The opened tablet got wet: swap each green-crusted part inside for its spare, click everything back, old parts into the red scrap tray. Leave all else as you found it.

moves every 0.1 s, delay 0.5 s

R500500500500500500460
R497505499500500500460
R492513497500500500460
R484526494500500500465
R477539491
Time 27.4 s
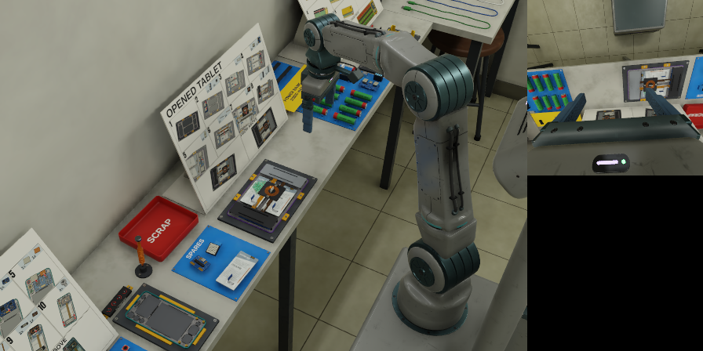C545 R529748547500600500451500413110e572670472

R472547489
R470550488
R471548489500500500500
R472546489
R478538491
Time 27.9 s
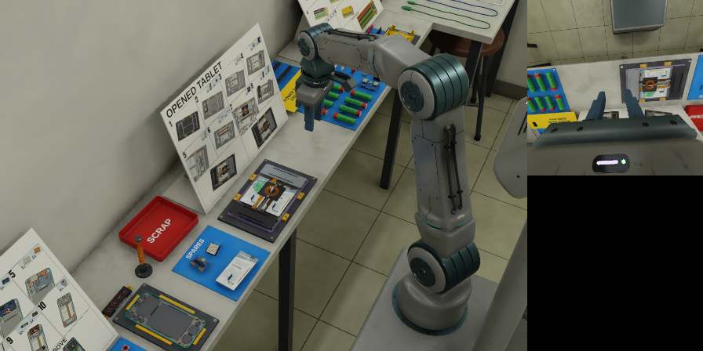C545 R524757544500600500451500413035e569671475

R486527494
R494514498
hold
hold
hold
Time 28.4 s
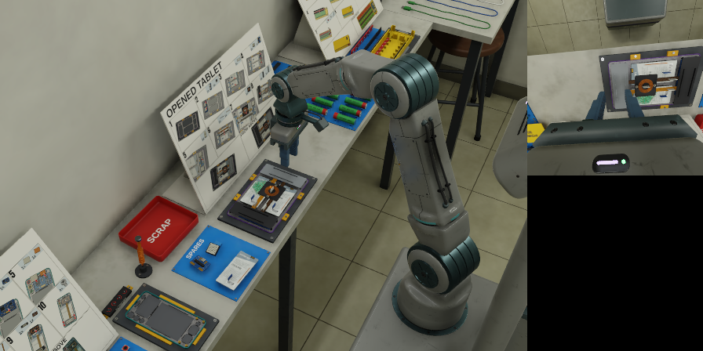C545 R509781539500600500451500413035e558677482

hold
R500501500
R500506500
R500511499
R500512499
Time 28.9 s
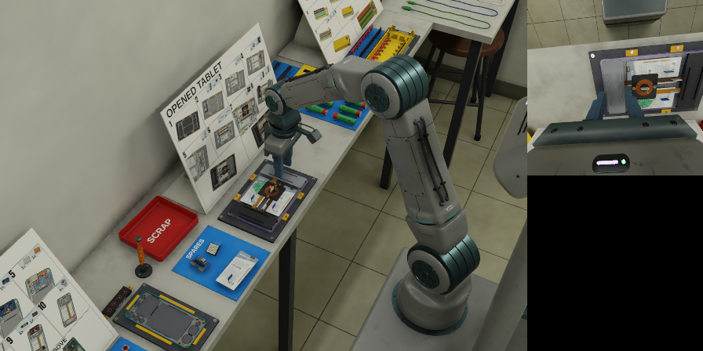C545 R508785539500600500451500413035e556678483

R500509500500500501500
R500505500
hold
R500500500
R500500501500500500465
hold
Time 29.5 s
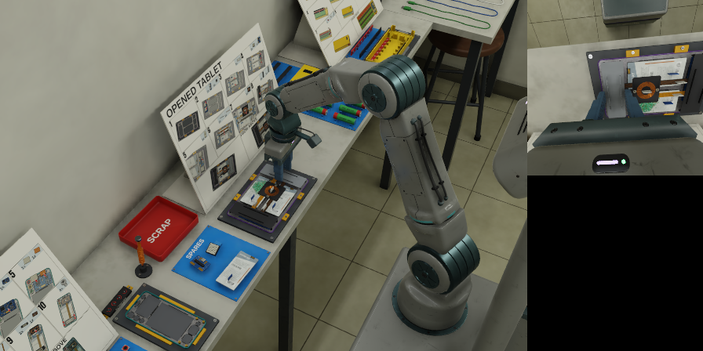C545 R508789538500600500451500413035e555679485

hold
hold
hold
hold
R500496500
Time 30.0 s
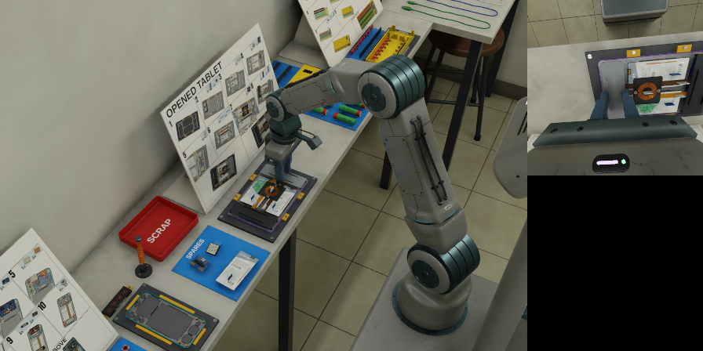C545 R508789538499600500451500413024e555679485

R501492501
R502484506
R504483514
R507487531
R511494546
R514500556
R514501557
R512505551
R510509541
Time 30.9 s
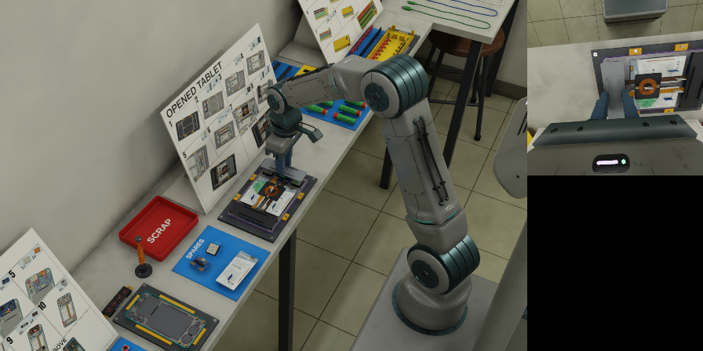C545 R509783542499600500451500413024e557679486

R506512525
R503512511
R500508502
R500503500
hold
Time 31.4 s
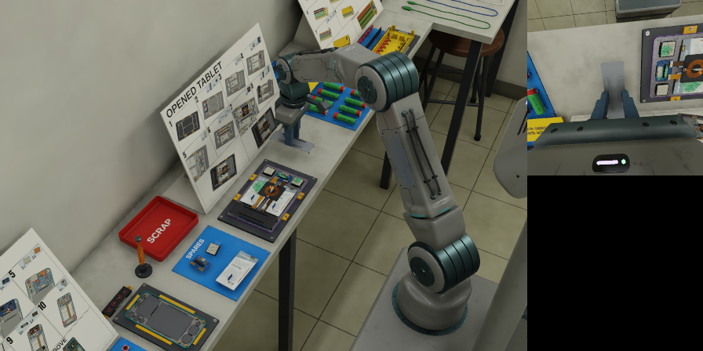C545 R515784569499600500451499413024e555689501

hold
R500504500
R500508500
R500510500
R500509500
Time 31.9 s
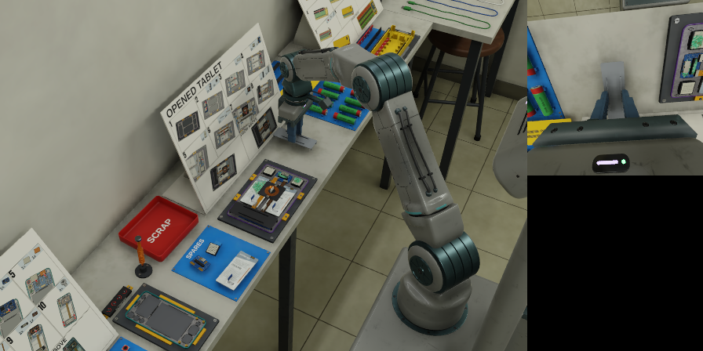C545 R517788573499600500451500413024e555691504

R500507499
R500505499
hold
R500502500
hold
hold
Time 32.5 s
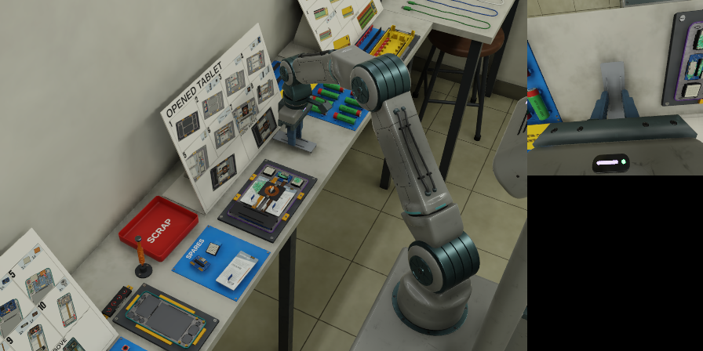C545 R517792573499600500451500413024e554692505

R500501500
R500500500
hold
R500500500500500500511
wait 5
R500493500
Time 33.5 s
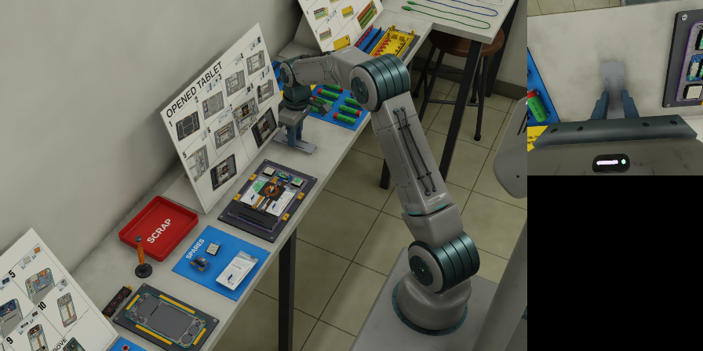C545 R517792573499600500451500413035e554692505

R500487499
R498480495
R495479489
R489483474
R484492460
R480498450
R479499447
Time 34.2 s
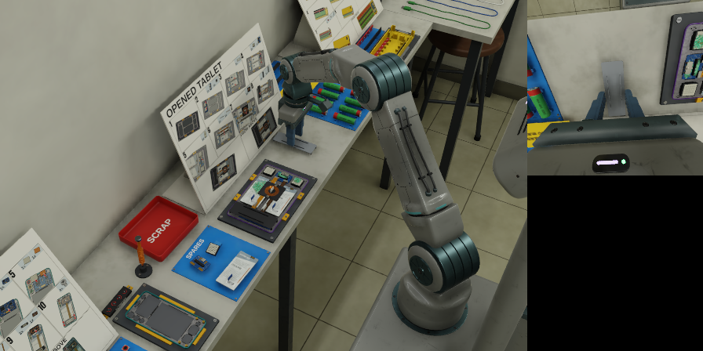C545 R516788572499600500451500413035e555690503

R479499446
R478500446
R479500445
R479500446
R479499446
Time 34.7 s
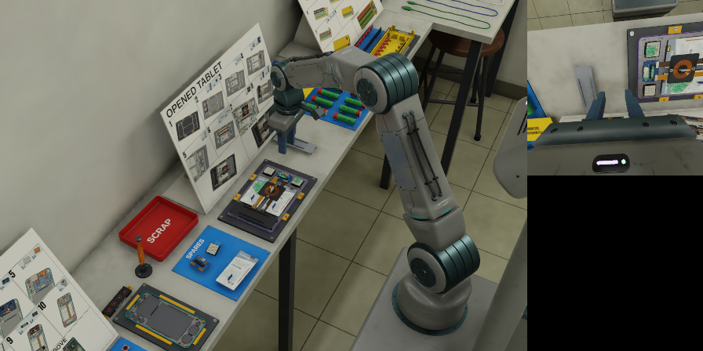C545 R508783553499600500451500413035e555682491

R478500447
R479500448
R482500453
R487502467
R493504482
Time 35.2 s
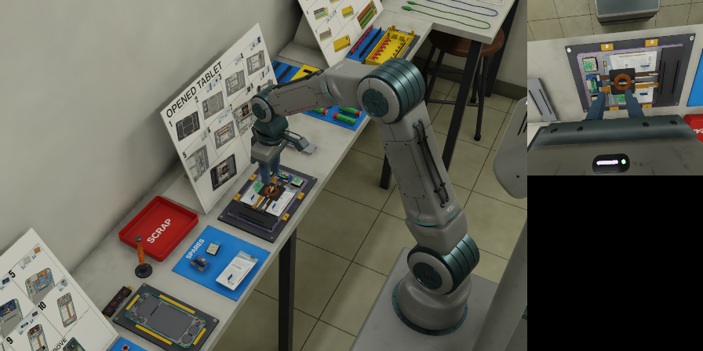C545 R497783525499600500451500413035e554677478

R497504493
hold
hold
hold
hold
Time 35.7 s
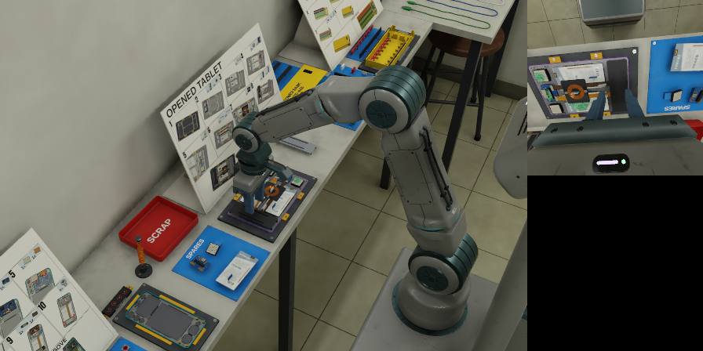C545 R489784506499600500451500413035e553675470

R500506500
R500512500500500499500
R500514500
R500510500
R500505500
R500502500
hold
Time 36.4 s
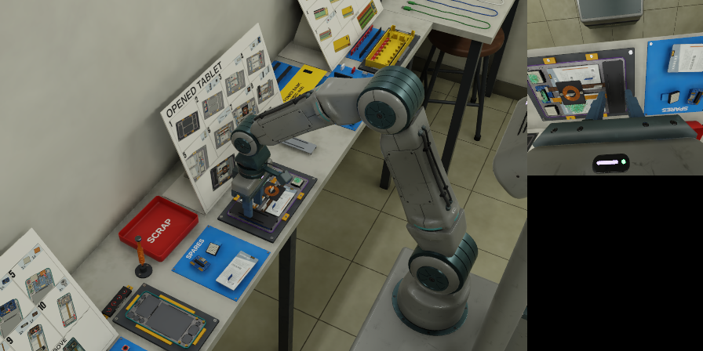C545 R489786505499600500451500413035e551676471

R500500500500500500465
hold
hold
hold
hold
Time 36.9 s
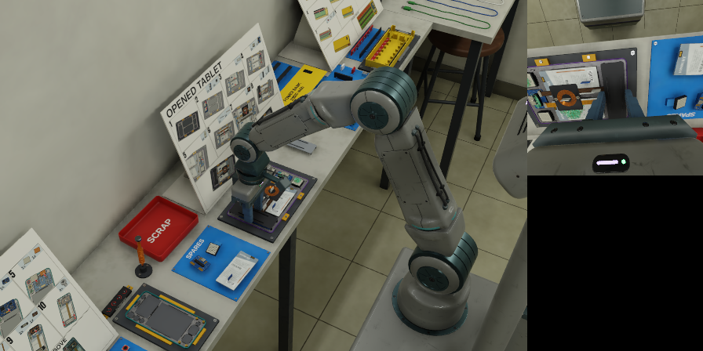C545 R489789505500600500451500413035e550677472

hold
R500497500
R500493501
R501486504
R504483510
R510487523
R516493536
R519498546
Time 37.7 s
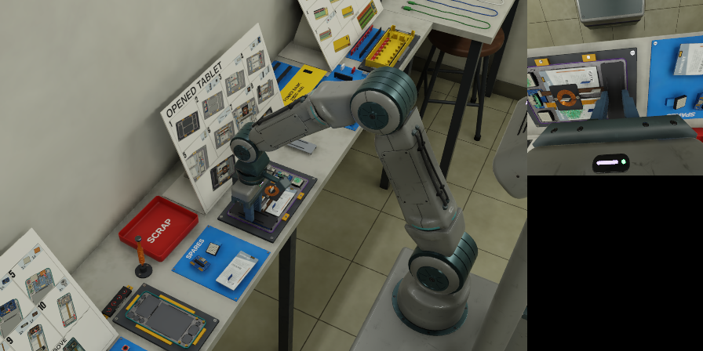C545 R489789505500600500451500413024e550677471

R521500550
R522500552
R522500552
R522500552
R522500552501500500500
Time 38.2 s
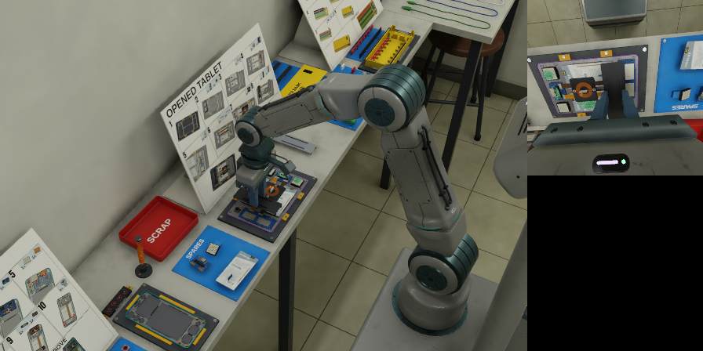C545 R494783516500600500451500413024e554676475

R522501552
R522500551
R522500551
R522500551
R521501551
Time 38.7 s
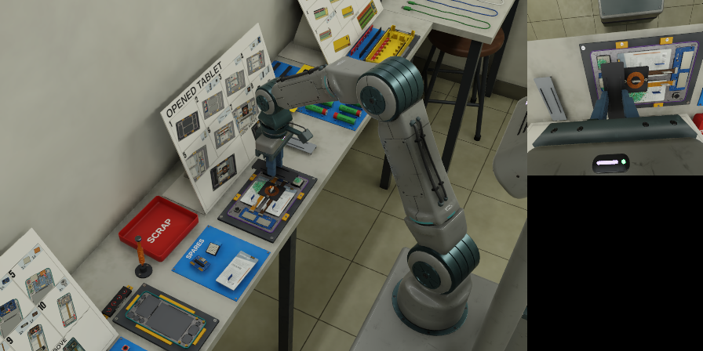C545 R505783542500600500451500413024e554680487

R521502550
R518505543
R514510533
R507512518
R503511507
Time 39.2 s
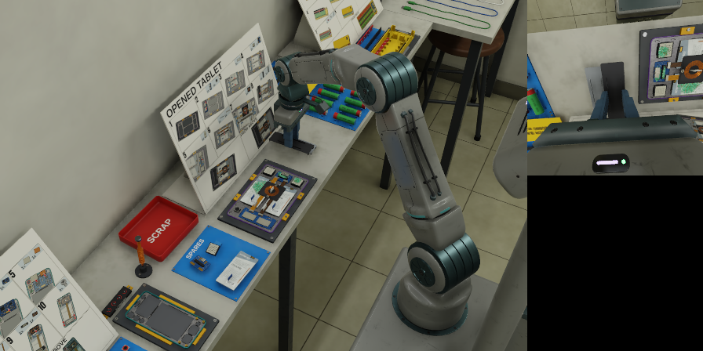C545 R516783568500600500451500413024e555688501

R500506501
hold
hold
hold
R500504500
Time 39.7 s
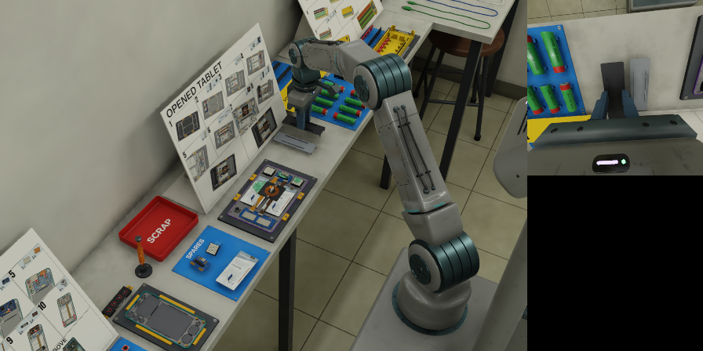C545 R523787585500600500451500413024e556696510

R500508500
R500510500
R500509500
R500507500
R500504500
R500503500
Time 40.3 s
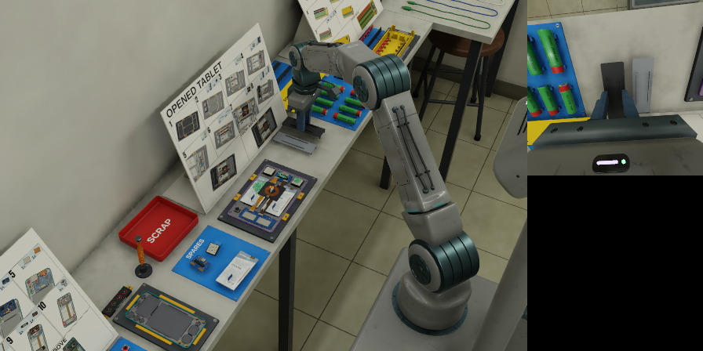C545 R523789585500600501451501413024e556696511

hold
hold
R500501500
R500500500
hold
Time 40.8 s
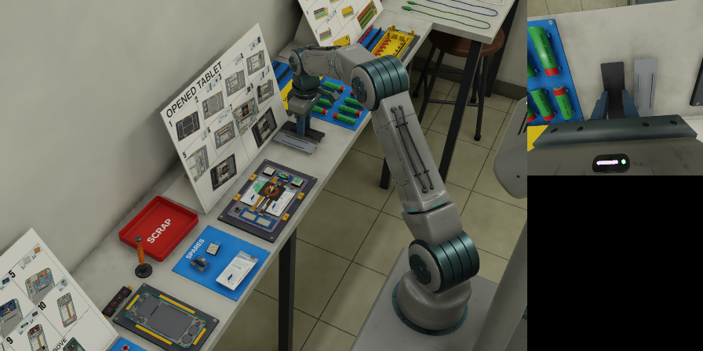C545 R523792585500600501451501413024e555697512

R500500499500500499511
hold
R500500500500500500500
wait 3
R500494500
R500488499500500500477
R499481496500497500500
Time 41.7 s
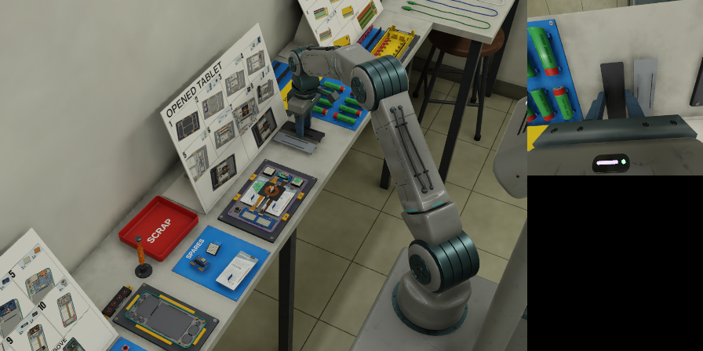C545 R523792585501600501451501413035e555697512

R496479491500493500500
R491484478500483500500
R487492465500474500500
R484498456500467500500
R482499453500465500500
R482500452500464500500
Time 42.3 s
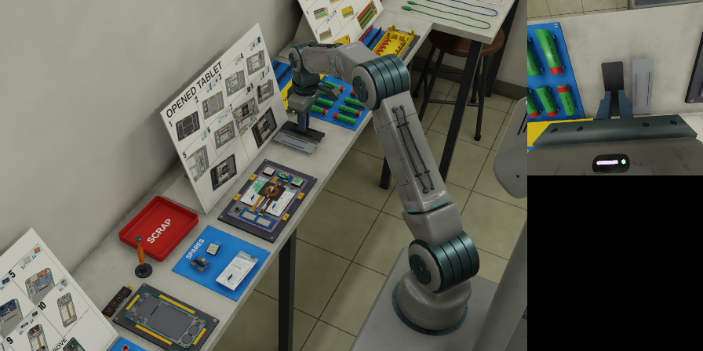C545 R523787584501600501453501412012e556694509

R482500451499463500500
R482500452499463500500
R482500452500464500500
R482499452500464500500
R482499452500464500500
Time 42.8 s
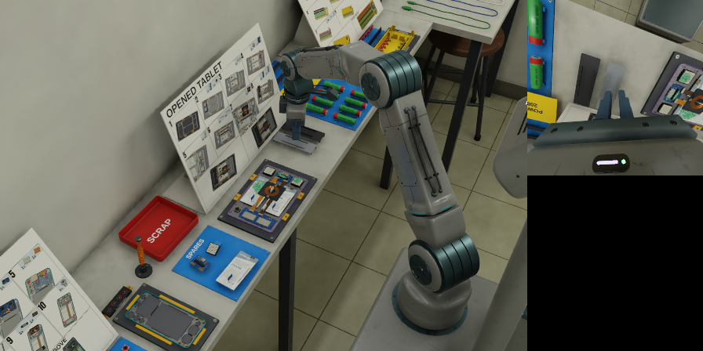C545 R515784565500600501501501400012e559685498

R483500455499466500500
R485501460499470500500
R490502472499479500500
R495504484500488500500
R498504494
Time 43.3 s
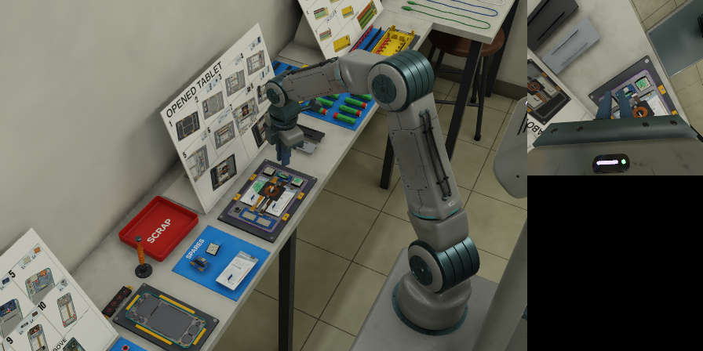C545 R506784540500600501562501421012e561678488

hold
hold
hold
hold
R500506500499500500500
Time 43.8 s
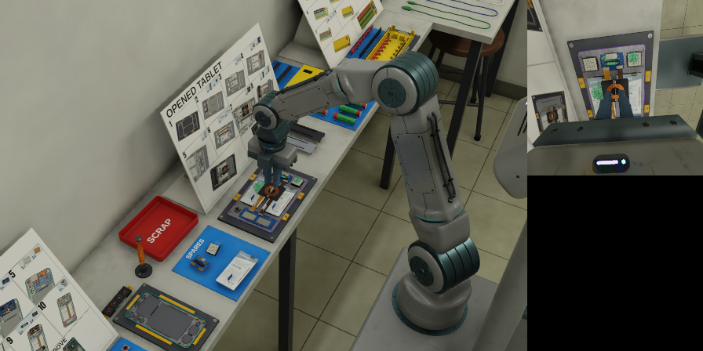C545 R501785525500600501587501451012e561677484

R500512500
R500513500
R500510500
hold
hold
hold
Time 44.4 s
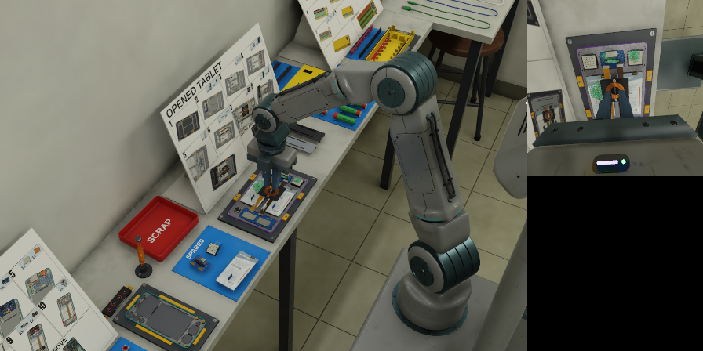C545 R500787525500600500587500451012e560678486

R500500500500500500488
hold
hold
hold
hold
hold
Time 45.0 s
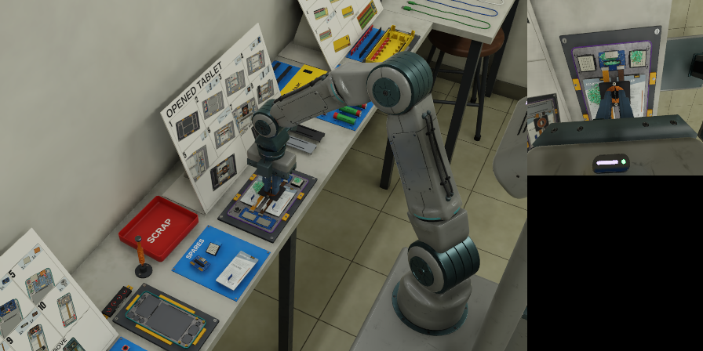C545 R500790525500600500587500451012e559679487

R500497500
R500493502
R503487508
R507486517
R512490531
R517496544
R520501552
R521501553
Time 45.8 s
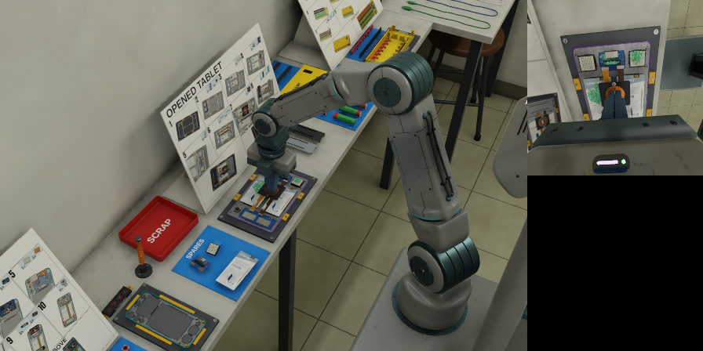C545 R500788526500600500587500451000e560678486

R518505546
R514509536
R508512521
R503511509
R501507502
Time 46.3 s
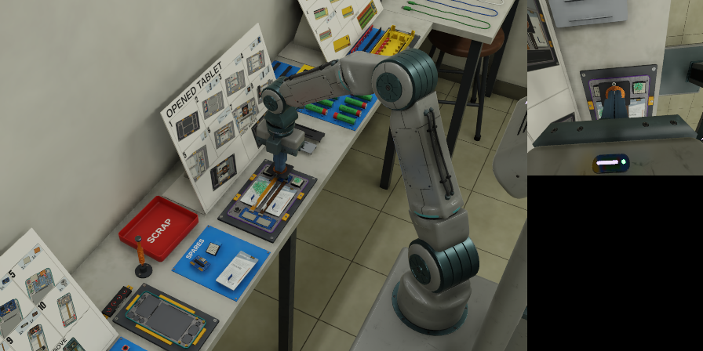C545 R508785545500600500587500451000e563682495

R500503500
hold
hold
hold
R500504500
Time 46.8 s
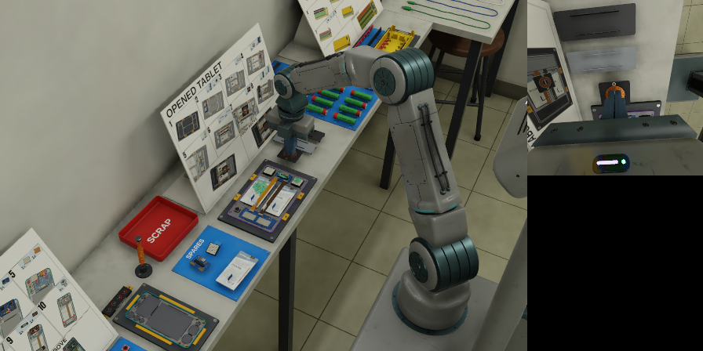C545 R513789558500600500587500451000e563686502

R500508500
R500510500
R500509499
R500507499
R500505500
hold
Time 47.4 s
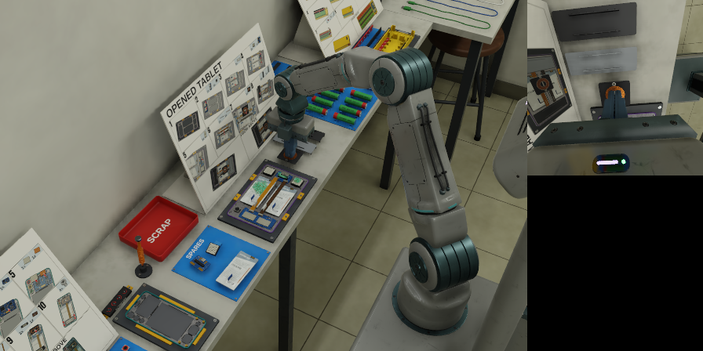C545 R513791558500600500587500451000e563686503

hold
R500503500500500500513
hold
hold
hold
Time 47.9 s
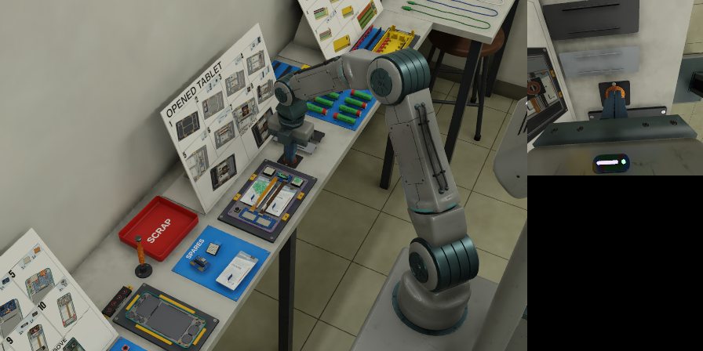C545 R513794558500600500587500451000e562687503

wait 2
R500495500
R500488500500500500496
R498478497
R496474491
R488479477
R481490463
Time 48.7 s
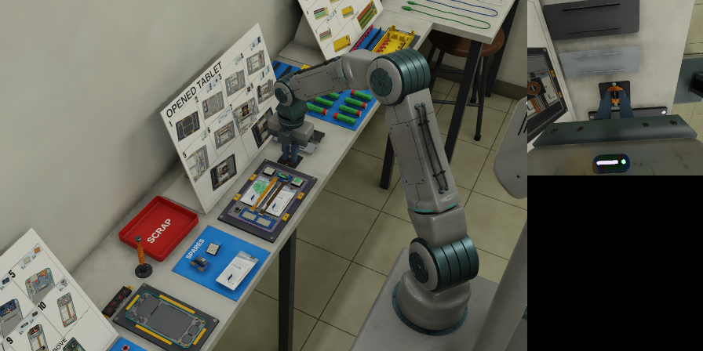C545 R513794558500600500587500451013e562687503

R475497452
R473499448
R472500446
R472500446
R474500448
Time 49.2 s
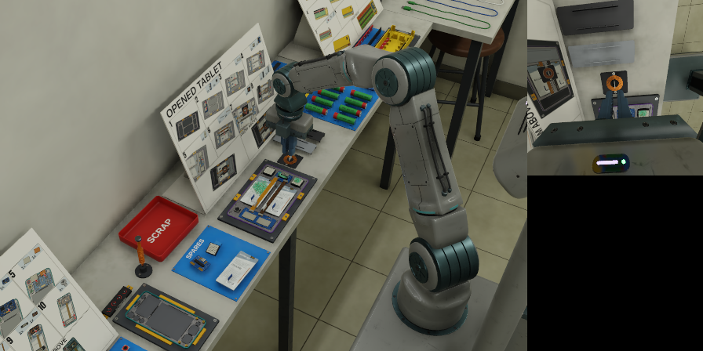C545 R510784552500600500587500451008e563682496

R476500452
R483503466
R490505481
R497504493
hold
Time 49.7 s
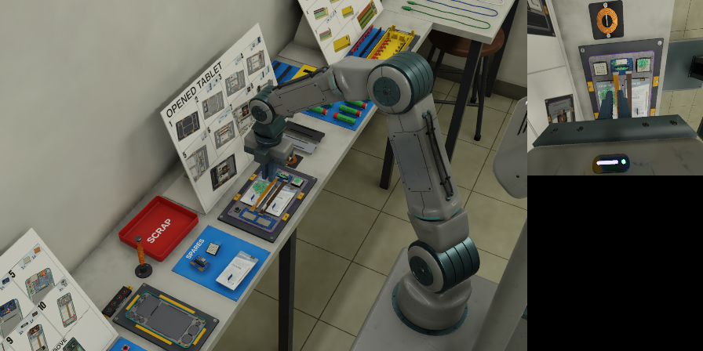C545 R496784525500600500587500451008e558678485

hold
R500500501
hold
hold
hold
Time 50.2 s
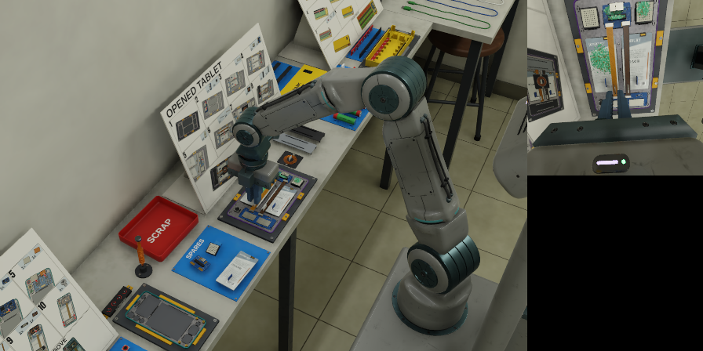C545 R490785513500600500587500451008e556678482

R500506500
R500512500
R500514501
R500510501
R500506500
hold
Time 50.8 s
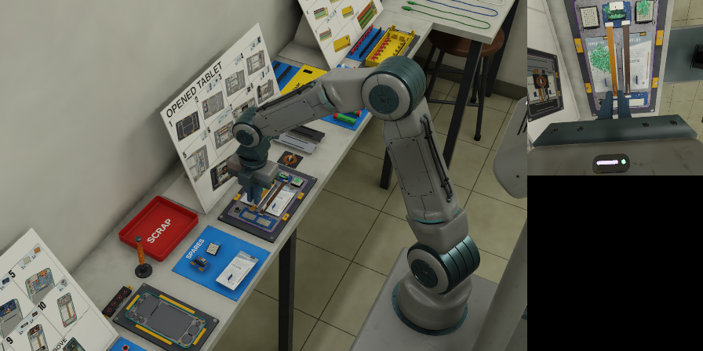C545 R490786513500600500587500451008e555678482

R500501499500500499492
hold
hold
hold
hold
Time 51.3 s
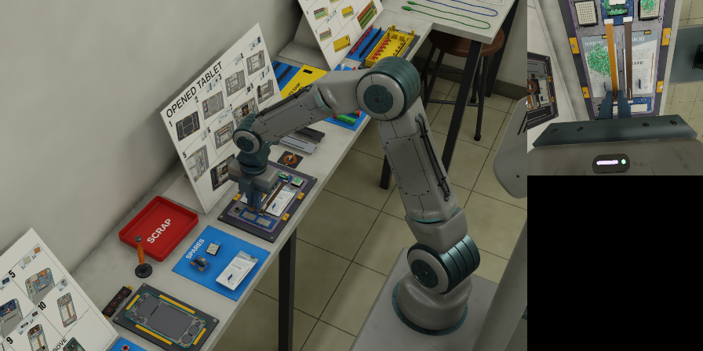C545 R490790513500600500587500451008e554679484

hold
R499498500
R500494501
R503487503
R509483507
R520487517
R531493526
R539498532
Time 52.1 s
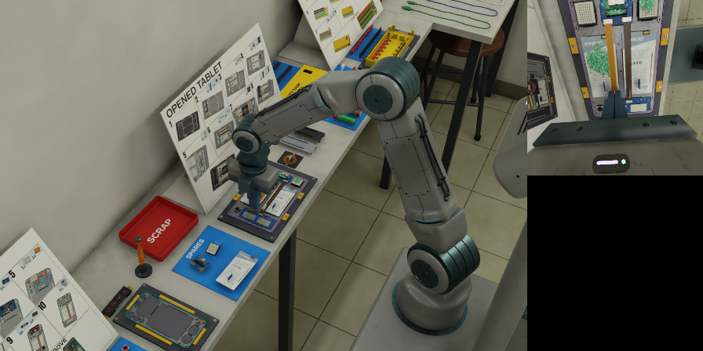C545 R490790513500600500587499451000e554679484

R542500534
R543500535
R543500536
R543500536
R542501535
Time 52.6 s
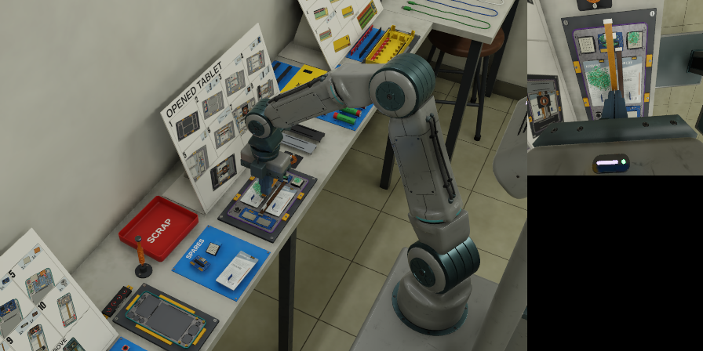C545 R501784523500600500587500451000e561676483

R536505530
R527510523
R515512512
R506511504
R501507500
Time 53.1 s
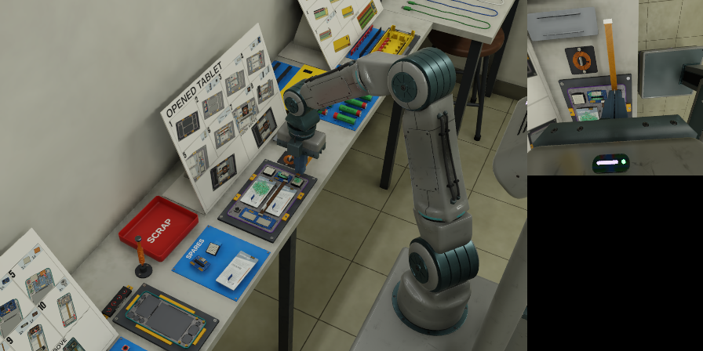C545 R523785540500600500587500451000e570675486

hold
hold
hold
R500504500
R500508500
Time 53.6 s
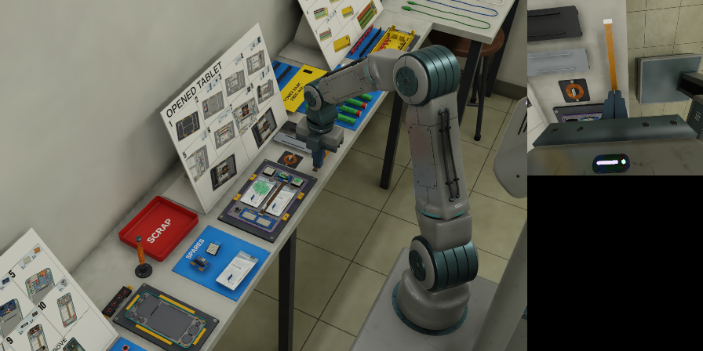C545 R531789546501600500587499451000e572677491

R500510500
R500509500
R500506500
R500504500
hold
hold
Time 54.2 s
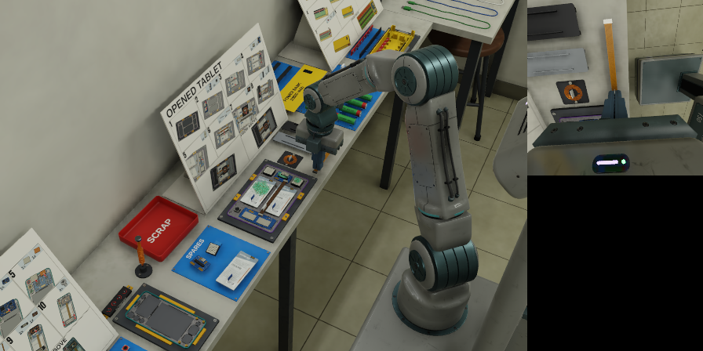C545 R531792546501600500587499451000e571678492

R500501500
R500500500
hold
R500500500500500500510
R500500500500500500509
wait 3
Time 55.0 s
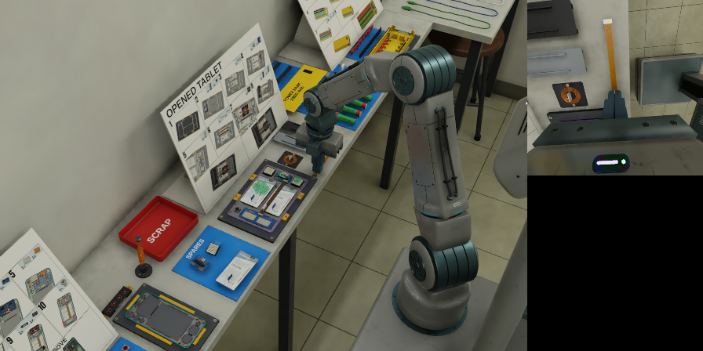C545 R531793546501600500587499451000e571678493

hold
R500493500
R499486500
R496479497
R491477491
R480483479
R470491468
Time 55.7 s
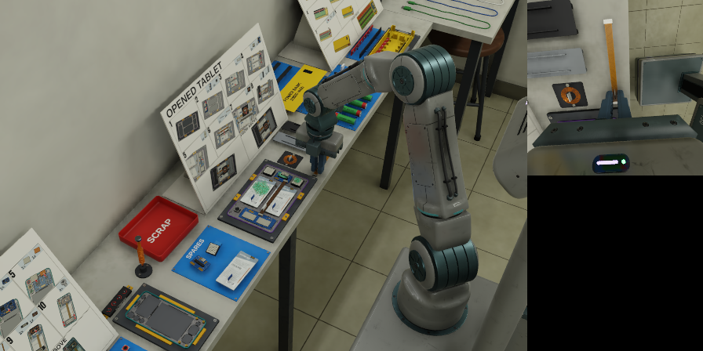C545 R531793546501600500587499451008e571678492

R462498460
R460500458
R459501456
R459500457
R461499459
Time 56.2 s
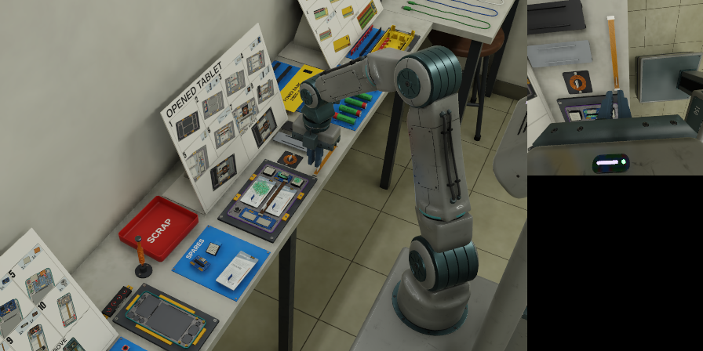C545 R525784541500600500587500451008e570675485

R464500463
R474503473
R486506485
R495504495
hold
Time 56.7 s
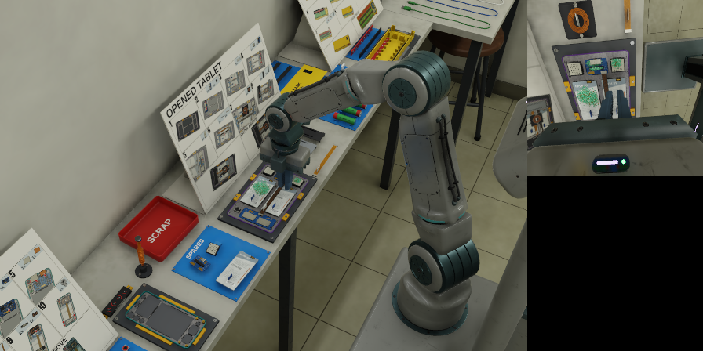C545 R505784519501600500587499451008e563674479

hold
hold
hold
R501506499500500501500
R501512499
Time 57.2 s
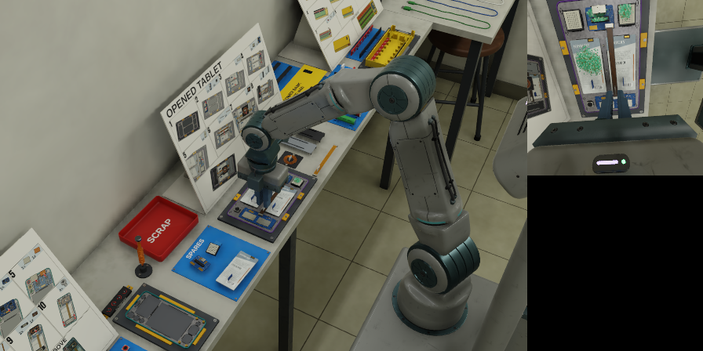C545 R495785510501600500587500451008e559675479

R501514499
R500510500
R500505500
hold
hold
R500500500500500500492
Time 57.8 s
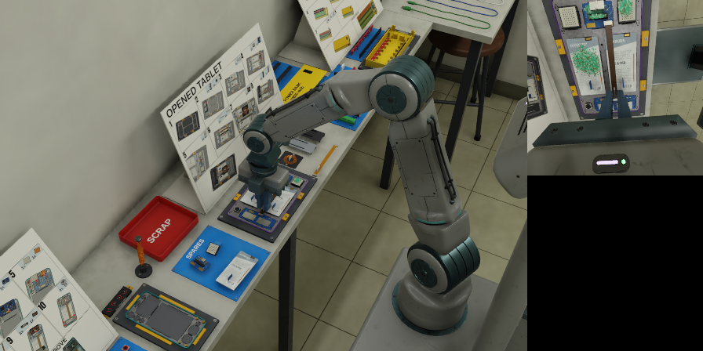C545 R496789510500600500587500451008e558676480

hold
hold
hold
hold
hold
R500498500
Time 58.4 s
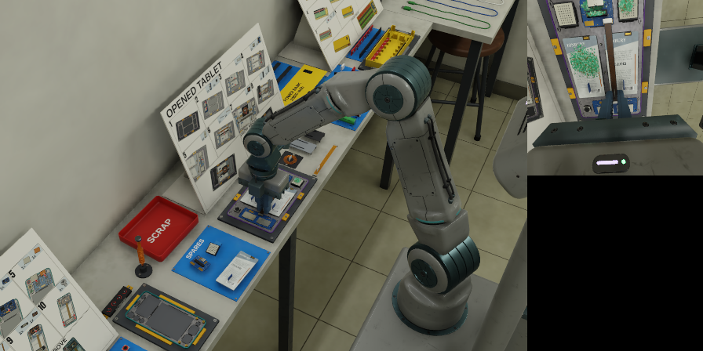C545 R495790510500600500587500451000e557677481

R500494500
R502487503
R506483508
R513487519
R521493530
R528498538
R531499542
R532500543
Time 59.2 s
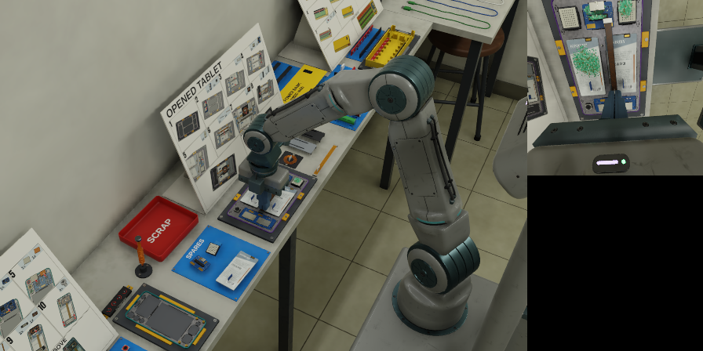C545 R496786511500600500587500451000e560675479

R532500544
R532500544
R530501542
R525506535
R519511526
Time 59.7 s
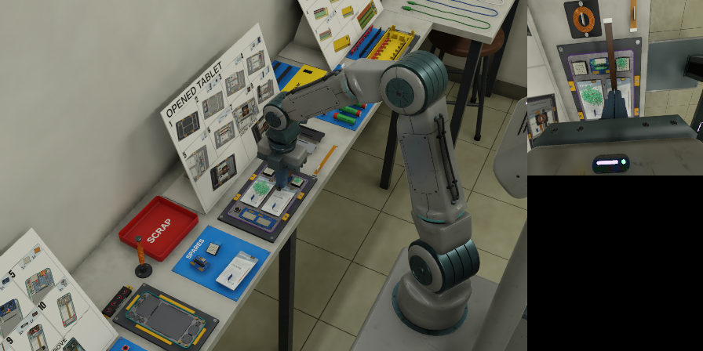C545 R510784529500600500587500451000e566675484

R510513514
R504511505
hold
R500502500
hold
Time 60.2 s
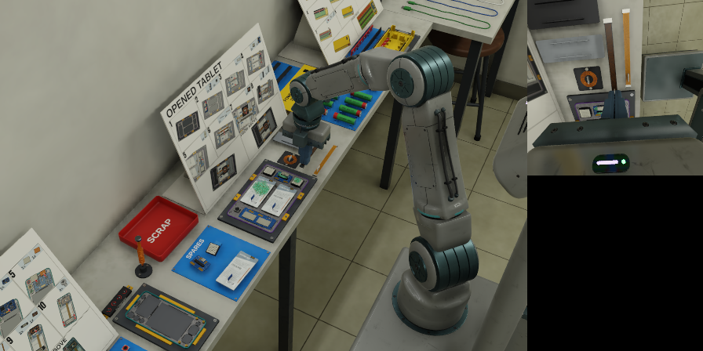C545 R524786548500600500587500451000e569678492

hold
R500504500
R500508499
R500510500
R500509500
R500507500
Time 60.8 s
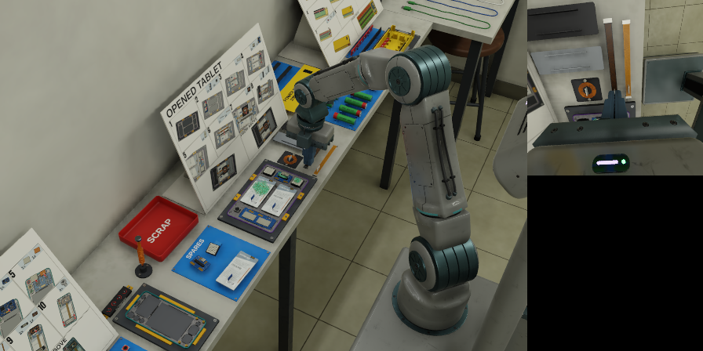C545 R525789550500600500587500451000e569679494

R500505500
hold
hold
R500501500
R500500500
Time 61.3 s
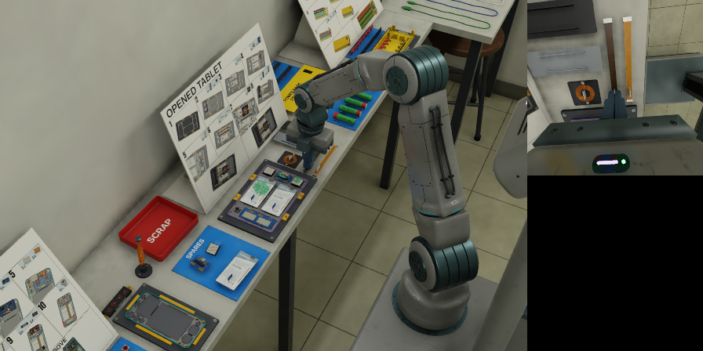C545 R525793549500600500587500451000e568681496

hold
R500500500500500501510
R500500500500500501509
hold
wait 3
R500495500
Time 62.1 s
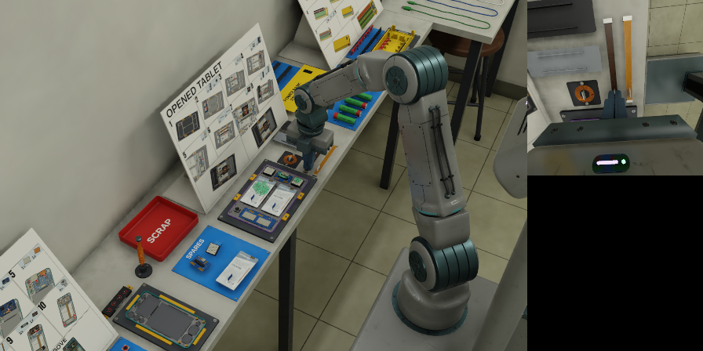C545 R525793549499600500587501451010e569681496

R499489500
R498481499
R495478497500500499518
R486481492
R475489486
R468496483
R468500483
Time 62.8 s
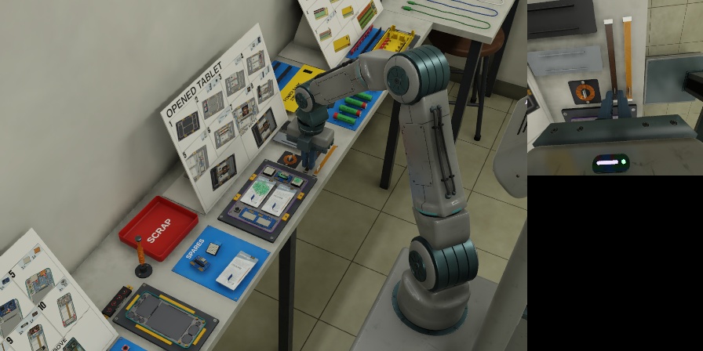C545 R525791549499600500587501451008e569679494

R477504487
R488506493
R496505498
hold
R500500500
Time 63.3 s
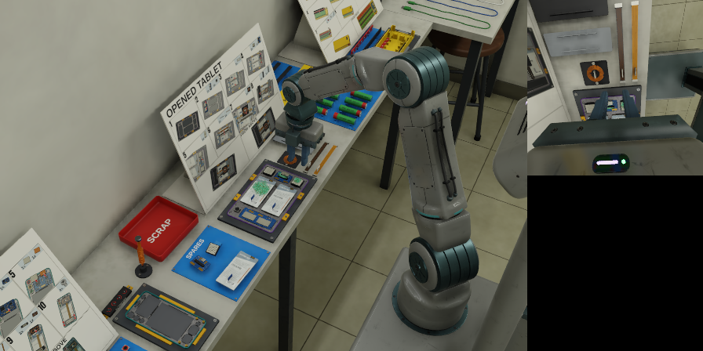C545 R514784544500600500587500451026e565679491

hold
hold
hold
R500506500
R501512500
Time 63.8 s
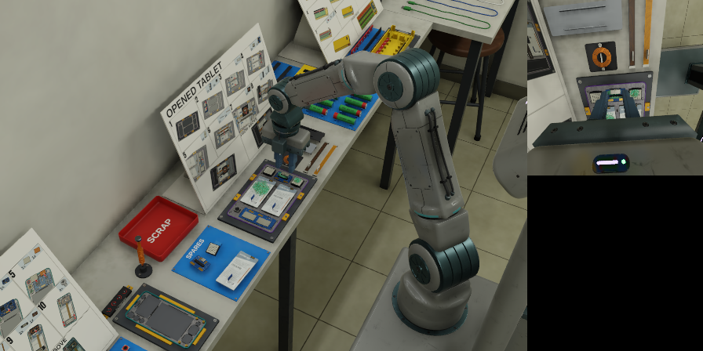C545 R509786541500600500587500451026e563679491

R501513500
R501510500
hold
R500502500
hold
R500500500501500500474
hold
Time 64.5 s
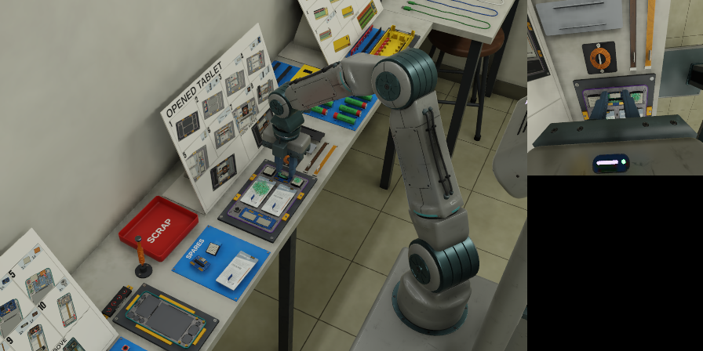C545 R510790541500600500587500451026e562681493

hold
hold
hold
hold
R500497500
R500494500
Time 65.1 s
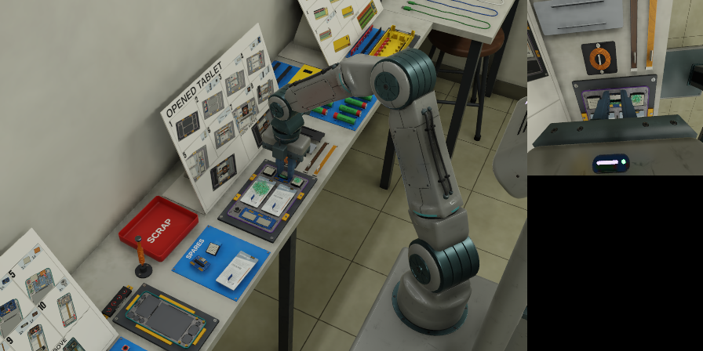C545 R510791541500600501587501451019e562681493

R501488502
R503487506
R507492512
R509500515
R507507512
R503508506
R501506501
hold
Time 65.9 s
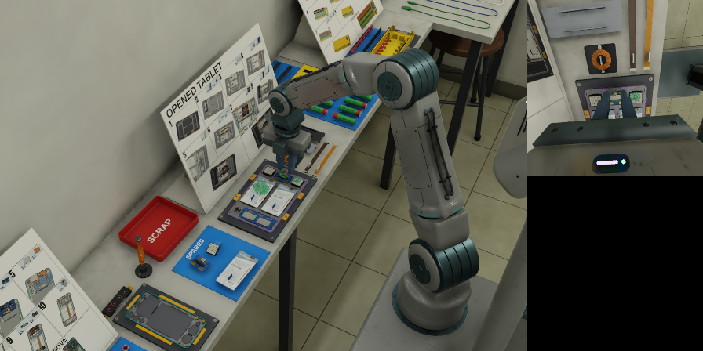C545 R510786543500600501587501451019e564680492

hold
hold
R499504500
R500509500
R500510500
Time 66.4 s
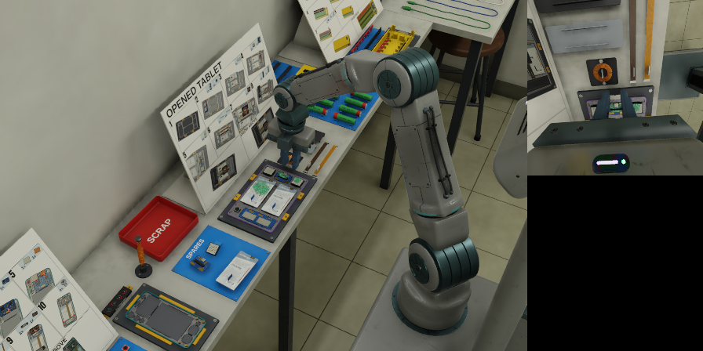C545 R513789547500600501587501451019e564681495

R500507500
hold
hold
R500503500500500500510
R500503500500500500507
hold
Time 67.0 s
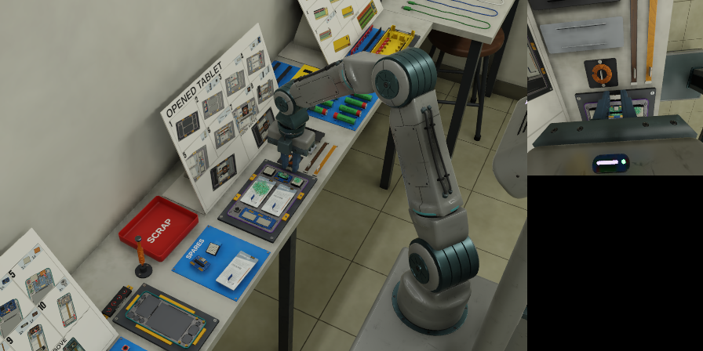C545 R513792547500600501587501451019e563682496

hold
hold
hold
R499496500
R499490500500500500506
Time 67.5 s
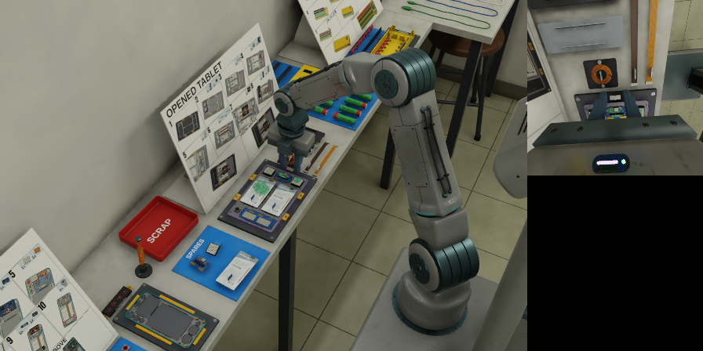C545 R513792547500600501587500451026e563682496

R498481497
R497478493
R491483484
R487492477
R489501479
R494505488
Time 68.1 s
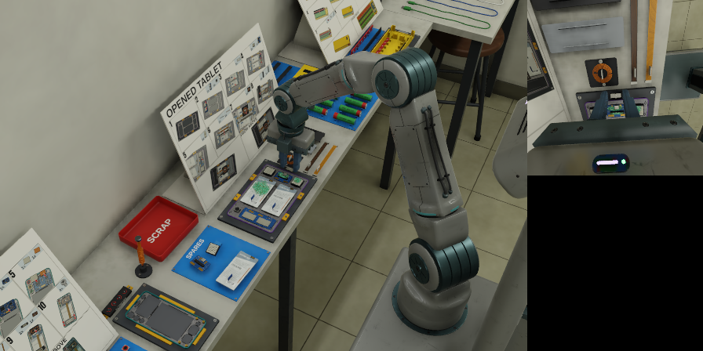C545 R512789546500600500587500451026e564681494

R498505496
hold
hold
hold
hold
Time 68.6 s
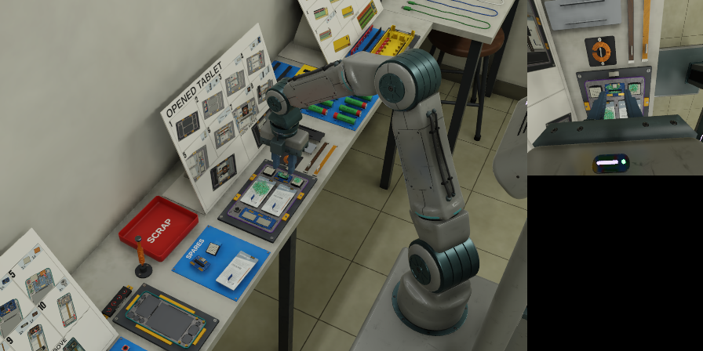C545 R508785538500600501587500451032e563678489

R500506500
R500512500
R500514500
R499510500
R500505500
R500502500
hold
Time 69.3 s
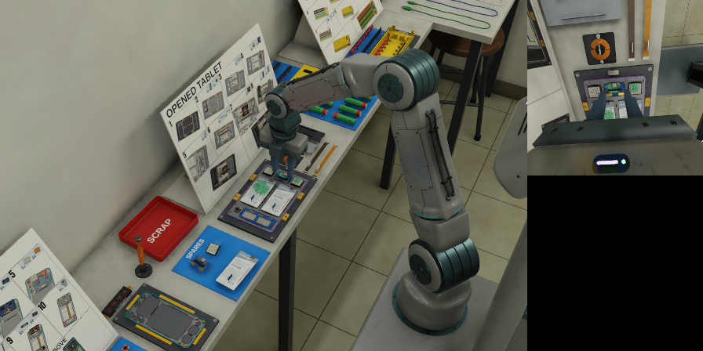C545 R508788538500600500587500451032e562679490

R500500500499500500468
hold
R500500500500500500500
hold
hold
hold
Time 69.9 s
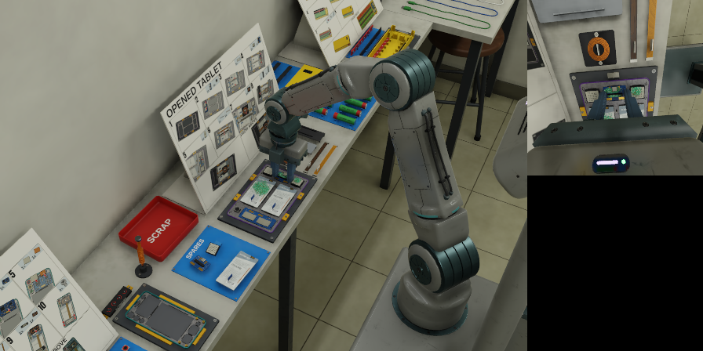C545 R508791538500600500587500451032e561680492

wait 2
R500497500
R500493499
R497486497500503500500
R493484493500507500500
R482487484500517500500
R473493474500526500500
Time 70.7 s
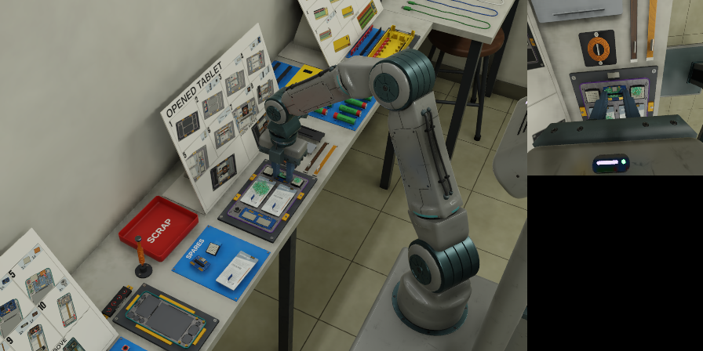C545 R508791538500600500587500451027e561680492

R464498466500533500500
R462499464500536500500
R461500462500537500500
R461500463500537500500
R461500462500537500500
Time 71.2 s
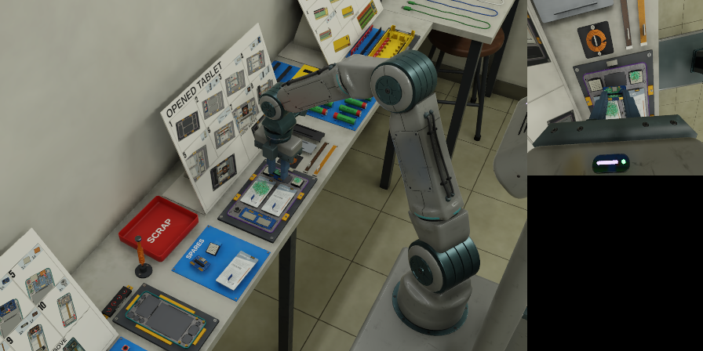C545 R501785532500600500574500433027e559678486

R461500462499537500500
R461500462499538500500
R460500464500538500500
R457500467500536500500
R453500472500532500500e470517490
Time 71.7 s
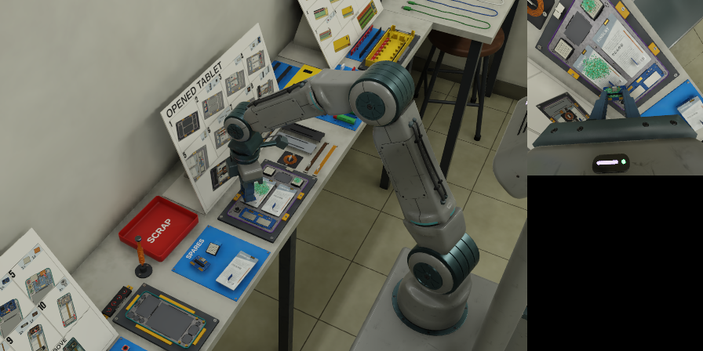C545 R481784513500600501520501402027e548680478

R449500487500523501500
R447500502500514501500
R449501513
R456502515500502500500
R470503512
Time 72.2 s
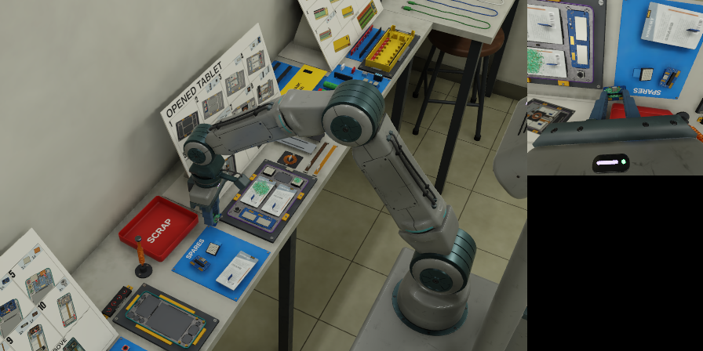C545 R460784496500600500458500409027e534686471

R484504507
R494503503
R498501501
hold
hold
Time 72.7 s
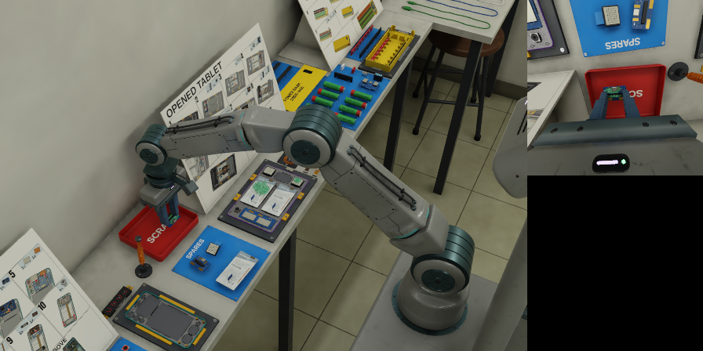C545 R437785500500600500447500415027e517702474

hold
R500506500
R500512500
R500516500
R500515500501501500500
R500512500
R500508500
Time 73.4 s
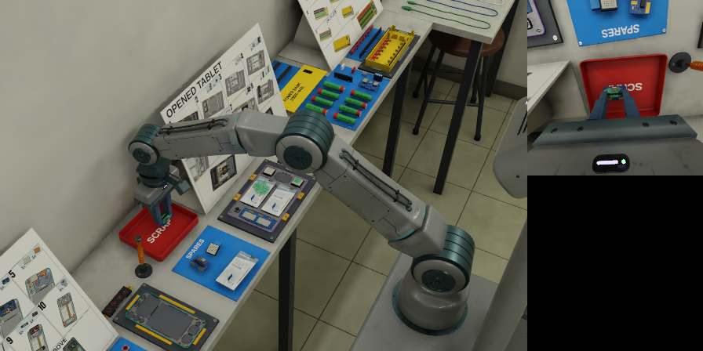C545 R435786501500600500447500415027e516704475

hold
hold
R500503501500500500510
R500503501500500500505
hold
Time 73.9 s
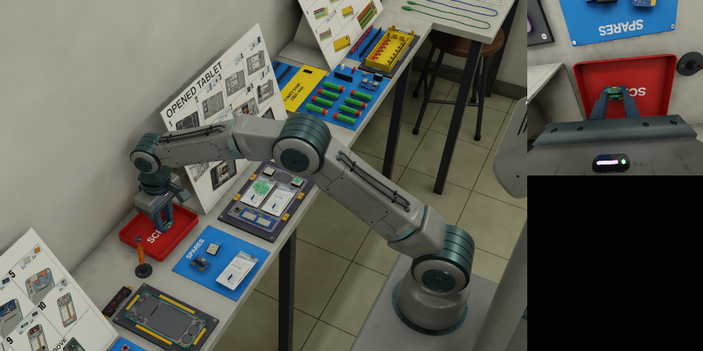C545 R435792500500600501446501416027e514706475

hold
hold
hold
R500495500
R501488500500499500500
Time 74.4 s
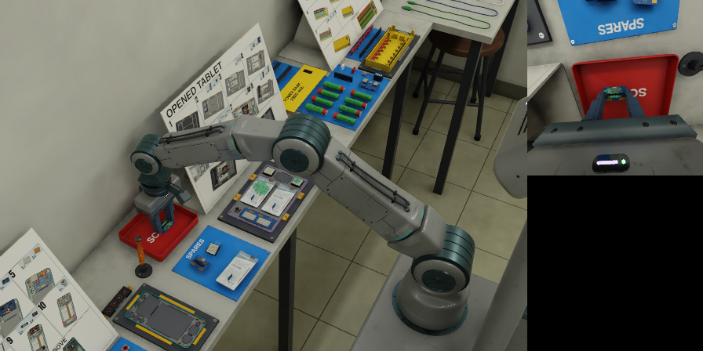C545 R435793501500600500446500416032e514706475

R502479498500497500500
R505476494500492500500
R510482486500482500500
R517491479500471500500
R521497473500464500500
R523499471500461500500
R523499471500461500500
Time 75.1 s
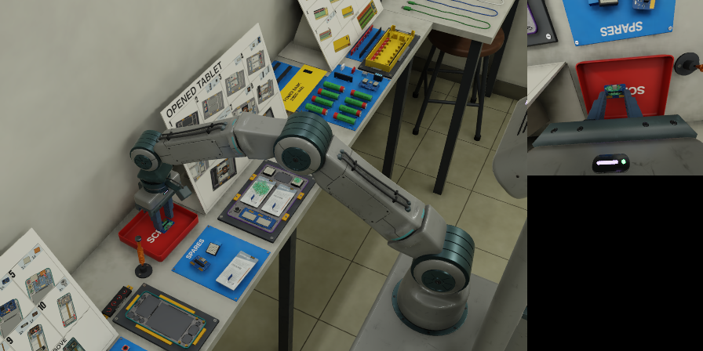C545 R436787500500600500449500414032e517703474

R523500471500461499500
R523500471500460499500
R523500470499460499500
R522499473499463500500
R519501476499467500500
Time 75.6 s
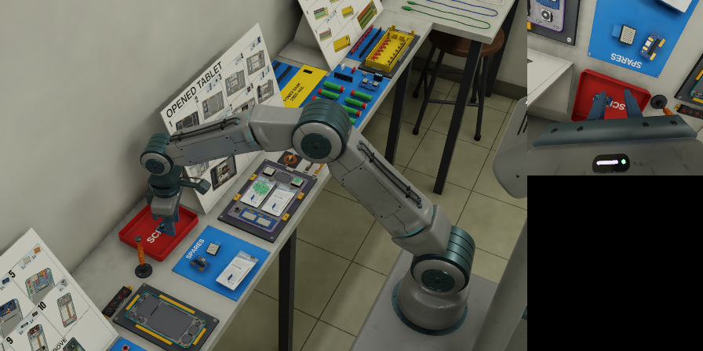C545 R445784488499600501502501400032e526692472

R513504483500477500500
R507506491500487499500
R503505496
hold
hold
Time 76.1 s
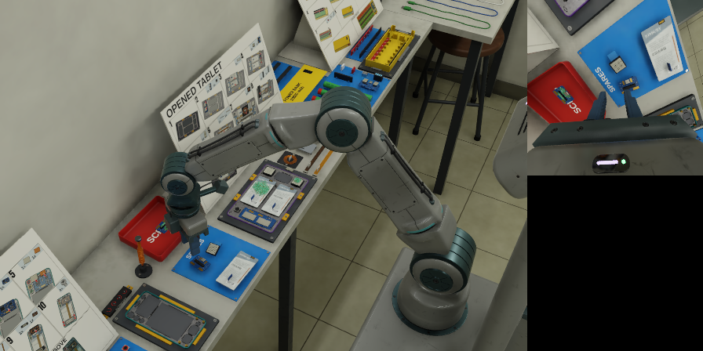C545 R456784474499600500564500423032e535685470

hold
hold
R500506501500500501500
R499512501
R499514500
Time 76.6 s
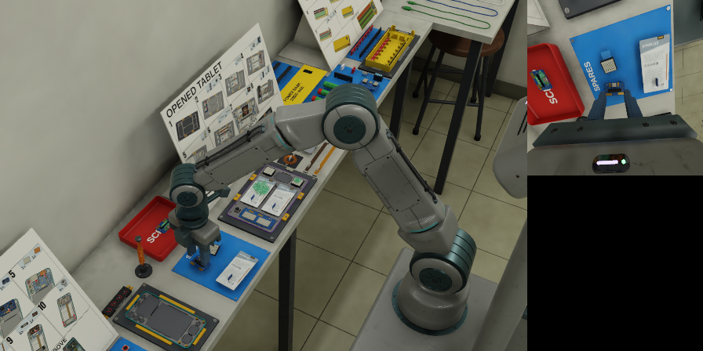C545 R459786470500600500576500435032e535684470

R500510499
R500505500
hold
R500500500
R500500500500500500468
hold
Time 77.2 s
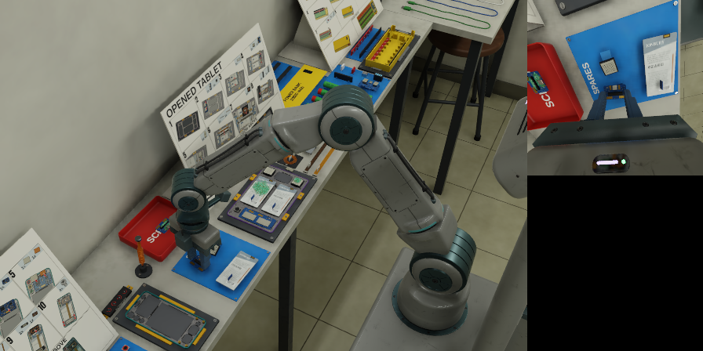C545 R459790470500600500576500435032e534686471

R500500500
hold
hold
hold
R500494500
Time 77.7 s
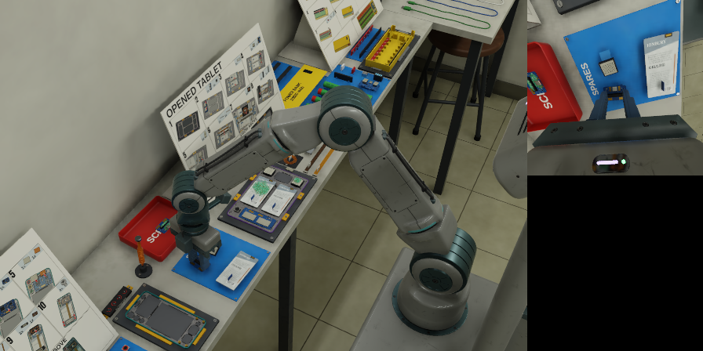C545 R459791470500600500576500435027e533686471

R501488501
R506484508
R512485516500499500500
R520489529500497500500
R527495539500497500500
R532500545500497500500
R533501546500497500500
R533500546500496500500
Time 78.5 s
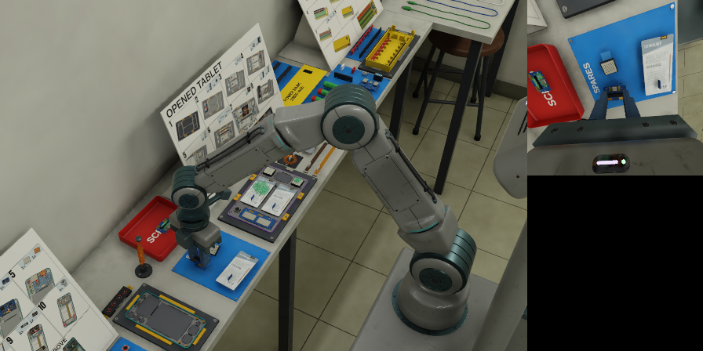C545 R460786472499600500576501435027e537683471

R533500546500496499500
R533500546500496499500
R533500546500497500500
R533499546500497500500
R533499546501496500500
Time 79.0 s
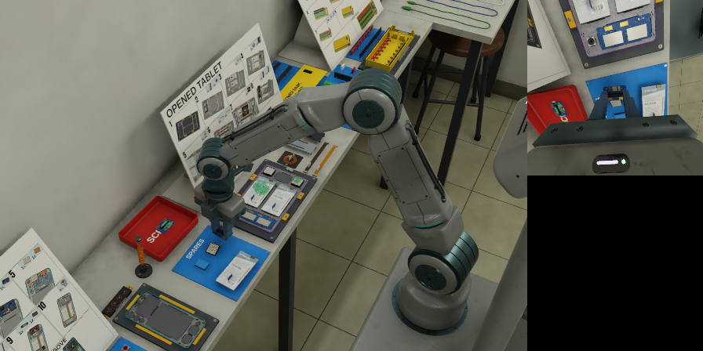C545 R475785492499600500580501440027e549679477

R532500546501496499500
R532501545500497500500
R530501542500497500500
R527502537500497500500
R518504524
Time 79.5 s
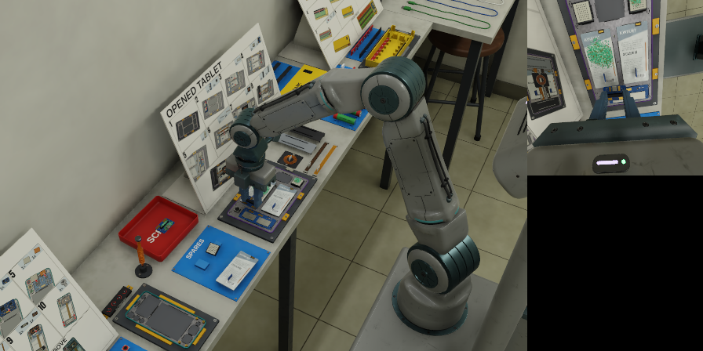C545 R491784515500600500584500445027e558677483

R509507513
R502506504
hold
hold
hold
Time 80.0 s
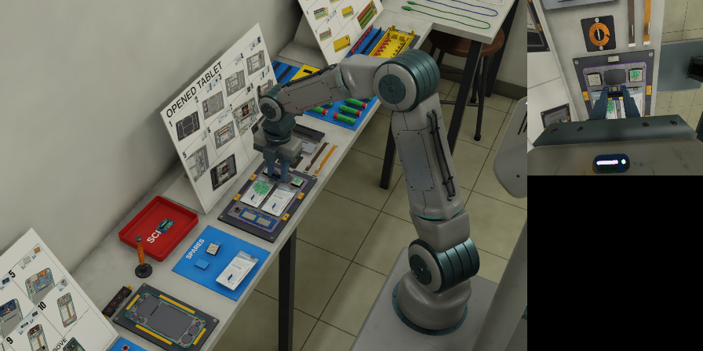C545 R507785536500600500587500450027e563679490

hold
hold
hold
R500504500500499500500
R500509500
R500511500
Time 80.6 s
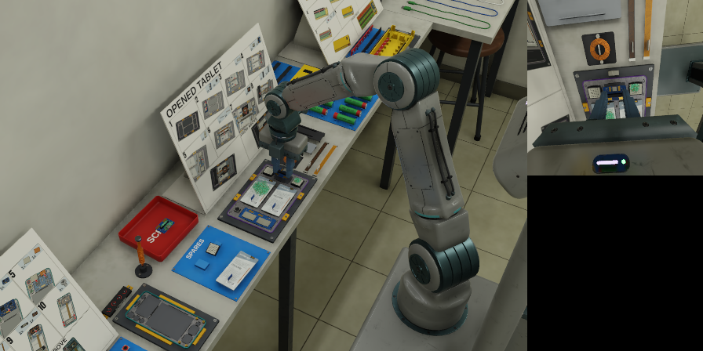C545 R508787538500600500587500450027e563679491

R500510500
R500509500
R500508500
R500510500
R500512500
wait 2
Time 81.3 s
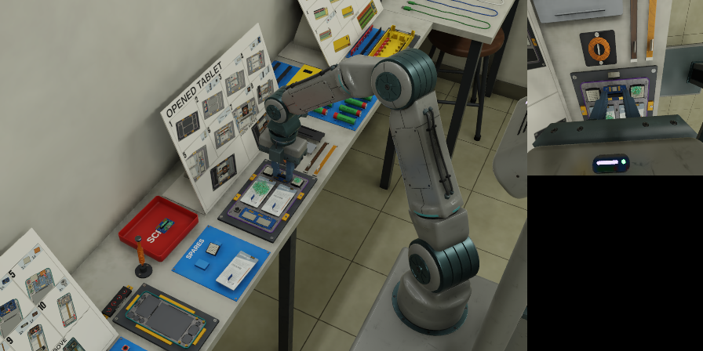C545 R508790538500600500587500451027e562680493

hold
R500508500
R500505500
R500503500
R500500500
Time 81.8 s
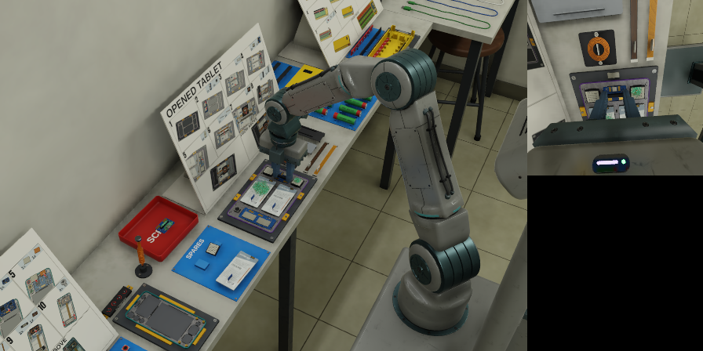C545 R508791538500600500587500451027e562681493

R500499500
hold
hold
R500499500500500500510
R500499500500500500506
hold
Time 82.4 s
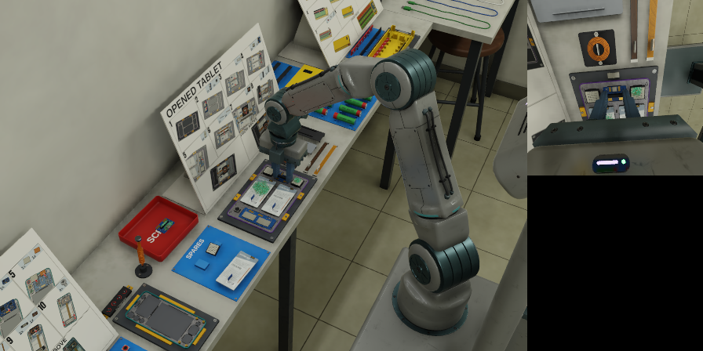C545 R508791538500600500587500451027e562681493

hold
hold
hold
R500496500
R501490500500500500497
R504484498
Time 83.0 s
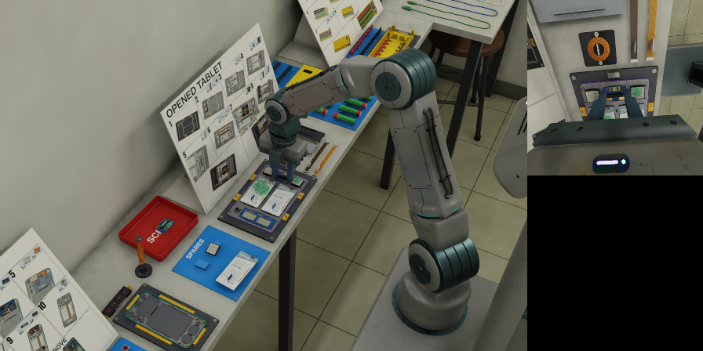C545 R508791538500600500587500451033e562680492

R510483495
R518488491
R524495488
R519501490
R510505495
R503505499
hold
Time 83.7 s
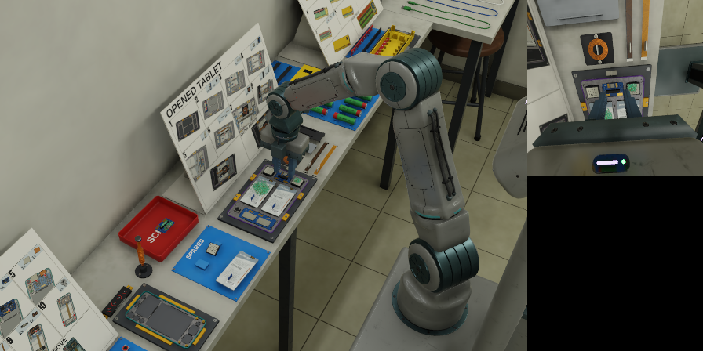C545 R510785537500600500587500451030e566677488

hold
hold
R500500500
hold
hold
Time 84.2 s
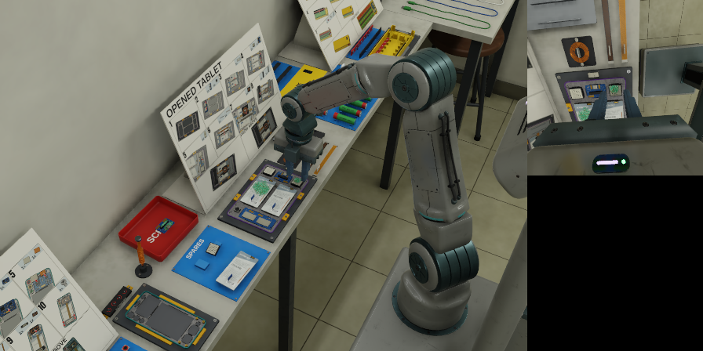C545 R517786533500600500587500451030e569675485

R500506500
R500512499
R500514499
R500510500
hold
R501502500
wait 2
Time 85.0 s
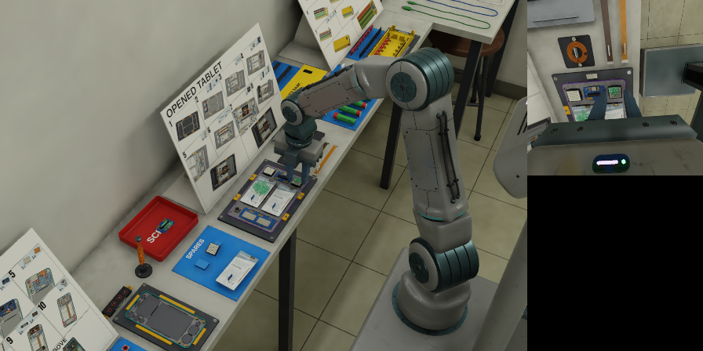C545 R517789533500600500587500451030e567676487

hold
R500500500500500500470
hold
hold
hold
hold
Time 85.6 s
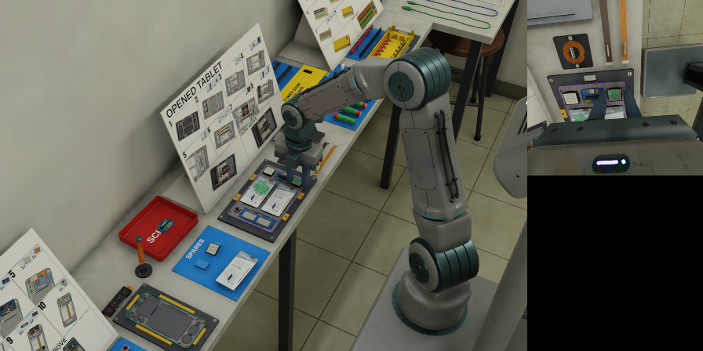C545 R517791533500600500587500451030e567677487

hold
R500497500
R500492500
R496485497500503500500
R490484494500507500500
R477487486500516500500
R465493478500526500500
R457498471500532499500
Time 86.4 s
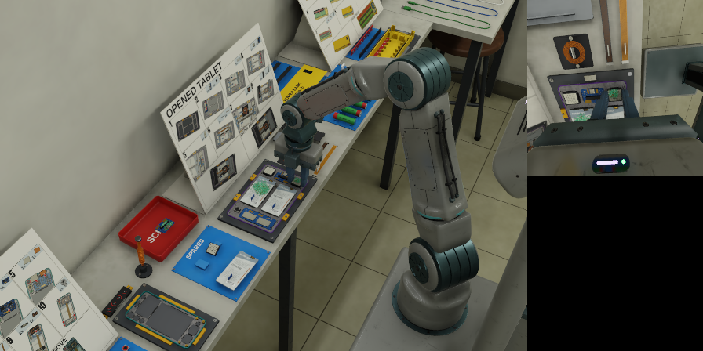C545 R517789533500600500587500451025e567676487

R453500469500535500500
R452500469500536500500
R452500468500536500500
R452500468500536500500
R452500468501536501500
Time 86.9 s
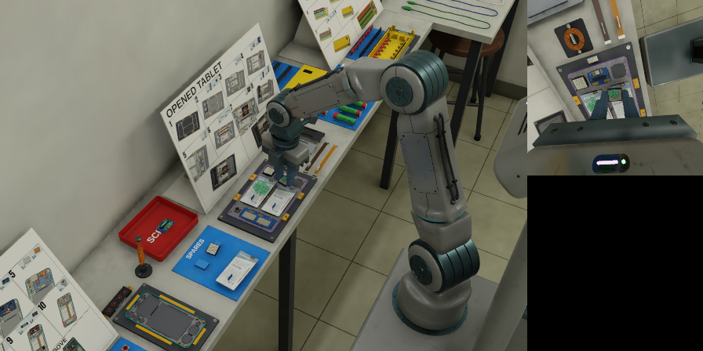C545 R504784525500600500566500425025e562676482

R453500469501536501500
R453500469500536500500
R450501471500536500500
R447501473500534501500
R446500482500526501500
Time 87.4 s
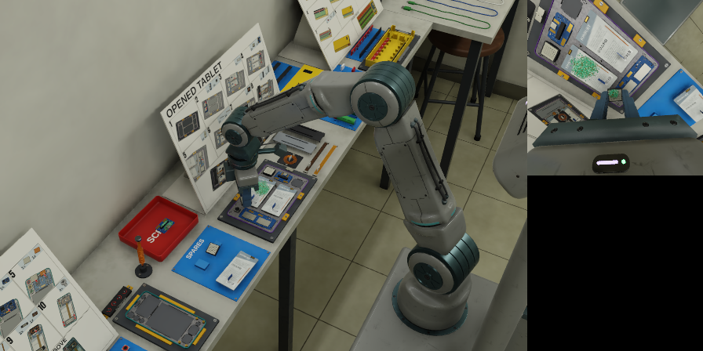C545 R480784509500600501509501400025e547680478

R449500492500517501500
R463503499500508500500
R480505501
R493503501
R498501501500500501500
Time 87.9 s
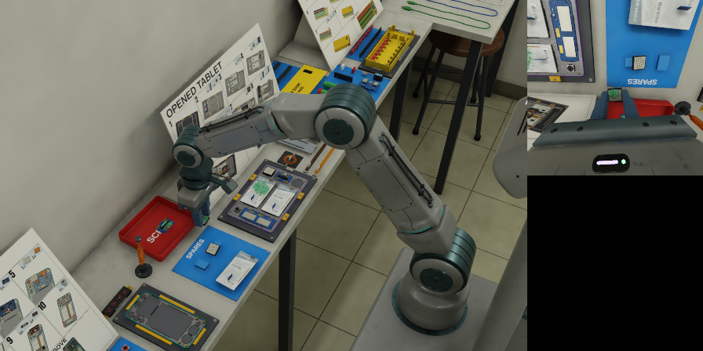C545 R454784495500600501453501412025e530689472

hold
hold
hold
R500506501
R500512501
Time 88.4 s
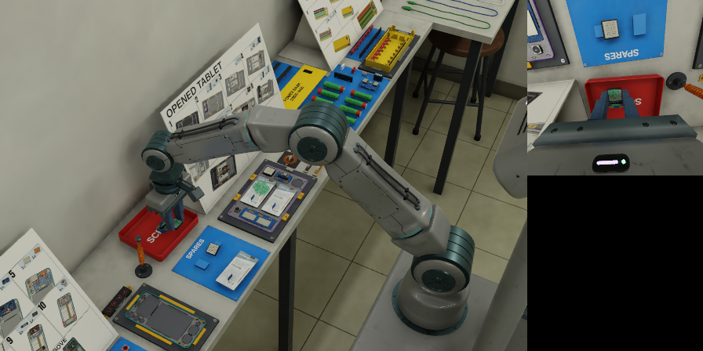C545 R443786495500600501447501415025e522696472

R500517501
R500515500
R501512500
R500507500
R500503500
hold
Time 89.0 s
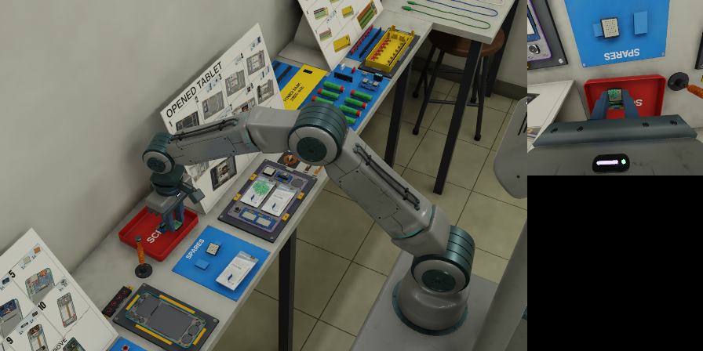C545 R443789496500600501447501415025e521697473

hold
R500503500500501499510
R500503500500501499509
R500501500500500500500
hold
hold
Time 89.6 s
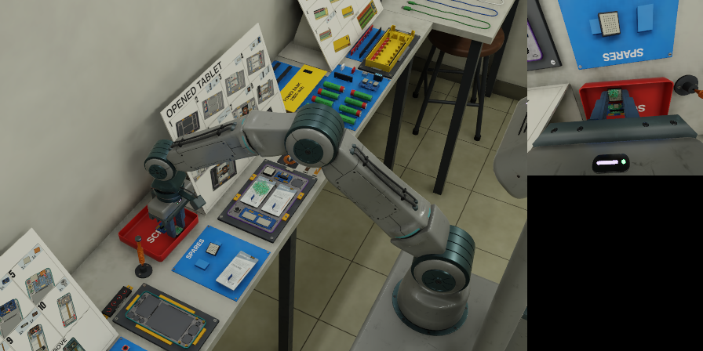C545 R443792496500600501447500415025e520698473

hold
R500493500
R500486500
R501479499500497499500
R504478497500492498500
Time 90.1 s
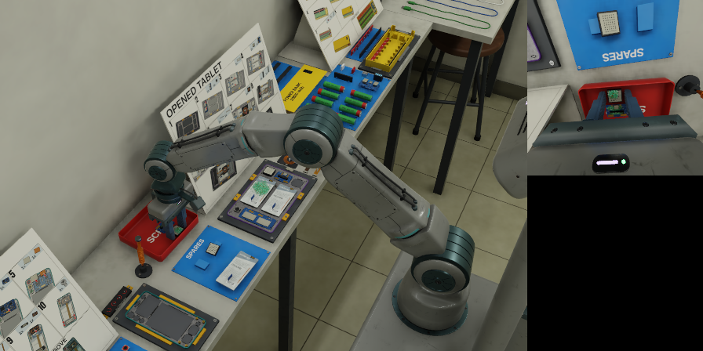C545 R443793496500600501446501416034e520698473

R509483494501481496500
R514491490501471494500
R517498487501465492500
R518500487501462492500
R519500487502461492500
R519500487502461492500
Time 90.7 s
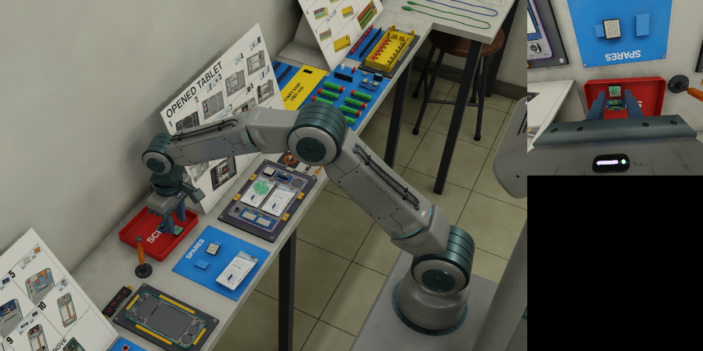C545 R444785495502600501453502412034e523695472

R518499486502461492500
R518499487501461492500
R518499487502462491500e509492498
R517500488502462491500e509492498
R515501488501464492500
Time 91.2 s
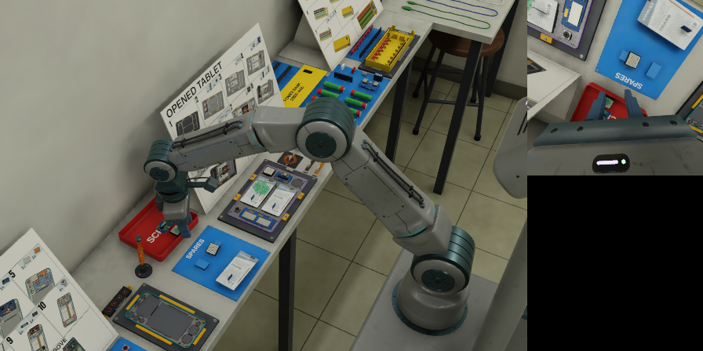C545 R453784489512599508515506401034e526692470

R513503490501469494500
R509507493501480496500
R505509497501490498500
R502507499500497499500
hold
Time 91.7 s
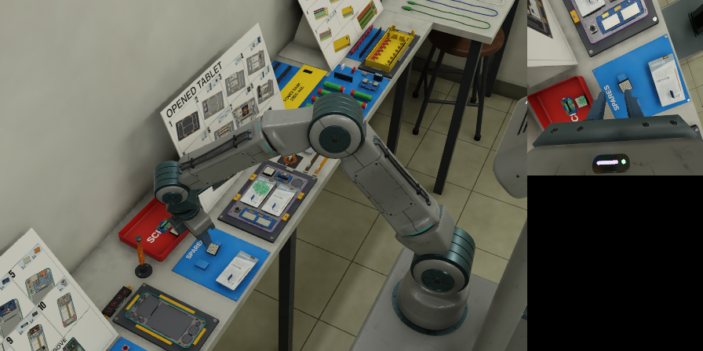C545 R462784482517596522575502434034e531687468

R500500500
R500500500500500500500
R500500500
hold
hold
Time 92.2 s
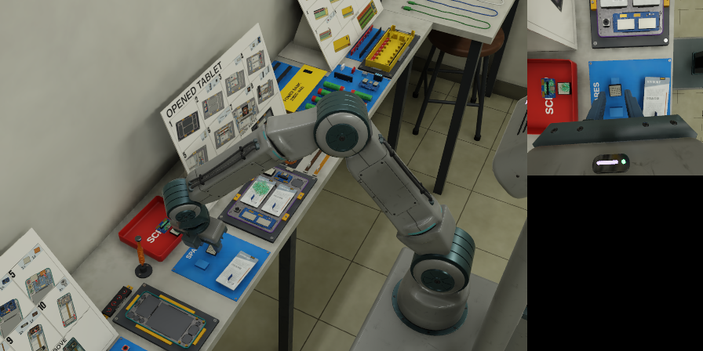C545 R465787479515595527589498455034e531686467

R501506502
R502511504501500500500
R502513504
R501510502
R501505501
R501502501
hold
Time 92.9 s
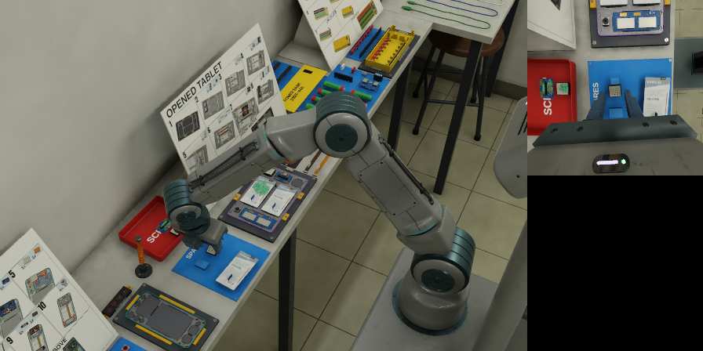C545 R465789480516595527589498455034e531687468

hold
R500499500500500500466
hold
hold
hold
hold
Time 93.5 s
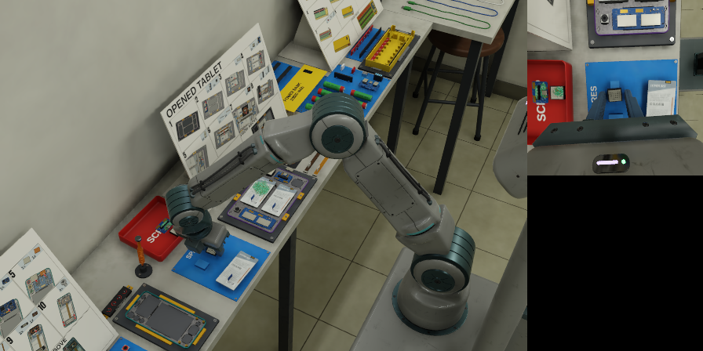C545 R466792481516595528589499455034e530688468

hold
R500494500
R501488501500501501500
R506482506500505502500
R513482513500511502500
R524487524499521504500
R533495534498529506500
R539500540497534508500
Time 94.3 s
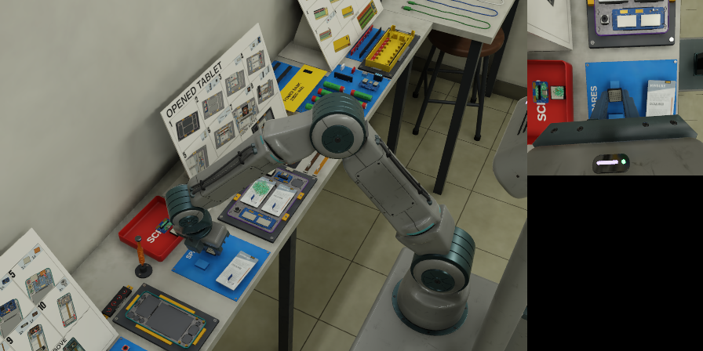C545 R466790481515595528589499455025e531687468

R540500541498535508500
R540500540498536507500
R540500541498536507500
R539500542498536508500
R539500541498536508500
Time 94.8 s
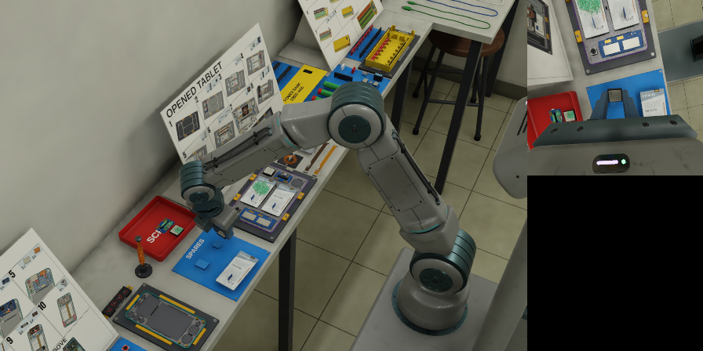C545 R477784492516596521570504429025e542680470

R539500541498535508500
R539501541498535507500
R537500540498533507500
R532501535498530506500
R522504524499520505500
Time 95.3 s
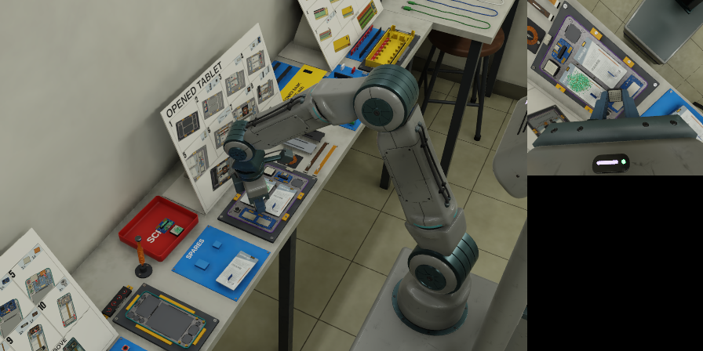C545 R497785512511599508513507401025e555676474

R512507512500511502500
R504505504
R501502501500501500500
hold
R500500500
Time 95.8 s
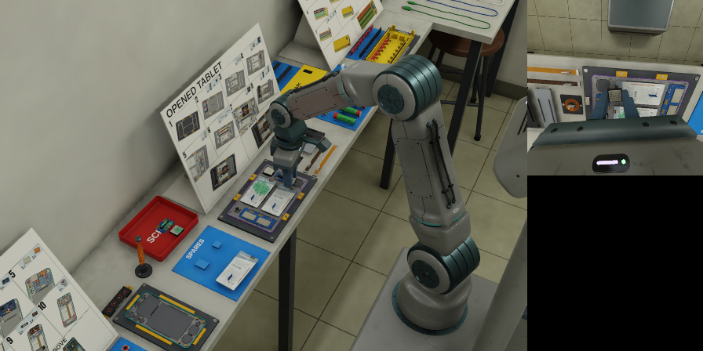C545 R515785532501600501456501410025e562675479

hold
hold
hold
R500505500
R499510500
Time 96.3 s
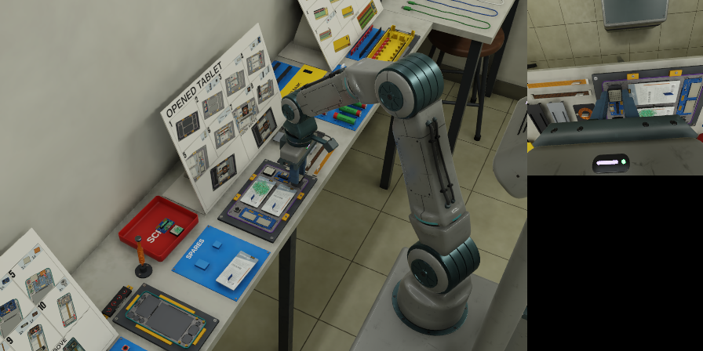C545 R517787533500600500451500413025e562675480

R499512500
R500510500
R501509500
R500509500
R500512500
R500514500
hold
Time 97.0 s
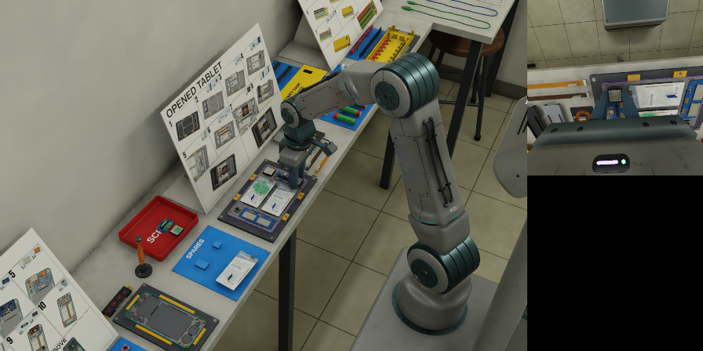C545 R517791533500600500451500413025e560676482

hold
R500510500
R500507500
R500504500
R500501500
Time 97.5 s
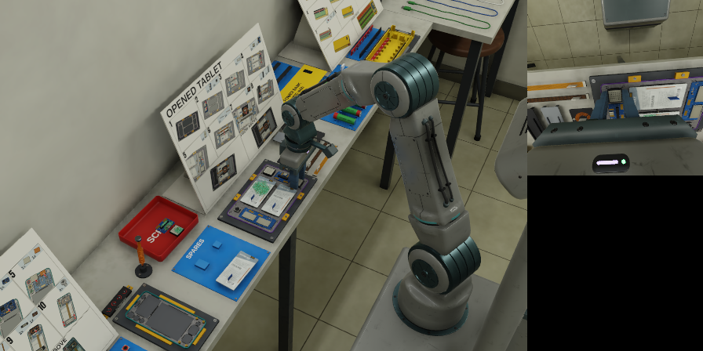C545 R517791533499600501451500413025e560676482

R500500500
R500499500
hold
hold
R500499500500500500510
R500499500500500500505
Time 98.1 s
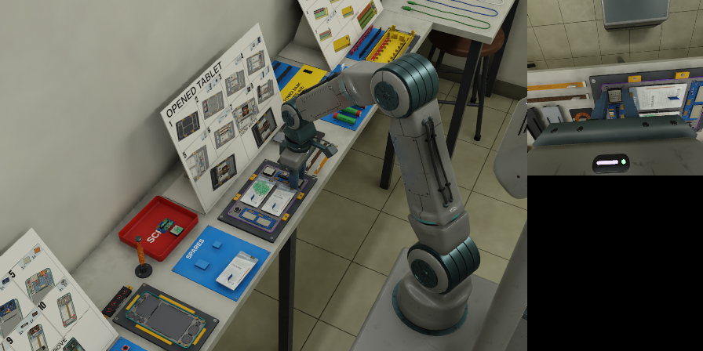C545 R517791533500600501451500413025e560676482

hold
R499499499
hold
hold
hold
R500494500
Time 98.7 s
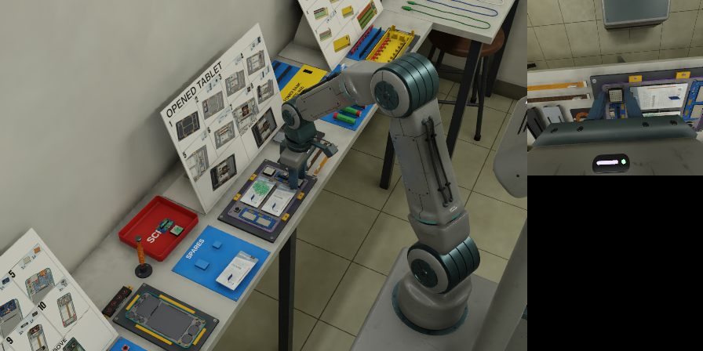C545 R517791533500600501451500413030e560676482

R499487500500499500483
R496482498500494500500
R491483496500486500500
R484489493500475500500
R479496490500466500500
R476500487500461500500
R475501487500460500500
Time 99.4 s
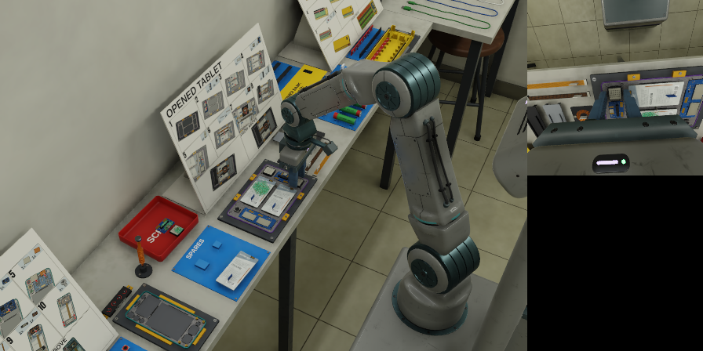C545 R516788533500600501452500412013e562675480

R475501487500459500500
R474500488500459500500
R475500488500460500500
R475500487500461500500
R476500488500462500500
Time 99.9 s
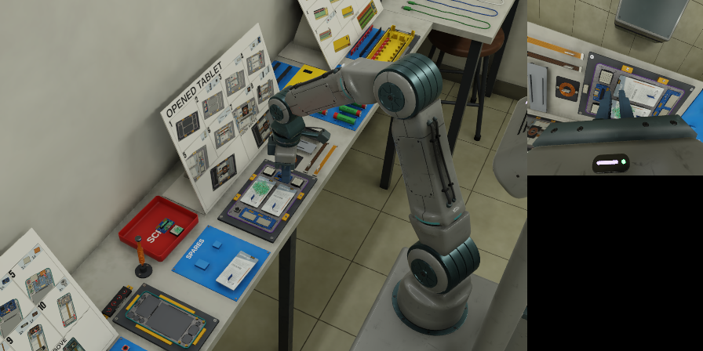C545 R507784529499600500503500400013e560675480

R478500489500465500500
R484503492500475501500
R491505495500486501500
R497504498500494500500
hold
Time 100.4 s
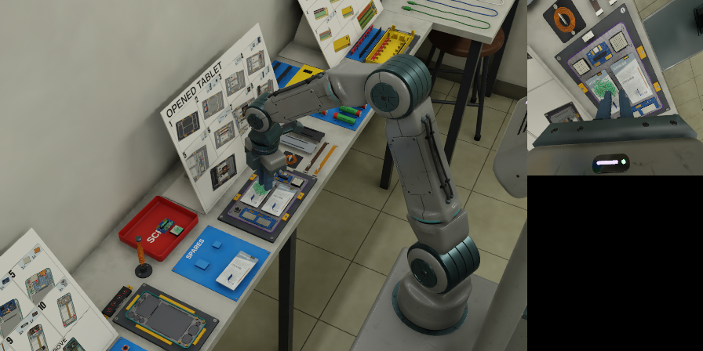C545 R494784522500600500567500426013e556678484

hold
hold
hold
R501506500
R501512500
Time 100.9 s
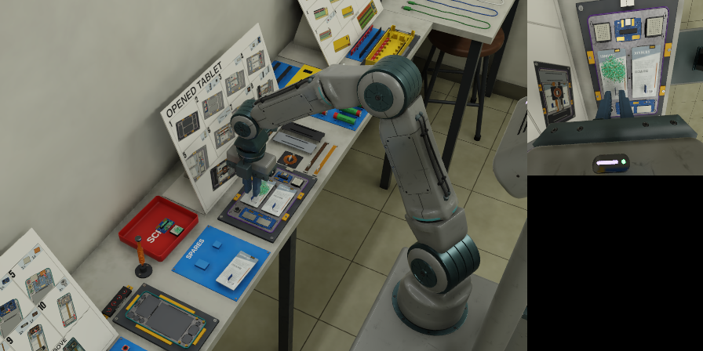C545 R488785520500600500587500451013e554680485

R500513500
R500510500
hold
R500502500
hold
R500500500500500500487
hold
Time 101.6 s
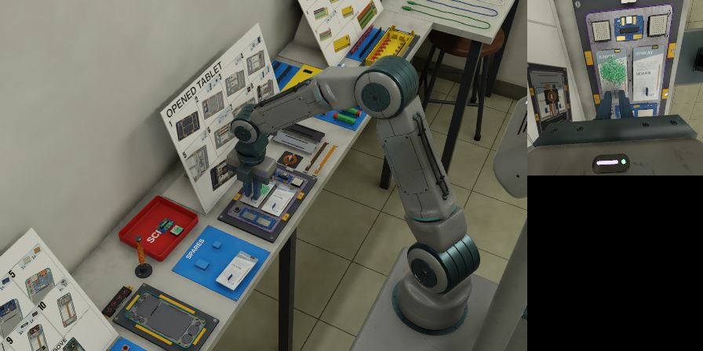C545 R489789520500600500587500451013e553681487

hold
hold
hold
hold
R500496500
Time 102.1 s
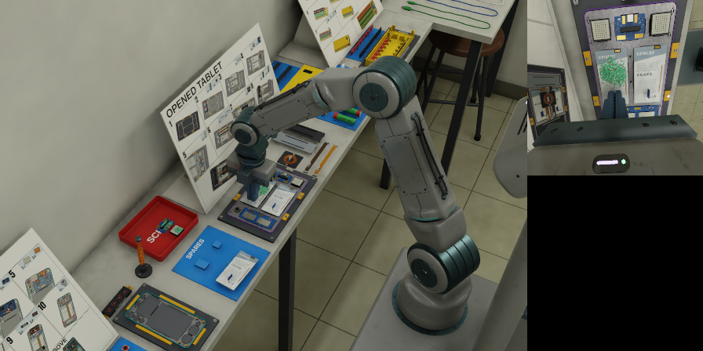C545 R489790520500600500587500451000e553681487

R500492499
R497485497500504500500
R493484494500509500500
R484488486500520500500
R476494478500530500500
R471499473500536500500
R470500472500538500500
R470500472500539500500
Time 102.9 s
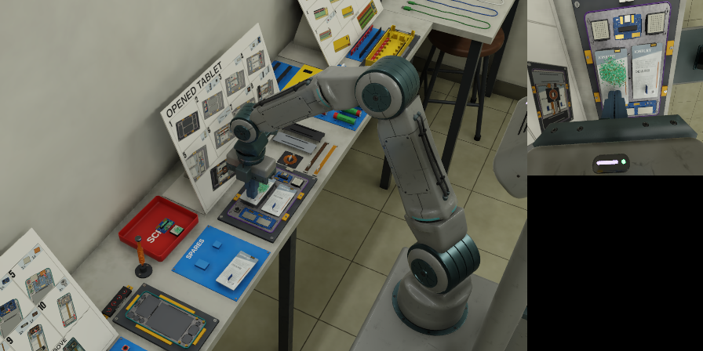C545 R487786518500600500584500446000e554680485

R469499472500539500500
R469500472500539500500
R469500472499540500500
R469500472500540500500
R468500473500539500500
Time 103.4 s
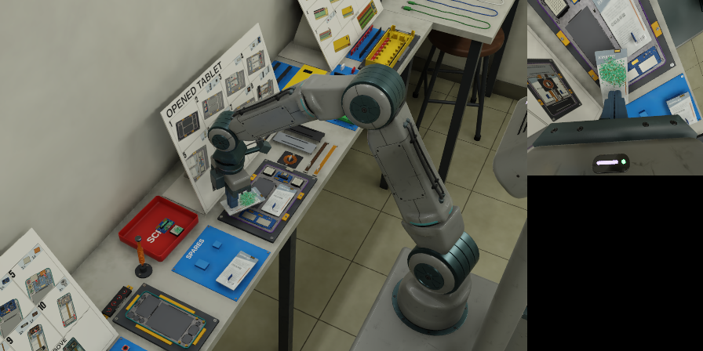C545 R474784506500600500538500408000e544681478

R461500478500534500500
R453500486500527500500
R446501498500516500500
R444501507500507500500
R447501512
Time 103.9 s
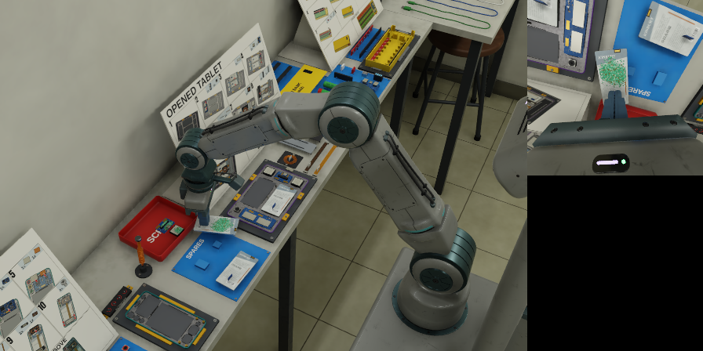C545 R457784492500600500471500404000e533686470

R453501511
R468502508500500501500
R482504505
hold
hold
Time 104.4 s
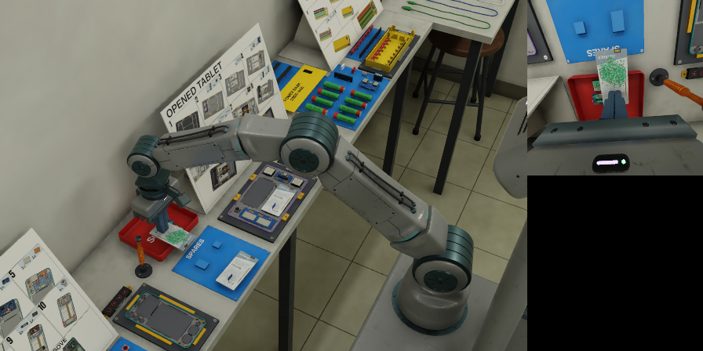C545 R431784491501600500446500416000e514704470

hold
hold
R500500500
hold
hold
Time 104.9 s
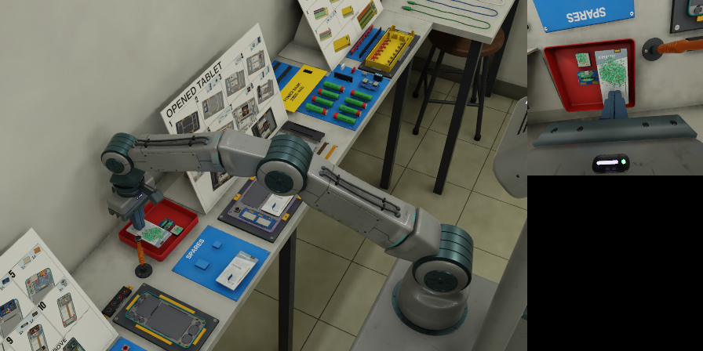C545 R422785493500600500446500416000e507716471

R500506500
R499512500
R499516500
R500515500
R500511500
R500506500
R500503500
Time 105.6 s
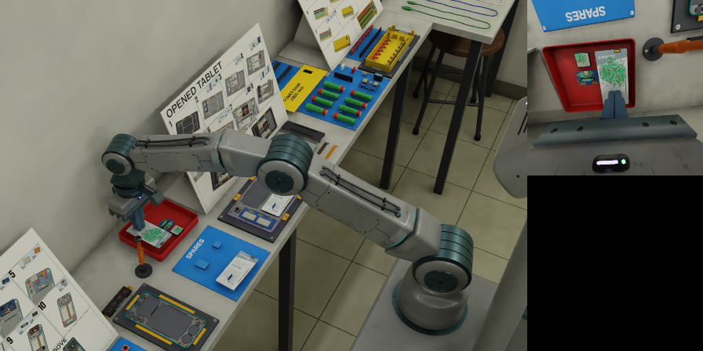C545 R422788493500600500446500416000e506716471

hold
hold
R500503500500500500512
hold
hold
hold
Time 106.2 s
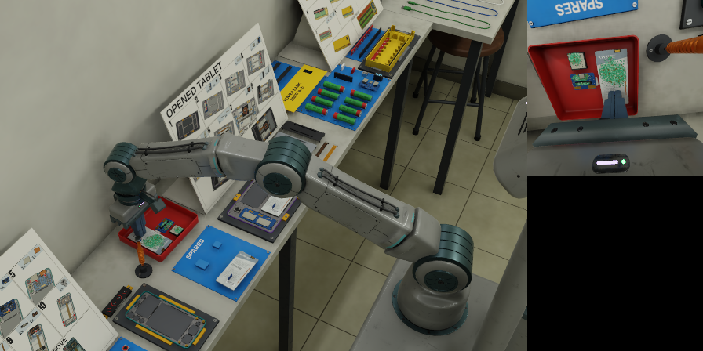C545 R422792493499600500446500416000e506717471

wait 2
R501496500
R501489500
R501480500500496500500
R503477499500491500500
R506484497500480500500
R510493494499470500500
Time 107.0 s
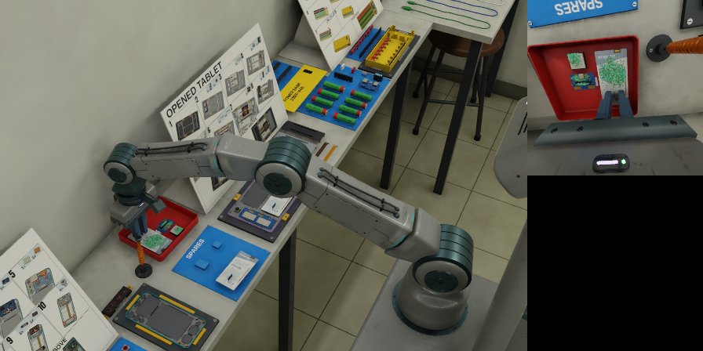C545 R422792493499600500446500416012e506717471

R512499494500463500500
R512499493500461500500
R513499493500460500500
R512500493500460500500
R513500493500460500500
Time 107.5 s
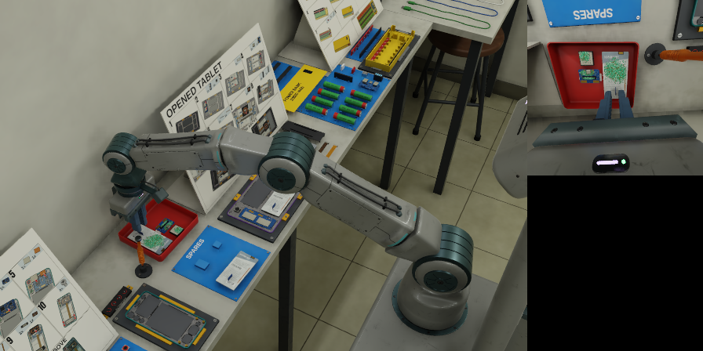C545 R424784492500600500464500407012e509712472

R513499493500460500500
R515499492500460500500
R518500490500462500500
R528500482500471500500
R539499476500481500500
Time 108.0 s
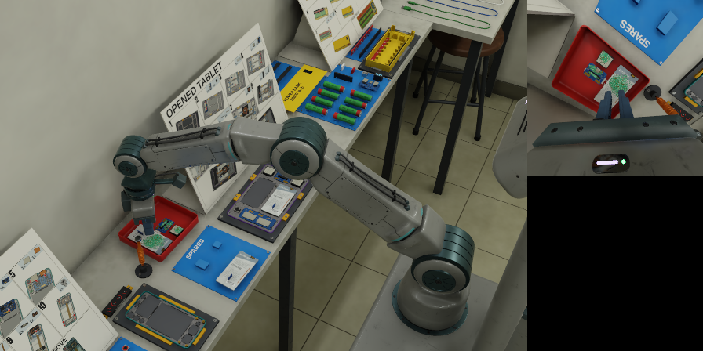C545 R430784489499600500531500405012e515704474

R547498471500490500500
R550499469
R550500468
R550500468
R548500470
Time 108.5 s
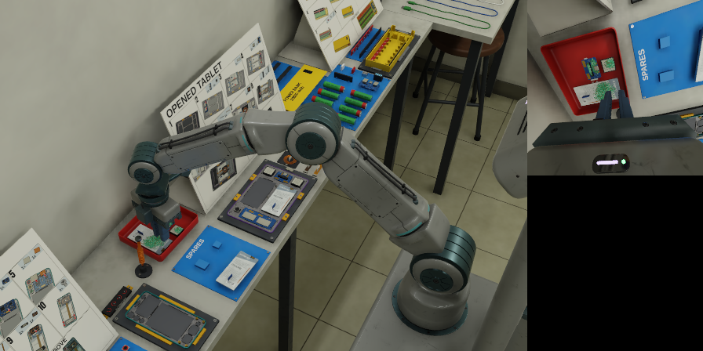C545 R440784482499600500580500440012e525694475

R544500473
R531502481
R517505490
R506505496
hold
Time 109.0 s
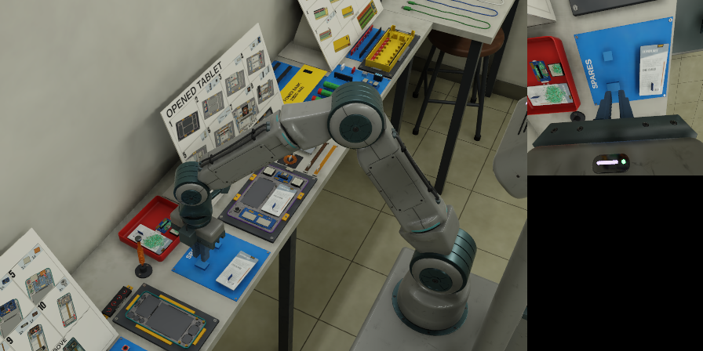C545 R466784466499600500584501445012e543679466

hold
hold
hold
R500506500
R500512500
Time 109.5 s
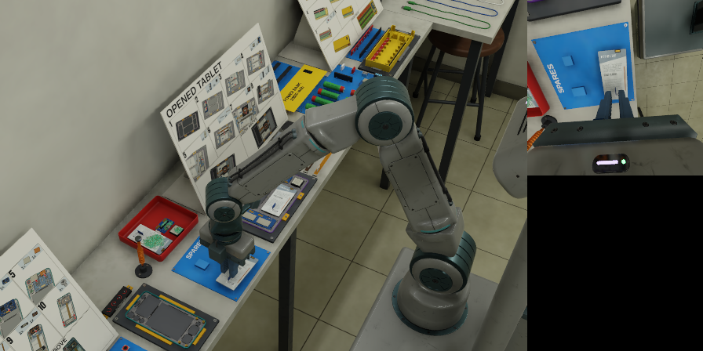C545 R477786459499600500583501445012e548676463

R500513500
R500510500
hold
hold
hold
R500500500500500500488
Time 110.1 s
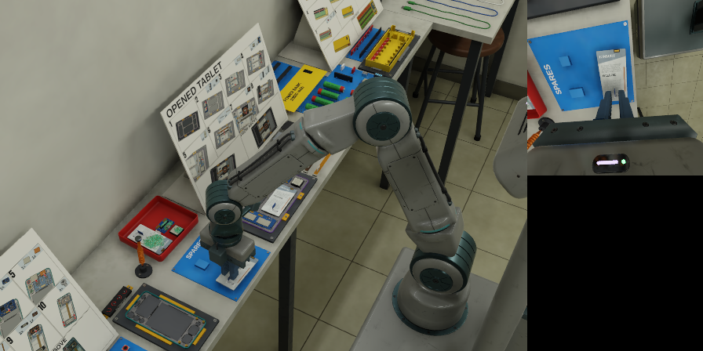C545 R477789459500600500583500445012e546677464

hold
hold
hold
hold
hold
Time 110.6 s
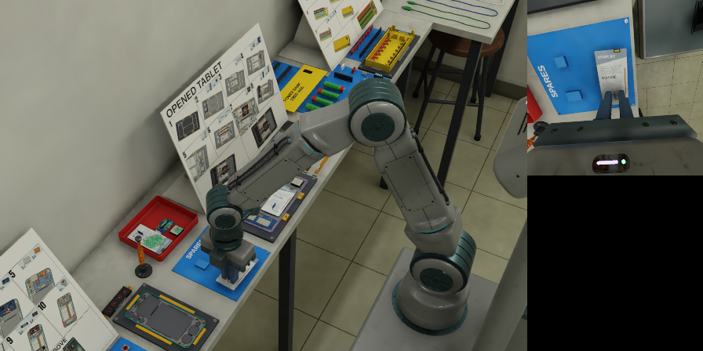C545 R477790459500600500584500445009e545677464

R500494500
R500488501
R502484509500499500500
R504484520
R507489536500499500500
R509495547500499500500
R511500555
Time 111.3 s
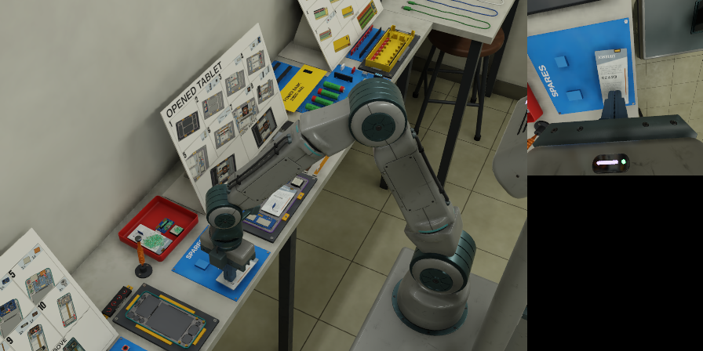C545 R477788459500600500584500445000e546677464

R511500556500498500500
R511500556
R510499556501498500500
R511500556
R511500555500498500500
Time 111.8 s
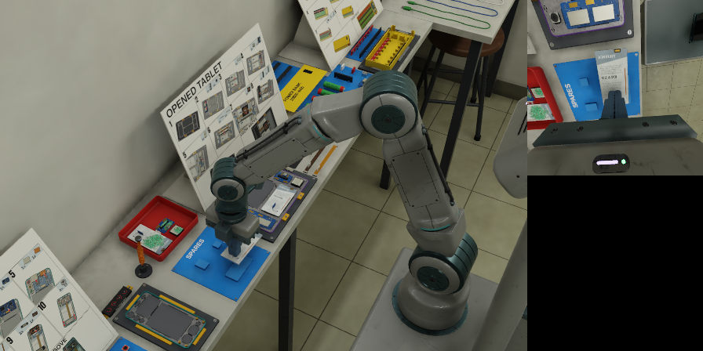C545 R480784478500600500585500447000e552675468

R510501551
R509502545501499500500
R506505530501499500500
R503506516
R500505505
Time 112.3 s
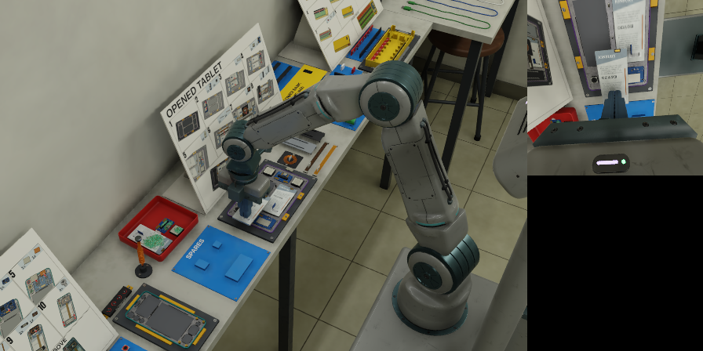C545 R486784506500600500586500449000e554677478

hold
hold
hold
hold
hold
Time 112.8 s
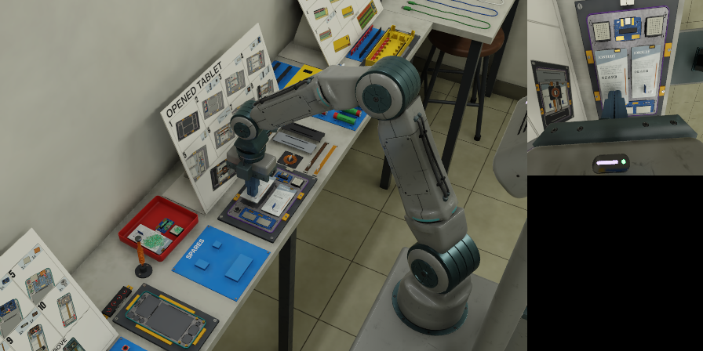C545 R489786520500600500587500451000e553680485

hold
R500504500
R501509500499500501500
R501511500
R501510500
R500509500
R500509500
R500511500
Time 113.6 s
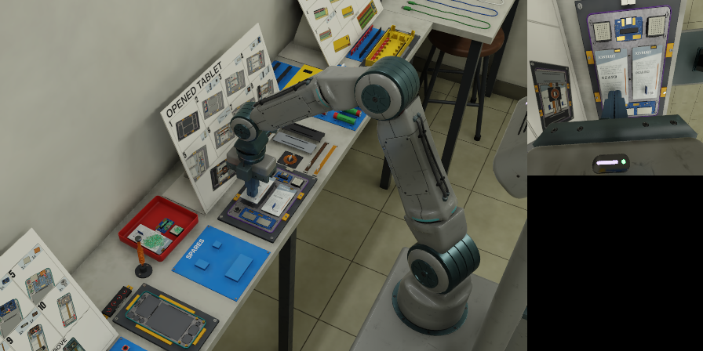C545 R489788519499600500587501451000e553680485

R500512500
hold
hold
R500509500
R501506500
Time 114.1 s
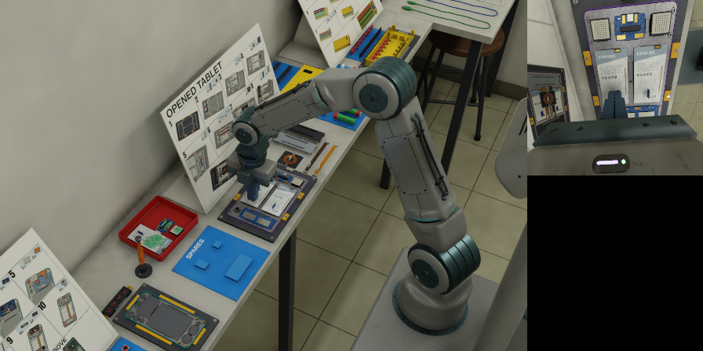C545 R489790519499600500587501451000e552681486

R501503500500500499500
R501500500
R500499500
R500499500501500500500
hold
hold
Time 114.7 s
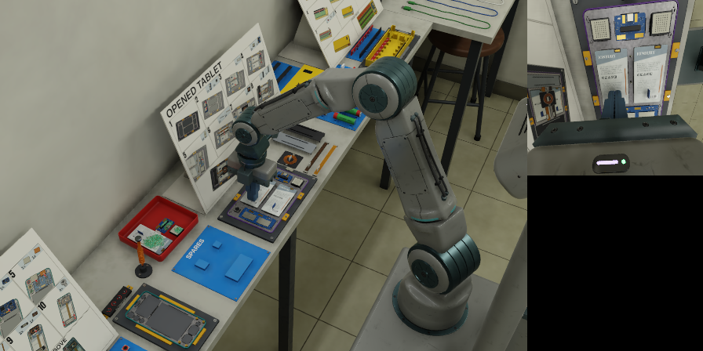C545 R489790519499600500587501451000e552681486

R500499500500500500512
hold
hold
hold
hold
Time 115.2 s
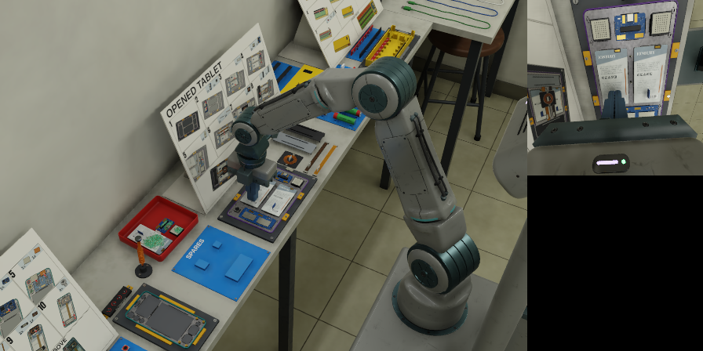C545 R489790519499600500587501451000e552681486

hold
R501495500
R502489502500500500514
R506485508
R513485515
R523490526
R531496535
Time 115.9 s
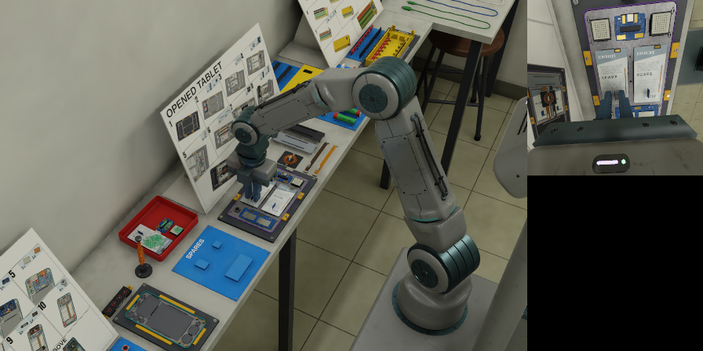C545 R489790519499600500587501451012e553680486

R535500541500500499500
R535501541
R533502537
R528504532
R518506521
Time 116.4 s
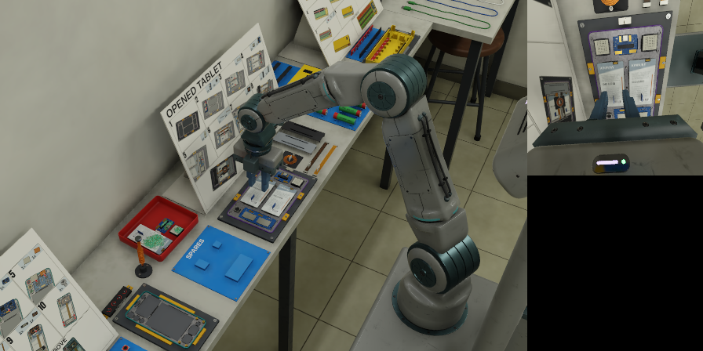C545 R495784527499600500587501451026e559679486

R509508510
R503506503
hold
hold
hold
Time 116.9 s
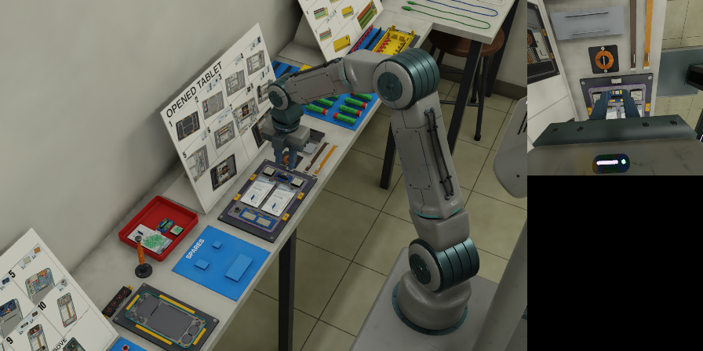C545 R512785546500600500587500451026e564680493

hold
R500506499
R499512499
R499514500
R500511500
hold
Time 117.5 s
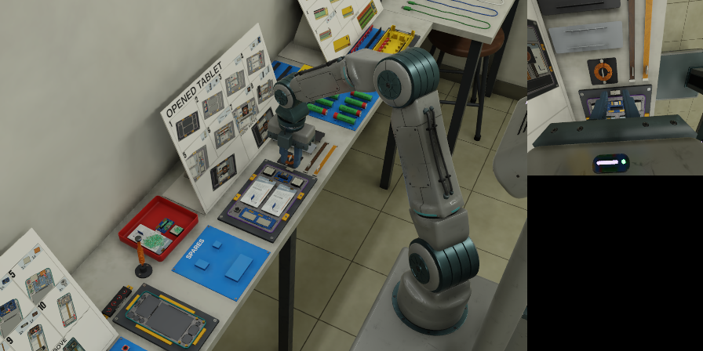C545 R513787547500600500587500451026e564680494

hold
R500500500
R500500500500501500474
hold
hold
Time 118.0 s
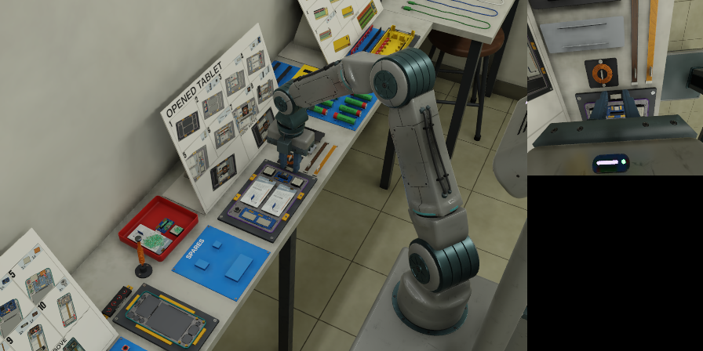C545 R513792547500600500587500451026e562682496

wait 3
R500494500
R499488499
R496483493
R493484487501499500500
R493492485
R494501489
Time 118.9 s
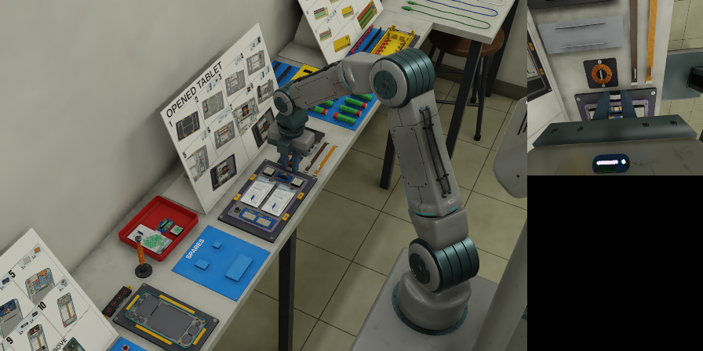C545 R513792547500600500587500450019e562682495

R497504495
hold
hold
R500500500
hold
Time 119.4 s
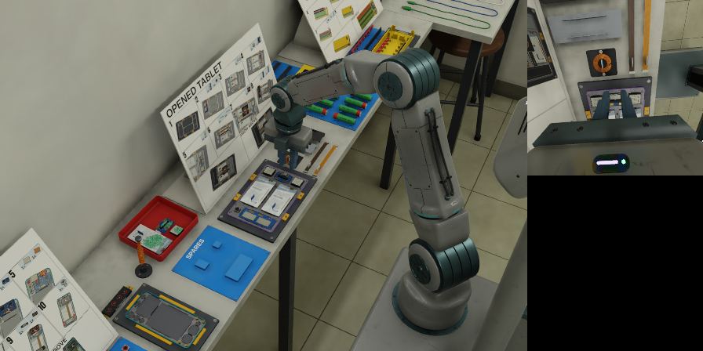C545 R510786542500600501587501451019e563679491

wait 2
R500504500
R499509500
R499511500
R500510500499500500500
R500508500
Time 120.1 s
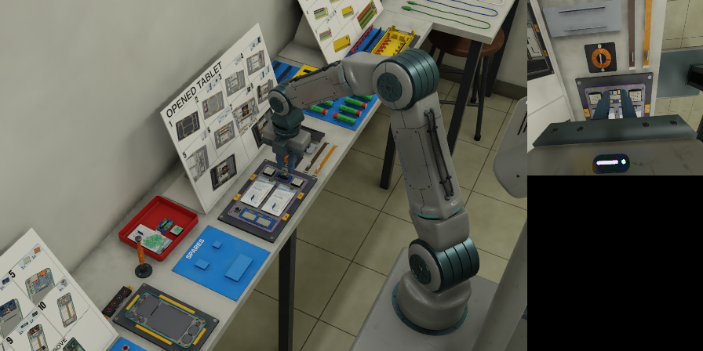C545 R510787541500600501587501451019e563679491

R500508501
R500509501
R500510501
hold
hold
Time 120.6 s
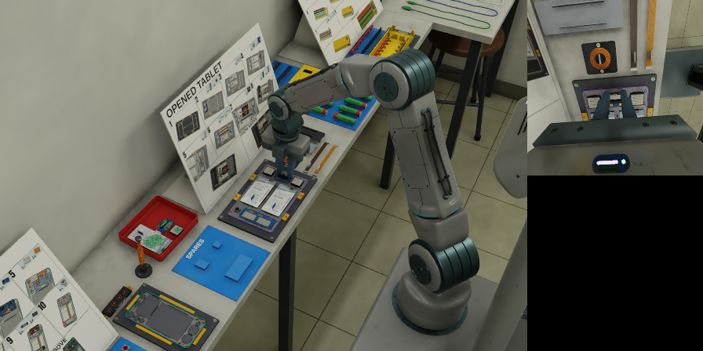C545 R510791541500600500587500451019e561681493

R500505500
R500502500
R500500500
R500499500
hold
hold
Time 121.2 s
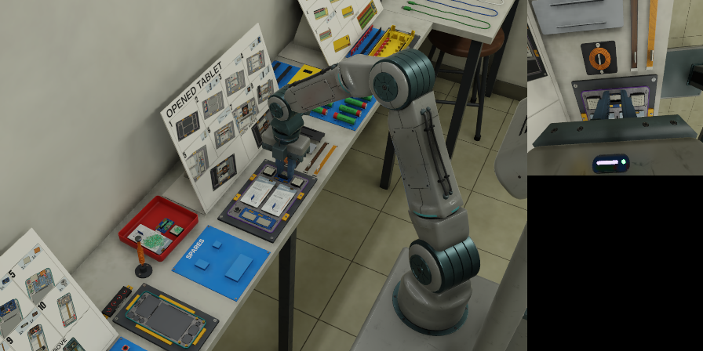C545 R510791541500600500587500451019e561681493

R500499500500500500510
R500499500500500500507
hold
hold
hold
hold
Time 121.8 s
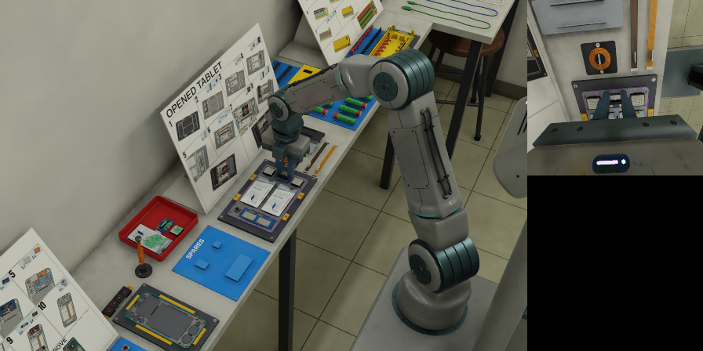C545 R510791541500600500587500451029e561681493

R500495500
R501490501500500500482
R504484503
R510483506
R522487512
R532495517
R533505518
R526510514
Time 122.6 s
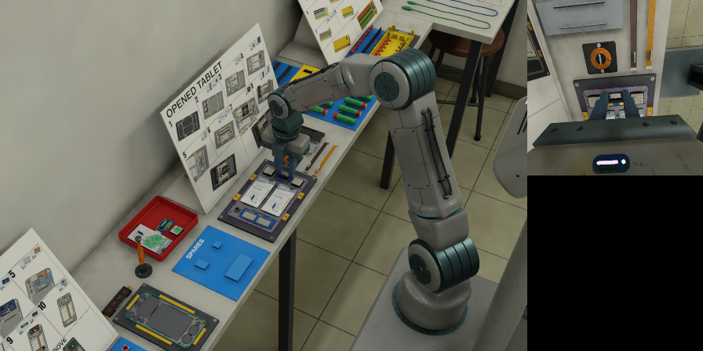C545 R510788541500600500587500451006e563680491

R514511508
R506510503
hold
hold
R500500500
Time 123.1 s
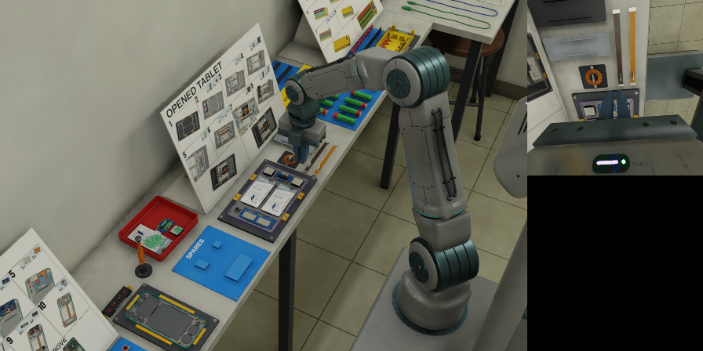C545 R522785548500600500587500451006e569678492

hold
hold
R500506499
R500512499
R500513499
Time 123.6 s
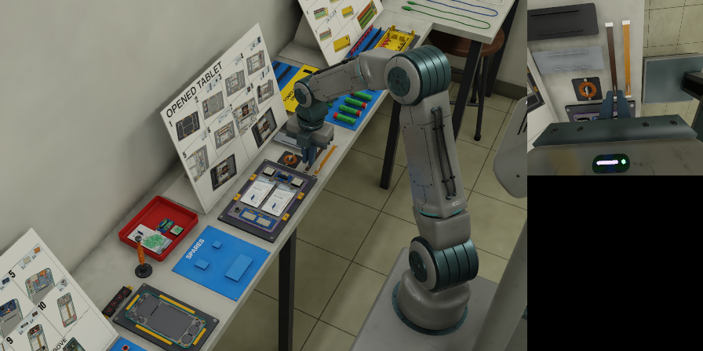C545 R525789550500600500587500451006e569679493

R500509500
R500505500
hold
hold
R500501500500500500494
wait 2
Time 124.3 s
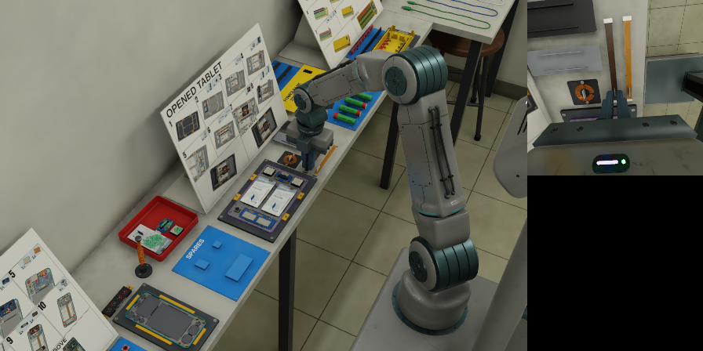C545 R525793549500600500587500451006e568680495

hold
hold
hold
R500495500
R499488500
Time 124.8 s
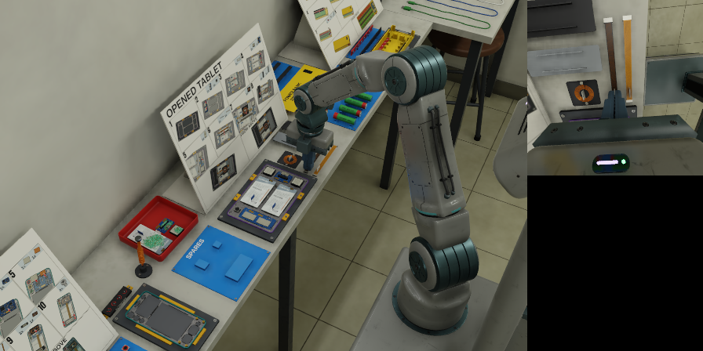C545 R525793549500600500587500451000e568680495

R497479497
R493476491
R484482478
R475491465
R468498456
R466499453
R465500452
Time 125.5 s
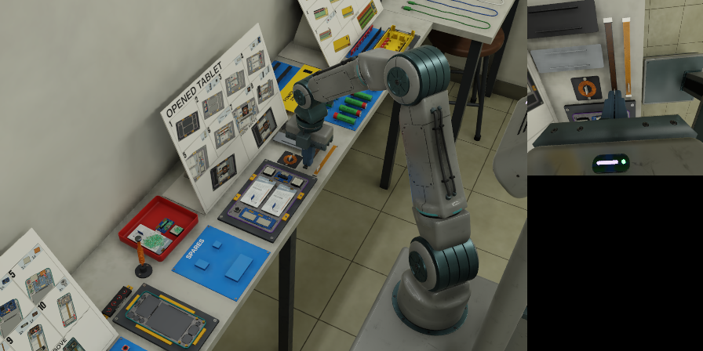C545 R524786548500600500587500451000e569678491

R465500452
R466500455
R470501460
R480504472
R489506484
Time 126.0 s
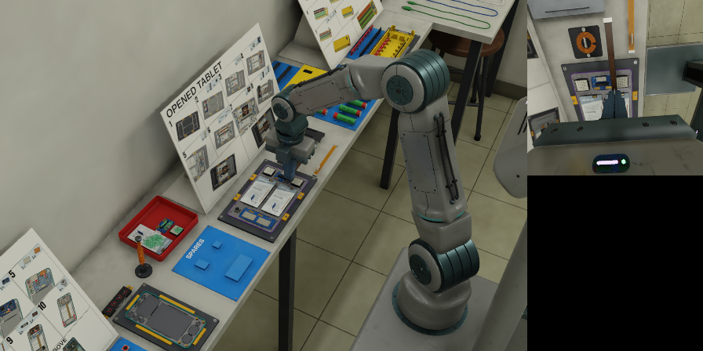C545 R508784527500600500587500451000e564675482

R496505494
hold
hold
hold
hold
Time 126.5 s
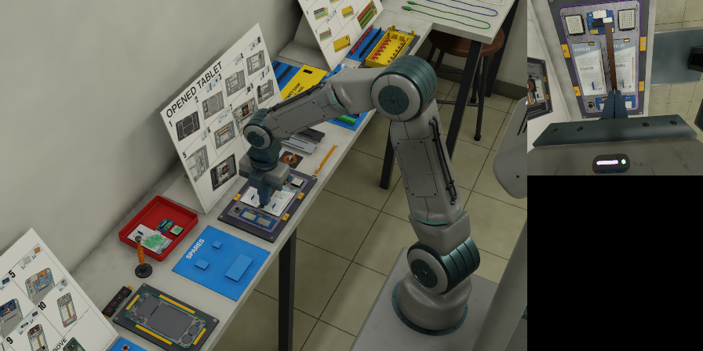C545 R496786510500600500587500451000e559675478

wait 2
R501504501499500501500
R501508501498500502500
R501510500
R500510500
R500509500
R500508500
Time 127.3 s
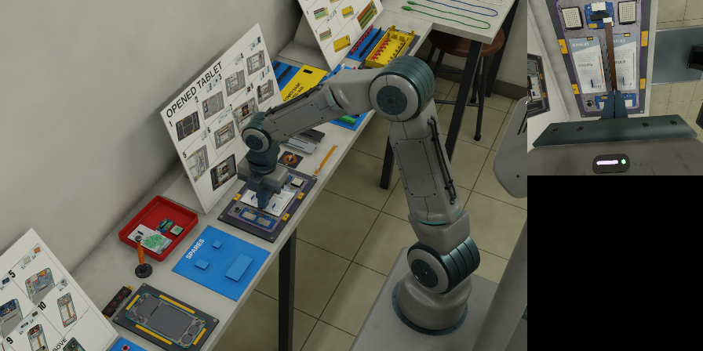C545 R495786510500600500587500451000e559675479

R501508500
R501509500
hold
hold
R501505501500500499500
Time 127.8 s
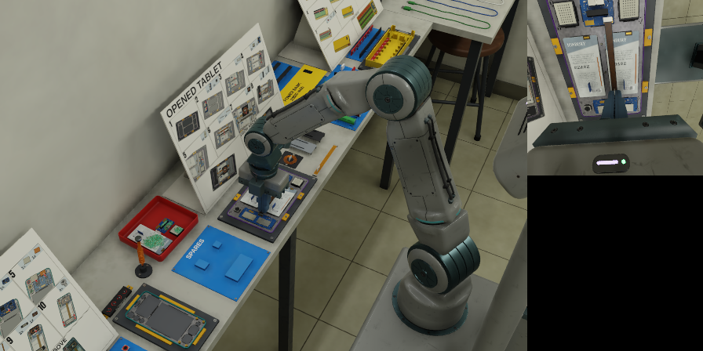C545 R495790510498600499587501451000e557676481

R501501501501500498500
R501500501
R501499501
R500498501501500500500
hold
hold
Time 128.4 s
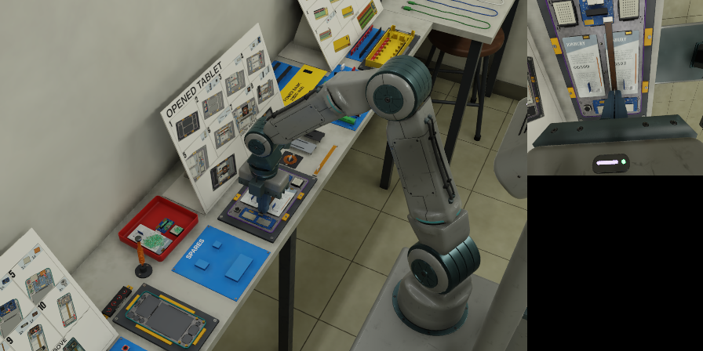C545 R495790510499600499587500451000e557677480

R501499501501500500510
R501499501501500500509
hold
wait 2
R500500500
hold
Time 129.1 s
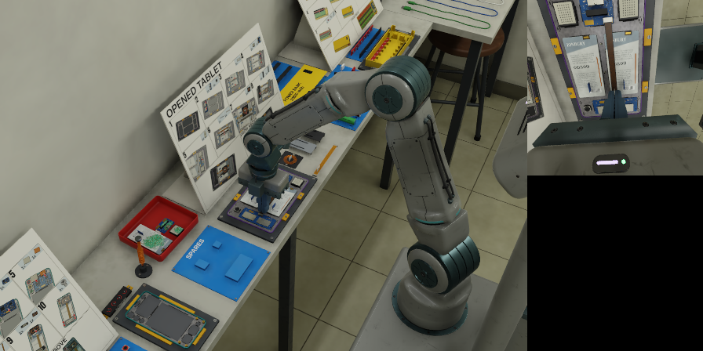C545 R495790510499600499587501451009e557676480

hold
R500494500
R502488501
R509484509
R517486518
R527491530
R535497538
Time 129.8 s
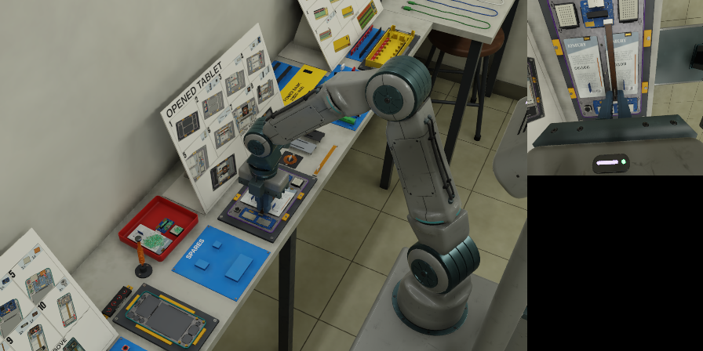C545 R496790510499600500587501451008e558676480

R540500542
R541500543
R541500542
R540501542500500499500
R535504537
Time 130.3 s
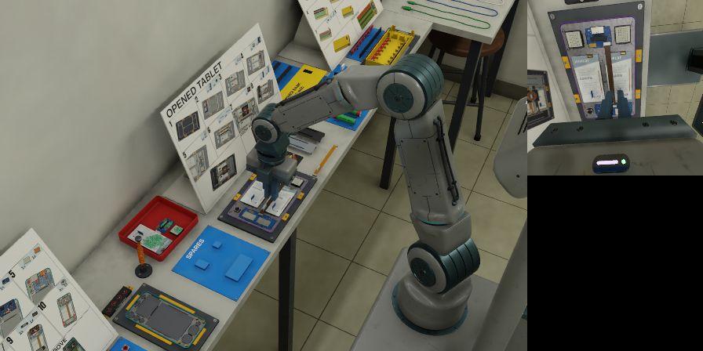C545 R504784518499600500587501451008e564674479

R529508530
R518511519
R508511509
R501508502
hold
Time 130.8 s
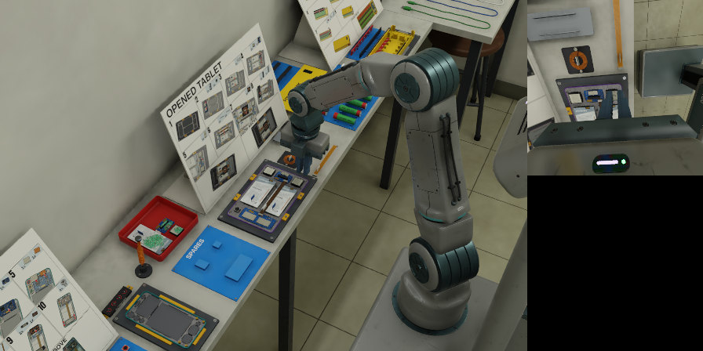C545 R524784540499600500587500451008e571675486

hold
hold
hold
R500506499
R500512499
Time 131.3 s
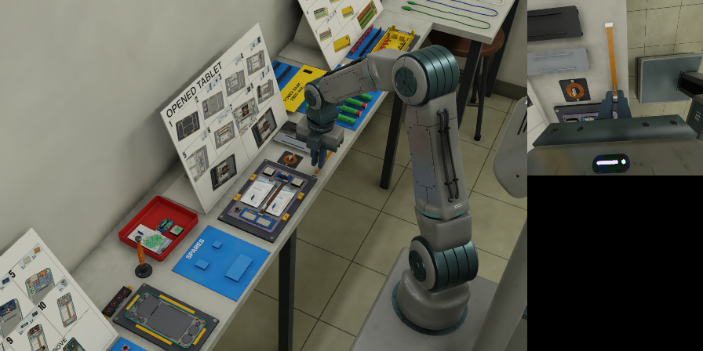C545 R531789546500600500587500451008e571677490

R500514499
R500510500
R500505500
hold
R500501500501500500492
hold
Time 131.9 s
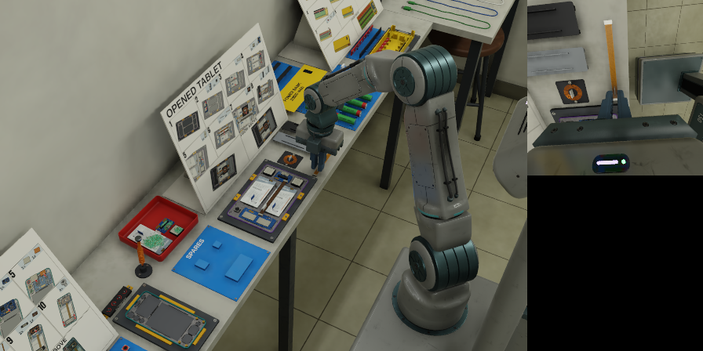C545 R530792546500600500587500451008e570678492

hold
hold
hold
hold
R500495500
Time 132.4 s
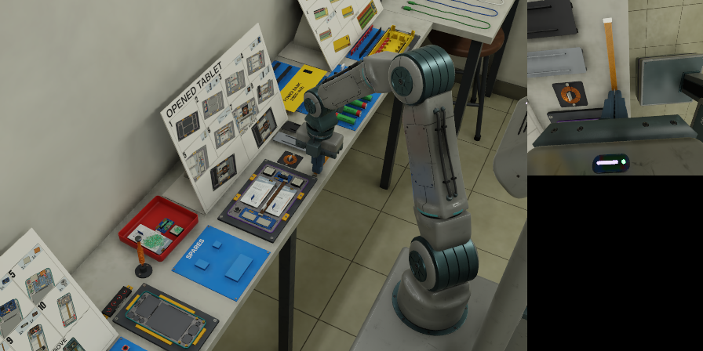C545 R531793546500600501587500451000e570678492

R500489499
R498481498
R494478495
R484482488
R474489479
R464496471
R460499467
R458500465
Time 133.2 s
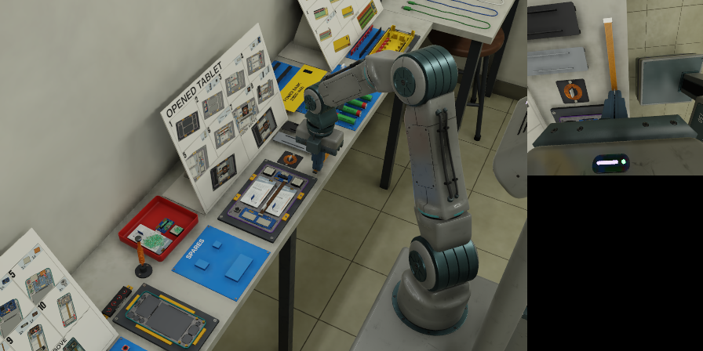C545 R530788546500600501587500451000e571676488

R459500466
R458500466
R459500467
R462501469
R467502473
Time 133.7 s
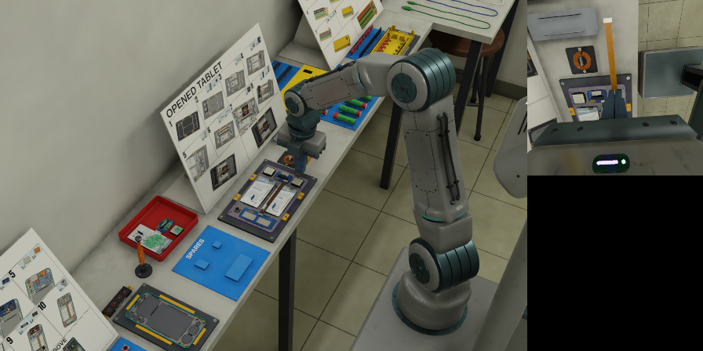C545 R515784533500600501587500451000e566675483

R478504481
R489506490
R496505497
R499502500
hold
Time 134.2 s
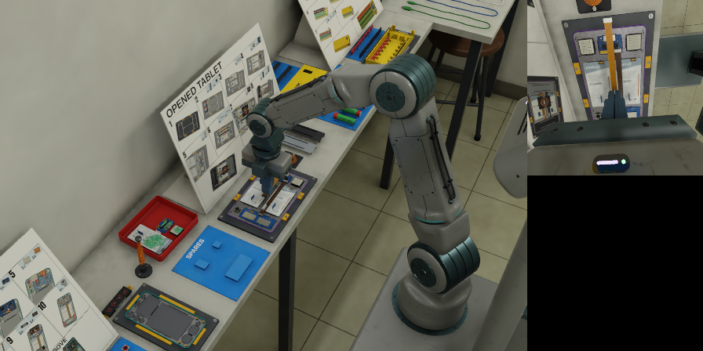C545 R494784517500600501587500451000e557677481

hold
hold
hold
hold
R500504500
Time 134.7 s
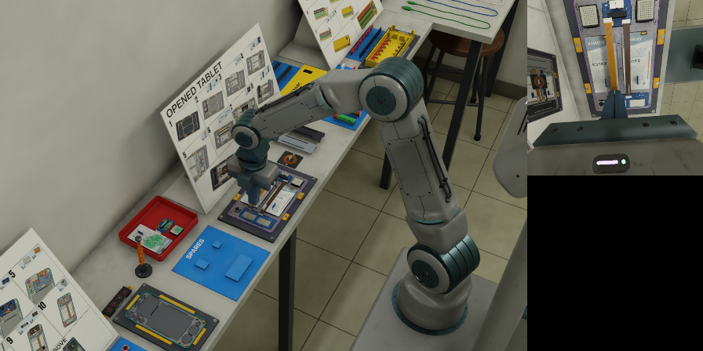C545 R490786513500600501587500451000e555678481

R500508500499500501500
R500510500
R501509500
R500509500
R500508500
R500508500499500500500
R500509500
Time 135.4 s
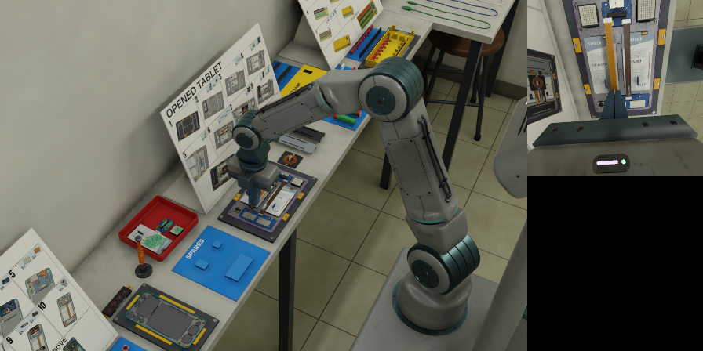C545 R490788513499600500587501451000e554678482

hold
hold
R500505500500500499500
R500502500501500499500
R500500500
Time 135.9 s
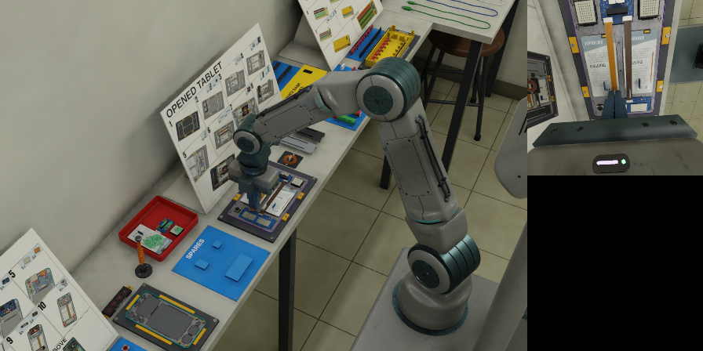C545 R490790513499600500587501451000e553679483

R500499501
hold
hold
R500499501501500500510
R500499501501500500509
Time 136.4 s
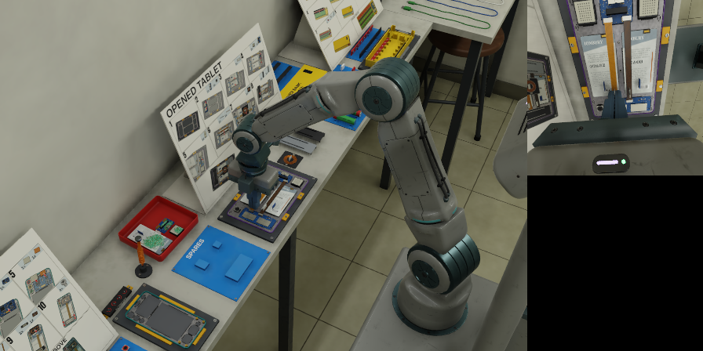C545 R490790513500600500587500450000e553679483

R500499500
hold
hold
hold
R500494500
R501488502500500500505
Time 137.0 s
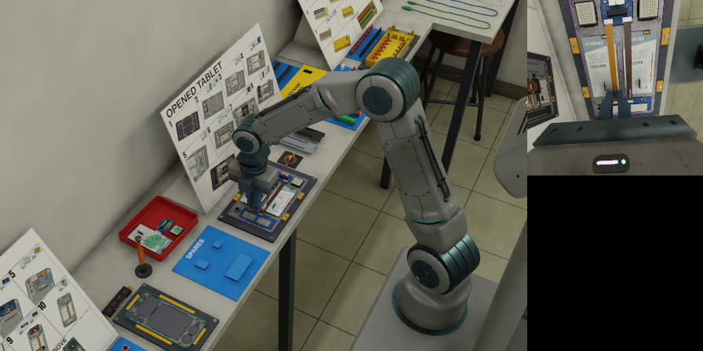C545 R490790513500600501587501450008e553679482

R506484511
R512486522
R519491537
R524496547
R527500553
R527500553
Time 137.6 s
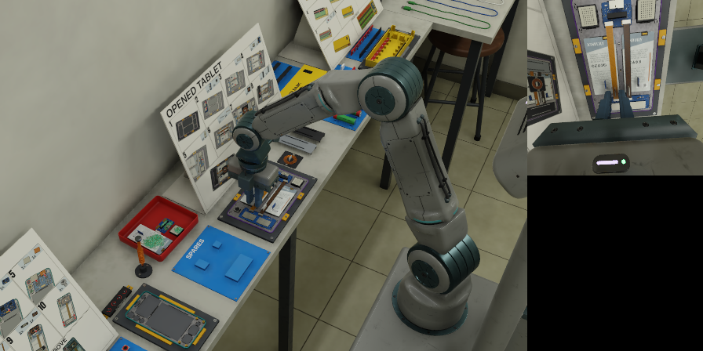C545 R490786514500600501587501451013e555678481

R527500553
R527501551
R524505545500500500500
R519509536
R511512522
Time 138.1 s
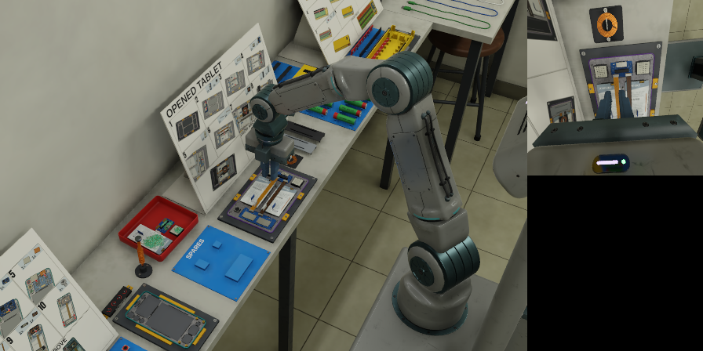C545 R502784537500600501587501450013e560679489

R504512509500499500500
R500508501
R500503500500500500500
hold
hold
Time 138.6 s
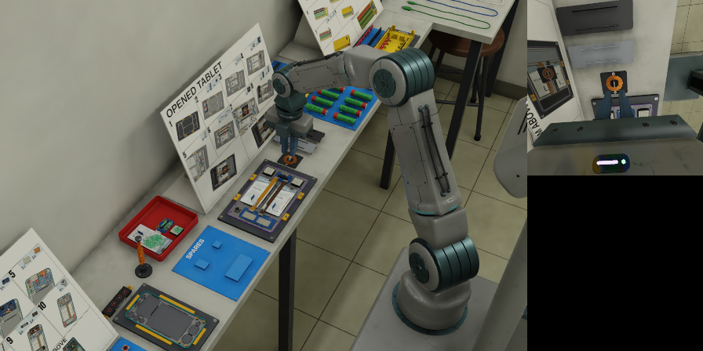C545 R513787557500600500587500451013e563684500

hold
R500506500
R500512500
R500514500
R500510500
hold
R500502500
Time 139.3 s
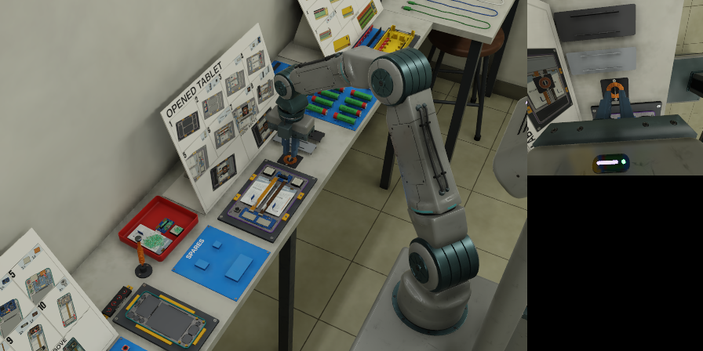C545 R513789558500600500587500451013e562685501

hold
R501500499500500500487
hold
R500500500
hold
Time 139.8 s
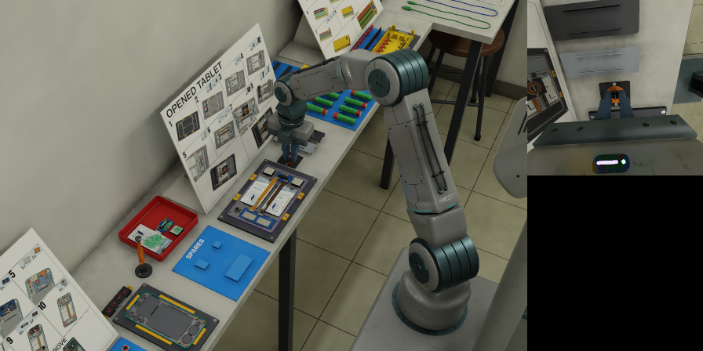C545 R513794558500600500587500451013e561687503

hold
hold
R500494500
R500487499
R499480496
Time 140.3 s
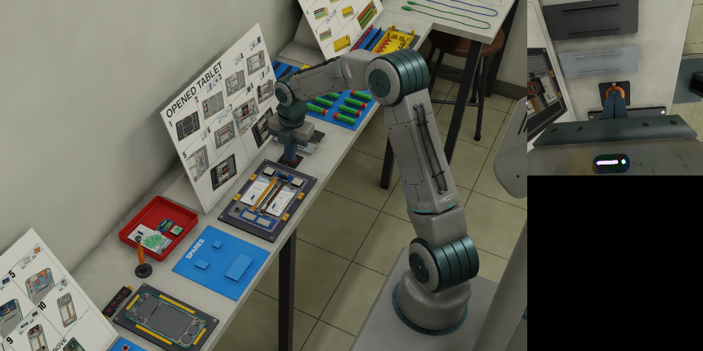C545 R513794558500600500587500451000e561687503

R497477491
R491483478
R486491464
R481497453
R480499449
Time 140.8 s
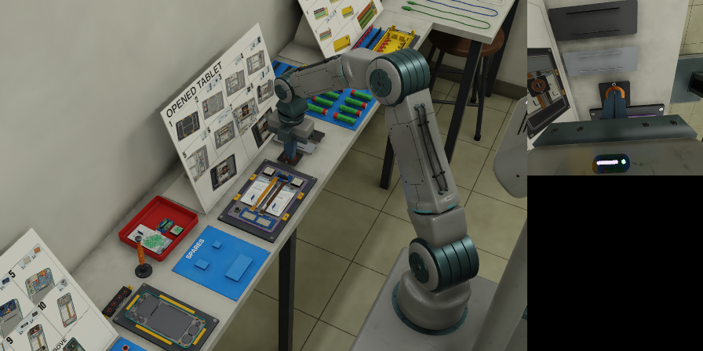C545 R513789557500600500587500451000e562685501

R480500450
R483500455
R488502469
R494504483
R498505494
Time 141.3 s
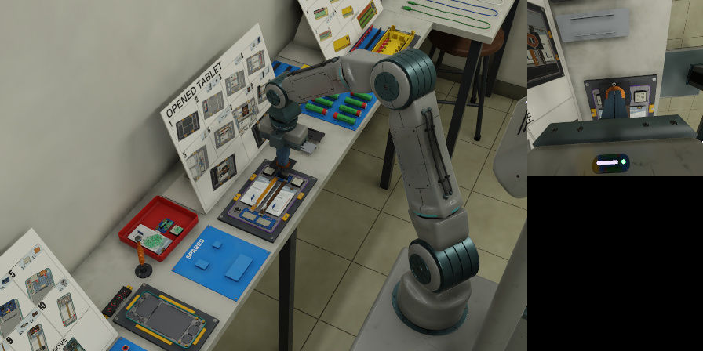C545 R506785539500600500587500451000e562679490

hold
R500500500
hold
hold
hold
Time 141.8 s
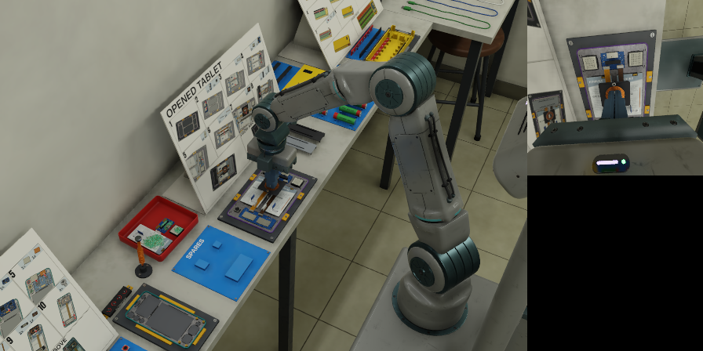C545 R500786525500600500587500451000e560677484

hold
R500505500
R500509500
R500511500
R501509500
R501508500
R500508500
R500510500
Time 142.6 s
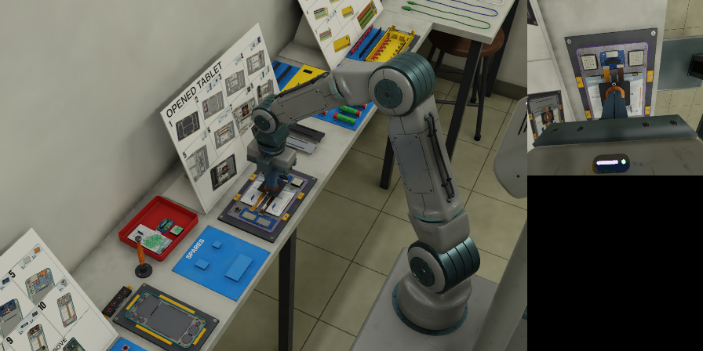C545 R500788525500600500587500451000e559678485

R500511500
hold
R500511500
hold
hold
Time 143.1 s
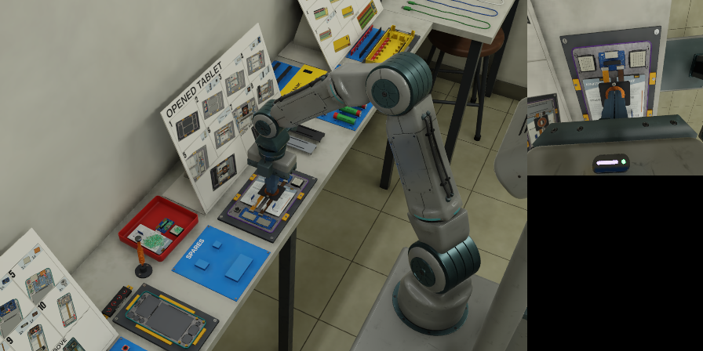C545 R501790525499600501587501451000e558678486

R500508500
R500506500
R500503500
R500500500
R500499500
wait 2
R500499500500501500513
hold
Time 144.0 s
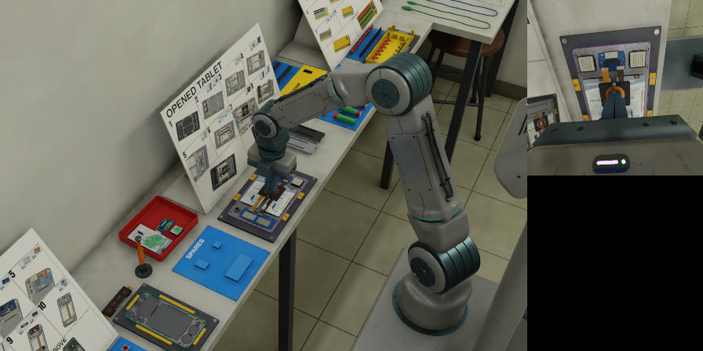C545 R501790525500600500587500451000e559678486

hold
hold
hold
hold
R500494500
R501487503500502500522
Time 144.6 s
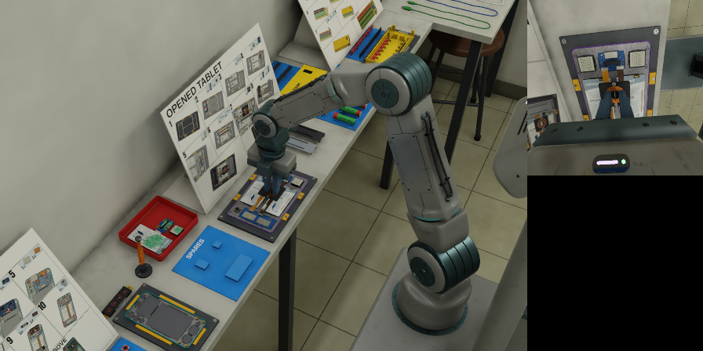C545 R501790525500600500587500450013e559678486

R504484513500509500500
R509487525500519500500
R514493539500529500500
R518498548500536500500
R520501553500539500500
R521501554500540500500
R520500553500540500500
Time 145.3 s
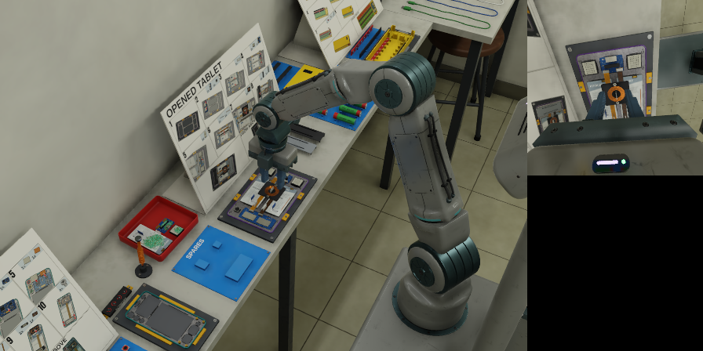C545 R502784530500600500580500440035e560677485

R520500553500540500500
R520501554500540500500
R520501553501540500500
R518502549501537500500
R515504542501532500500
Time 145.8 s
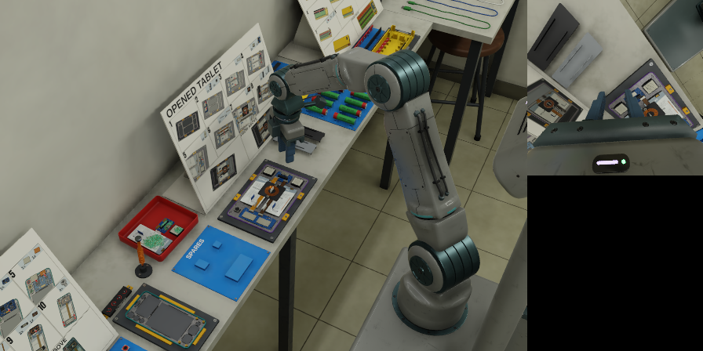C545 R512784556500600500524500403035e559683495

R511508528500521500500
R506510514500511500500
R501506505
R500502501
hold
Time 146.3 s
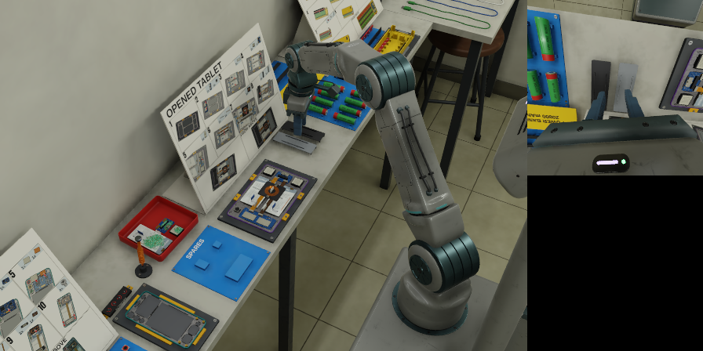C545 R522784581500600500459500409035e556693507

hold
hold
R500507500
R500512499
R500514499
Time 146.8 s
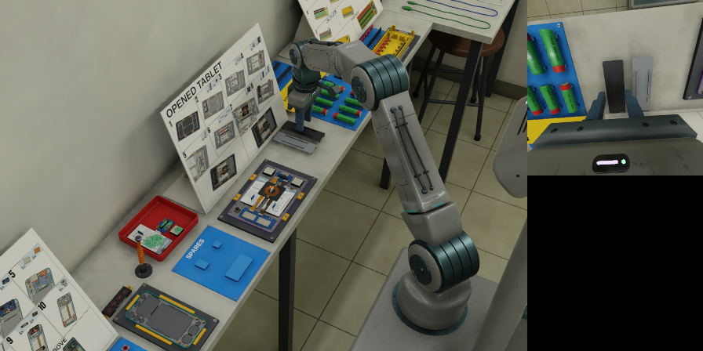C545 R523787585500600500451500413035e555695510

R500510500
hold
R500502500
hold
R500501500500500500465
hold
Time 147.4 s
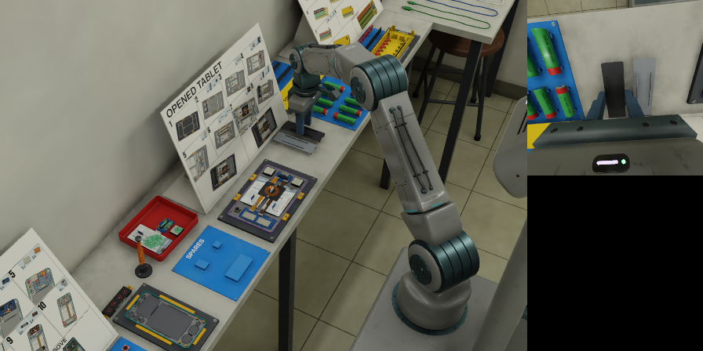C545 R523791585500600500451500413035e555697511

hold
hold
hold
hold
R500494500
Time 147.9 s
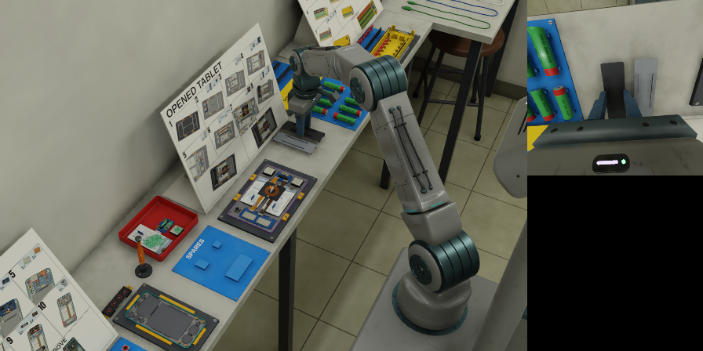C545 R523792585500600501451500413024e554697511

R499487499
R498479495
R495477488
R489483473
R482492458
R478498448
R477499446
R477499445
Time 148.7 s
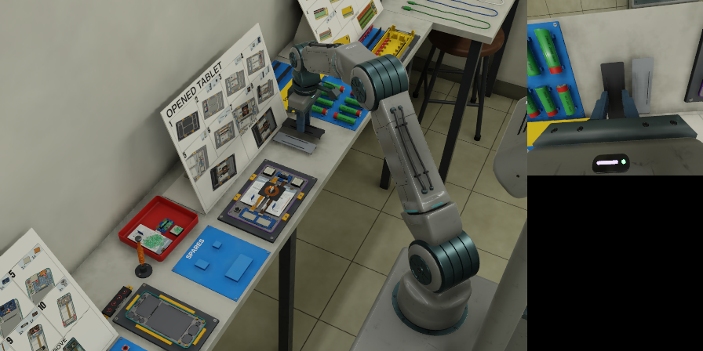C545 R523786584499600501451500413024e555694508

R476499445
R477500445
R477500445499500499500
R477500444
R476500445
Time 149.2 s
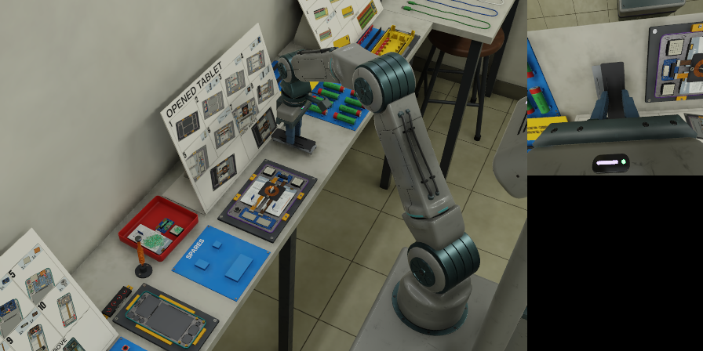C545 R513783561499600501451501413024e554683493

R477500445500500500500
R477500446
R478500448
R481501454
R487505468
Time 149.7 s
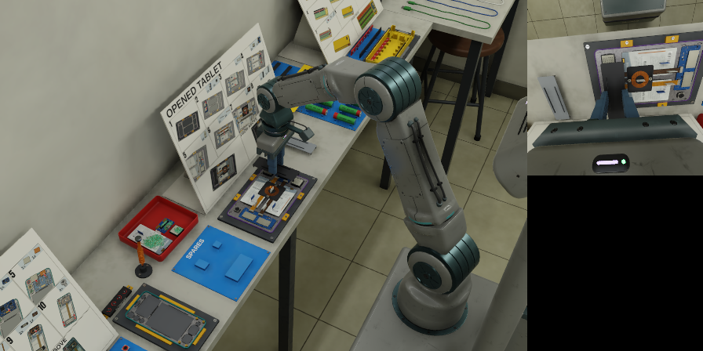C545 R501783533500600500451500413024e553678479

R493507483
R498506495
hold
hold
R500500500
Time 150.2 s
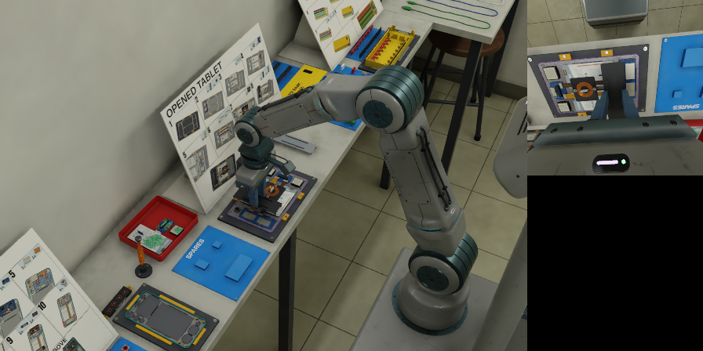C545 R490784508500600501451501413024e552675469

hold
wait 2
R500504500
R500509500500500499500
R500511500
R500510500
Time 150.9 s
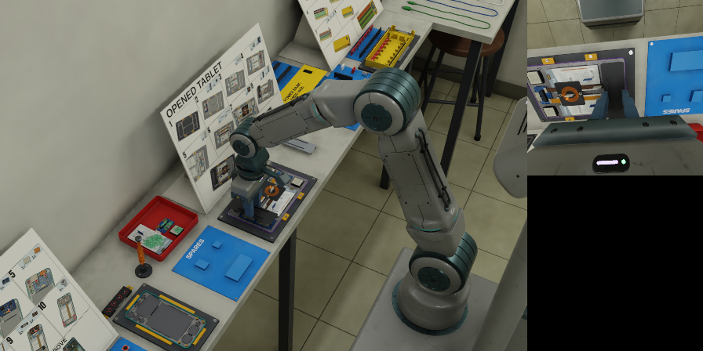C545 R489786505500600500451500413024e551676469

R500509500
R500509500
R500511500
R500512500
hold
R500512500
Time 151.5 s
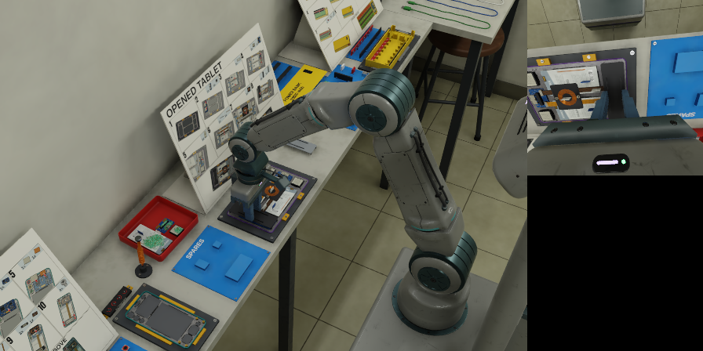C545 R489789505501600501451501413024e549677470

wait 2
R500509500
R500507500
R500503500
R500500500
R500499500
hold
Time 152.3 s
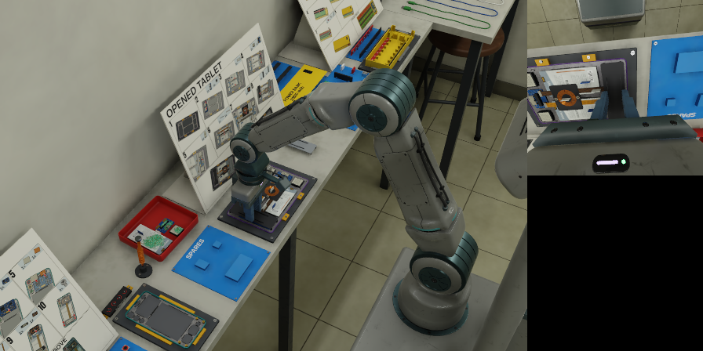C545 R489789505500600501451501413024e549677471

hold
R500499500500500500511
hold
hold
hold
R500500500
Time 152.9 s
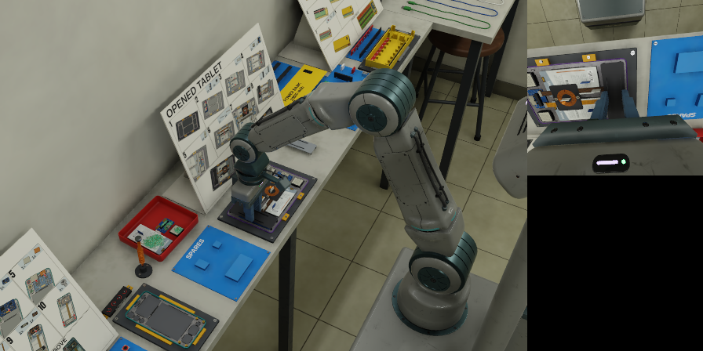C545 R489789505500600500451501413024e549677470

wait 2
R500494500
R501489503
R505486513
R510489525
R515493538
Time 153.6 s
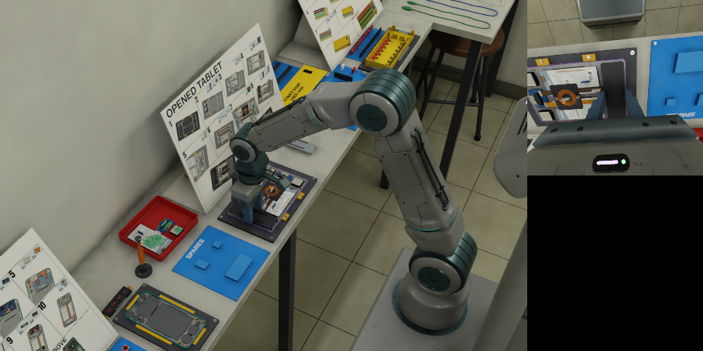C545 R489789505500600501451501413035e549677470

R519497547
R521500552
R521501553
R521501552
R521501552
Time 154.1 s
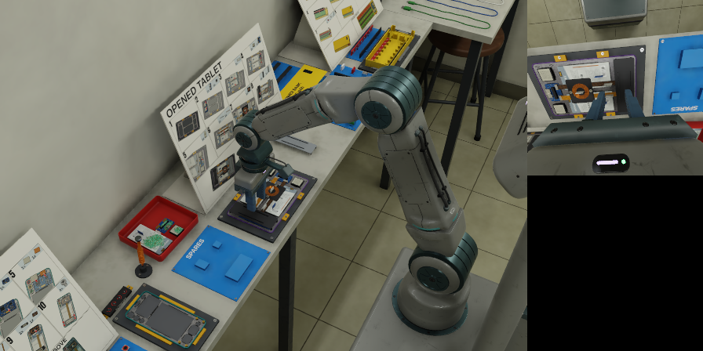C545 R493784514500600501451501413035e552676472

R521500552500500501500
R520500552
R521500552
R520500551
R519502547
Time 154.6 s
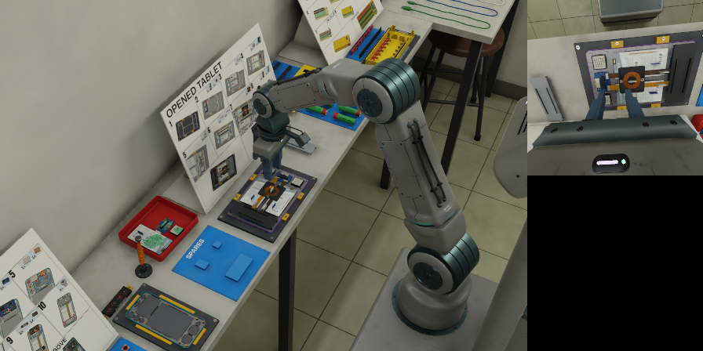C545 R503784540501600500451500413035e552680484

R516505540
R510508526
R505509513
R501506503
hold
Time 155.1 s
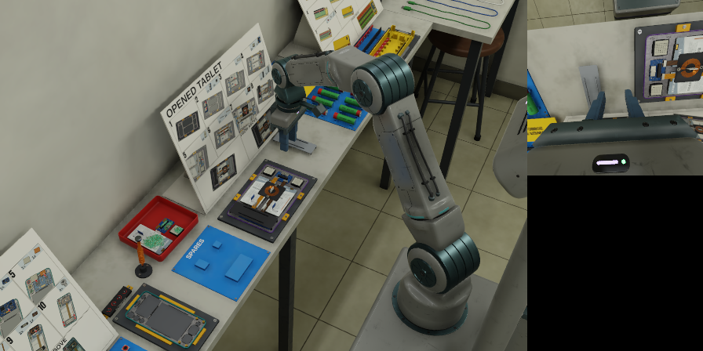C545 R514784566500600500451500413035e553687498

hold
hold
hold
R500507500500500501500
R499512500
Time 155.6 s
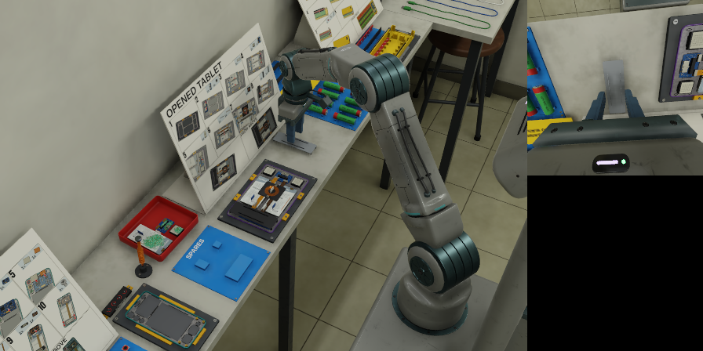C545 R517787573500600500451500413035e553691503

R500514500
R500510499
R500506499
R500502500
hold
R500501500501500500465
hold
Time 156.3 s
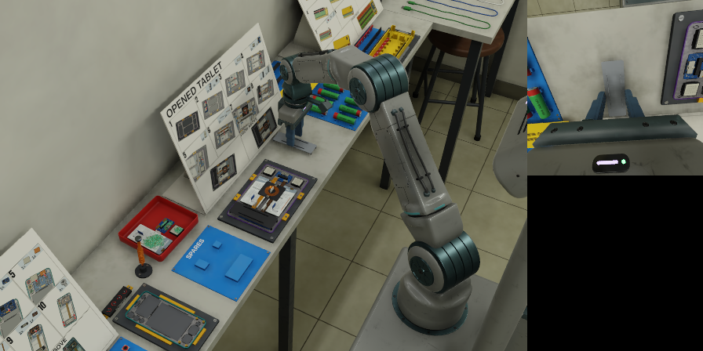C545 R516791573499600500451500413035e553692504

hold
hold
hold
hold
R500495500
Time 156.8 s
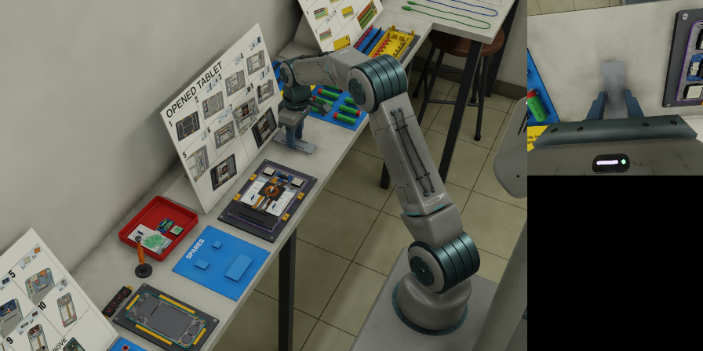C545 R517792573499600501451501413024e553692504

R500488499
R499479496
R497476490
R493482475
R490491459
R487497448
R487499446500500499500
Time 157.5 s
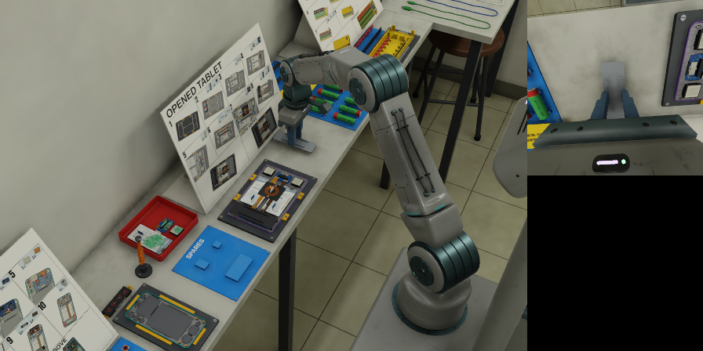C545 R517789573499600501451500413024e553690502

R488501448
R489502453
R492504468
R496507483
hold
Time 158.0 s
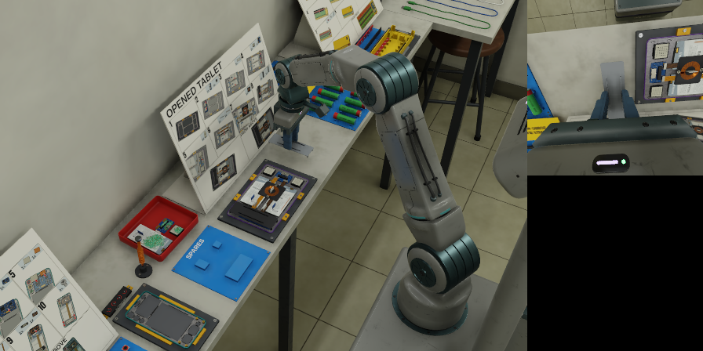C545 R512783555499600502451501413024e555681489

R500502498
hold
hold
hold
hold
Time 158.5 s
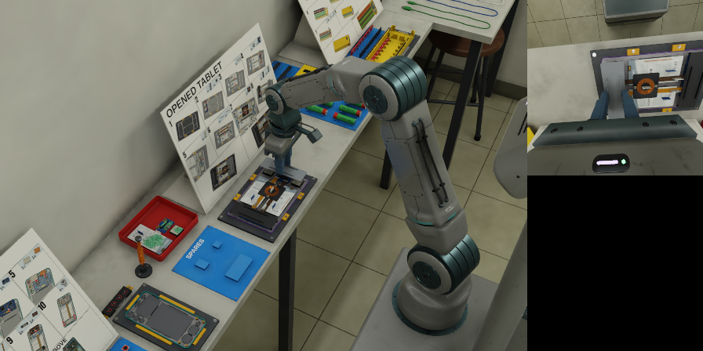C545 R508785539500600501451501413024e555678482

hold
R500505501
R500510501
R500512501
R500510500
R500509500
R500509500
R500511500
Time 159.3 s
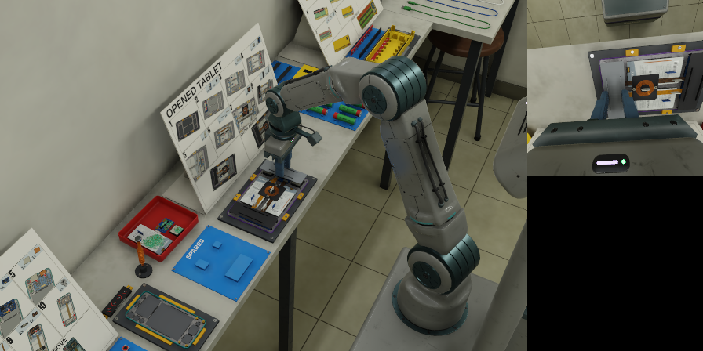C545 R508787539500600501451501413024e555678483

R500512500
hold
hold
R500509500
R500507500
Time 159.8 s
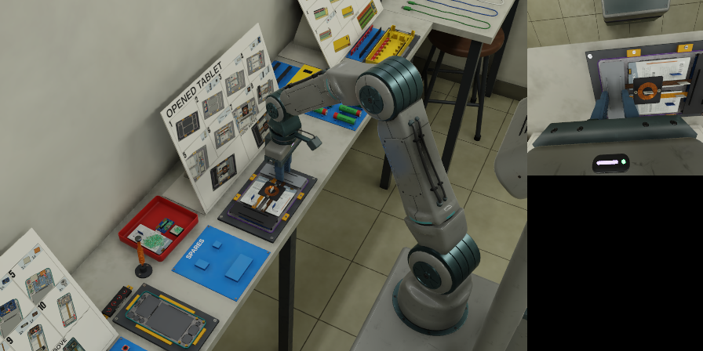C545 R508789538499600502451501413024e554679484

R500503500
R500501501
R500500501
R500499501
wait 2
R500499501500500500511
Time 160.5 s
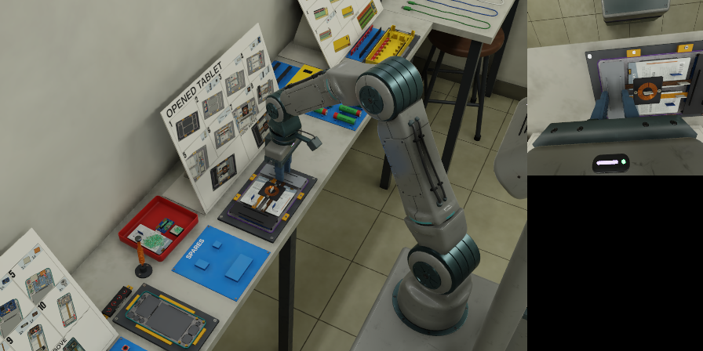C545 R508789538499600501451501413024e554679484

hold
hold
hold
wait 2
R500495499
R500488499500500500540
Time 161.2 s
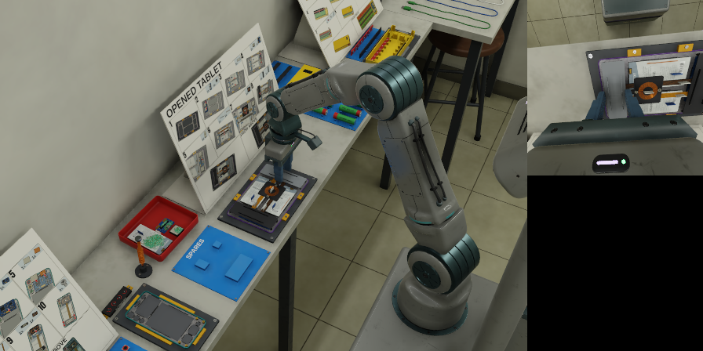C545 R508789539499600501451501413035e554679484

R501476499500500500540
R504467498500500500540
R510460495500500500540
R516457491500500499533
R520455489
R521456489500500500500
R517466491
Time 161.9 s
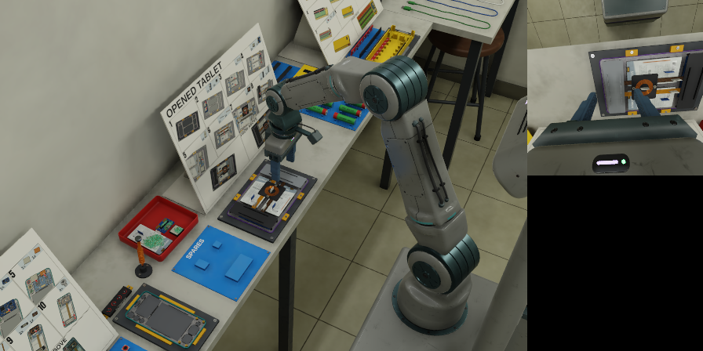C545 R508781538499600501451501413077e557676480

R511478494
R505490497
R502496499
hold
hold
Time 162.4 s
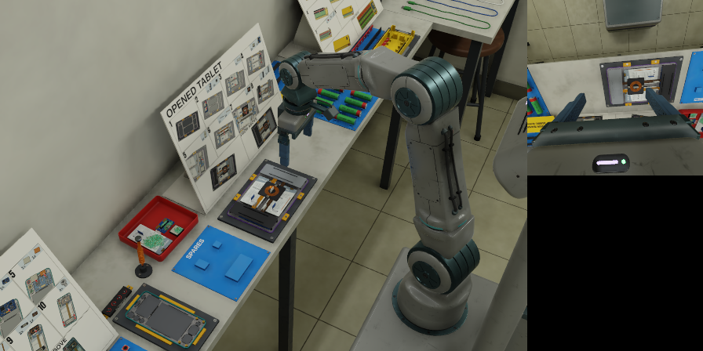C545 R517759533499600502451501413110e569670469

hold
hold
hold
hold
hold
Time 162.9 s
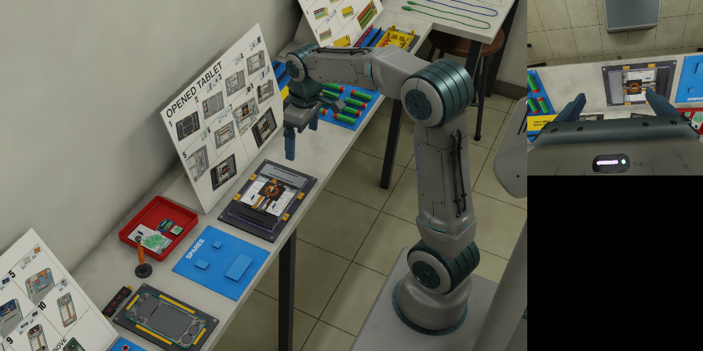C545 R519757532499600501451501413110e571669467

hold
hold
hold
hold
hold
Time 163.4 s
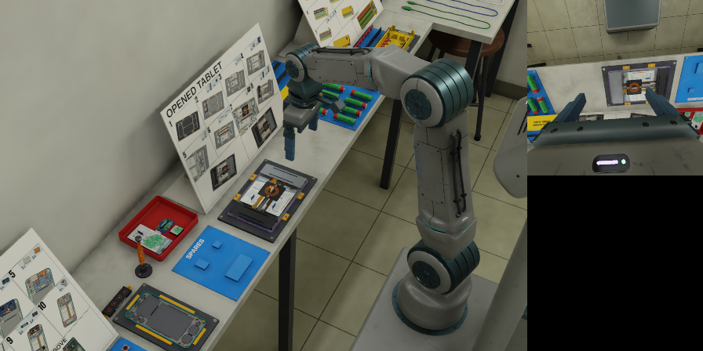C545 R519757532499600501451501413110e571669467

done
